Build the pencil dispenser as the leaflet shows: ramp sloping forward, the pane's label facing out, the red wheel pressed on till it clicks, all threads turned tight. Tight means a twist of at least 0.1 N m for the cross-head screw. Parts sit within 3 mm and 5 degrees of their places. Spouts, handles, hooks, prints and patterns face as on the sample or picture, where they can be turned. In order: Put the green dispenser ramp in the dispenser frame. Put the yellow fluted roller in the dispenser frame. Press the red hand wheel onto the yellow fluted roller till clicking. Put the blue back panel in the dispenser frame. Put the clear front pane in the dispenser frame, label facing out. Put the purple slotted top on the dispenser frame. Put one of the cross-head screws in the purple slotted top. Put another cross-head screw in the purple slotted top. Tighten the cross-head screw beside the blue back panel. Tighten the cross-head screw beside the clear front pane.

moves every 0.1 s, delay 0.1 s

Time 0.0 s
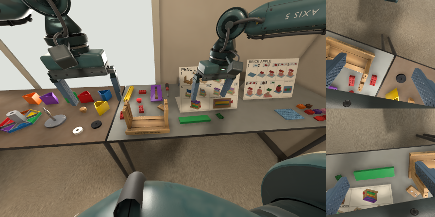C541 R538563334500600499402500479110e596498289 L447552315501600500402501479110e388505269

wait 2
R502500500500502500500
R504499501500504500500
R507499502501507500500
R510499502501510500500
R513499502501512500500
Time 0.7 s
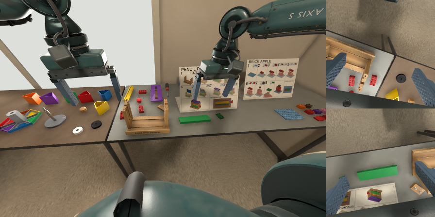C541 R540563335500600500401500487110e597498288 L447552315501600500402501479110e388505269

R516498503502515500500
R519498502502518500500e508499488
R521498502502520500500
R522499502502523500500
R524499502502525501500
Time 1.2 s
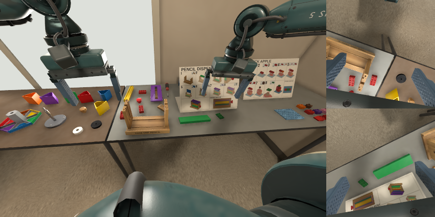C541 R550562336500600503402499520110e602499282 L447552315501600500402501479110e388505269

R526500501502527502500
R527501499502529502500e512504483
R526503498501531502500
R526504497501533503500
R526506496501534504500
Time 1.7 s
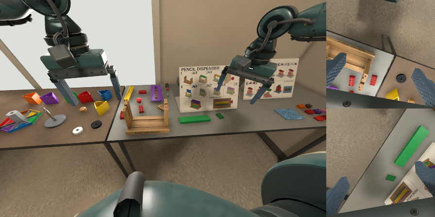C541 R564563335499600506427495568110e609502274 L447552315501600500402501479110e388505269

R525508495500535505500
R523510495499535506500
R521512494498536506500
R518514493497537506500
R514517493497537507500e512520488
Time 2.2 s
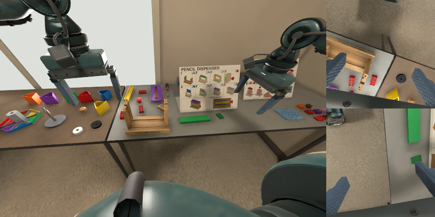C541 R576568332493599507487492599110e617510264 L447552315501600500402501479110e388505269

R510519494496536507500e513525490
R506520494495536508500e511526493
R502521495494536508500e509525495
R498521495493535507500e507525498
R494522496491534507500e506526501
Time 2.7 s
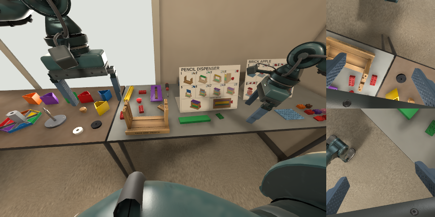C541 R579579329483598506553504585110e623523259 L447552315501600500402501479110e388505269

R490522497491533507500e504527505
R486521498491532506500e503525506
R482519498490531505500e502525509
R479518499489530504500e500522512
R478517500489528503500e498518514
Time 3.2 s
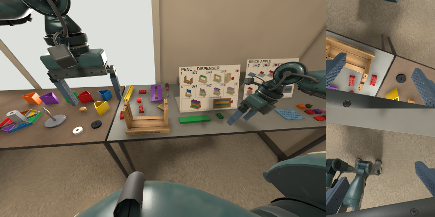C541 R572590328474597501590524537110e625537262 L447552315501600500402501479110e388505269

R477516499489527502500
R476514500490526501500
R475512500491524500500e495516518
R475510500491523499500e494511519
R476508500491523498500e493505520
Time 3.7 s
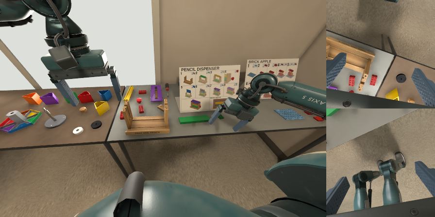C541 R559599328472596496595528486110e623548271 L447553315501600500402501479110e388505269

R478507500492522497500e492501520
R480506500493520496500e492498520
R481505500494520495500e491497520
R484503500495519494500e491498518
R486503499496518494500e492496516
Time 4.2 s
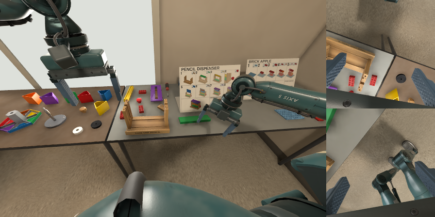C541 R547601328477597493583516447110e618548282 L447552315501600500402500479110e388505269

R487503499497518494500e492495515
R490502501498517494500e492494514
R492501501499515494500e491493514
R493501501499514494500e492492513
R495501501500514495500e492491511 Le500500500
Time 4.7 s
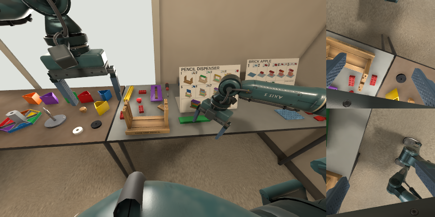C541 R542602328488599495564504423110e613545291 L447552315501600500402501479110e388505269

R496500502501513495500e494491508
R498500502501511495500e495492507
R498500501501510496500
R499500501501509496500e496493505
R500500501501507497500
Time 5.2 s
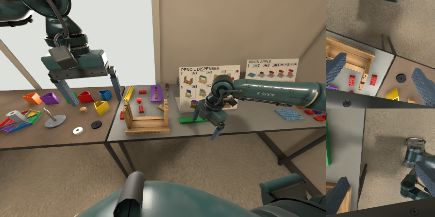C541 R540603329496600498545500411110e610541295 L447553315501600500402501479110e388505269

R499499501501505498500
R500499501501504498500e497496503
R500499501500503498500
hold
R500501500500500500500
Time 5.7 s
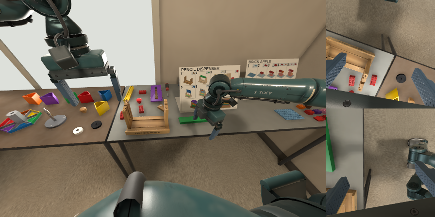C541 R540603330500600500537500407110e608538297 L447553315501600500402501479110e388505269

hold
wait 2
R500501500 L500501500
R500506500e500504500 L500506500e500507500
R500513500e500511500 L500513500e500514500
R500514500e500514500 L500514500e500516500
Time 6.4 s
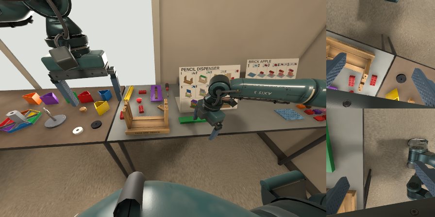C541 R540603330500600500538500407110e608538297 L447553315501600500402501479110e388505270

R500508500e500510500 L500509500e500510500
hold
hold
hold
hold
hold
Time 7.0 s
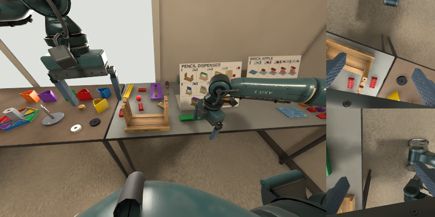C541 R540602330500600500538500407110e608538297 L447552315501600500402501479110e388505269

B506503496
B517507489
B530512481
B540516475
B548519469
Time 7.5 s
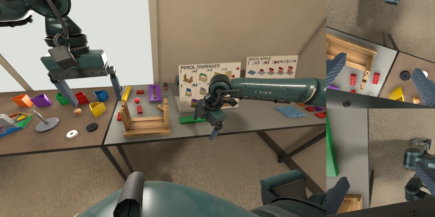C541 R540602330500600500538500407110e608538297 L447552315500600500402500479110e389505267

B554521465
B558522463
B559522463
B556521465
B551520468
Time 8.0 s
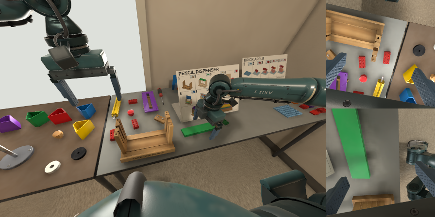C541 R540602330500600500538500407110e609538296 L447553315501600500402501479110e389505265

B544517471
B535514477
B524510485
B512505492
hold
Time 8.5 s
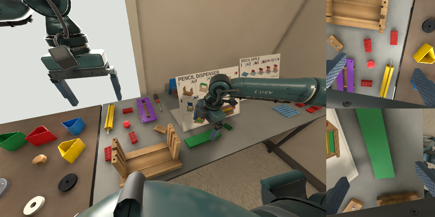C541 R540602330500600500538500407110e608538297 L447553315501600500402501479110e388505268

R501500499 L501499499
hold
hold
hold
hold
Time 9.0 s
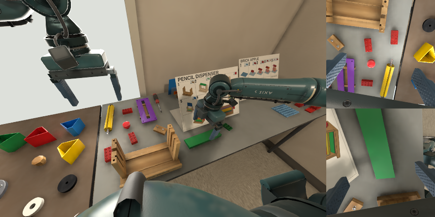C541 R540603330500600500538500407110e608538297 L447552315501600500402501479110e388505269

R501510500500500500466 L495508506500500500460
R503520500 L489518514499500500460
R503523501 L483529523498499500460
R503519501500501500500 L479536528498499499466
R502511500 L476540531497499499500
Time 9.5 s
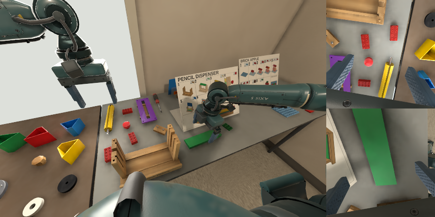C541 R541610330500600500538500407110e608540297 L441562323501600498403500478082e387510272

L474542532497499499500e501521513
R500501500 L475543532498499500500
L475542533498499500500
L475542533497499499500
L475542533498499499500
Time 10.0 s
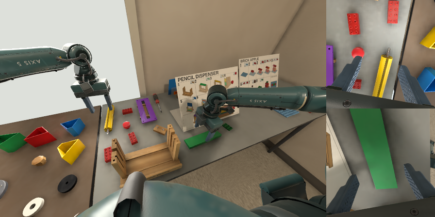C541 R541612330500600500537500407076e608541297 L427585340502600492403500476062e388523279

L476541531498499500500
L478537529498499500500
L483528523
L489519515500500500500
L495509508
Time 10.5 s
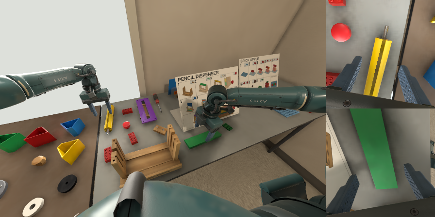C541 R541612330500600500537500407076e608541297 L415604354503599488403500474062e396537289

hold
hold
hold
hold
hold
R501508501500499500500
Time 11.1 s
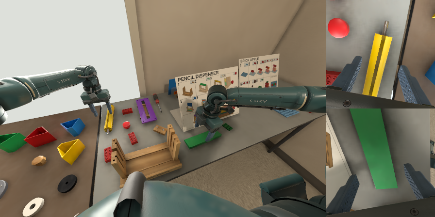C541 R541612330500600500537500407076e608541297 L415606356503599488403500474062e398539290

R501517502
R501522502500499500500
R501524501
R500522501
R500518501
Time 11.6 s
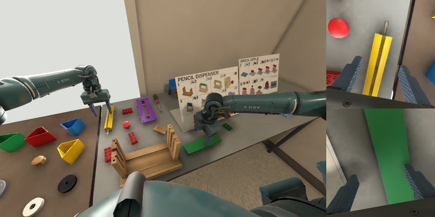C541 R542622331500600500538500408076e607544299 L415606356503599488403500474062e398539290

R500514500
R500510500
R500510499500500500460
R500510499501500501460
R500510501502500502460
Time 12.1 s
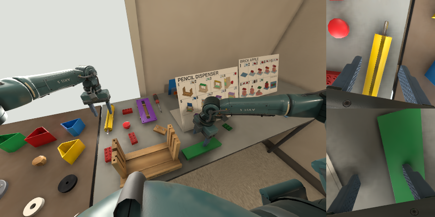C541 R542626331501600498539498408067e606546301 L415606356503599488403500474062e398539290

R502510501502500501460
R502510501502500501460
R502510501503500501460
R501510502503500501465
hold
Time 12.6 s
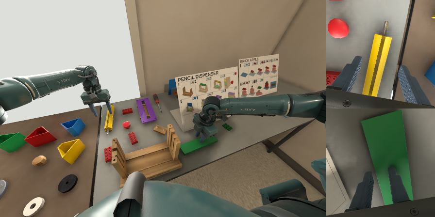C541 R542625331501600499539499408022e606546300 L415606356503599488403500474062e398539290

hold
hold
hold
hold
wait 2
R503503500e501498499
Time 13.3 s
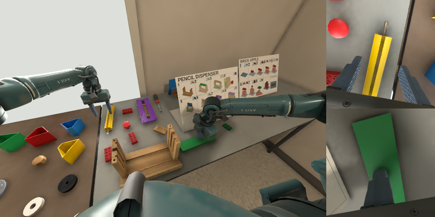C541 R541625331500600500539500408000e606546300 L415606356503599488403500474062e398539291

R503496500500500500540e501494499
R502485500500500500540
R501477499500500500540
R500479499500500500540
R500485501500500501540
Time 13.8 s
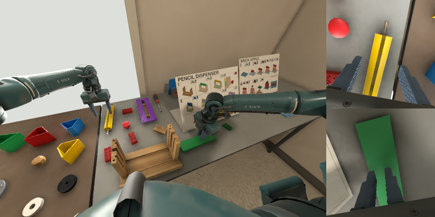C541 R542620331500600500539500408021e607543298 L415605356503599488403500474062e398538290

R500492500500500500540
R500497500500500500538
hold
hold
hold
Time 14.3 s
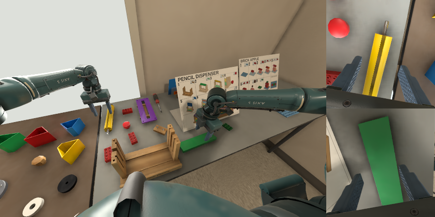C541 R542615331500600500539500408066e608542297 L415605356503599488403500474062e398538290

hold
R491500495
R482500490500501500500
R479500489
R482501491500501500500
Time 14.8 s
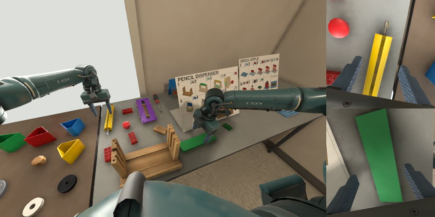C541 R538615329500600500538500407077e606542300 L415605356503599488403500474062e398538290

R490501494
hold
hold
R500500500
R500502500
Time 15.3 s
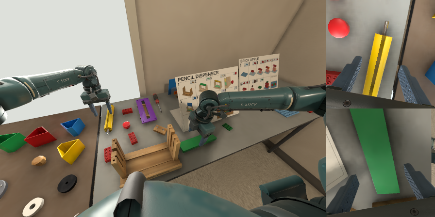C541 R534616326500600500537500407077e603543302 L415605356503599488403500474062e398539290

R499510500
R499519500500499500500
R499523500
R500522499
R500517499
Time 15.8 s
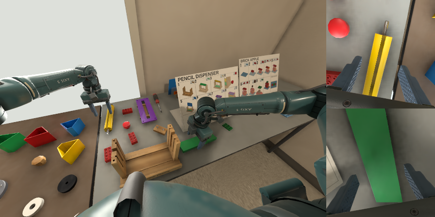C541 R533624326500600500538500407077e602545303 L415605356503599488403500474062e398538290

R500512500e496502503
R500506500
hold
hold
R500500500499500500460
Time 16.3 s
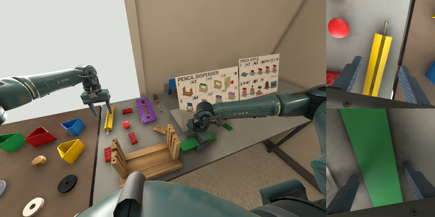C541 R533628326500600500538500407077e601547304 L415606356503599488403500474062e398539290

R500500500499500500460
R500500500500500500460
R500500500500500500460
R500500500500500500460
R500500500500500500490
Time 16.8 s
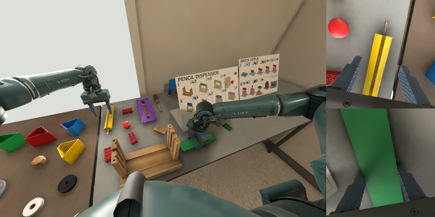C541 R533628326500600499538500407054e601547304 L415606356503599488403500474062e398539290

R500500500500500500490
R500500500500500500490
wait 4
L498508507503500500500
L496516515506500501500
L496522518507500502500
L497524517507500502500
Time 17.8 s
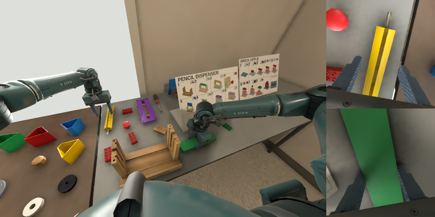C541 R533628326500600500538500407053e601547304 L414610360502600494403500474062e399540291

L497525511505500501500
L499525505
L500524501501500500500
L500522500
L500517500
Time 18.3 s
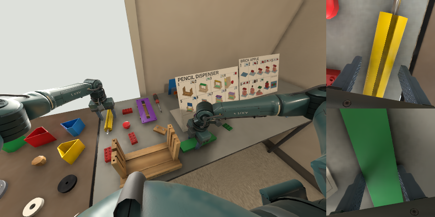C541 R533628326500600500538500407053e601547304 L413624364500600500403500475062e402548292

L501511500
L500505500
hold
hold
L500500500500500500460
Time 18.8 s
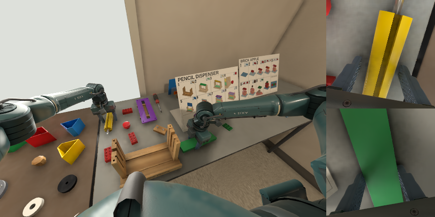C541 R533628326500600500538500407053e601547304 L413628364500600500403500475062e404551293

L500500500500500500460
L500500500500500500460
L500500500500500500460
L500500500500500500460
hold
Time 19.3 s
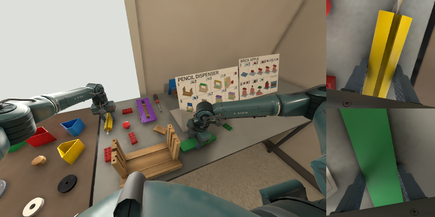C541 R533628326500600500538500407053e601547304 L413628364500600500403500475040e404551293

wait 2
R500491500500499500500 L500491500500498500500
R500480500500496500500 L500483500500495500500
R499471499500487500500 L500480500500486500500
R497466499500478500500 L500483500500476500500e497487499
R496463497500472500500 L500485500500470500500e498486500
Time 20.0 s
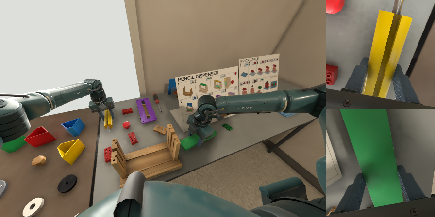C541 R533619326500600499550500414053e602544303 L413622364500600500408500460040e402548292

R494462495500469500500 L500486500499467499500
R492463494500467501500 L500486500499466499500
R490465494500467501500 L500486500499466500500
R489466493500467500500e493484504 L500486500500466500500
R488468492500467500500 L500486500500465500500
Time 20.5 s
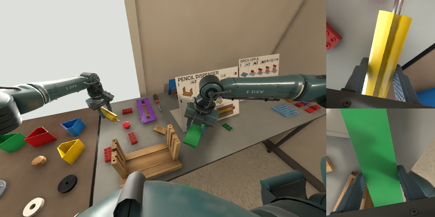C541 R529599323499600499590500457053e602537303 L413614364501600499450500414040e402543292

R486470491500467500500 L499486500500465499500
R485472491500468500500 L500485500500466499500
R483474491500468500500 L500486500499468499500
R481476491500467501500 L500487500499470500500
R479479491500467501500 L501489500500476500500
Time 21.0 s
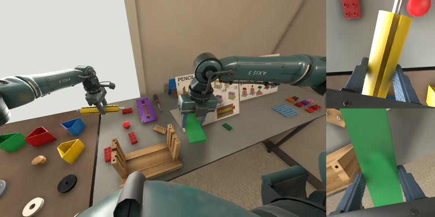C541 R521583318500600498598500519053e596529307 L413606364503600500512500401040e400538291

R478481491500468500500e478487511 L500492500500484500500
R475483490500467500500e475487512 L500495500500492500500
R475486490500468500500e474491512
R474490490500468500500e473494512
R473492489500467501500
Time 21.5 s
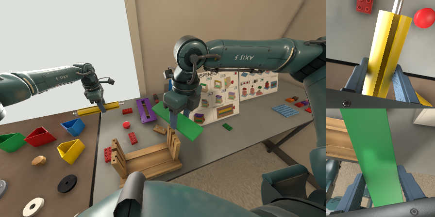C541 R508574313502600498569500573053e584524313 L413604364503600501532500405040e399536291

R473496488500467501500
R475501488501468500500
R479508487501469500500
R482512486500468500500
R485516486500469501500
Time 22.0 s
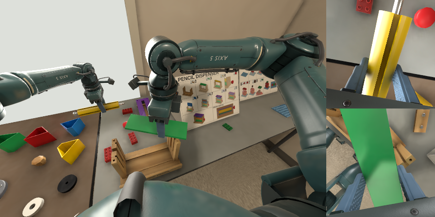C541 R494574306503600500514500599053e569523319 L413604364503600501531500405040e400536291

R486518487500472501500
R488516489500476500500
R490511491500482500500
R494505494500490500500
hold
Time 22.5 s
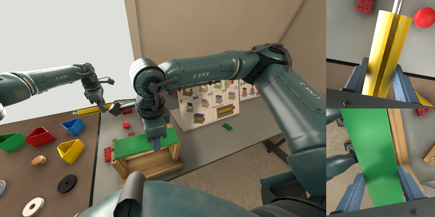C541 R488582300503600500469501595053e559529322 L413604364503600501531500405040e400536291

R500500500
hold
R500501500
R502506498501500500500e502499500
R504510497502499499500
R503507498
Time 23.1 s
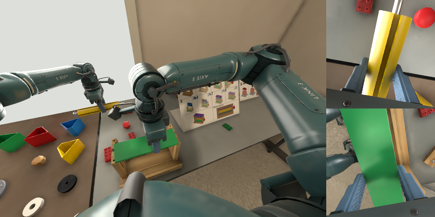C541 R488584299503600501468500595053e558529322 L413604364503600501531500405040e399536291

hold
R500500500
hold
R500500500
R500503500
R500507500
R498506499
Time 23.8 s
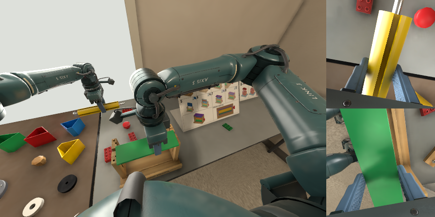C541 R489586299504600502468499595053e558530323 L413604364503600501531500405040e399536291

R497502498
R497502498
R499504499
R500505500
R501504500
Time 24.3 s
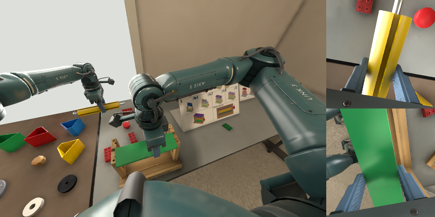C541 R488589299504600502468499595053e557531323 L413604364503600501531500405040e399536291

R501502500
hold
R500500500
hold
R500501501
R500507502499500501500
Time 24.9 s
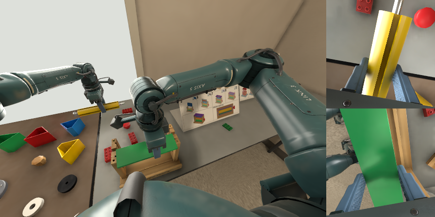C541 R488590299504600502468499595053e557532323 L413604364503600501531500405040e399536291

R500514503499499502500
R500518504
R500520504500500501500
R499524506500500501500
R499529507
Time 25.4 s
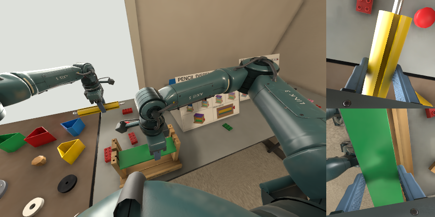C541 R488599301502600501467500594053e558537324 L413604364503600501531500405040e400536291

R498530507
R498529507
R499526505
R499524504
R499519503
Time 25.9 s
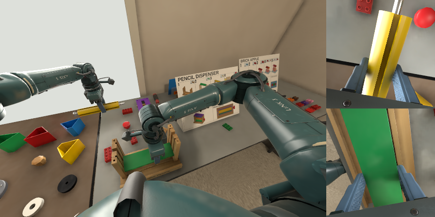C541 R487615304501600501467500594053e558546324 L413604364503600501531500405040e400536291

R500515501e499505500
R500512500e498502500
R500509501e500503500
R500506502
R500503502
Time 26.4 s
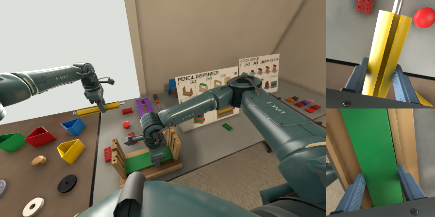C541 R486622305501600501467500594053e557550324 L413604364503600501531500405040e399536291

R500502501
R500503500
hold
hold
hold
R500501500499500500513
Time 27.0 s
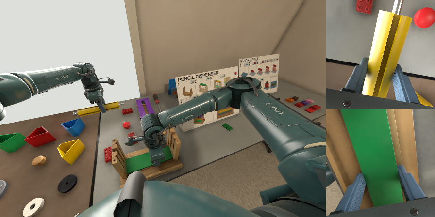C541 R486623306501600501467499594053e557551324 L413604364503600501531500405040e399536291

hold
hold
hold
R500495500
R500484500
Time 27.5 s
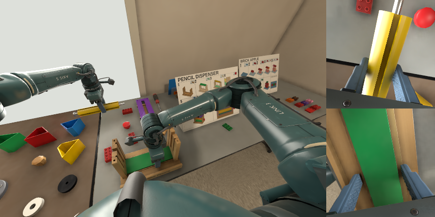C541 R486623306501600501467500594066e557551324 L413604364503600501531500405040e399536291

R500471500
R500462500
R500458500
R500457500
R500463501500498499500
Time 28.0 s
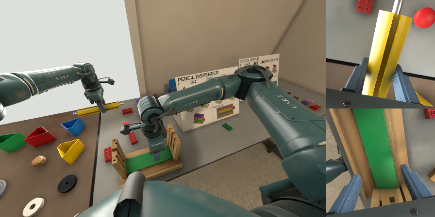C541 R486605305501600501467500594066e558542324 L413604364503600501531500405040e399536291

R498473503501495498500
R493482508502490497497
R488490515503483495500
R482495522504477493500
R478498527506472492500
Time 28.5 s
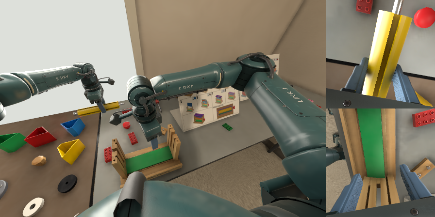C541 R482593310507600505448500586063e554535324 L413604364503600501531500405040e399536291

R477500529508469492500
R477502529509468493500
R478503529510469495500
R480505529510469496500
R482507529511468496500
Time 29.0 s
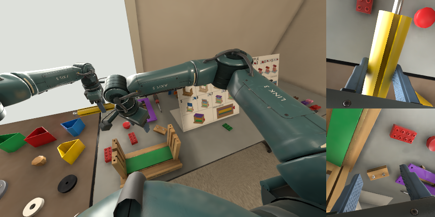C541 R470594326512596525410500544063e539532323 L413604364503600501531500405040e400536291

R484509527511468498500
R485511524511469499500
R486514522512469500500
R485516518512469502500
R483517513511469503500
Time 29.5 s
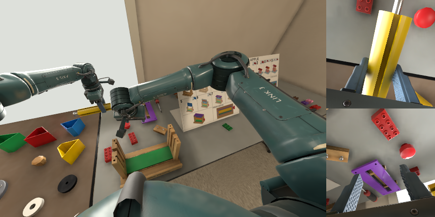C541 R462600340493588547401500486063e538533323 L413604364503600501531500405040e400536291

R479520510510470504500
R478522509509471505500
R480521508507475505500
R485517506505482504500
R491511504503489503500
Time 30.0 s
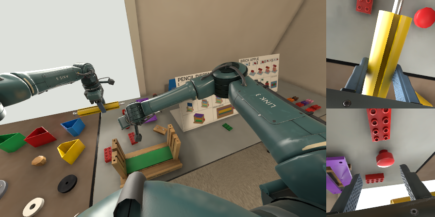C541 R451611346461578549422500438063e542540324 L413604364503600501531500405040e399536291

R496505502
hold
hold
hold
hold
R496506504500496500500
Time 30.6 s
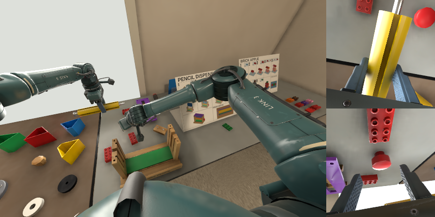C541 R449613346457577547426500433063e543543324 L413604364503600501531500405040e399536291

R492513509501491500500
R490518512501490500500
R489519513500490500500
R489518511500493500500
R490516509
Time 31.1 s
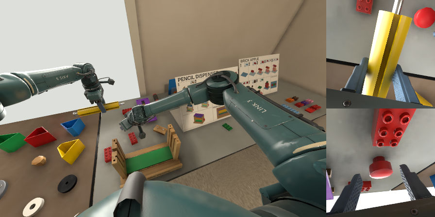C541 R444621352450577540437500422063e540546324 L413604364503600501531500405040e399536291

R492512506
R495508504
R498504502
hold
hold
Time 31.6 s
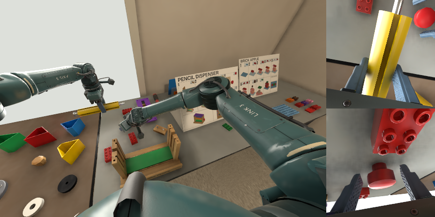C541 R441626354450577540438500422063e536551323 L413604364503600501531500405040e399536291

R500499500500500500460
R500499500500500500460
R500500500500500500460
R500500500500500500460
R500500500500500500460
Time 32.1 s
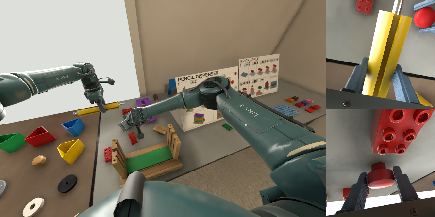C541 R441626354450576540438500422041e536550323 L413604364503600501531500405040e399536291

hold
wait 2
R501494500
R503487498
R508482494
R512481490e513483503
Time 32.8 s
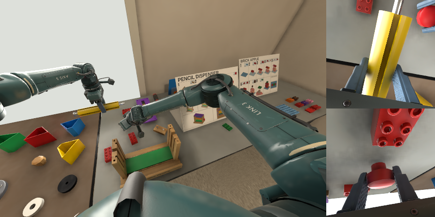C541 R442622353450577540438500422041e537549323 L413604364503600501531500405040e400536291

R514482489
R514483489
R512485490
R509488493
R507486497498504498500
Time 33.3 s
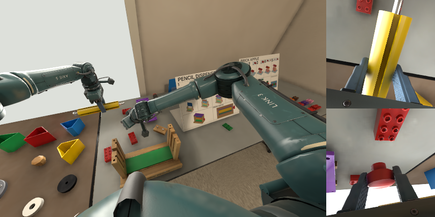C541 R449613348450576540438500422041e545540324 L413603364503600501531500405040e399536291

R507481499495509495500
R514479498490515492500
R523480497486520491500 L501499499
R530482496483523491500 L505495493
R534484495480525491500 L511489484e487484490
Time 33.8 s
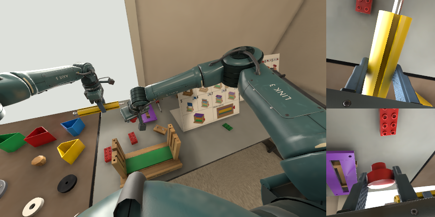C541 R458603346469588537420497441041e546531323 L413603363503600501531500405040e399536291

R534487494479526493500 L518481475e483477485
R533489493478527496500 L525475469e484474483
R533491493478526498500 L530473467
R532493493478526500500 L533472465
R531496493479526503500 L535474464500499500500
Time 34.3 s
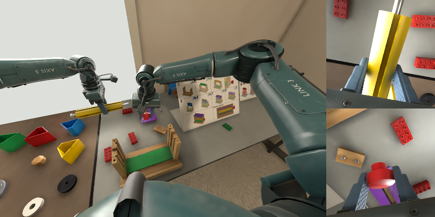C541 R476596342489599508401489489041e553527322 L426592349503600501531500405040e391524283

R530497493479526505500 L537476463
R529498493480526507500 L538480463
R528499495481526509500 L539483463e506480495
R528500496482525512500 L539486464499500500500
R528501498484525514500 L540488465
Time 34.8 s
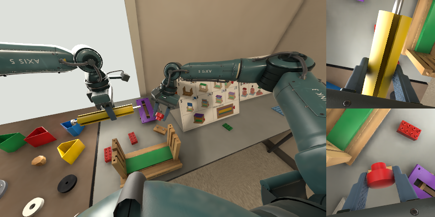C541 R492595339472594479411482543041e573533320 L446581329503600502532501405040e391514278

R527504499485526515500e548516477 L540490466
R527504501487526517500 L541492468
R526506504490524517500 L543495469500499500500
R524508505492522517500 L544498470
R519508505494519515500 L543502473
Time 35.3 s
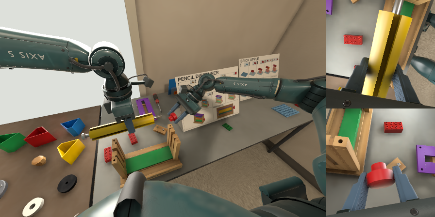C541 R506597339435573481449476582041e599543306 L469577311503600502533500406040e399506280

R514508505496515511500 L540506477e533492512
R507505503498508506500 L530508485e527495510
L520508491e519499507
L509505496
L503501499
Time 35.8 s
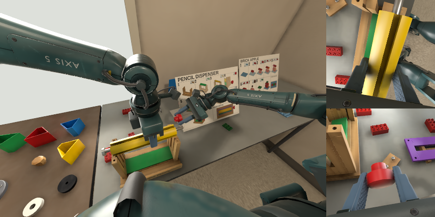C541 R511600341422562490468474591041e608548297 L486581301503600501533500406040e414502285

hold
hold
L497501509
L496504516500501500500
L496508515
L498509509
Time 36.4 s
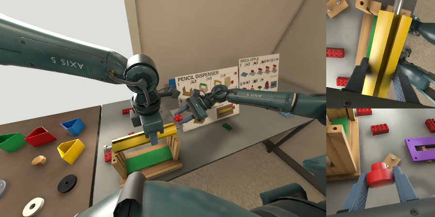C541 R511600341422562490468474591041e608548297 L485581305503600501533500406040e414504286

L499506504
hold
hold
hold
L500503500
L500506500
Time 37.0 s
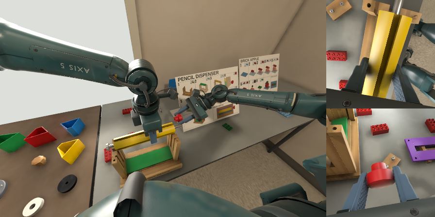C541 R511600341422562490468474591041e608548297 L485584307503600501532500405040e414506287

L498505499
L497503498
L498503498
L499503499
L500504500
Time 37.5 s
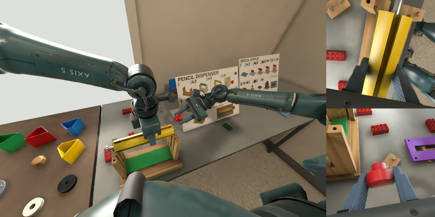C541 R511600341422562490468474591041e608548297 L484587307503600502532500405040e414507288

L501504500
hold
hold
hold
L500507501500501501500
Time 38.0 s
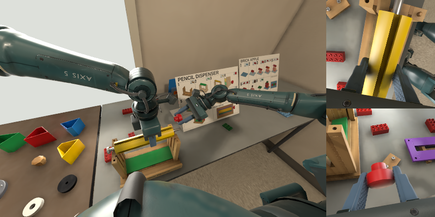C541 R511600341422562490468474591041e608548297 L484588307503600501532500405040e414508288

L501514501500501502500
L501519501500500503500
L501522500
L501526499
L501528499e507511507
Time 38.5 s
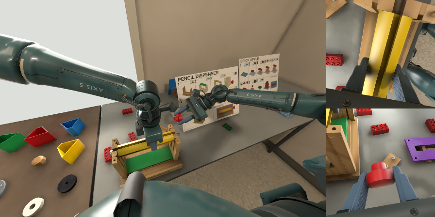C541 R511600341422562490468474591041e608548297 L484598307500600502532501405040e418511291

L500529500499500500500e508512507
L500527500
L500521500
L500514500
L500511500
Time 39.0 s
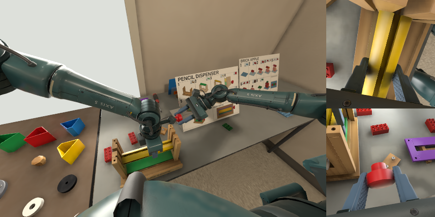C541 R511600341422562490468474591041e608548297 L484612307500600501532501405040e421518295

L500509500
L500505500
hold
hold
R503504493
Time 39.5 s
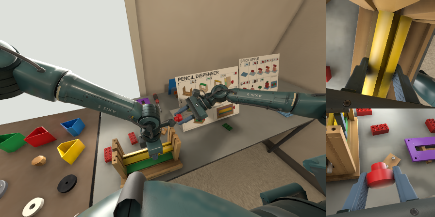C541 R511600341422562490468474591041e608548297 L484615307500600501532501405040e422520296

R505509484
R508515474
R510520467500501500500
R510521465
R508521467
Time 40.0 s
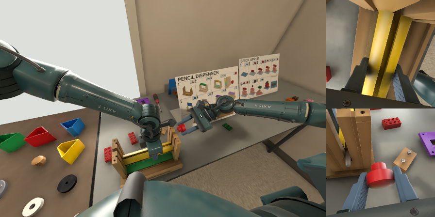C541 R515607329422562491469474591041e613550290 L484615307500600501532501405040e422520296

R506517475
R505511483500500500500
R503505492
hold
R500500500
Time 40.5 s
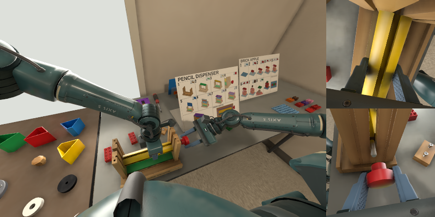C541 R517614319422562491469474591041e617551283 L484615307500600501532501405040e422520296

hold
R499500499
R496500498
R493501496
R493502495501500500500
R494502495e497497505
R496500497e498496504
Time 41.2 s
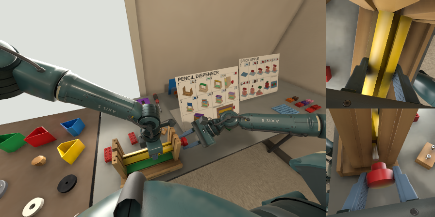C541 R515615317422562492469474591041e617551284 L484615307500600501532501405040e422520296

Re499500501
hold
hold
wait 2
R499501500
R498501499
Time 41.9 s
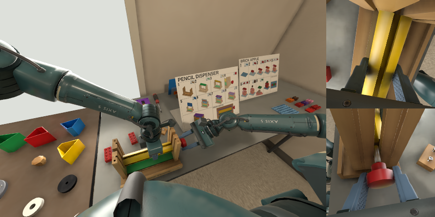C541 R514615317422562492469473591041e616551285 L484615307500600501532501405040e422520296

R496501498
R495500498
R495500499
R495499498500499500500
hold
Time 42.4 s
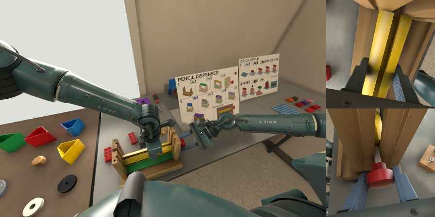C541 R513615316422562492469473591041e616551286 L484615307500600501532501405040e422520296

hold
hold
R501499500
R507499502
R510500504
R510500504499499500500
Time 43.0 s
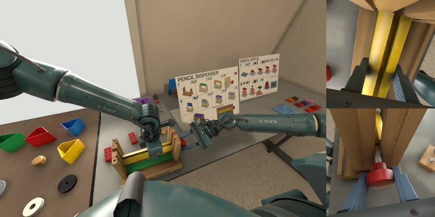C541 R514615316422562491468473591041e616551285 L484615307500600501532501405040e422520296

R506500502
hold
hold
hold
R495499499500501500500
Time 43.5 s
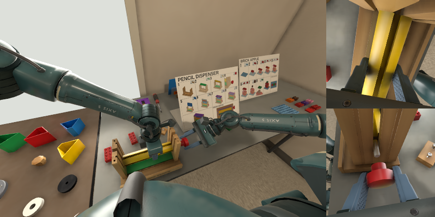C541 R517615318422562490468474591041e617551284 L484615307500600501532501405040e422520296

R491499497
R493499497
hold
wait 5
R501501500
hold
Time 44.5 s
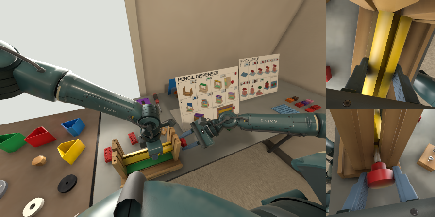C541 R514615317422562491468474591041e616551285 L484615307500600501532501405040e422520296

hold
hold
R498499500
R496499499
R495499498
R495500498
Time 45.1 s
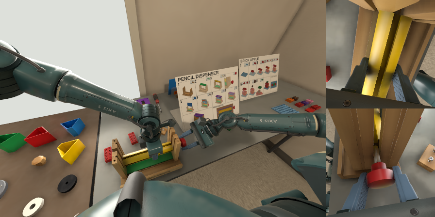C541 R513615317422562491468474591041e616551286 L484615307500600501532501405040e422520296

R495500498
R494499498
hold
R495499498
hold
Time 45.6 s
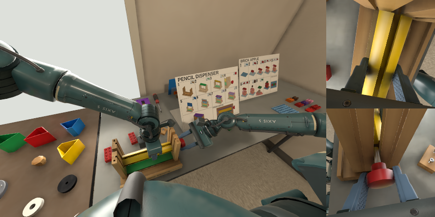C541 R512615316423563491469474591041e615551286 L483615307500600501532501405040e422520296

hold
R501499500
R506499502
R510500503
R511501503
R507501502
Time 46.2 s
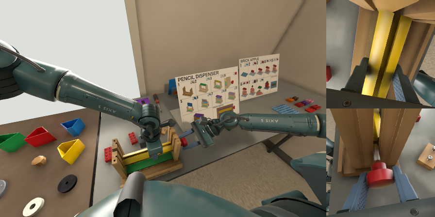C541 R515615317422562491468474591041e616551285 L484615307500600501532501405040e422520296

hold
hold
hold
R495500500
R491500499
R493500498
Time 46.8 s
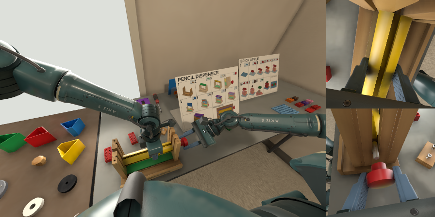C541 R515615317422562491468474591041e617551284 L484615307500600501532501405040e422520296

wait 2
R500500500
hold
R499500499
R497500499
R496500499
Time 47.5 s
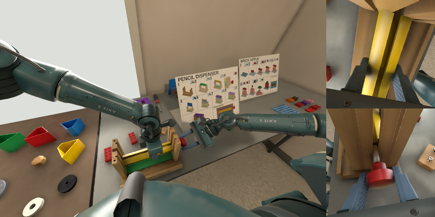C541 R513615317422562491468474591041e616551286 L484615307500600501532501405040e422520296

R496500499
R495500498
R494499497
hold
hold
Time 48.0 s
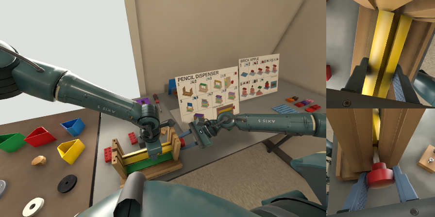C541 R512615317423563491469474591041e615551286 L484615307500600501532501405040e422520296

hold
R501499499
R506499501
R510500503
R511500504
R508500502
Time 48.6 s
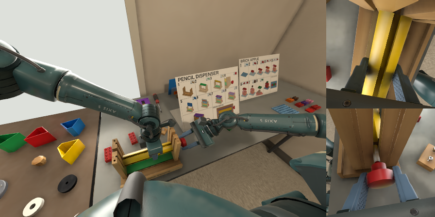C541 R515615317422562491468474591041e616551285 L484615307500600501532501405040e422520296

hold
hold
hold
R495500498500501500500
R491500496
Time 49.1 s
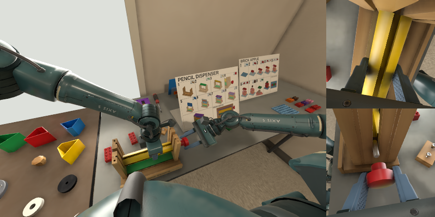C541 R516615318422562491469474591041e617551284 L484615307500600501532501405040e422520296

R493500496
hold
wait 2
R499500500
R498500500
R496500499
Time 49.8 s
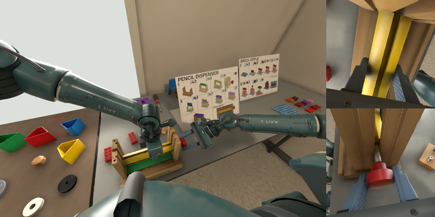C541 R514615316422562491469474592041e616551285 L484615307500600501532501405040e422520296

R495500498e497498505
R495500498e497498505
R494499498e498499504
hold
hold
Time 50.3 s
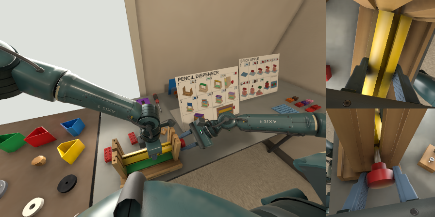C541 R512615316423563492469474592041e616550286 L484615307500600501532501405040e422520295

R501500500
R506500502
R510500504
R511500504499500500500
R507500503
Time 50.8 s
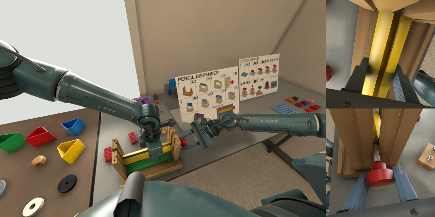C541 R515615317422562491469474592041e617550285 L484615307500600501532501405040e422520296

hold
R500500500
hold
R499500499
R495500498501500500500
R491500496
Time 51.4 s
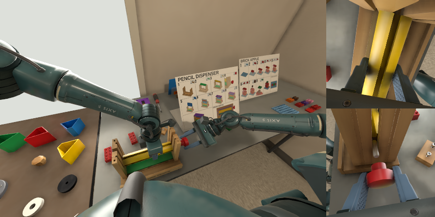C541 R516615318422562491469475592041e617550284 L484615307500600501532501405040e422520296

R493499497
hold
hold
hold
R500501500
R498501500
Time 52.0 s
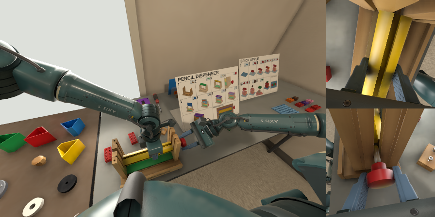C541 R514615317422562491469474592041e616551285 L484615307500600501532501405040e422520296

R497500499
R496500499
R495500498
R494499498
R494499498
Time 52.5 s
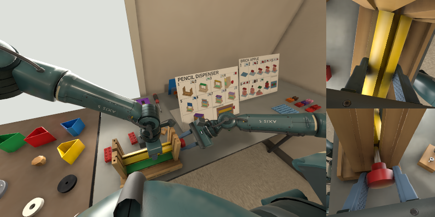C541 R513615316423563492469474592041e616551286 L484615307500600501532501405040e422520296

hold
hold
R501499500
R506499501
R510500503
R511501504499500500500
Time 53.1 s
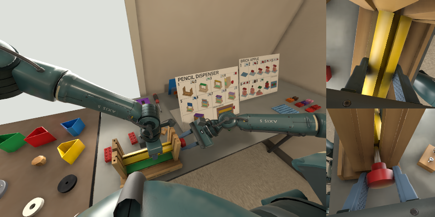C541 R514615317422562491469474592041e616551285 L484615307500600501532501405040e422520296

R507501503
hold
hold
hold
R496499498
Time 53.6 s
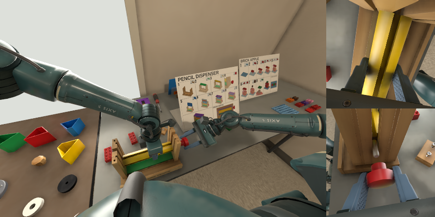C541 R516615318422562491469475592041e617551284 L484615307500600501532501405040e422520296

R492499496501499499500
R493500497
R497500499500500500500
hold
hold
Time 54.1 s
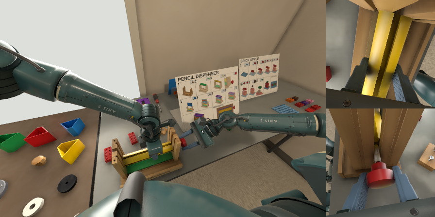C541 R514615317423563491468475591041e616551285 L484615307500600501532501405040e422520296

R499500499
R497500498
R496500498
R496500499
R495500499
R494499498
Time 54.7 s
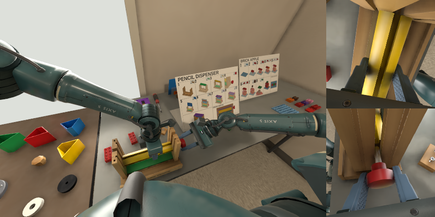C541 R513615316423563491469475591041e616551286 L484615307500600501532501405040e422520296

R494499498
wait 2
R495499498
R496499498
R501499500
R506499502
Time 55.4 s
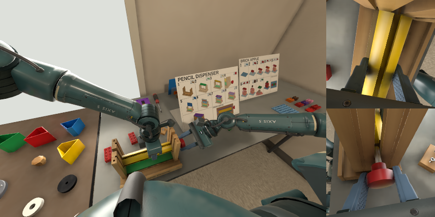C541 R512615316423563491469475592041e615551286 L483615307500600501532501405040e422520295

R510500504499500501500
R511500504
R507500503
R503500501500501500500
hold
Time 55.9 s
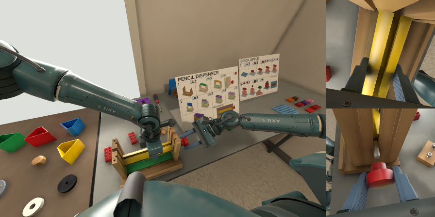C541 R516615318422562490469475592041e617551284 L484615307500600501532501405040e422520296

R500500500500500500500
hold
L501501500
L501502500
L500503500
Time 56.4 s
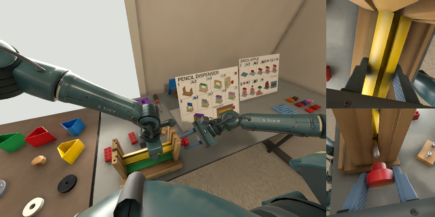C541 R517615318422562491469475592041e617551284 L484615307500600501532501405040e422520296

L500503500
hold
hold
R495500498
R491500497
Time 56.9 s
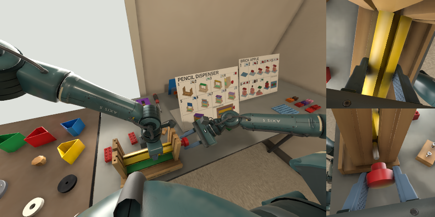C541 R517615318422562491469475592041e617551284 L484616307500600501532501405040e423521296

R494500498
R498500499
hold
hold
R499500499
R497500499
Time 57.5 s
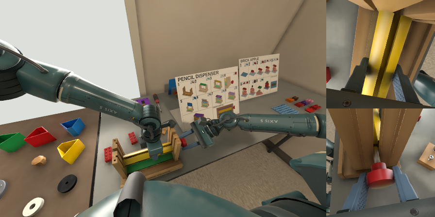C541 R514615317422562491469475592041e616551285 L484616307500600501532501405040e423521296

R496500499
R496500499
R496500498
R495500498
hold
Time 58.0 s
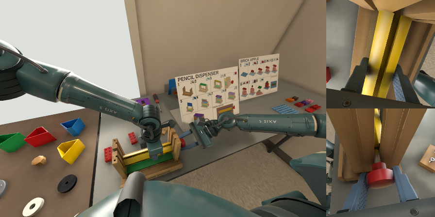C541 R512615316422562491469475592041e616551286 L484616307500600501532501405040e422521296

hold
R500500500
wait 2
R498500499e498498503
R495500498e497497505
R494500498 L501501500
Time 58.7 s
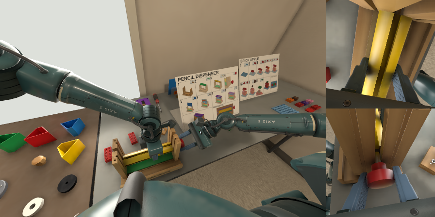C541 R511615316422562491469475592041e615551287 L484616307500600501532501405040e422521296

R494500498 L502501501
R492500497 L505501501
R490500496 L507501502
R488500495 L509501503
R486500494 L510501503
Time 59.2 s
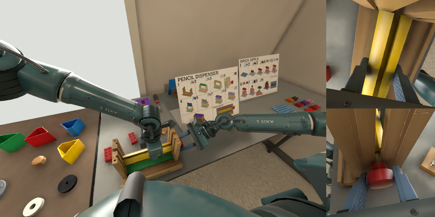C541 R510615316423563492470475592041e614551288 L484616307498600501532501405040e423521296

R485500494 L511501503
R485501494
R485501493 L512501503
R486501494
R490501495 L511501503
R494501496 L509501502
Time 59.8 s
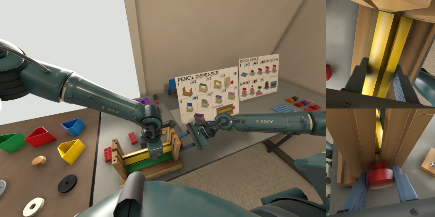C541 R510615316423564492469475592041e614551289 L483616307496600500532501405040e423521296

R498501497 L506501501
R501500499 L503500500
hold
hold
R501501500 L500500500
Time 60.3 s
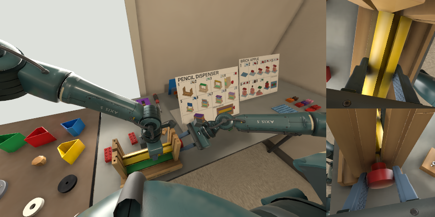C541 R510615315423563491469475592041e615551288 L484616307499600500532501405040e423521296

hold
hold
hold
R500501500 L501501501501500499518
hold
hold
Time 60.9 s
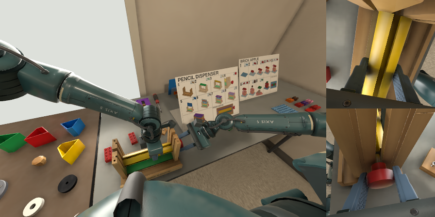C541 R510615315423563491469475592041e615551288 L484616308499600501532501405045e423521296

L500500501500500499500
R500501501500500500520
L500500500
R500500500
hold
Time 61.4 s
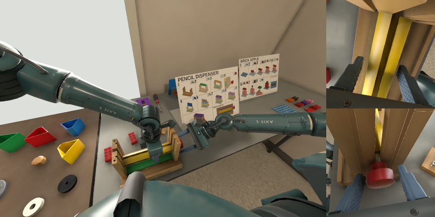C541 R510615315423563491469475592060e614551288 L484617308500600501532501405058e422521296

R501499500 L500498500
R508494501 L500490500
R515488502500501499471 L500480500
R520484504500505497500 L500469500
R523484507500511493500 L500464500
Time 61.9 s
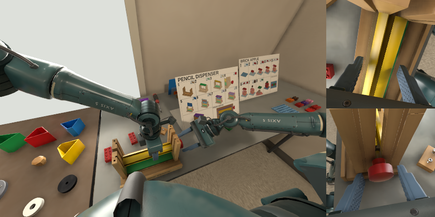C541 R515612316423564492470476592051e617550285 L484610308500600501532501405058e421519295

R526484513499518488500 L500466500
R527484516497523485500 L500471499
R528485518495526483500 L501474500
R528486518494527483500 L502477500e500487493
R528486517492527484500 L501489501
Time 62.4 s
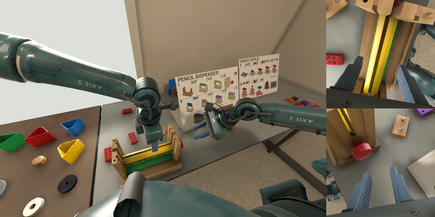C541 R530603324444582515503484599032e622545274 L485593307501600501532501405058e417510291

R528486515491527485500 L500502501
R528485515489527485500 L498512501
R528485514488526486500 L498516500
R527485512488525488500e492490515 L499512499
R525485510488523490500
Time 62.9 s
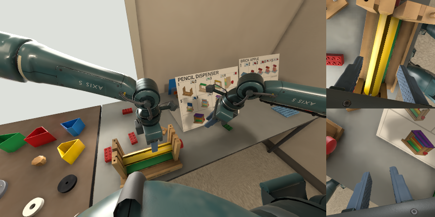C541 R545594332478596518548495588032e620542278 L484596308500600501532501405058e418510290

R520487508490517493500
R514491506493511496500
R508496503497506498500
hold
hold
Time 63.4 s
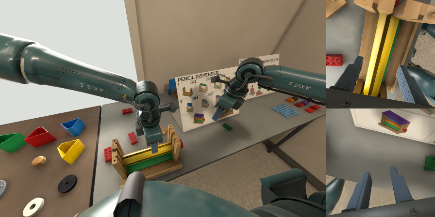C541 R553589335491599509567500574032e618539283 L484597307500600501532501405058e418511291

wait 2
R499499500 L500499500
R500495500e499494501 L500495500e501496500
R500487500e500486500 L500487500e501488500
R500480500e500480500 L500480500e501481500
R500476500e500478501 L500476500e500478499
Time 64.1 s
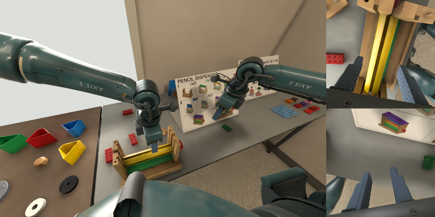C541 R553589335491599509567500574032e618540283 L484596307500600501532501405058e418511291

R500476500e499479501 L500476500e500478499
R500478500e500480501 L500478500e500479500
R500482500e500479500 L500481500e501480501
R500488500e500482500 L500488500e502485502
hold
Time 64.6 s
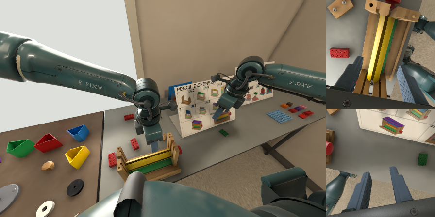C541 R553588335491599509567499574032e618540283 L484595308500600501532501405058e418511290

hold
hold
hold
hold
B499499501
B498497507
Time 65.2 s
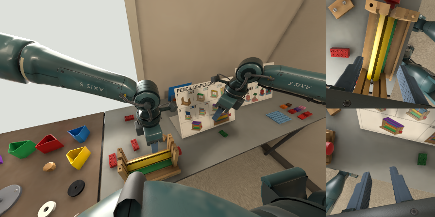C541 R553589335491599509567500574032e618539283 L484596308500600501532501405058e418510291

B496493515
B495489525
B493486534
B491482542
B489479549
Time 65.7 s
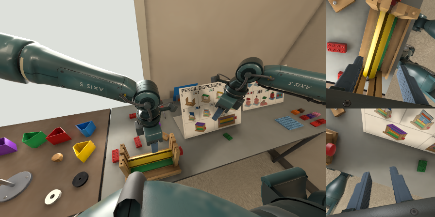C541 R553589335491599509567500574032e618539281 L484596307500600501532501405058e418510292

B488475556
B487472562
B486470568
B486469572
B485467576
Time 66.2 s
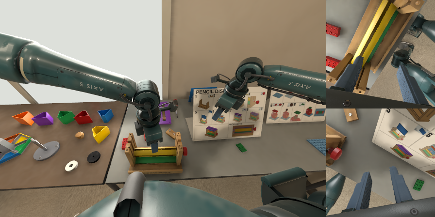C541 R553589335491599509567500574032e617539280 L484596308500600501532501405058e418510294

B485465578
B484465580
B484464581
B484465581
B484465579
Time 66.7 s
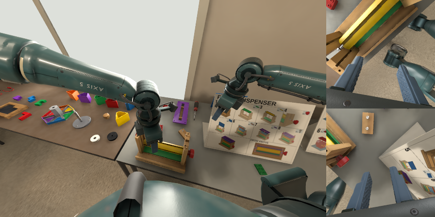C541 R553589335491599509567500574032e617539280 L484596308501600501532501405058e418510294

B485466576
B486468573
B487471568
B487473563
B488475556
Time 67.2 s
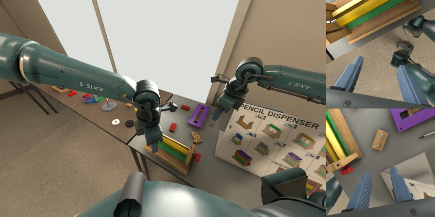C541 R553589335491599509567500574032e617539281 L484596308501600501532501405058e418510293

B489478549
B491482542
B493486534
B495490525
B496493516
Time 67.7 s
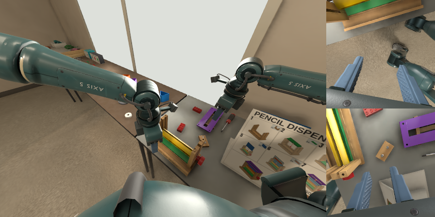C541 R553589335491599509567500574032e618539282 L484596308500600501532501405058e418510292

B498497507
hold
hold
hold
hold
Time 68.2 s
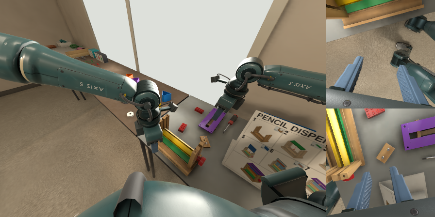C541 R553589335491599509567499574032e618539283 L484596308500600501532501405058e418510291

R511500501
R522500503
R535497508
R544494514
R548492519
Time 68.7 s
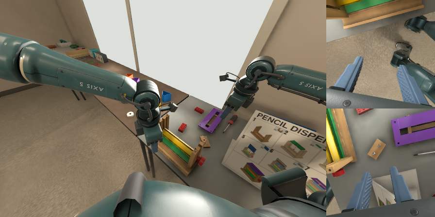C541 R565588337491599509567500574032e620540278 L484596308500600501532501405058e418510291

R549490523
R550491522500500499500
R551495520
R553500518500499499500
R553504517
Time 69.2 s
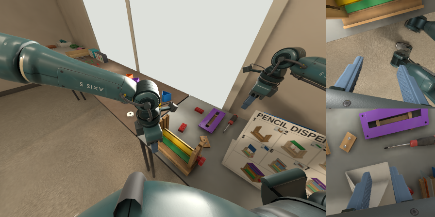C541 R592584349490599508567500574032e622541273 L484596308500600501532501405058e418510291

R552510515
R551515514
R548518513
R542517512
R532514511500500499500e494497513
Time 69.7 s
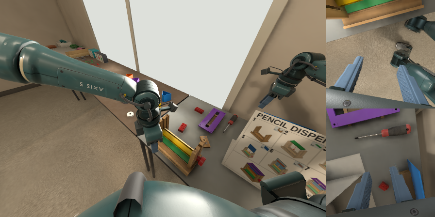C541 R619591356490599508566501575032e621542276 L484596308500600501532501405058e418510291

R520510510e494496512 Le501498500
R509505506
hold
hold
hold
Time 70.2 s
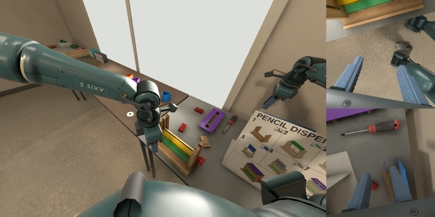C541 R627595360490599508566500575032e619541281 L484597308500600501532501405058e418510291

hold
hold
hold
R499500501
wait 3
R507503501500499499500
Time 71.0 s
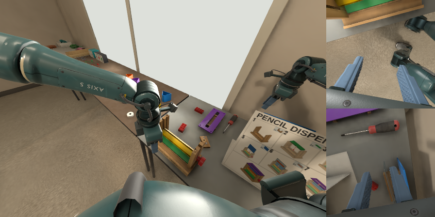C541 R627595360490599508566500575032e619541281 L484597308500600501532501405058e418510291

R515506503500498499500
R522510505500497500500
R525511505500497500500
R522509504500498499500
R516506503500498499500
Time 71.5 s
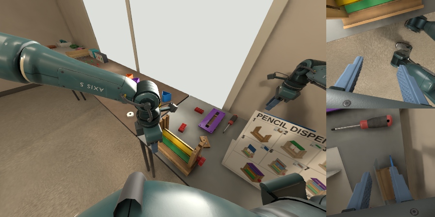C541 R635599362490599508563500577032e616542286 L484597308500600501532501405058e418510291

R508503502
hold
hold
hold
hold
R500501500e499495501 Le500501500
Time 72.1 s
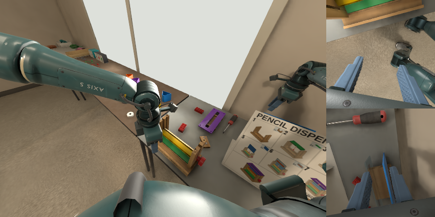C541 R639600363491599508562500578032e614543289 L484597308500600501532501405058e418510291

Re499493502
Re499493502
R499500500e499492503
Re499492503
hold
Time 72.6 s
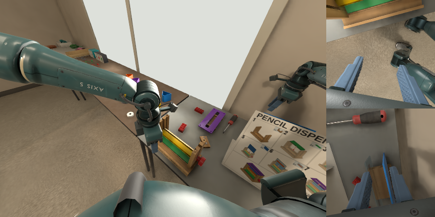C541 R639600363491599508562500578032e614539290 L484597308500600501532501405058e418510291

Re499494502
R500501500
Re498494503
hold
hold
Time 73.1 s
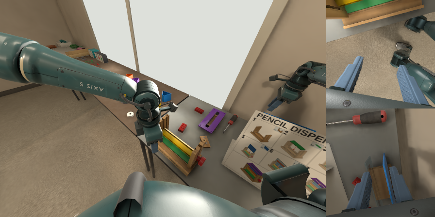C541 R639600362491599508562499578032e613536290 L484596308500600501532501405058e418510291

hold
R504506496498500499500
R508512493496500497500e499508501
R510515492496500495500e501509501
R511517491496500495500e501510500
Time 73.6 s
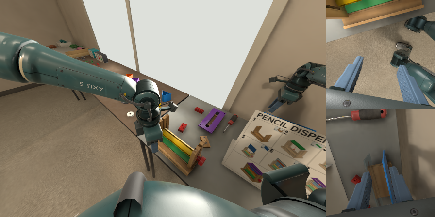C541 R641602361493600505562500579032e613537291 L484596308500600501532501405058e418510291

R508518493497500496500e501511501
R506520495498500497500e500511502
R503521497
R501521499
R500516500
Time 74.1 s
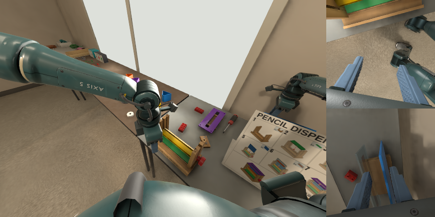C541 R645613358500600500562500578032e613542292 L484596307500600501532501405058e418510291

R500511500
hold
R500501500
R500500501500500500469
hold
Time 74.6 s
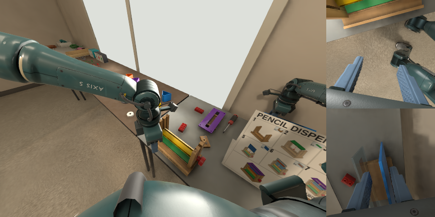C541 R645618358499600500562500578032e612544293 L484596308500600501532501405058e418510291

hold
hold
hold
hold
hold
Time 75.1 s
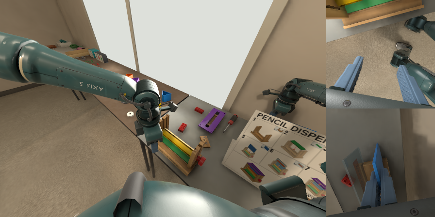C541 R645618358499600500562500578004e611545293 L484596308500600501532501405058e418510291

hold
R500489500 L493495498
R500478500 L484489495
R499470500 L473483491
R500467500 L465478490
R499468500 L461474489
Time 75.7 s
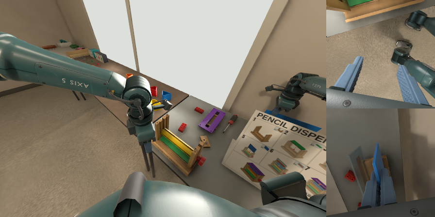C541 R645610358499600500562500578004e613541291 L478592305501600501532501405058e411508287

R497472501 L459473487
R489475503 L461475488
R479477506 L465478490e470494469
R469477510 L474483492
R461476512 L483489494
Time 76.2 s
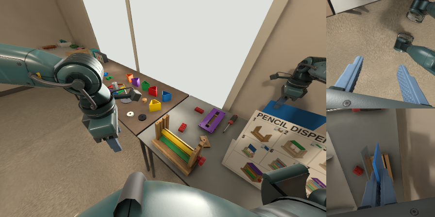C541 R640595359500600500562500578004e614536288 L457578299501600501532501405058e390504270

R454475513500501501500 L491495498
R449475513 L497498500
R446476513
R445477512500501501500
R444479511
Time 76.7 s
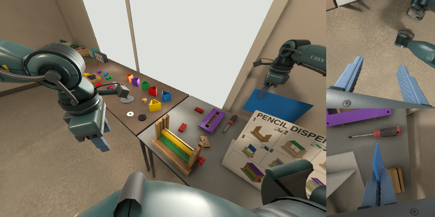C541 R615581366500600500563500578004e612531290 L452575298501600501532501405058e386504266

R442480509
R442483507500501501500
R441485505
R440488503
R441490500500501501500
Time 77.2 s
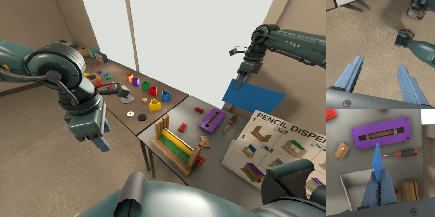C541 R583571370499600500565501576004e604525298 L452575298501600501532501405058e386504266

R440492496e482488512
R440493492501501501500e481487512
R441495487e482490511
R442497482500501500500e483491509
R444499476500501501500e484491508
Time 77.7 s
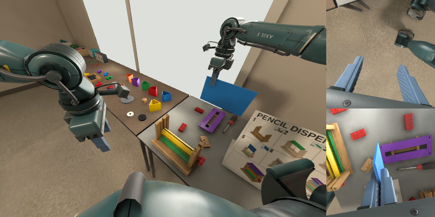C541 R550567367498600501566500575004e595519305 L452575298501600501532501405058e386504266

R447500472500501501500
R448502468
R450504467
R452507469500501501500
R456509473e477492508
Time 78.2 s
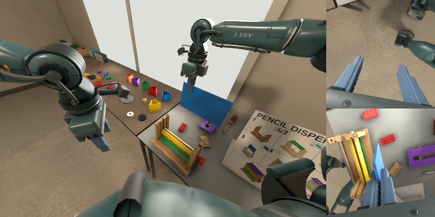C541 R521568352498600502567500574004e585515309 L452575298501600501532501405058e386504266

R466509482
R476507491
R488504497
hold
hold
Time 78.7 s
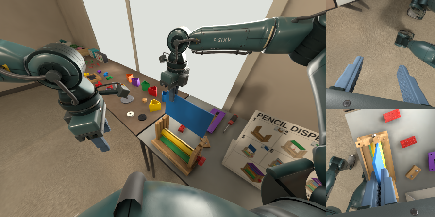C541 R505572343498600502568500574004e576513313 L452575298501600501532501405058e386504266

R500500500
hold
R500503501
R501508502499501499500
R502511502
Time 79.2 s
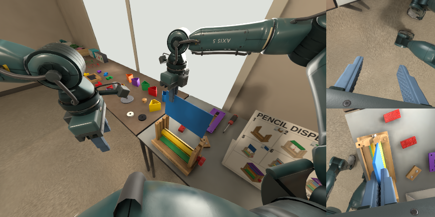C541 R505573344498600502568500573004e576513313 L452575298501600501532501405058e386504266

R502511502500501499500
R501508502500501499500
R500504501
hold
hold
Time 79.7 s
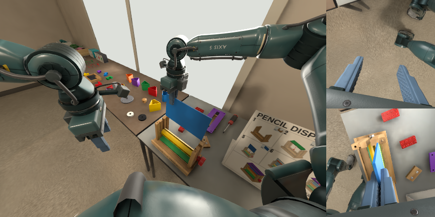C541 R505578345499600501569500572004e575515314 L452575298501600501532501405058e386504266

hold
R501503500
R501506500
R502505499
R502503498
R502504498
R501505499
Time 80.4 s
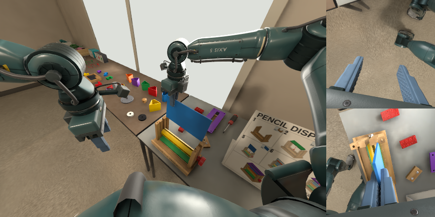C541 R506580344499600502569500572004e576516314 L452575298501600501532501405058e386504266

R501505500
R501505500
hold
hold
hold
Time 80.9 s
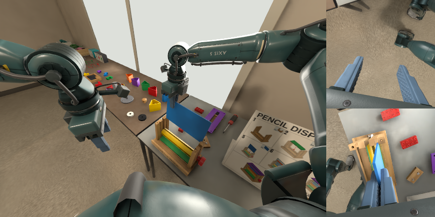C541 R506582344498600502569500572004e576517314 L452575298501600501532501405058e386504266

R500507500499500498500
R499514500499500497500
R499519500499500497500
R499520500
R500524500499500499500
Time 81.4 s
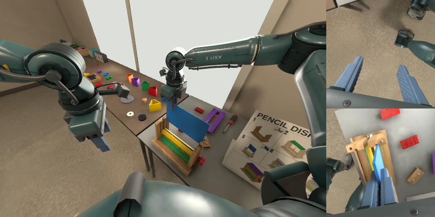C541 R506587344501600501569498572004e574519316 L452575298501600501532501405058e386504266

R501528500
R501530500e497510504
R501530500e496510504
R501529499e497512504
R501528499e497513504
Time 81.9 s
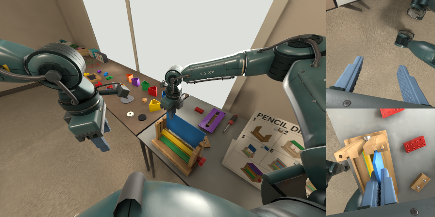C541 R506602345502600500569499572004e572525318 L452575298501600501532501405058e386504266

R501522499e497509503
R501516500
R501512500
R501510500
hold
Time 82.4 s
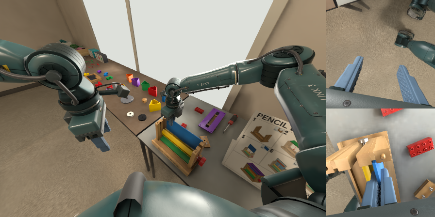C541 R506613345501600500569499572004e571530320 L452575298501600501532501405058e386504266

hold
hold
R501501500500500500515
hold
hold
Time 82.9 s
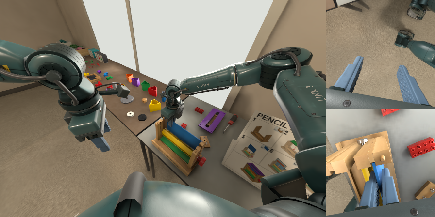C541 R506614345501600500569499572012e571531320 L452575298501600501532501405058e386504266

hold
R499494500
R499484500
R502475501
R505470502
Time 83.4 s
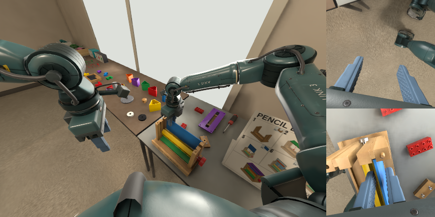C541 R506610345501600500569499572019e571529320 L452575298501600501532501405058e386504266

R515471505500499500512
R529474510501499501500
R542478513501499501500
R551483515501499501500e537496480
R555489516501499501500
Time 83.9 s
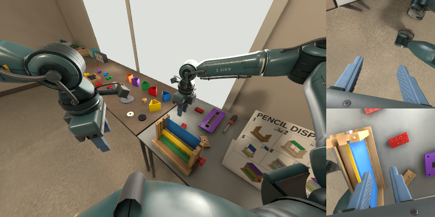C541 R521596349500600501568499573031e583524314 L452575298501600501532501405058e386504266

R557495516501499501500
R559499516501499501500
R559502515
R559505514501499500500
R557508512501499500500e521509480
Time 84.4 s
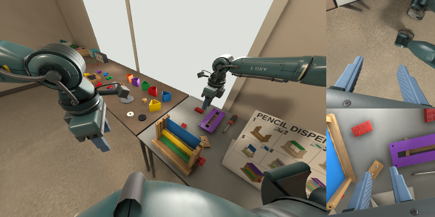C541 R553594358497600503567500574031e602528301 L452575298501600501532501405058e386504266

R558510511502499501500e519508480
R558511510502499501500
R558512508501499501500 L500500500
R559512507501499501500
R558512505501499500500
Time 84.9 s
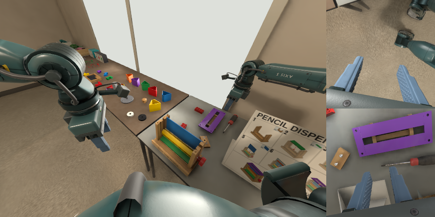C541 R585600363494600505565500576031e613534290 L452575298501600501532501405058e386504266

R558511502501499500500
R558510497501498501500
R557509491
R555507486502499500500
R551506481502499501500
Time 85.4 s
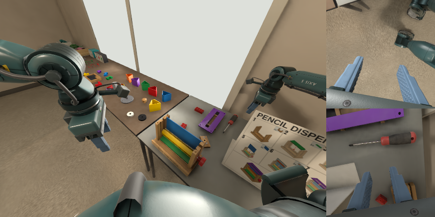C541 R616605361492599506563500577031e617539284 L452575298501600501532501405058e386504266

R542506480
R530505484
R518504491
hold
R501500500
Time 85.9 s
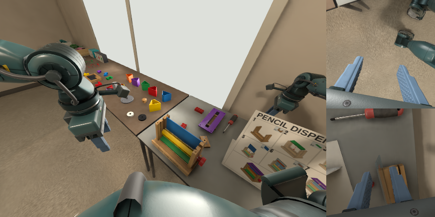C541 R633608353491599508563500578031e621542276 L452575298501600501532501405058e386504266

hold
hold
hold
R503509494497499497492
R506518487495499494500
R506523486495499494500
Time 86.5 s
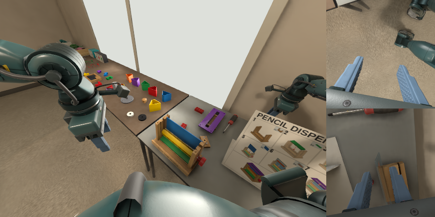C541 R634610352494600505562500578026e621542276 L452575298501600501532501405058e386504266

R506525489496500495500
R504525493497500497500
R502523498
R500518500
R500513500
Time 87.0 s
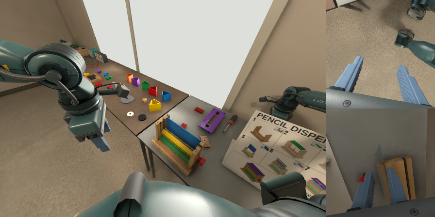C541 R636623348500600500562500579023e620544278 L452575298501600501532501405058e386504266

R500506500
hold
hold
R500500500500500500478
hold
hold
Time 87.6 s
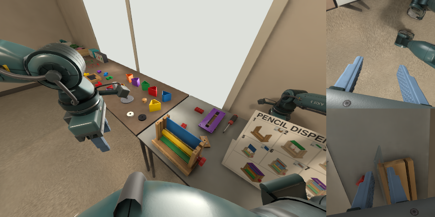C541 R636626348500600500562500579020e620544279 L452575298501600501532501405058e386504266

hold
hold
hold
hold
hold
R500489500
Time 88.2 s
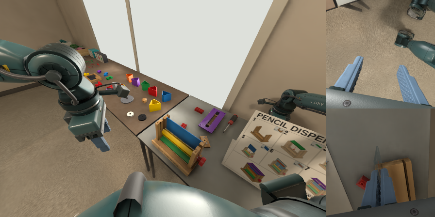C541 R636626348500600500562501579003e620544279 L452575298501600501532501405058e386504266

R500477500
R499470500
R499467500
R499465501
R499464501
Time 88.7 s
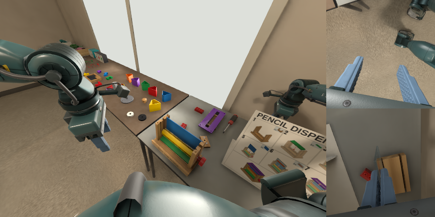C541 R636612348500600500562500579003e621543275 L452575298501600501532501405058e386504266

R493456500
R486449500
R479446501500501500500
R474447501
R468450501
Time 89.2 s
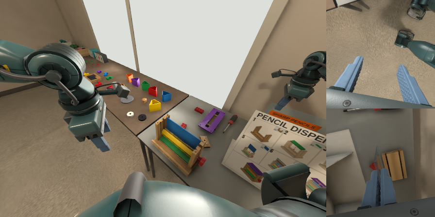C541 R629586348500600500563500578003e622541273 L452575298501600501532501405058e386504266

R462453501500501501500e495486507
R457457501
R454461500
R449468500500501500500
R445474500500501501500
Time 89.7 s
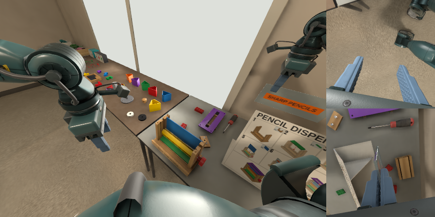C541 R607561348500600501564500577003e620534277 L452575298501600501532501405058e386504266

R442481500500501501500
R441486499
R442491499500501501500e487484516
R443495499
R444499498
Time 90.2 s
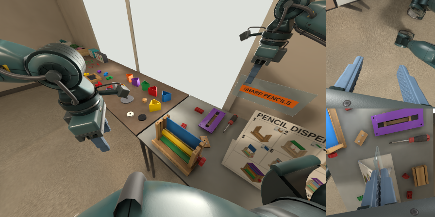C541 R575553347500600501565500576003e614527286 L452575298501600501532501405058e386504266

R442502498500501501500
R441505497
R441509496500501501500e476487521
R440512495
R441516494500501501500
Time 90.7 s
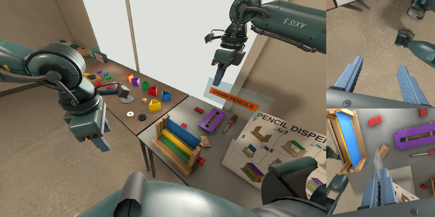C541 R543556346499600501567500574003e603520297 L452575298501600501532501405058e386504266

R443521492
R446524491
R447527489500501501500e467497520
R449530488
R453531486
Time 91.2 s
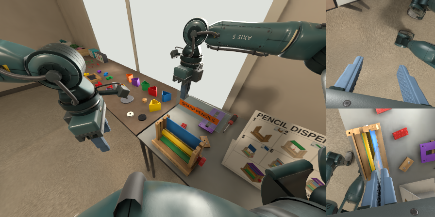C541 R513569340498600501568500573003e586517310 L452575298501600501532501405058e386504266

R458530486500501500500
R468523489
R479514491
R490506495
hold
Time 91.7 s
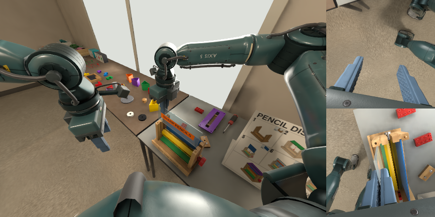C541 R495581334498600502569500573003e570519317 L452575298501600501532501405058e386504266

hold
hold
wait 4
R503503502
R504506504
R504508504501500499500
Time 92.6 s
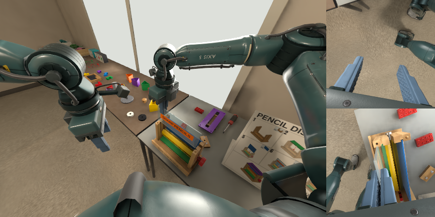C541 R496582335498600502569500573003e570520318 L452575298501600501532501405058e386504266

R504507503
R503504502
hold
R500500500
hold
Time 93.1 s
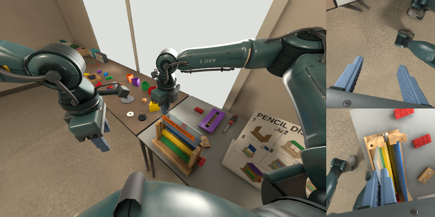C541 R497585336499600503569499573003e571521318 L452575298501600501532501405058e386504266

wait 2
R499503499
R499506498
R500506498
R502504498
R502504499
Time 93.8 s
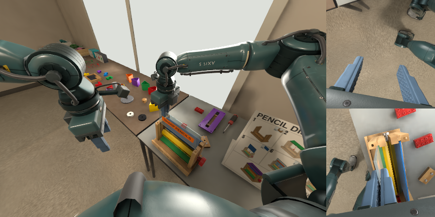C541 R497587336499600503569499573003e571522318 L452575298501600501532501405058e386504266

R501505500
R500505500
R500504500
hold
R500501500
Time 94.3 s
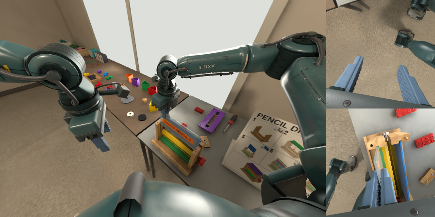C541 R497589335499600503569499573003e571523318 L452575298501600501532501405058e386504266

hold
hold
R499507501499501499500
R499515501498501498500
R499520501498500498500e494505503
R499522501
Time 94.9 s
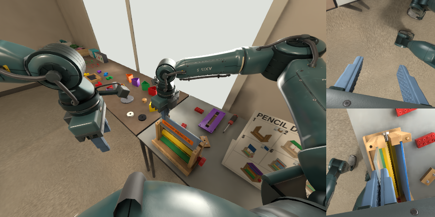C541 R497593336500600501569499572003e570525319 L452575298501600501532501405058e386504266

R500526501
R500529500
R501524500
R500517500
R500513500
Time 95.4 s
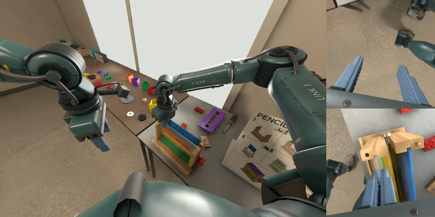C541 R497607336501600501569499572003e567531321 L452575298501600501532501405058e386504266

R500510500
R501506500
hold
R500500500500500500500
hold
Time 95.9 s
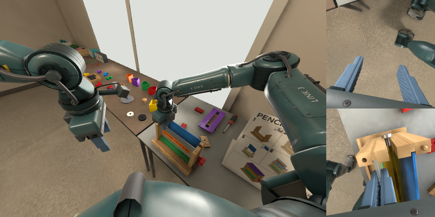C541 R497611336501600500569499572003e567533322 L452575298501600501532501405058e386504266

R500500500500500500515 L500500500500499500500
L500500501500493500500
R500499500 L499500503500486500468
R500490500 L499500505500478500500
R500481500500499500500 L499500506500471500500
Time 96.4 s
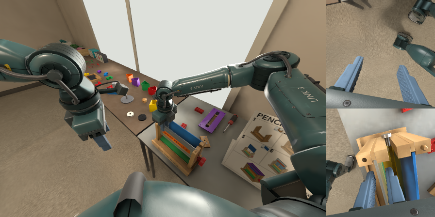C541 R497610336502600500569499572018e567533322 L452575299501600501546501411053e386503266

R500479500500493500500 L499500505500467500500e507491499
R500481501500485500540 L499500505500466500500e507489498
R501485504499477499540 L499500506500466500500e507490498
R501490505499471498540 L498500506500466500500
R501493506500469498540 L498500506500466501500
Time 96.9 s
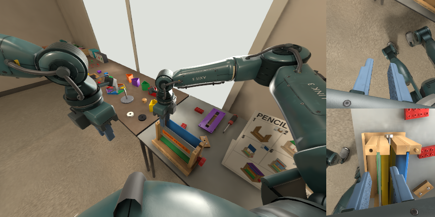C541 R497601337502600500548499588037e568529321 L451575302500600500589500455026e389499265

R501494508500469499540 L499500505500466500500
R501495509500469499540 L499500505500466500500
R501496509500469498540 L499500505500465500500
R501496509500469498540e496497500 L499500505501465500500e510489497
R501496508500468498533 L499500505501466500500e510489497
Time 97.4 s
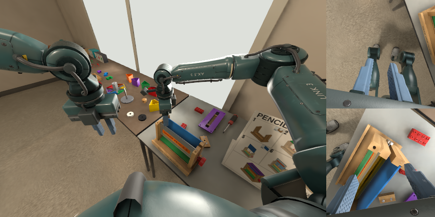C541 R498598342505600501490499600082e567529321 L451575305500600500598500519026e393495264

R500496509501468498500 L499500505500466500500e510491498
R499496509501469498500 L499501505500466500500e508493499
R500495509501469499500 L499500505500466500500e502499502
R500495509502468499500 L499500505500466500500e502500502
R499495509502468499500 L499500505500465500500e501501502
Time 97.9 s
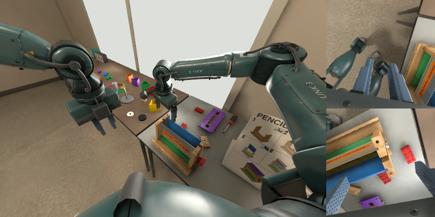C541 R498595346506600506436500577110e566528321 L450575308500600500567500574026e397491264

R498494509502468499500 L499500506500465500500e500502502
R498494509502468499500 L498500506501466500500e498503503
R498495509502469499500 L498501505501466500500e499503503
R499495509502471499500 L499500506500467500500
R499495509502473499500 L499500506500469500500
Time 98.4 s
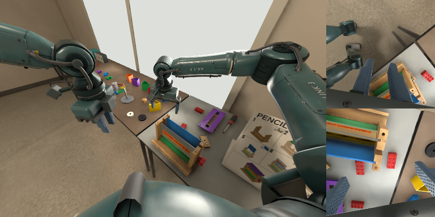C541 R497592351503599512404500527110e566528321 L449576311500600500508500600026e397492265

R499496507501479500500 L500500505500477500500
R499497505501485500500 L499500503500485500500
R500498503501492500500 L499500502500492500500
L500500500
hold
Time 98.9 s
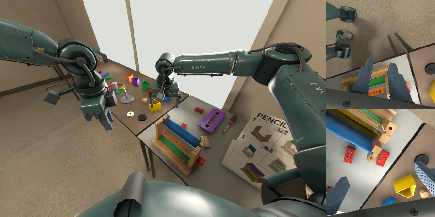C541 R497590354500599514400500497110e568528321 L449576313500600500475500597026e400490265

hold
hold
hold
R499501499
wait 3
B501501497
B503503489
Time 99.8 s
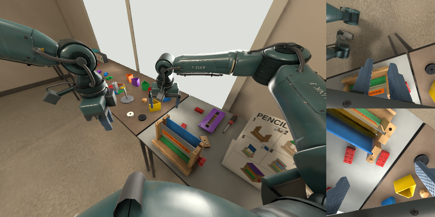C541 R496591354500599514400500498110e567529321 L449576312500600500476500597026e400490265

B506507478
B509510467
B512513456
B515516447
B517518439
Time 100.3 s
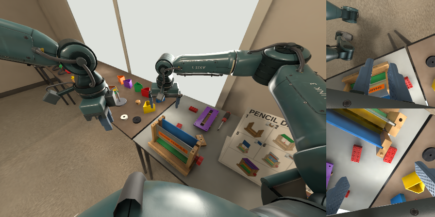C541 R496591354500599514400500498110e567529321 L449576312500600500476500597026e400490265

B519520432
B521521427
B522521424
B522521424
B522522424
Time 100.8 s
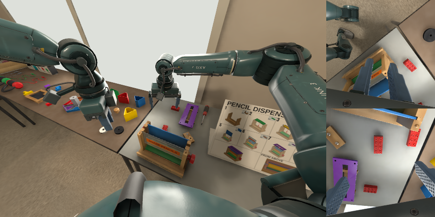C541 R496591354500599514400500498110e568529321 L449576312500600500476500597026e400490265

B521521427
B520520430
B518519435
B516517443
B513514452
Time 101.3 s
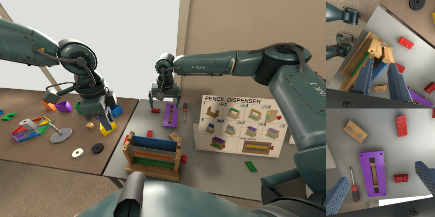C541 R496591354500599514400500498110e568529320 L449576312500600500476500597026e400490265

B510511462
B507508472
B504504484
hold
hold
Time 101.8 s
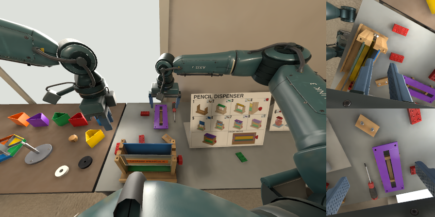C541 R496591354500599514400500498110e568529321 L449576312500600500476500597026e400490265

hold
hold
hold
hold
R500503500e500503500 L500503500e500503500
R500510500e500510500 L500510500e500510500
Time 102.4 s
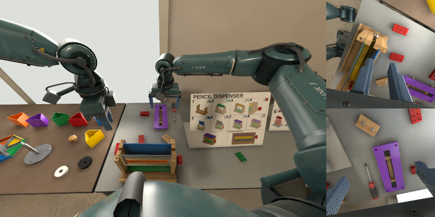C541 R496591354500599514400500498110e567529321 L449576312500600500476500597026e400490265

R500517500e500517500 L500516500e500517500
R500517500e500517500 L500517500e500517500
R500511500e500512500 L500512500e500512500
hold
L500500500
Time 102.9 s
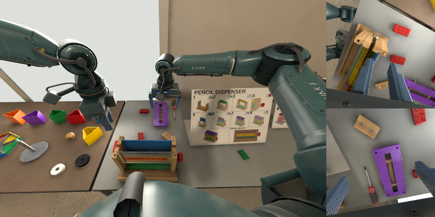C541 R496591354500599514400500498110e567529321 L449576312500600500476500597026e400490265

hold
hold
R498509502
R496519505
R494530508
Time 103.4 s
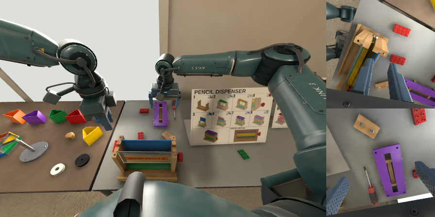C541 R496592354500599514400500498110e567529321 L449576312500600500476500597026e400490265

R492537511500501500500
R491540511
R492537511
R494528509
R496519506
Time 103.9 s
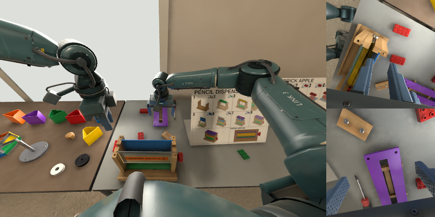C541 R492611360500599513400500499110e560540323 L449576312500600500476500597026e400490265

R498509503
hold
hold
hold
R501507506503500500500
R501514512506499500500
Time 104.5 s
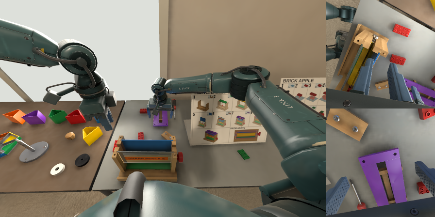C541 R491616361500599514400500499110e558543324 L449576312500600500476500597026e400490265

R500519514508499500500
R500521514508499500500
R501523509505499500500
R501522504502500500500
R500521501
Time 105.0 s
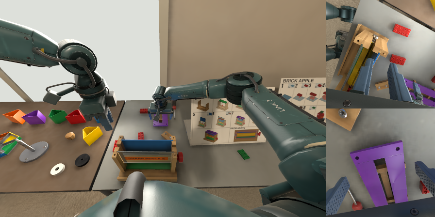C541 R491626368499597525400500497110e556548324 L449576312500600500476500597026e400490265

R500519500
R500515499
R500510500
R500505500
hold
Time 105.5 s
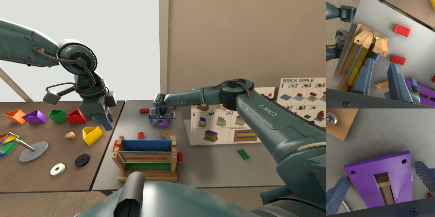C541 R491636368500597526400500497110e554553324 L449576312500600500476500597026e400490265

hold
R500500500500500500460
R500500500500500500460
R500500500500500500460
R500500500500500500460
R500500500500500500460
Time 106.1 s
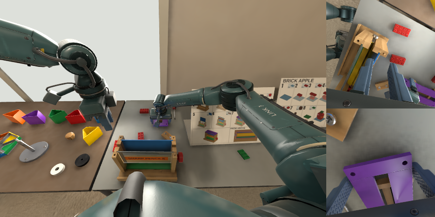C541 R491636368500597526400500497092e554553324 L449576312500600500476500597026e400490265

R500500500500500500490
R500500500500500500490
R500500500500500500490
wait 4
R500491500 L493496504
R499481499500502500500 L484491509
R495472494501508500500 L474485514
R491468487500515500500e494479502 L467482518e481511493
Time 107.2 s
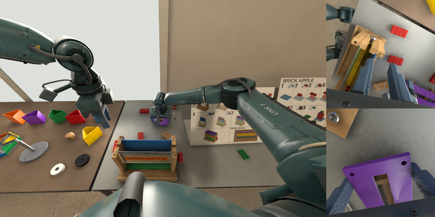C541 R491632368500597526400500498092e554551324 L445574314500600500476500597026e398490264

R485462481500520500500 L462479521500501500500e477517495
R481458475500523500500 L459478522e477520497
R478457471500524500500 L459477522e483515498
R477459469500526500500 L460478523e488514501
R477462467499527500500 L463479521e492513503
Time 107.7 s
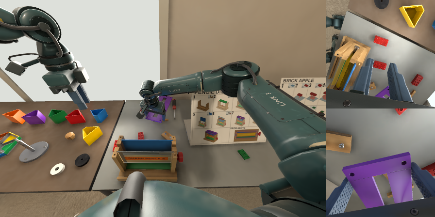C541 R483611357509596525407500536092e548538324 L425562325500600499477501597026e387498262

R476464466499528500500 L466482519
R475467464500528500500 L475486514501501500500
R475470462500529500500 L484491509
R475476459500529500500 L492496504
R476483456500528500500 L498499502
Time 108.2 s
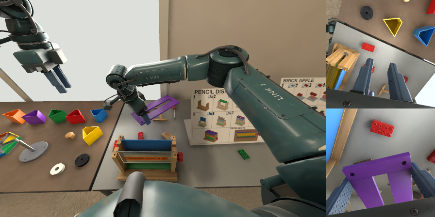C541 R470592337520597516438500579092e533529321 L409554334501600500478500597026e385502263

R477491452499528500500
R480498449499527500500
R484504449500525500500
R487507453500521500500
R491507464499515500500
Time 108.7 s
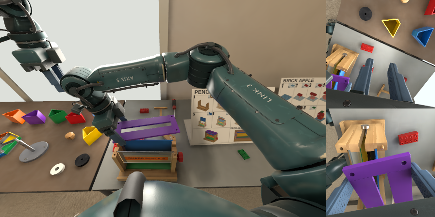C541 R458588311526597504485500599092e519528316 L408553335500600500478500597026e385502263

R496505477499509500500
R499502489500505500500
hold
hold
hold
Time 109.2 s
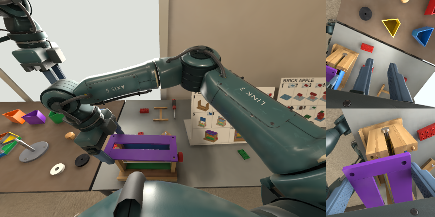C541 R456590299526597500501500600092e515529315 L408553335500600500478500597026e385502263

R501504505500499499500
R502508509
R503511510
R504511510
R504509510501499500500
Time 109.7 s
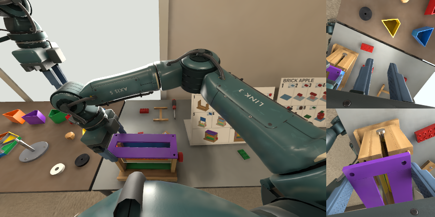C541 R456594303526596500500500600092e516530315 L408553335500600500478500597026e385502263

R503508509
R501505505
R500501502500500499500
hold
hold
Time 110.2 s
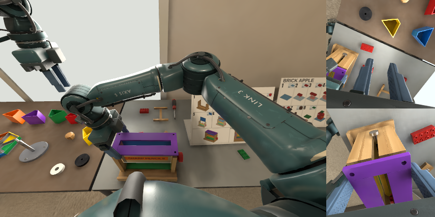C541 R457597306527596501500499600092e517532316 L408553335500600500478500597026e385502263

R501501500
R501503499
R501505499
R500505500
R500506500
R500507500
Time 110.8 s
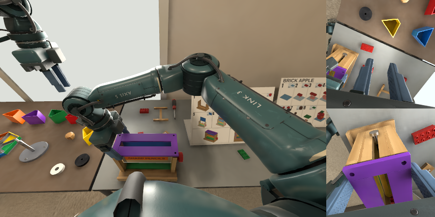C541 R458598306527596501500499600092e517533316 L408553335500600500478500597026e385502263

hold
hold
hold
R500496500
R500489499
R501483494e503487499
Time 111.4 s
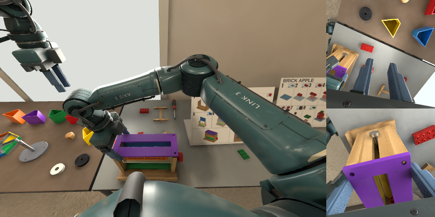C541 R457599306527596501500499600092e516533316 L408553335500600500478500597026e385502263

R500482488
R500485486500500500500
R500489487
R500494493
R500498498
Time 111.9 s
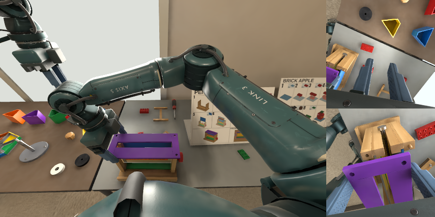C541 R458591300526596501500499600092e517528315 L408553335500600500478500597026e385502263

hold
hold
R500504504
R500508508
R500510510500500501500
R500510511
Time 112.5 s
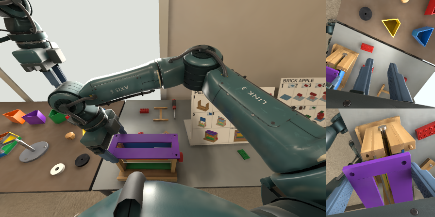C541 R458592301527596501500499600092e517529316 L408553335500600500478500597026e385502263

R500510510
R500509508501500500500
R500505505
hold
hold
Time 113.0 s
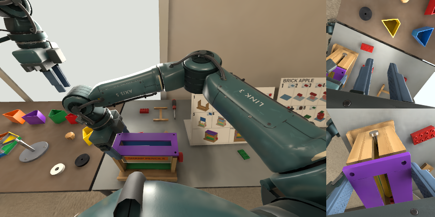C541 R458597306525597502500498600092e518531317 L408553335500600500478500597026e385502263

hold
R500500499
R499502498
R499504499
R500505500
R500505500
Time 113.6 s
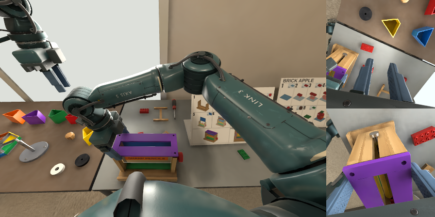C541 R457598306525597502500498600092e517532316 L408553335500600500478500597026e385502263

R500505499
R500503499
hold
hold
R500502500500500500514
hold
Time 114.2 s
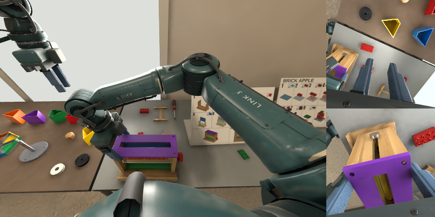C541 R457600306525597501500499600092e517533317 L408553335500600500478500597026e385502263

hold
hold
R500494500
R500485500500499500500
R505481501500493501460
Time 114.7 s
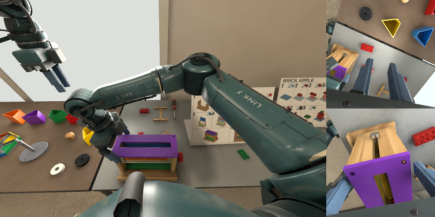C541 R457598306525597501500499600106e517532317 L408553335500600500478500597026e385502263

R514484502500483502460
R524488503500474503460 L505504501
R531492504499469504460 L514510502500502500500
R533494504498468504460 L526519503500504500500
R534496504498467503460 L537528504500505500500
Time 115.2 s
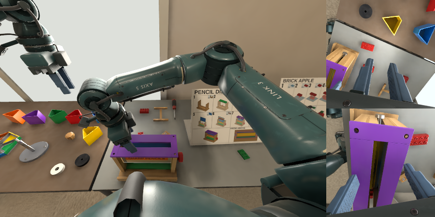C541 R469591307518598509459499591072e529527320 L413557335500600500480500598026e386503265

R533497504498467502460 L544533505500507500500
R532497504498467502468 L547536505500508500500
R531497503498467502500 L548536505500508500500
R531496503497467502500 L548536506500508500500
R530496504497467501500 L548536506500508500500
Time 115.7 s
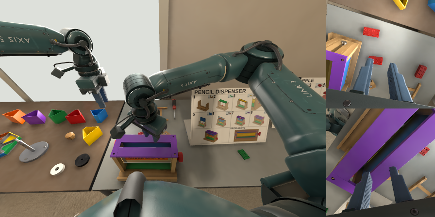C541 R486590309506599513413499549027e553528323 L437575338500600500493500600026e394506276

R530496504497466501500 L548536506500508500500
R531495503497466500500e542503490 L547536505500509499500e533514525
R532495503497467499500e540503488 L548536505500509499500
R532495504497467499500e538505486 L548535505500508500500
R532495504497466499500e536506484 L548536506500508500500
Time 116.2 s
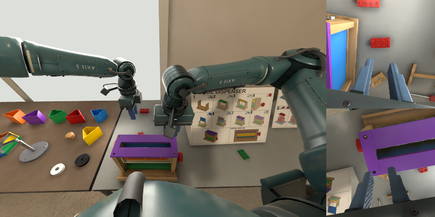C541 R503587311498600507401499488026e577531318 L464595341500600499509501600026e412514290

R533495503497467498500e534506483 L547536506501508499500
R534495503497468498500e532505481 L547536505501508499500
R529496502498473498500 L546534505501508500500
R522496502499481498500 L544533505500507500500
R514498502499489499500 L537528505500505499500
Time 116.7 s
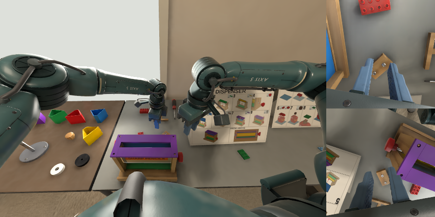C541 R520584312499600500422499437026e595534308 L490615344500600500525500597026e434529299

R506499501500495499500 L527520504501504499500e522527501
L516512502e511519500
Le505509500
L500500501500500500500
hold
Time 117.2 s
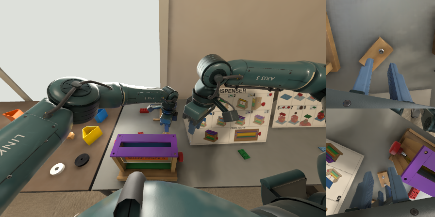C541 R523583312500600500427500432026e598534306 L500622345500600500529500596026e446540300

L500500500
L499505500500499500494
L497514500
L495520501500498500500
L495521501500497500500
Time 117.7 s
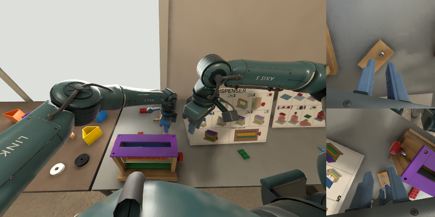C541 R523583313500600500427500432026e598534306 L499626345500600500528500596020e446542300

L496518501e500515500
L499514501e497515498
L500508500e498510499
L500503500
hold
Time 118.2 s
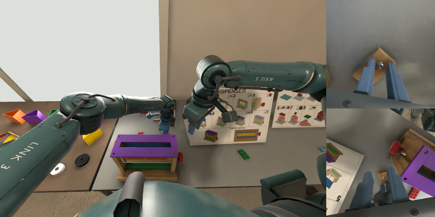C541 R523584313500600500427500432026e598534306 L498634345500600500526500597020e446550300

hold
L500500500500500500481
hold
hold
hold
hold
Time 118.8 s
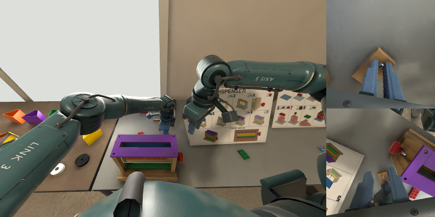C541 R523584313500600500427500432026e598534306 L498634346500600500526500597010e446550300

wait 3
L499490500
L498479499
L491468499500498500500
R499501502 L483460498500497500500
R497504510 L476454497500496500500
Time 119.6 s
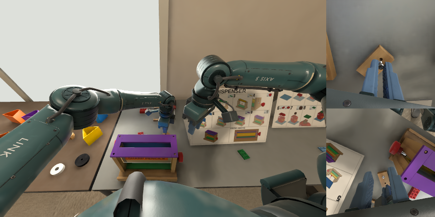C541 R523584313500600500427500432026e598534306 L496626345500600500525500597010e442544301

R495507521 L472450494500495500500
R492513534 L469450491499494501500
R488519543500499500500 L467452486499494501500
R485527544e479509515 L466458478499494500500
R483534541501499500500e477510515 L465465469499494500500
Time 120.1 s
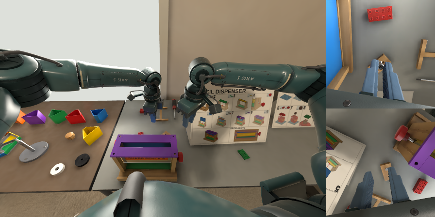C541 R519589326500600499427499431026e593537310 L481599341500600501515499599010e423525297

R480542531501498500500 L464474461499494500500
R478547520 L465483457499494500500
R479548508 L465489454499494501500
R481545500501499500500 L465494452499494501500
R486535495 L470500452499495500500
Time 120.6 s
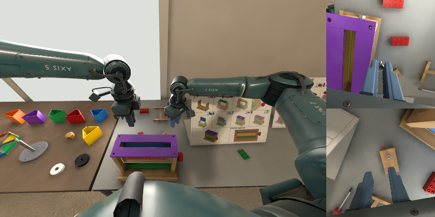C541 R508612341500600499429499430026e580546318 L462586320500600501504499600010e399512283

R491524494 L475505453499496500500
R496512496 L483508463499497501500
L491507475499498501500
L496505488
L498502496500499500500e499497497
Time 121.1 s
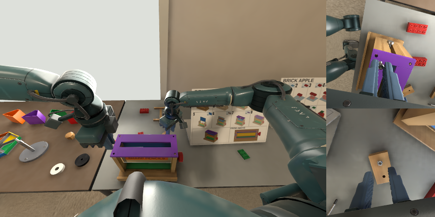C541 R504623339500600500429500429026e575552319 L450587299500600500497500600010e385511270

hold
hold
R501508499500499500494
R502515498
R502518498500499500500
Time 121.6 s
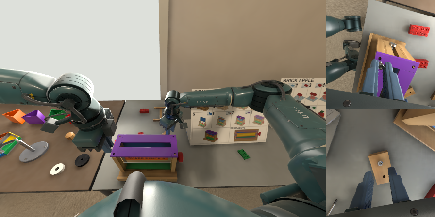C541 R504624339500600500430500429023e576552319 L450588298500600500496500600010e385510270

R502517499
R501515499
R500511499
R500505500
R500502500
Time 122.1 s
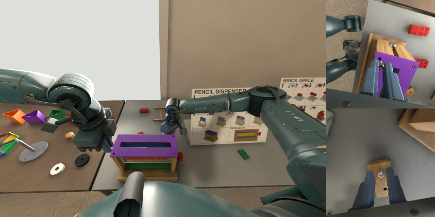C541 R505633338500600500430500428020e575556319 L450588298500600500496500600010e385510270

hold
R500500500500500500480
hold
hold
hold
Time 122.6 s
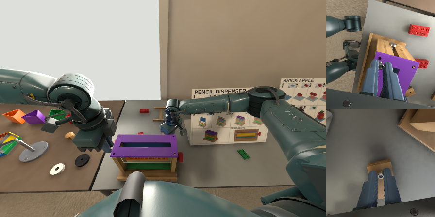C541 R505633338500600500430500428011e575557319 L450588298500600500496500600010e385510270

hold
hold
R500490500 L491499501
R500478500 L479498502
R499468500 L466496502
R499463500500499500500 L457495503
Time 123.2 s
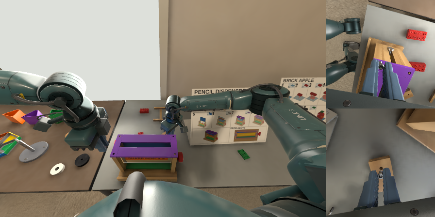C541 R505627338500600500430500428010e576555319 L444587298500600500496500600010e381511266

R499458499500497500500 L451495504
R499456498499494500500 L448495505
R498453496499485500500e502475500 L447494505e480514464
R498451493500477500500 L447494504e484513466
R500457486501472500500 L451494504e488513472
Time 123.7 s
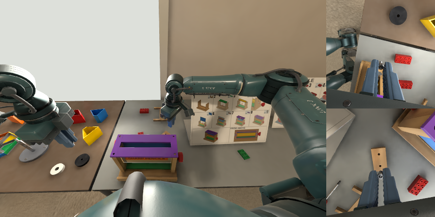C541 R504603337500600500444500417010e578544319 L416584300500600500496500600010e367519247

R502466477500472500500 L456495503e491512477
R501473466500478500500 L467496503e494509484
R498480460500487500500 L478498502e497505491
R499490464 L489499501
R501499474499499500500
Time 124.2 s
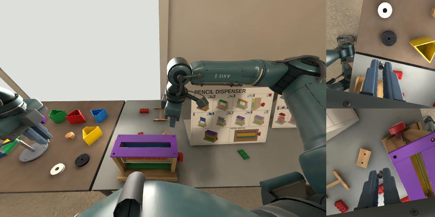C541 R504587321500600501479501402010e580535317 L398583302500600500496500600010e363525236

R501502487
R500501496
hold
hold
L510501499
L521502498
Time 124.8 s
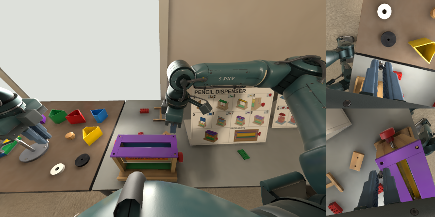C541 R505587315500600500479500402010e581534317 L397583302500600500496500600010e363525236

L533503497
L544504496
L550504495500501499500e513483527
L553505494
L553505495
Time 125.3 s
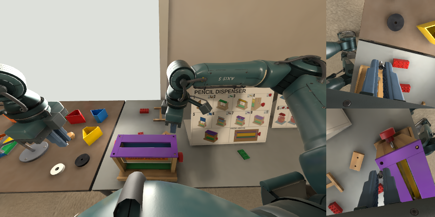C541 R505587315500600500479500402010e581534317 L417584300500600500497500600010e367519245

L553505495
L550504495
L545504495
L534503496e523489524
L522502498
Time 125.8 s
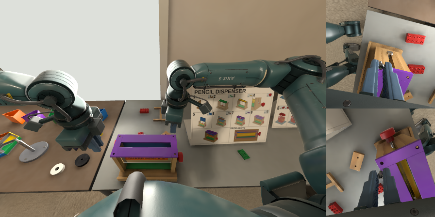C541 R505587315500600500479500402010e581534317 L444587297500600500497500600010e380511265

L511501500
L503500500
hold
hold
R501505499 L500506502
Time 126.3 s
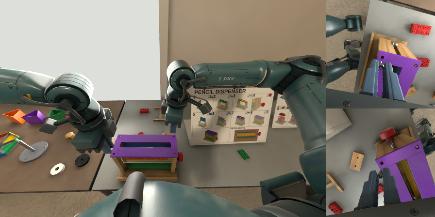C541 R505587315500600500479500402010e581534317 L451587296500600500497500600010e385509269

R502511498 L501512503
R503512497 L502513502
R503511497 L501511502
L500507501
hold
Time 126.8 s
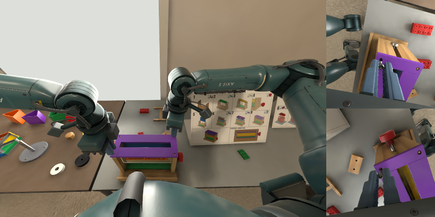C541 R506592314500600500479500402010e582537317 L451592298500600500497500600010e385512272

R500500500 L500500500
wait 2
R500501500 L500501500
R500502500 L500503500
R500503500 L500504500
R500504500 L500503500
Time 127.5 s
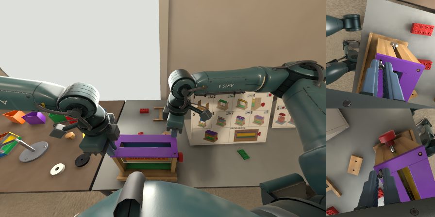C541 R506593314500600500479500402010e582537317 L451594298500600500497500600010e386512272

R500504500 L500503500
R500503500 L500503500
L500502500
L500501500
hold
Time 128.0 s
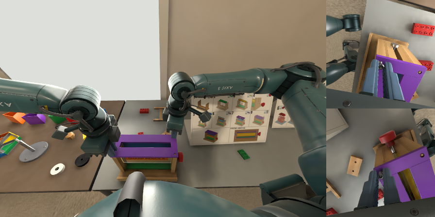C541 R506594314500600500479500402010e582538317 L451595298500600500497500600010e386513273

hold
R500501500 L500501500
R500503500 L500503500
R500504500 L500504500
R500504500500504500500 L500503499500504500500
R500503500500523500500 L500502499500524500500
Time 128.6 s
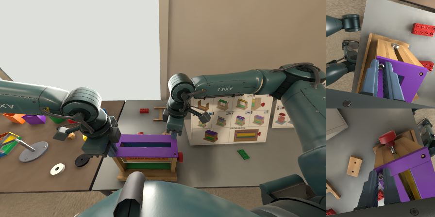C541 R506596314500600500478500402010e582539317 L451596298500600500498500600010e386513273

R500502500499543500500e498499500 L501502499499544500500
R500502499499553500500 L501502499499553500500
R499502500499554500500 L501502499500555500500e497505500
R499502500498555500500e499497500 L501502500500556500500
R499502500498555500500 L501502500499556500500
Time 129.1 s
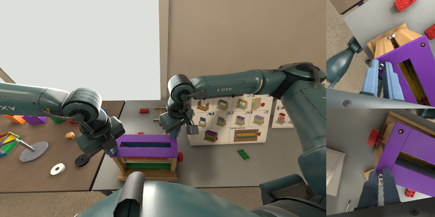C541 R506596314500600500413500450010e582538317 L451596298500600501573500568010e385516274

R499502500499556500500 L501502500499556499500
R499501500499555500500 L501502500499555499500
R499501500499555500500 L501502500500556499500e499506501
R499501500499555500500 L501502500500556499500
R499501500499555500500e499496500 L501502500500556500500
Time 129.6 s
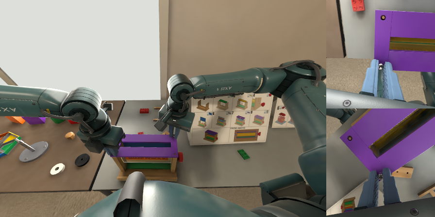C541 R505596314500600500413500550010e581537317 L451596298500600500596500471010e383520274

R499501500499554500500 L502501500500556500500
R499501501499555500500 L502501500500556499500e498505500
R500501501499555500500 L502501500499556499500
R500501501499554500500 L502501500499556499500
R500501500499554500500e500497500 L502501500500556499500e498506500
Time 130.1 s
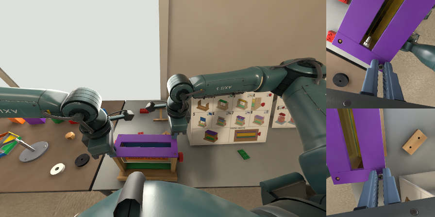C541 R505596315500600500498500600010e581536317 L451596298499600500523500403010e383522274

R500501500499555500500 L502501500500556499500
R500501500499555500500 L502501500500555500500
R500501500498554500500e500497499 L502501500500555500500e499504501
R500501500499555501500 L502501499499556499500
R500501500499555500500 L502501499499556499500
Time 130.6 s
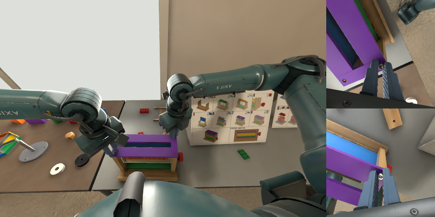C541 R506596315500600500585500553010e581534317 L451596298500600501428500431010e382525274

R500501500499554500500 L501501499499556500500e500503501
R500501500499554500500 L501501499500556500500
R500501500499554500500e502495499 L501501499500555500500
R500501500499555500500 L501501499499556500500
R500501499499555500500 L501501500499556500500e499502501
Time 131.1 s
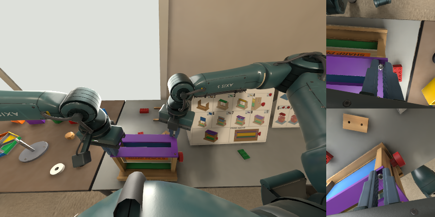C541 R506595315500600500589500455010e581532317 L451596298500600501404500527010e381527274

R500501499499554500500 L501501500500556500500
R500501499499551500500 L501501500500552500500
R500501499499532500500 L500501500500532500500
hold
L500501500500502500500
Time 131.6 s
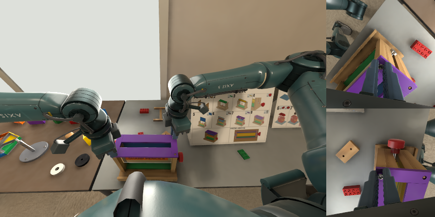C541 R506596315500600500529500404010e581532317 L451597298500600500453500588010e381530275

hold
hold
R499501500499500500510 L500501500500499500510
R499501500499500500507 L500501500500499500507
hold
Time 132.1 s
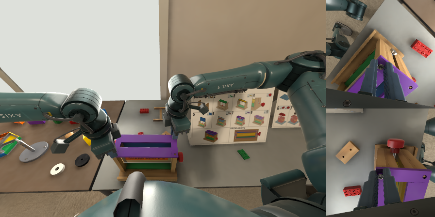C541 R506596315500600500529500404015e581532317 L451597298500600500453500588017e381530275

L500500500500500500500
hold
R499500500
R498501500500496500500 L500500500500496500500
R498501499501476500500 L500501500500477500500e501496500
R499500500501456501500 L500501500500456500500
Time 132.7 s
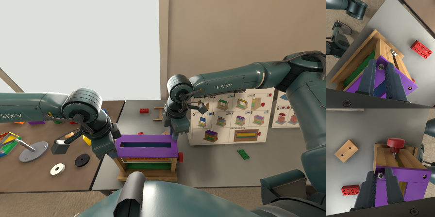C541 R505596315500600500536500407017e580532317 L451597298500600500448500585017e381530275

R500500500501447501500 L500500500500446500500
R500500500501445500500 L500500500500445500500e499496499
R500501500501444500500 L500500500500444500500
R500501501501444500500e501500500 L500500500500444500500
R501501501501444500500 L500500500500445500500
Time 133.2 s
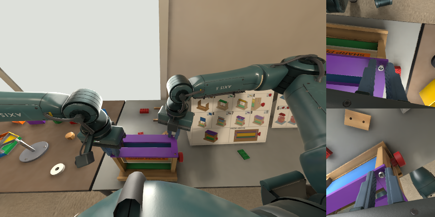C541 R505596314500600500598500480017e580534317 L451597297500600500400500501017e381528275

R500501500501445500500 L500500500500445500500e500494499
R500500500501445501500 L500500500500445499500
R500500500501445501500 L501500500500445499500
R500501500501445500500 L500500500500445500500e502495500
R500500500501444500500 L500500500500444500500
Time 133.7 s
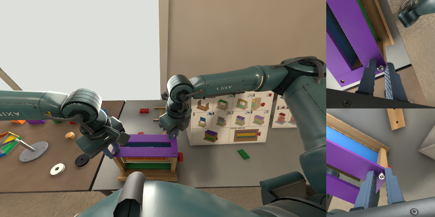C541 R505596314500600500566500575017e581535317 L451597297501600500449500414017e381526274

R500500500500445501500 L500500500500445500500
R500501500500445500500e500501500 L500500500500445500500e502494500
R500501500501444500500 L500500500500444500500
R499501501501444501500 L499500500500444500500
R499500500501444501500 L500500501500444500500e501493499
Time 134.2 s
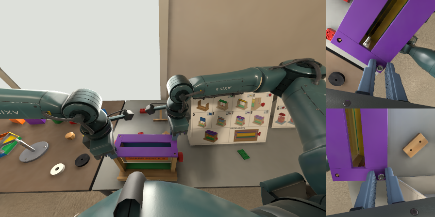C541 R505596314500600500468500595017e581536317 L451597297500600500549500413017e382523274

R500500501501444500500 L500500501500444500500
R500501500501445500500e501499500 L500500500500445500500
R500501500501445500500 L500500499500445500500
R500501500501445500500 L500500500500445500500
R500500501500444500500 L500500501500445500500e503492500
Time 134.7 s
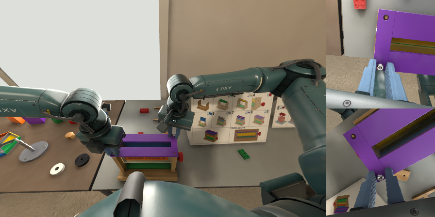C541 R505596314500600500402500520017e581537317 L451596297500600500600500499017e383520274

R500500501500445500500 L500500500500445500500
R500501500501445501500 L500500500500445500500
R500501499501444501500 L500501500500444500500e503493500
R500500500501445500500 L500500500500444500500
R500501501501445500500 L500500500500445500500
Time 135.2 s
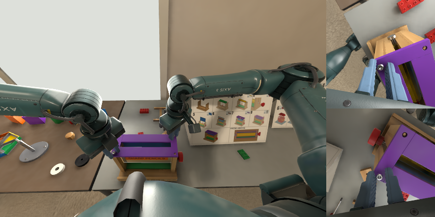C541 R505596314500600500434500425017e581539317 L451597298500600500551500586017e385517274

R499501501501449500500e501498500 L500500500500449500500
R499500500500468501500 L500500500500468500500e503494499
R499500500500488500500 L500500500500489500500
R501501500500498500500 L500500500
R501501500500500500491 L500500500500500500491
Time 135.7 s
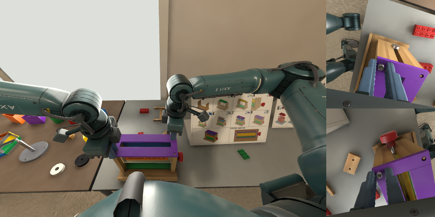C541 R505596314500600500489500401017e581538317 L451597297500600500493500600017e386514273

L500500500
hold
R500501499500501500496
R500501499500505500500 L500500500500505500496
R500501499499523500500 L500500500500524500500
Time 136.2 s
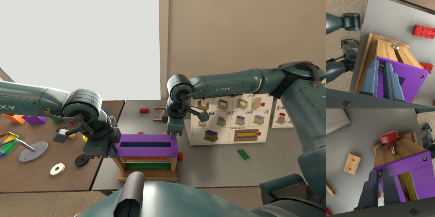C541 R505596315500600500487500401010e581538317 L451597297500600500494500600010e386514273

R500501499499544500500 L500500500500544500500
R500501499499554500500 L500500500500553500500
R500500499499556500500 L500500501500555500500e498505501
R500500499498556500500 L500500501500555500500
R499500499498556500500 L501500500500555500500
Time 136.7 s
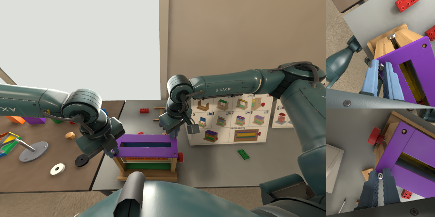C541 R505596315500600500417500444010e581538317 L451597297500600500572500570010e384517274

R499500499499556500500e500497500 L501500500500556500500
R499500499499556501500 L501500500500556500500
R498500499499556501500 L501500500500555500500e499504501
R498500499499556500500 L501500500500555500500
R498500499499556501500 L501500500500556500500
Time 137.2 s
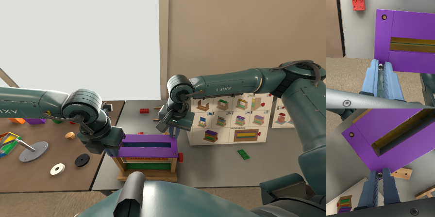C541 R506597315501600500410501544010e581537317 L451597297500600500596500473010e383521274

R497500499499556501500e500497500 L502500500500556499500e499504500
R497500499499556501500 L502500500500556499500
R497500500499555501500 L502500500500555500500
R497500500499556501500 L502500500500555500500
R497500500500557501500e499496500 L502500500500556500500e500503501
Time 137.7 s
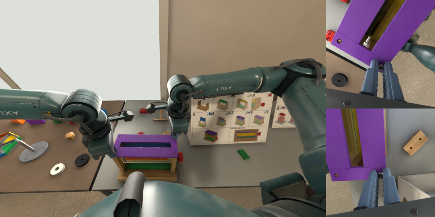C541 R506596314501600500493501600010e581536317 L451597297500600500525500403010e382523274

R497500500500556501500 L502500500500556499500
R497500500499555501500 L502500500499555499500
R497500500499556501500 L502500500499555500500e499502501
R497500501499556501500 L502500500500555500500
R498500501499556501500e499494499 L502499500500556500500
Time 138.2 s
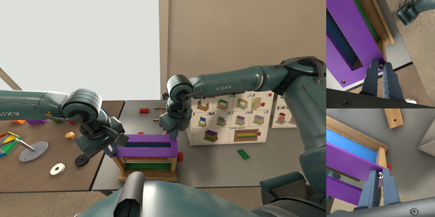C541 R506596314501600500583499556010e581535317 L451597298500600500429500430010e382526274

R498500501499556501500 L502499500500556500500
R498500501500556501500 L501499500500555500500e500504501
R498500500499556501500 L501499500500556500500
R498500500499556501500 L501499500500556500500e501502501
R499500500499556500500 L501499500500555500500
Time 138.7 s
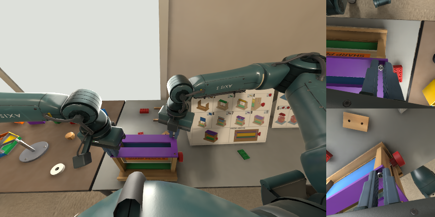C541 R505596314500600500590500456010e581533317 L451597297500600500404500527010e381528275

R499500500499556500500 L501499500500555500500
R499500500499552500500 L501499500500551500500e501502501
R499500500499532501500 L501499500500532500500
R499500500500512501500 L501499500500512500500
hold
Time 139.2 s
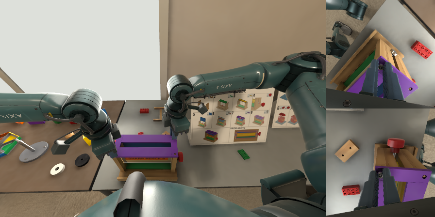C541 R505596315500600500530500405010e580532317 L451597297500600500453500588010e381530275

hold
hold
R499500499500499500510 L501499500500500500510
R499500499500499500507 L501499500500500500507
L500500500
hold
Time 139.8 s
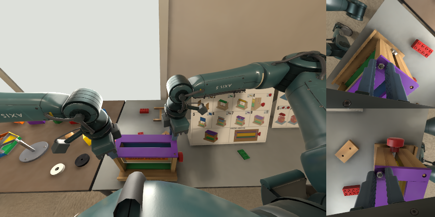C541 R505596314500600500529500404017e580532317 L451597297500600500454500589017e381530275

R501500500500496501500 L500500500500495500500
R501500501500477501500 L500500500500476500500
R500500501500456500500 L500500500500456500500e500495499
R500500500501447500500e499499500 L500500500500447500500
R500500500501445500500 L500500500500445500500
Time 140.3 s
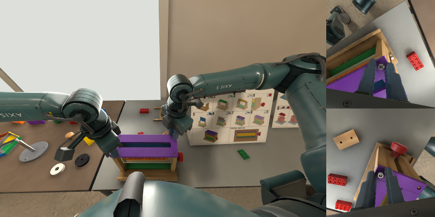C541 R505596314500600499568500426017e581533317 L451597298500600500420500560017e381529275

R500500500501444500500 L500500500500444500500
R500501500501445500500 L500500500500445500500
R500500500501445501500 L500500500500445500500e500495499
R500500500501445501500 L500500500500445500500
R500501500501444500500e501500500 L500500500500444500500
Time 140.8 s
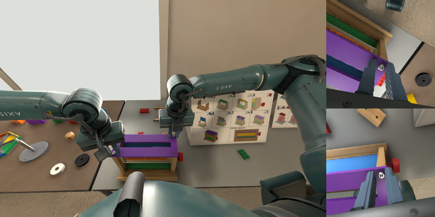C541 R505596314500600500598501522017e581534317 L451597298500600500408500461017e382527275

R500501500501445500500 L500500500500445500500
R499500501501445501500 L500500500501445500500e501495500
R500501501501444501500 L500500500501444500500
R500501500501444500500 L500500500500444500500e502493500
R500500500501445500500 L500500500500445499500
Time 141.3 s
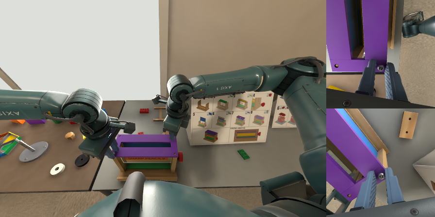C541 R505596314500600500530500595017e581535317 L451597297500600500489500401017e382525275

R500501500501445500500 L500500500500445499500
R500500500501444500500 L499500500500445500500e501495499
R500500500500444500500 L500500500500444500500
R500500500500445501500 L500500500500445500500
R500500500501445501500e501500500 L500500500500445500500e503494500
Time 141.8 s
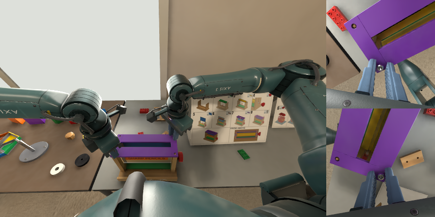C541 R505596314500600500432500574017e581537317 L451597297500600500580500440017e383522274

R500501500501444500500 L500500500500444500500
R500501500501444500500 L500500500500444500500
R500501500501445500500 L500501500500445500500e503493500
R500501501501445500500 L500500500500445500500
R500500500500500500500 L500500500500500500500
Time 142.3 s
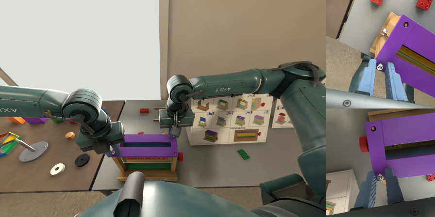C541 R505596314500600500402500478017e581538317 L451596298500600500596500528017e384519274

hold
hold
hold
hold
R500500500500497500500 L500500500500497500500
R500500500500481500500 L500500500500482500500
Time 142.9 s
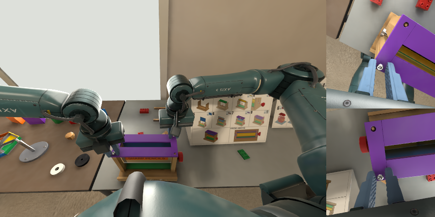C541 R505596314500600500401500489017e581539317 L451597297500600500596500529017e384519274

R500500500500464500500 L500500500500465500500
R500500500501457500500e500498500 L500500500500457500500
R500500500501455500500 L500500500500456500500
R500500500501454500500 L500500500500456500500e503492499
R500500500500455500500 L500500500500456500500
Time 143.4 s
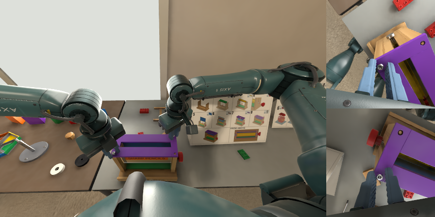C541 R505596314500600500426500433017e581538317 L451597297500600500562500578017e384518274

R500500500500455500500 L500500500500455500500
R500500500500459501500 L500500500500459500500
R500500500501474500500 L500500500500475500500
L500500500500491500500
R500500500500499500500
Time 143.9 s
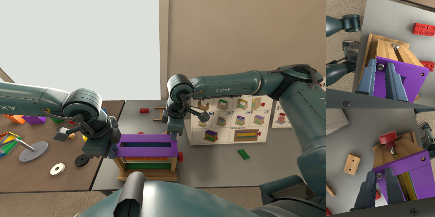C541 R505596314500600500489500401017e581540317 L451597297500600500495500600017e385515274

R500500500499500500491 L500500500500500500490
hold
hold
R500500500500500500496
R500500500500503500500 L500500500500503500500
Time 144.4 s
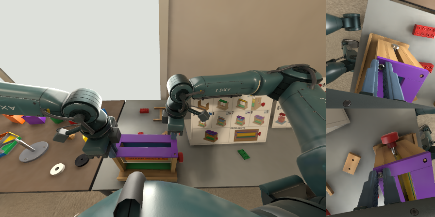C541 R505596314500600500491500400010e581540317 L451597297500600500494500600010e385515274

R500500500500520500496e499497500 L500500500500519500497
R500500500500537500500 L500500500500536500497
R500500500500544500500 L500500500500544500497
R500500500499545500500e500498500 L500500501500546500497e498504499
R499500499499545500500 L500500501500546500497
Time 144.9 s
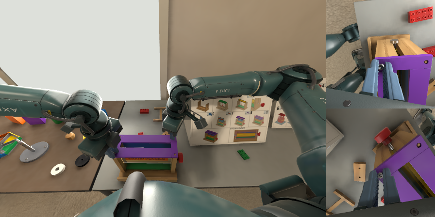C541 R505597314500600500447500415010e581540317 L451597297500600500538500592010e384517274

R499500499499545500500 L500500501500545500500
R499500499499545500500 L501500501500545500500
R499500499499545500500e500497500 L501500501500545500500e499503501
R499500499499546501500 L501500501500546499500
R499500499499545501500 L501500501500546499500
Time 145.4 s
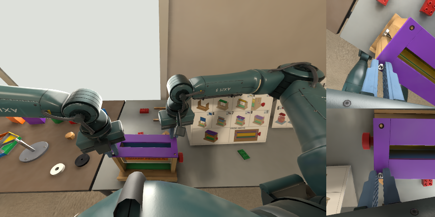C541 R506596314501600500401501484010e581538317 L451597297500600499595501531010e384519274

R499500499499545500500 L501500501501546499500
R498500499499546500500 L501500501501545499497e500502500
R498500499499546500500 L502499501500545499500
R498500499500545501500e499497500 L502499501500545500500
R498500500500545501500 L502499501500546499500
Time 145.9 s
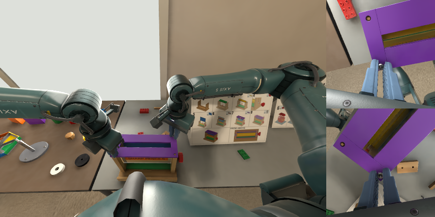C541 R506596314501600500424501565010e581538317 L451597297500600500585500448010e383522274

R498500500499545501500 L502499501500546499500
R498500500499545501500e499498500 L502499501500545499500
R498500500500546501500 L502499501500546499500
R498500500500546501500 L502499500500546499500
R498500500499545501500 L502499500500545499500e499502499
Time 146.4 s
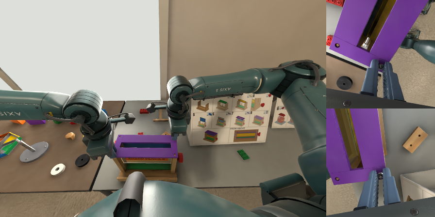C541 R506597314501600500500500600010e581537317 L451598297499600500516500401010e382525275

R498500500499545501500e500497499 L502499500500546499500
R498500500500546501500 L502499500500546499500
R498500500500546501500 L502499500500546499500e501502501
R498500501499545501500 L502499500500545499500
R498500501499546501500 L502499500500546500500
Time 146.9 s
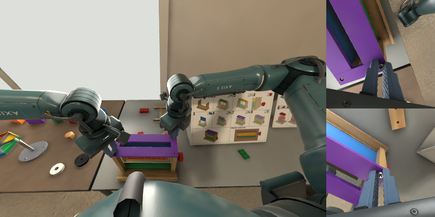C541 R506596314501600500576499565010e581535317 L451597297500600500435500424010e381526274

R498500500499546501500 L502499500500546500500
R498500500500546501500 L502499500500546500500e500502501
R498500500500546501500 L502499500500546500500
R498500500499545501500e498497500 L501499500500545500500
R499500500499545501500 L501499500500545500500
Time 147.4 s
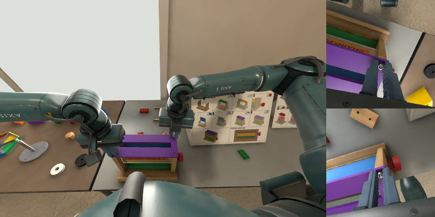C541 R506596314501600500599499485010e581535317 L451597297500600500400500500010e381528275

R499500500499546501500 L501499500500546500500
R499500500499546500500 L501499500500546500500e500500500
R499500500499545500500 L501499500500546500500
R499500500500542500500e498496500 L501499500500542500500
R499500500500527500500 L500499500500526500500
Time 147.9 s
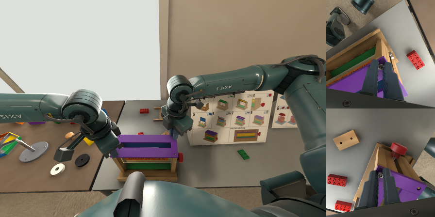C541 R505597314500600500553500415010e581534317 L451597297500600500435500576010e381530275

L500499501500510500500
hold
hold
R499500500500500501510 L501499500500499500510
R499500500500500501507 L501499500500499500507
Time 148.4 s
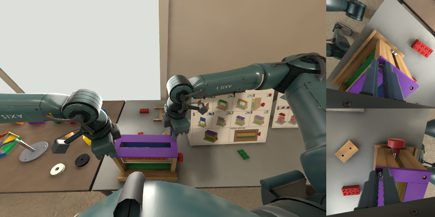C541 R505597314500600500531500405010e580533317 L451597297500600500455500589010e381530275

R500500500500499500500
hold
R500500500500497500500 L499500500500497500500
R500500500500481500500 L500500500500481500500
R500500500500463500500 L500500500500464500500
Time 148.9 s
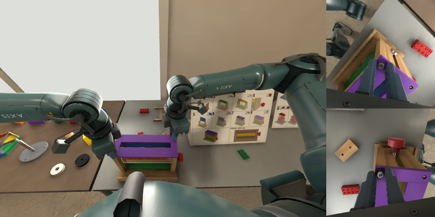C541 R505597314500600500533500406017e580533317 L451597298500600500452500588017e381530275

R501500500500456500500 L500500500500456500500e500495499
R501500500501455500500e499501500 L500500500500455500500
R500500500501455500500 L500500500500455500500
R499500500501455500500 L500501500500455500500
R499500500500455500500 L500501500500455500500
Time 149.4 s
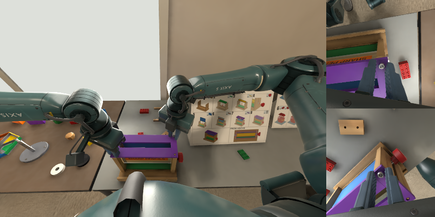C541 R505597314500600500590500457017e580535317 L451597298500600500404500529017e381528275

R500500500500454500500e501501500 L500500500500454500500
R501500500501455501500 L500500500500455499500e500495498
R501500500501455501500 L500500499500455499500
R500500500501455500500 L500499500500455500500
R500500500500455500500 L500500500500455500500
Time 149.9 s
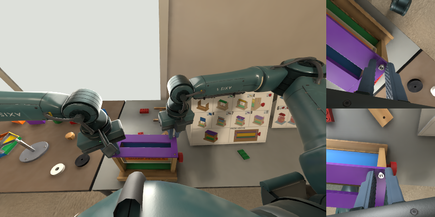C541 R505596314500600500592500540017e581536317 L451597297501600500416500446017e381527275

R500500500500454500500e499500500 L500500500500454500500e502496500
R500500500501454500500 L500500500500455500500
R500500500501454500500 L500500500500455500500
R500500500500455500500 L500500500500454500500e502495500
R500500500500455500500 L500500500500455500500
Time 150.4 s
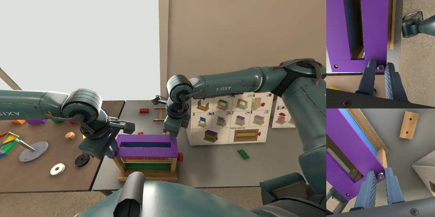C541 R505596314500600500529500596017e581536317 L451597298500600500486500401017e382525274

R500500500501454501500 L500500500500455500500
R499500500501455501500e499500500 L500500500500455500500
R500500500501455500500 L500500500500455500500
R500500500501454500500 L500500500500454500500e502494499
R500501500500455500500 L500500500500454500500
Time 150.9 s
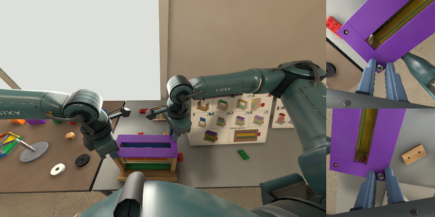C541 R505597314500600500446500584017e581538317 L451597297500600500565500424017e382524275

R500500500500455500500e500499500 L500500500500455500500
R500500500501454500500 L500500500500455500500
R500500500501454500500 L500500500500455500500
R500500500500455500500 L500500500500455500500e503494500
R500500500500455500500 L500500500500455500500
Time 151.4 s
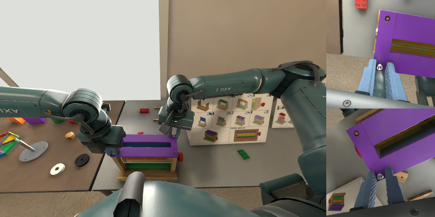C541 R505596314500600500401500514017e581538317 L451597298500600500600500500017e383521274

R500500500501454500500 L500500500500454500500
R500500500501455500500 L500500500500454500500
R500500500501455500500 L500500500500455500500e502493499
R500500500501454500500 L500500500500455500500
R500500500500454500500e500498500 L500500500500455500500
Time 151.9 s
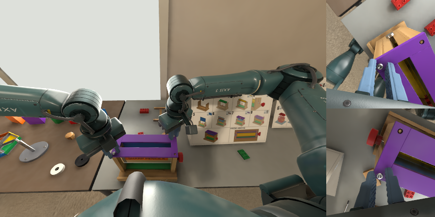C541 R505596314500600500425500434017e581539317 L451597298500600500565500576017e384518274

R500500500500455500500 L500500499500455500500
R500500501501458500500 L500500499500458500500
R500500500500473500500 L500500500500473500500
R500500500
R500500500500499500500 L500500501500499500500
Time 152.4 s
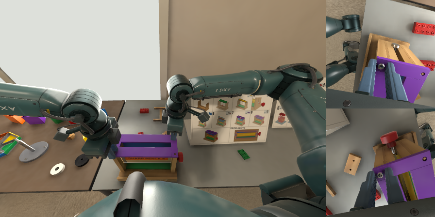C541 R505596314500600500489500401017e581539317 L451597297500600500497500600017e385515274

R500500500500500500491 L500500500500500500491
hold
hold
R500500500500500500496 L500500500500500500496
hold
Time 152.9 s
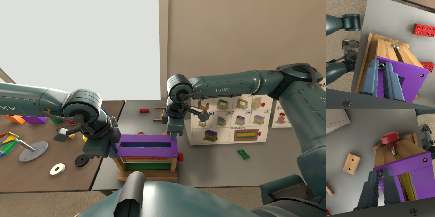C541 R505596314500600500490500400010e581539317 L451597297500600500495500600010e385515274

R500500500500500500497 L500500500500500500496
R500500500500504500497 L500500500500503500500
R500500500500520500497 L500500500500519500500
R500500500500536500500 L500500500500537500500e499502500
R500500500500544500500 L500500500500544500500
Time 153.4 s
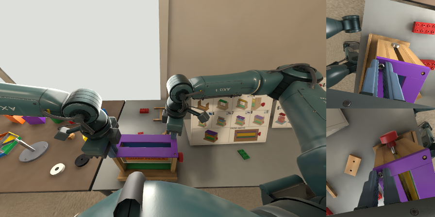C541 R505596314500600500478500402010e581539317 L451597297500600500507500600010e385516274

R500500499499545500500e499497500 L500500501500545500500
R500500499499545500500 L500500501500546500500
R499500499499545500500 L500500501500546500500
R499500499499546500500 L500500500500545500500
R499500499499545500500e499497500 L501499501500545500500
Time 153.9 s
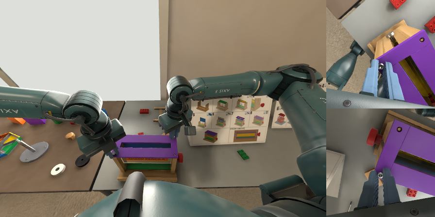C541 R505597315500600500412500452010e581540318 L451598297500600500580500560010e384519274

R499500499499545501500 L501499501500546500500
R499500499500545501500 L501499501501545499500e500503499
R498500499500546501500 L502499501500545499500
R498500499499546501500e498498500 L502499501500546500500
R498500499499546501500 L502499501500546499500
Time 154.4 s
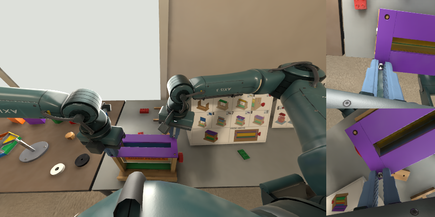C541 R506596315501600501406500535010e581538317 L451597297500600500598500479010e383521274

R498500499499545501500 L502499500501546499500
R498500499499545501500 L502499500501546499500e500503500
R498500500499546501500e498497500 L503499500500546499500
R498500500499546501500 L503499500500546500500
R497500500500545501500 L503499501500546499500
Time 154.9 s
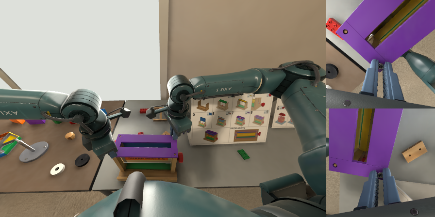C541 R506597314501600500466500594010e581537317 L450597297500600500547500412010e382523274

R497500500500545501500 L503499501500546499500
R497500500499546501500e498498500 L502499500500546499500
R497500500499546501500 L503499500500546499500e500502500
R498500500500545501500 L503499500500546499500
R498500500500546501500 L502499500500546499500
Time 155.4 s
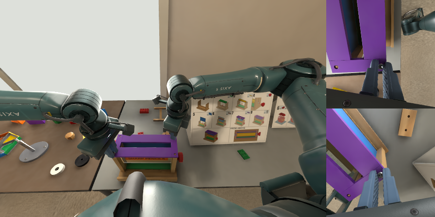C541 R506596314501600500549500587010e581536317 L451597297499600500464500407010e382526274

R498500500500546501500 L502499500500546499500e500502500
R498500500499545501500 L502499500500546500500
R498500500499545501500e499497500 L502499500500546500500
R498500500499546501500 L502499500499545500500
R498500500500546501500 L501499500499545500500
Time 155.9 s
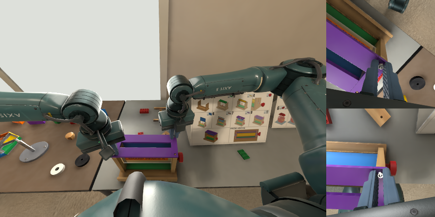C541 R506597314501600500598499520010e581536317 L451597297500600500406500467010e381528275

R498500500499546501500e500495499 L501499500500546500500
R499500500499545501500 L501499500500546500500e500502500
R499500500499545500500 L501499500500546500500
R499500500499546500500 L501499500500546500500
R499500500500546500500 L501499500500545500500e499500500
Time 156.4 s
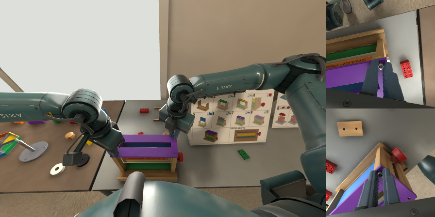C541 R505596314500600500579500438010e581533317 L451597297500600500414500551010e381529275

R499500500500542500500 L500499500500542500500
R499500500499526500500 L500499500500527500500
hold
R499500500500502501500
hold
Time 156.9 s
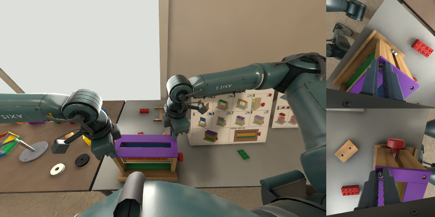C541 R505596314501600500532500405010e580533317 L451597297500600500455500589010e381530275

hold
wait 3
L500498501
hold
hold
hold
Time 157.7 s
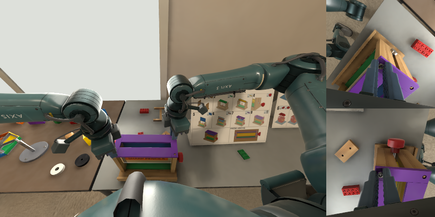C541 R505596314500600500531500405010e581533317 L451597297500600500455500589010e381530275

R499500500500499500510 L500498500500500500510
R500500500500499500507 L500498500500500500507
R500500500
hold
R500500500500490500500 L500501500500490500500
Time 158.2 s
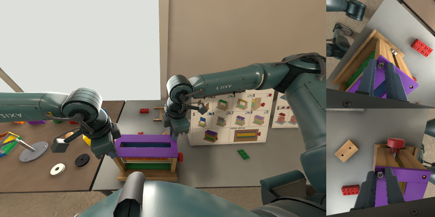C541 R505596314500600500531500405017e580533317 L451597298500600500455500589017e381530275

R500500500500471500500 L500500500500472500500
R500500500501458500500 L500500499500459500500e500495499
R500500500501455501500 L500500500500455500500
R500500500500455501500 L500500500500455500500
R500500500501455500500e500500500 L500500500500455500500
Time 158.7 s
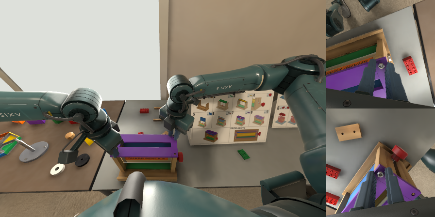C541 R505596314500600500581500442017e581534317 L451596298500600500411500546017e381529275

R500500500501455500500 L500500500500455500500
R500500500501454500500 L501500500500454499500e500495499
R500500500501455500500 L501500500500455499500
R500500500501455500500 L500500500500455500500
R500500500500455500500 L500500500500455500500
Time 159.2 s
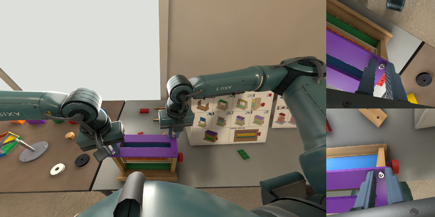C541 R505596314500600500597500523017e581535317 L451597298501600500407500463017e381527275

R500500500500454500500 L500500500500454500500e500495499
R500500500500454500500 L500500500500454500500
R500500500501454500500e500499500 L500500500500454500500
R500500500501455501500 L499500500500455500500
R500500500501454500500 L500500500500455500500
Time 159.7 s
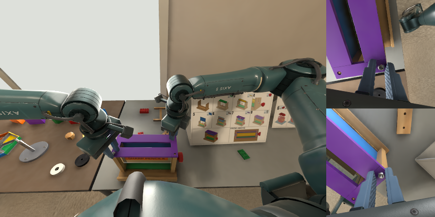C541 R505596314500600500545500589017e581536317 L451597298500600500468500405017e382525274

R500500500500454500500 L500500500500455500500e502494500
R500500500500454500500 L500500500500454500500
R500500500501455500500 L500500500500454500500
R500500500501455500500 L500500500500455500500
R500500500500454500500e500499500 L500500500500454500500e501494499
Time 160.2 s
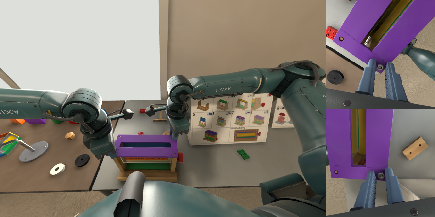C541 R505596314500600500462500592017e581537317 L451597298500600500551500414017e382523274

R500500500500455500500 L500500500500455500500
R500500500501455500500 L500500500500455500500
R500500500501454500500 L500500500500454500500
R500500500500454500500 L500500500500454500500e501493499
R500500500500455500500 L500500500500455500500
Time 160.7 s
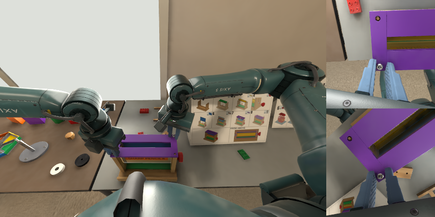C541 R505596314500600500405500531017e581538317 L451597298500600500598500482017e383521274

R500500500500455501500 L500500500500455500500
R500500500501454501500e501498499 L500500500500454500500
R500500500501454500500 L500500500500455500500
R500500500501454500500 L500500499500455500500e503493500
R500500500500455500500 L500500500500454500500
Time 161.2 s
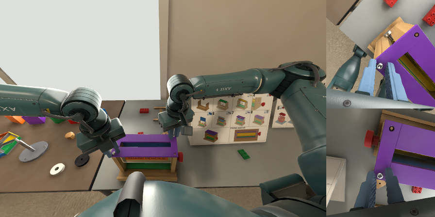C541 R505596314500600500415500448017e581538317 L451596298500600500578500563017e384519274

R500500500501455500500 L500500500500455500500
R500501500501454500500 L500500500500455500500
R500500500501454500500 L500500500500454500500e503493499
R500500500500465500500 L500500500500464500500
R500500500500483500500 L500500500500483500500
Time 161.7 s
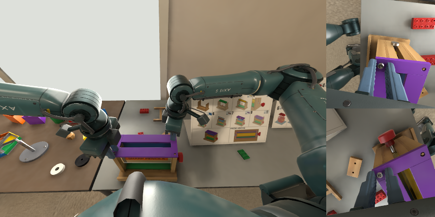C541 R505596314500600500482500402017e581539317 L451597298500600500504500600017e385515274

hold
hold
R500500500500501500491 L500500500500501500491
hold
L500500500500500500500
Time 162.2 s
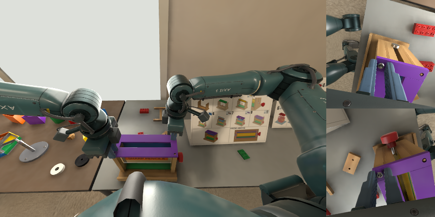C541 R505596314500600500490500400011e581540317 L451597297500600500497500600011e385515273

R500500500500500500496 L500500500500500500496
hold
hold
R500500500500510500500 L500500500500510500500
R500500500500528500500 L500500500500528500500
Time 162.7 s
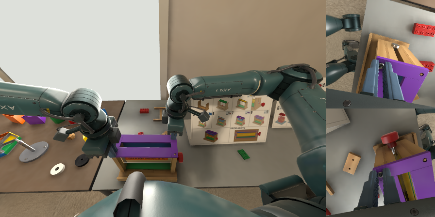C541 R505596314500600500488500401010e581540317 L451597297500600500499500600009e385515273

R500500500499541500500e499498500 L500500500500541500500
R500500500499545500500 L500500500500545500500
R500500500499546500500 L500500501500546500500
R500500499499546500500e499499500 L500500501500546500500
R500500499499545500500 L500500501500545500500
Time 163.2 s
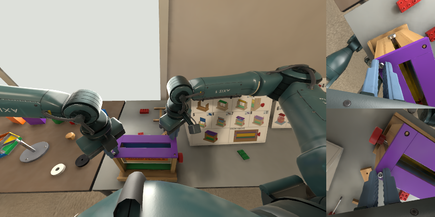C541 R505597315500600500422500438010e581540317 L451597297500600500569500572009e384518274

R499500499499545500500 L501500501501545500500e499503499
R499500499499546500500e500497500 L501500501501546500500
R499500499499545501500 L501500501500545500500
R499500499499545501500 L501500501500545499500
R499500499499545501500 L502500501500546499500
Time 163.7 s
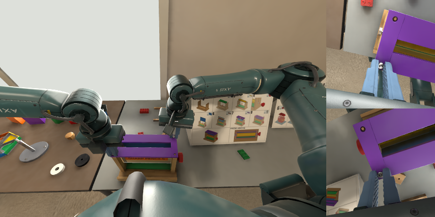C541 R506596315501600500402500519010e581538317 L451597297499600500600500495009e383520274

R498500499499545501500e500497500 L502500501500546499500e500503501
R498500499499545501500 L502500501500545499500
R498500499499546501500 L502500501501545499500
R498500499499546501500 L503500501501546499500
R498500500499546501500 L503499500500546499500
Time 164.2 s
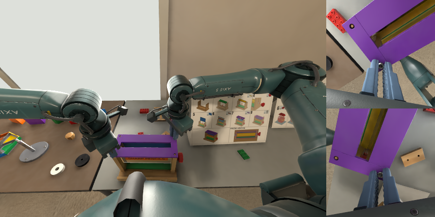C541 R506597314501600500450500587010e581538317 L450597297499600500561500421009e382523274

R498500500500545501500e499496500 L503499500500546499500e500502500
R498500500500545501500 L503499501500546499500
R498500500500546501500 L503499501500546499500
R498500500499546501500 L503499500500545499500e499502500
R498500500499546501500 L503499500500546499500
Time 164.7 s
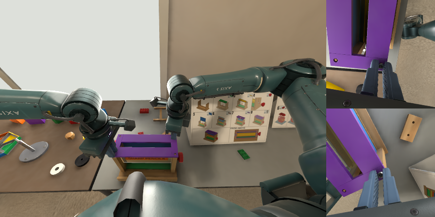C541 R506596314501600500534499594010e581536317 L450597298499600500480500402009e382525274

R498500500500545501500 L503499500500546499500
R498500500500545501500e499497500 L502499500500546499500
R498500500500546501500 L502499500500546499500
R498500500499546501500 L502499500500546499500
R498500500499546501500e500497500 L502499500500546499500e501502500
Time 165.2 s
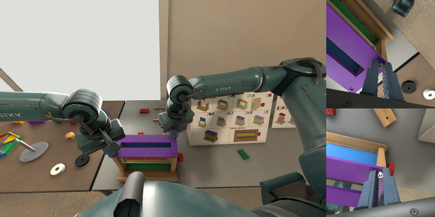C541 R506597314501600500593499536010e581536317 L451597298500600500412500452009e381527275

R498500500500545501500 L502499500500545500500
R498500500500545501500 L501499500500545500500
R498500500499546501500 L501499500500546500500e500501500
R499500500499546501500 L501499500500546500500
R499500500499546501500e500496499 L501499500499546500500
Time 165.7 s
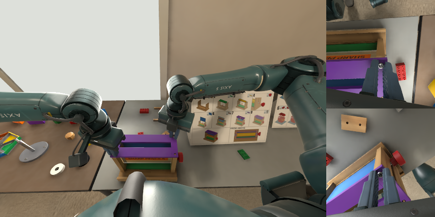C541 R505596314500600500588500452010e581534317 L451597298500600501407500536010e381528275

R499500501500546500500 L501499500499545500500
R499500501500545500500 L500499500500545500500
R500500501500535500500 L500499500500536500500e500500500
R500500500500517500500 L500500500500517500504
R500500500500505500500
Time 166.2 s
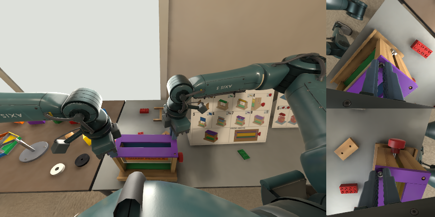C541 R505596314500600500533500406010e581533317 L451597298500600500455500589010e381530275

hold
hold
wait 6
R500500500500500500510 L500501500500500500510
R500500500500500500507 L500501500500500500508
hold
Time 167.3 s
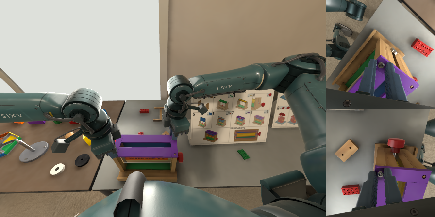C541 R505596314500600500532500405018e580533317 L451597298500600500456500590019e381530275

hold
R500500500500487500500 L500500499500488500500
R500501500500465500500 L500500499500466500500
R500501500500450500500 L500501500500450500500e500498500
R501501501501446500500 L500501501500445500500
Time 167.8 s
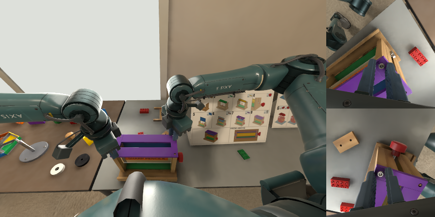C541 R505596314500600500562500422017e580534317 L451597297500600500428500570018e381530275

R500501501501458500500 L500500501500457500500
R500501500500479500500 L500500500500479500500
hold
hold
R500501500500500500483 L500500500500501500483
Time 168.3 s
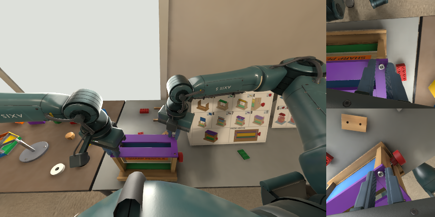C541 R505596314500600500592500460017e580535317 L451597297500600500404500527018e381529275

hold
hold
R499501501500501501500 L501500500500500499500
hold
hold
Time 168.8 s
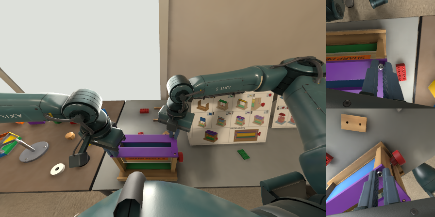C541 R505596314500600500592500460010e581535317 L451597297500600500404500527010e381529275

R499501501500524500500e500496500 L501500500500523500500e501498500
R499501501500547500500 L501500500500547500500
R499501500500555500500 L501500500500555500500
R499501500499552500500 L501500500500552500500e499501500
R500501500499534501500 L500500500500533500500
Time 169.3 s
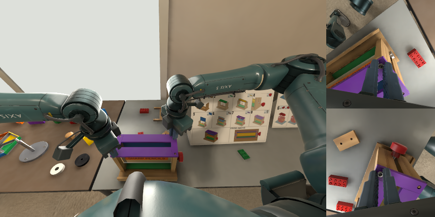C541 R505596314501600500550500414010e580534317 L451597297500600500439500580010e381530275

R500501500500513501500 L500500500500512500500
R501501500500503500500
hold
L500500500500500500510
L500500500500500500508
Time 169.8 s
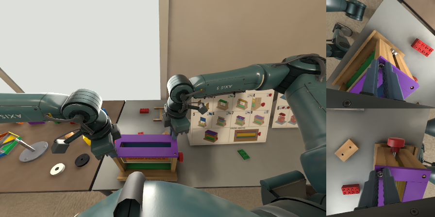C541 R505596314499600500532500405010e581534317 L451597297500600500456500590010e381530275

hold
hold
L500500501500496500500
L500500501500477500500
L500500500500456500500
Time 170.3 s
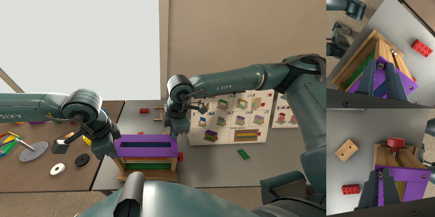C541 R505596314499600500532500405010e581534317 L451597298500600500450500587017e381530275

L500500500500447500500e501496500
L501500500500449500500
L501500500500468499500
L500500500500488499500
hold
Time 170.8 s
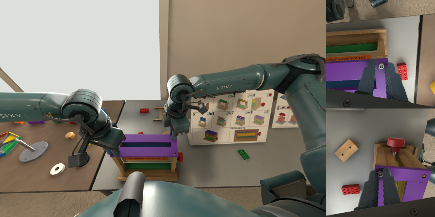C541 R505596314499600500532500405010e581534317 L451597298501600500404500528017e381529275

L500500500500500500483
hold
hold
hold
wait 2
L501500500500503500500
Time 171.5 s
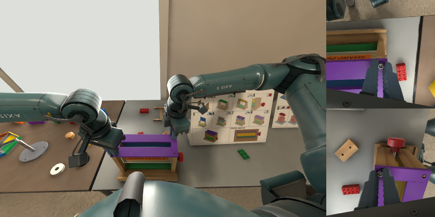C541 R505596314499600500532500405010e581534317 L451597298501600500404500527009e381529274

L501500500500516500500
L501500500500530500500
L501500500500536500500e502499501
L500500500500537500500
L500500500500538500500
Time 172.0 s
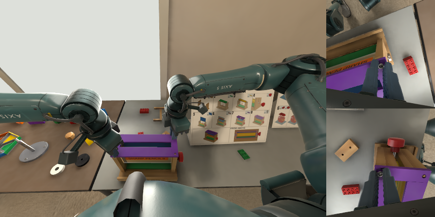C541 R505596314500600500532500405010e581534317 L451597298500600500420500560010e381529275

L500500500500535501500
L500500500500521501500
L500500500500508500500
hold
hold
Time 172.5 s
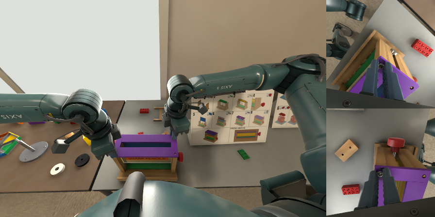C541 R505596314499600500532500405010e581534317 L451597297500600500456500590009e381530275

R500501499500500499515 L500500500500500500515
hold
hold
hold
R500499500 L500499500
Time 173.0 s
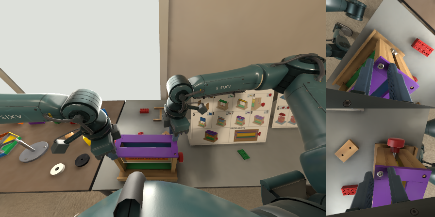C541 R505596314500600500532500405025e580533317 L451597297500600500456500590024e381530275

R501492500 L500491500
R501482501500499501540 L499482500500500500540
R504476500500498501540 L496476498500498500540
R509473500500496500540 L492473496500495500540
R518472499500491500540 L484473491500491501540e489485480
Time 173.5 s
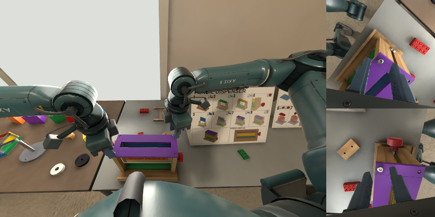C541 R506590314500600500533500406035e582531316 L450590297501600500455500589037e380527273

R525472498500487500540e525489484 L477473488500487501540
R529473498501486500540 L475474486500486500540
R528476498501486500540 L475476487499486500540
R523482498500488499540 L479481490499489500537
R516488499500492499500 L486488493500492500500
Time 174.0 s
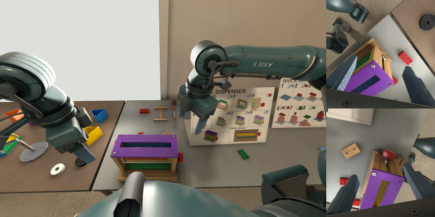C541 R519575313499600501553501415080e595527307 L439576291500600500436500577082e371522258

R508494500 L493494496
hold
hold
hold
hold
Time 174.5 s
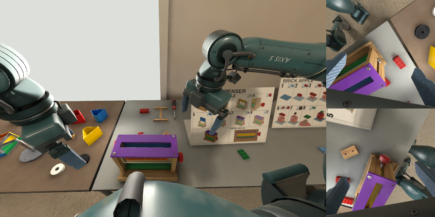C541 R523572313500600500559500419110e598526304 L435572289501600500431500572110e369522254

hold
hold
hold
hold
hold
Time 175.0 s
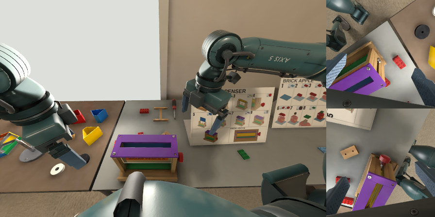C541 R523572313500600500559500419110e598526304 L435572289500600500431500572110e369522254

hold
hold
hold
hold
hold
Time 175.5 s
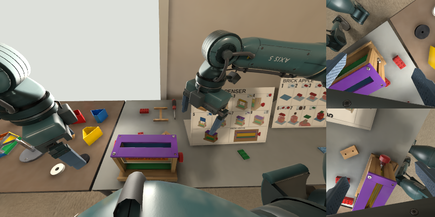C541 R523572313500600500559500419110e598526304 L435572289500600500431500572110e369522254

done
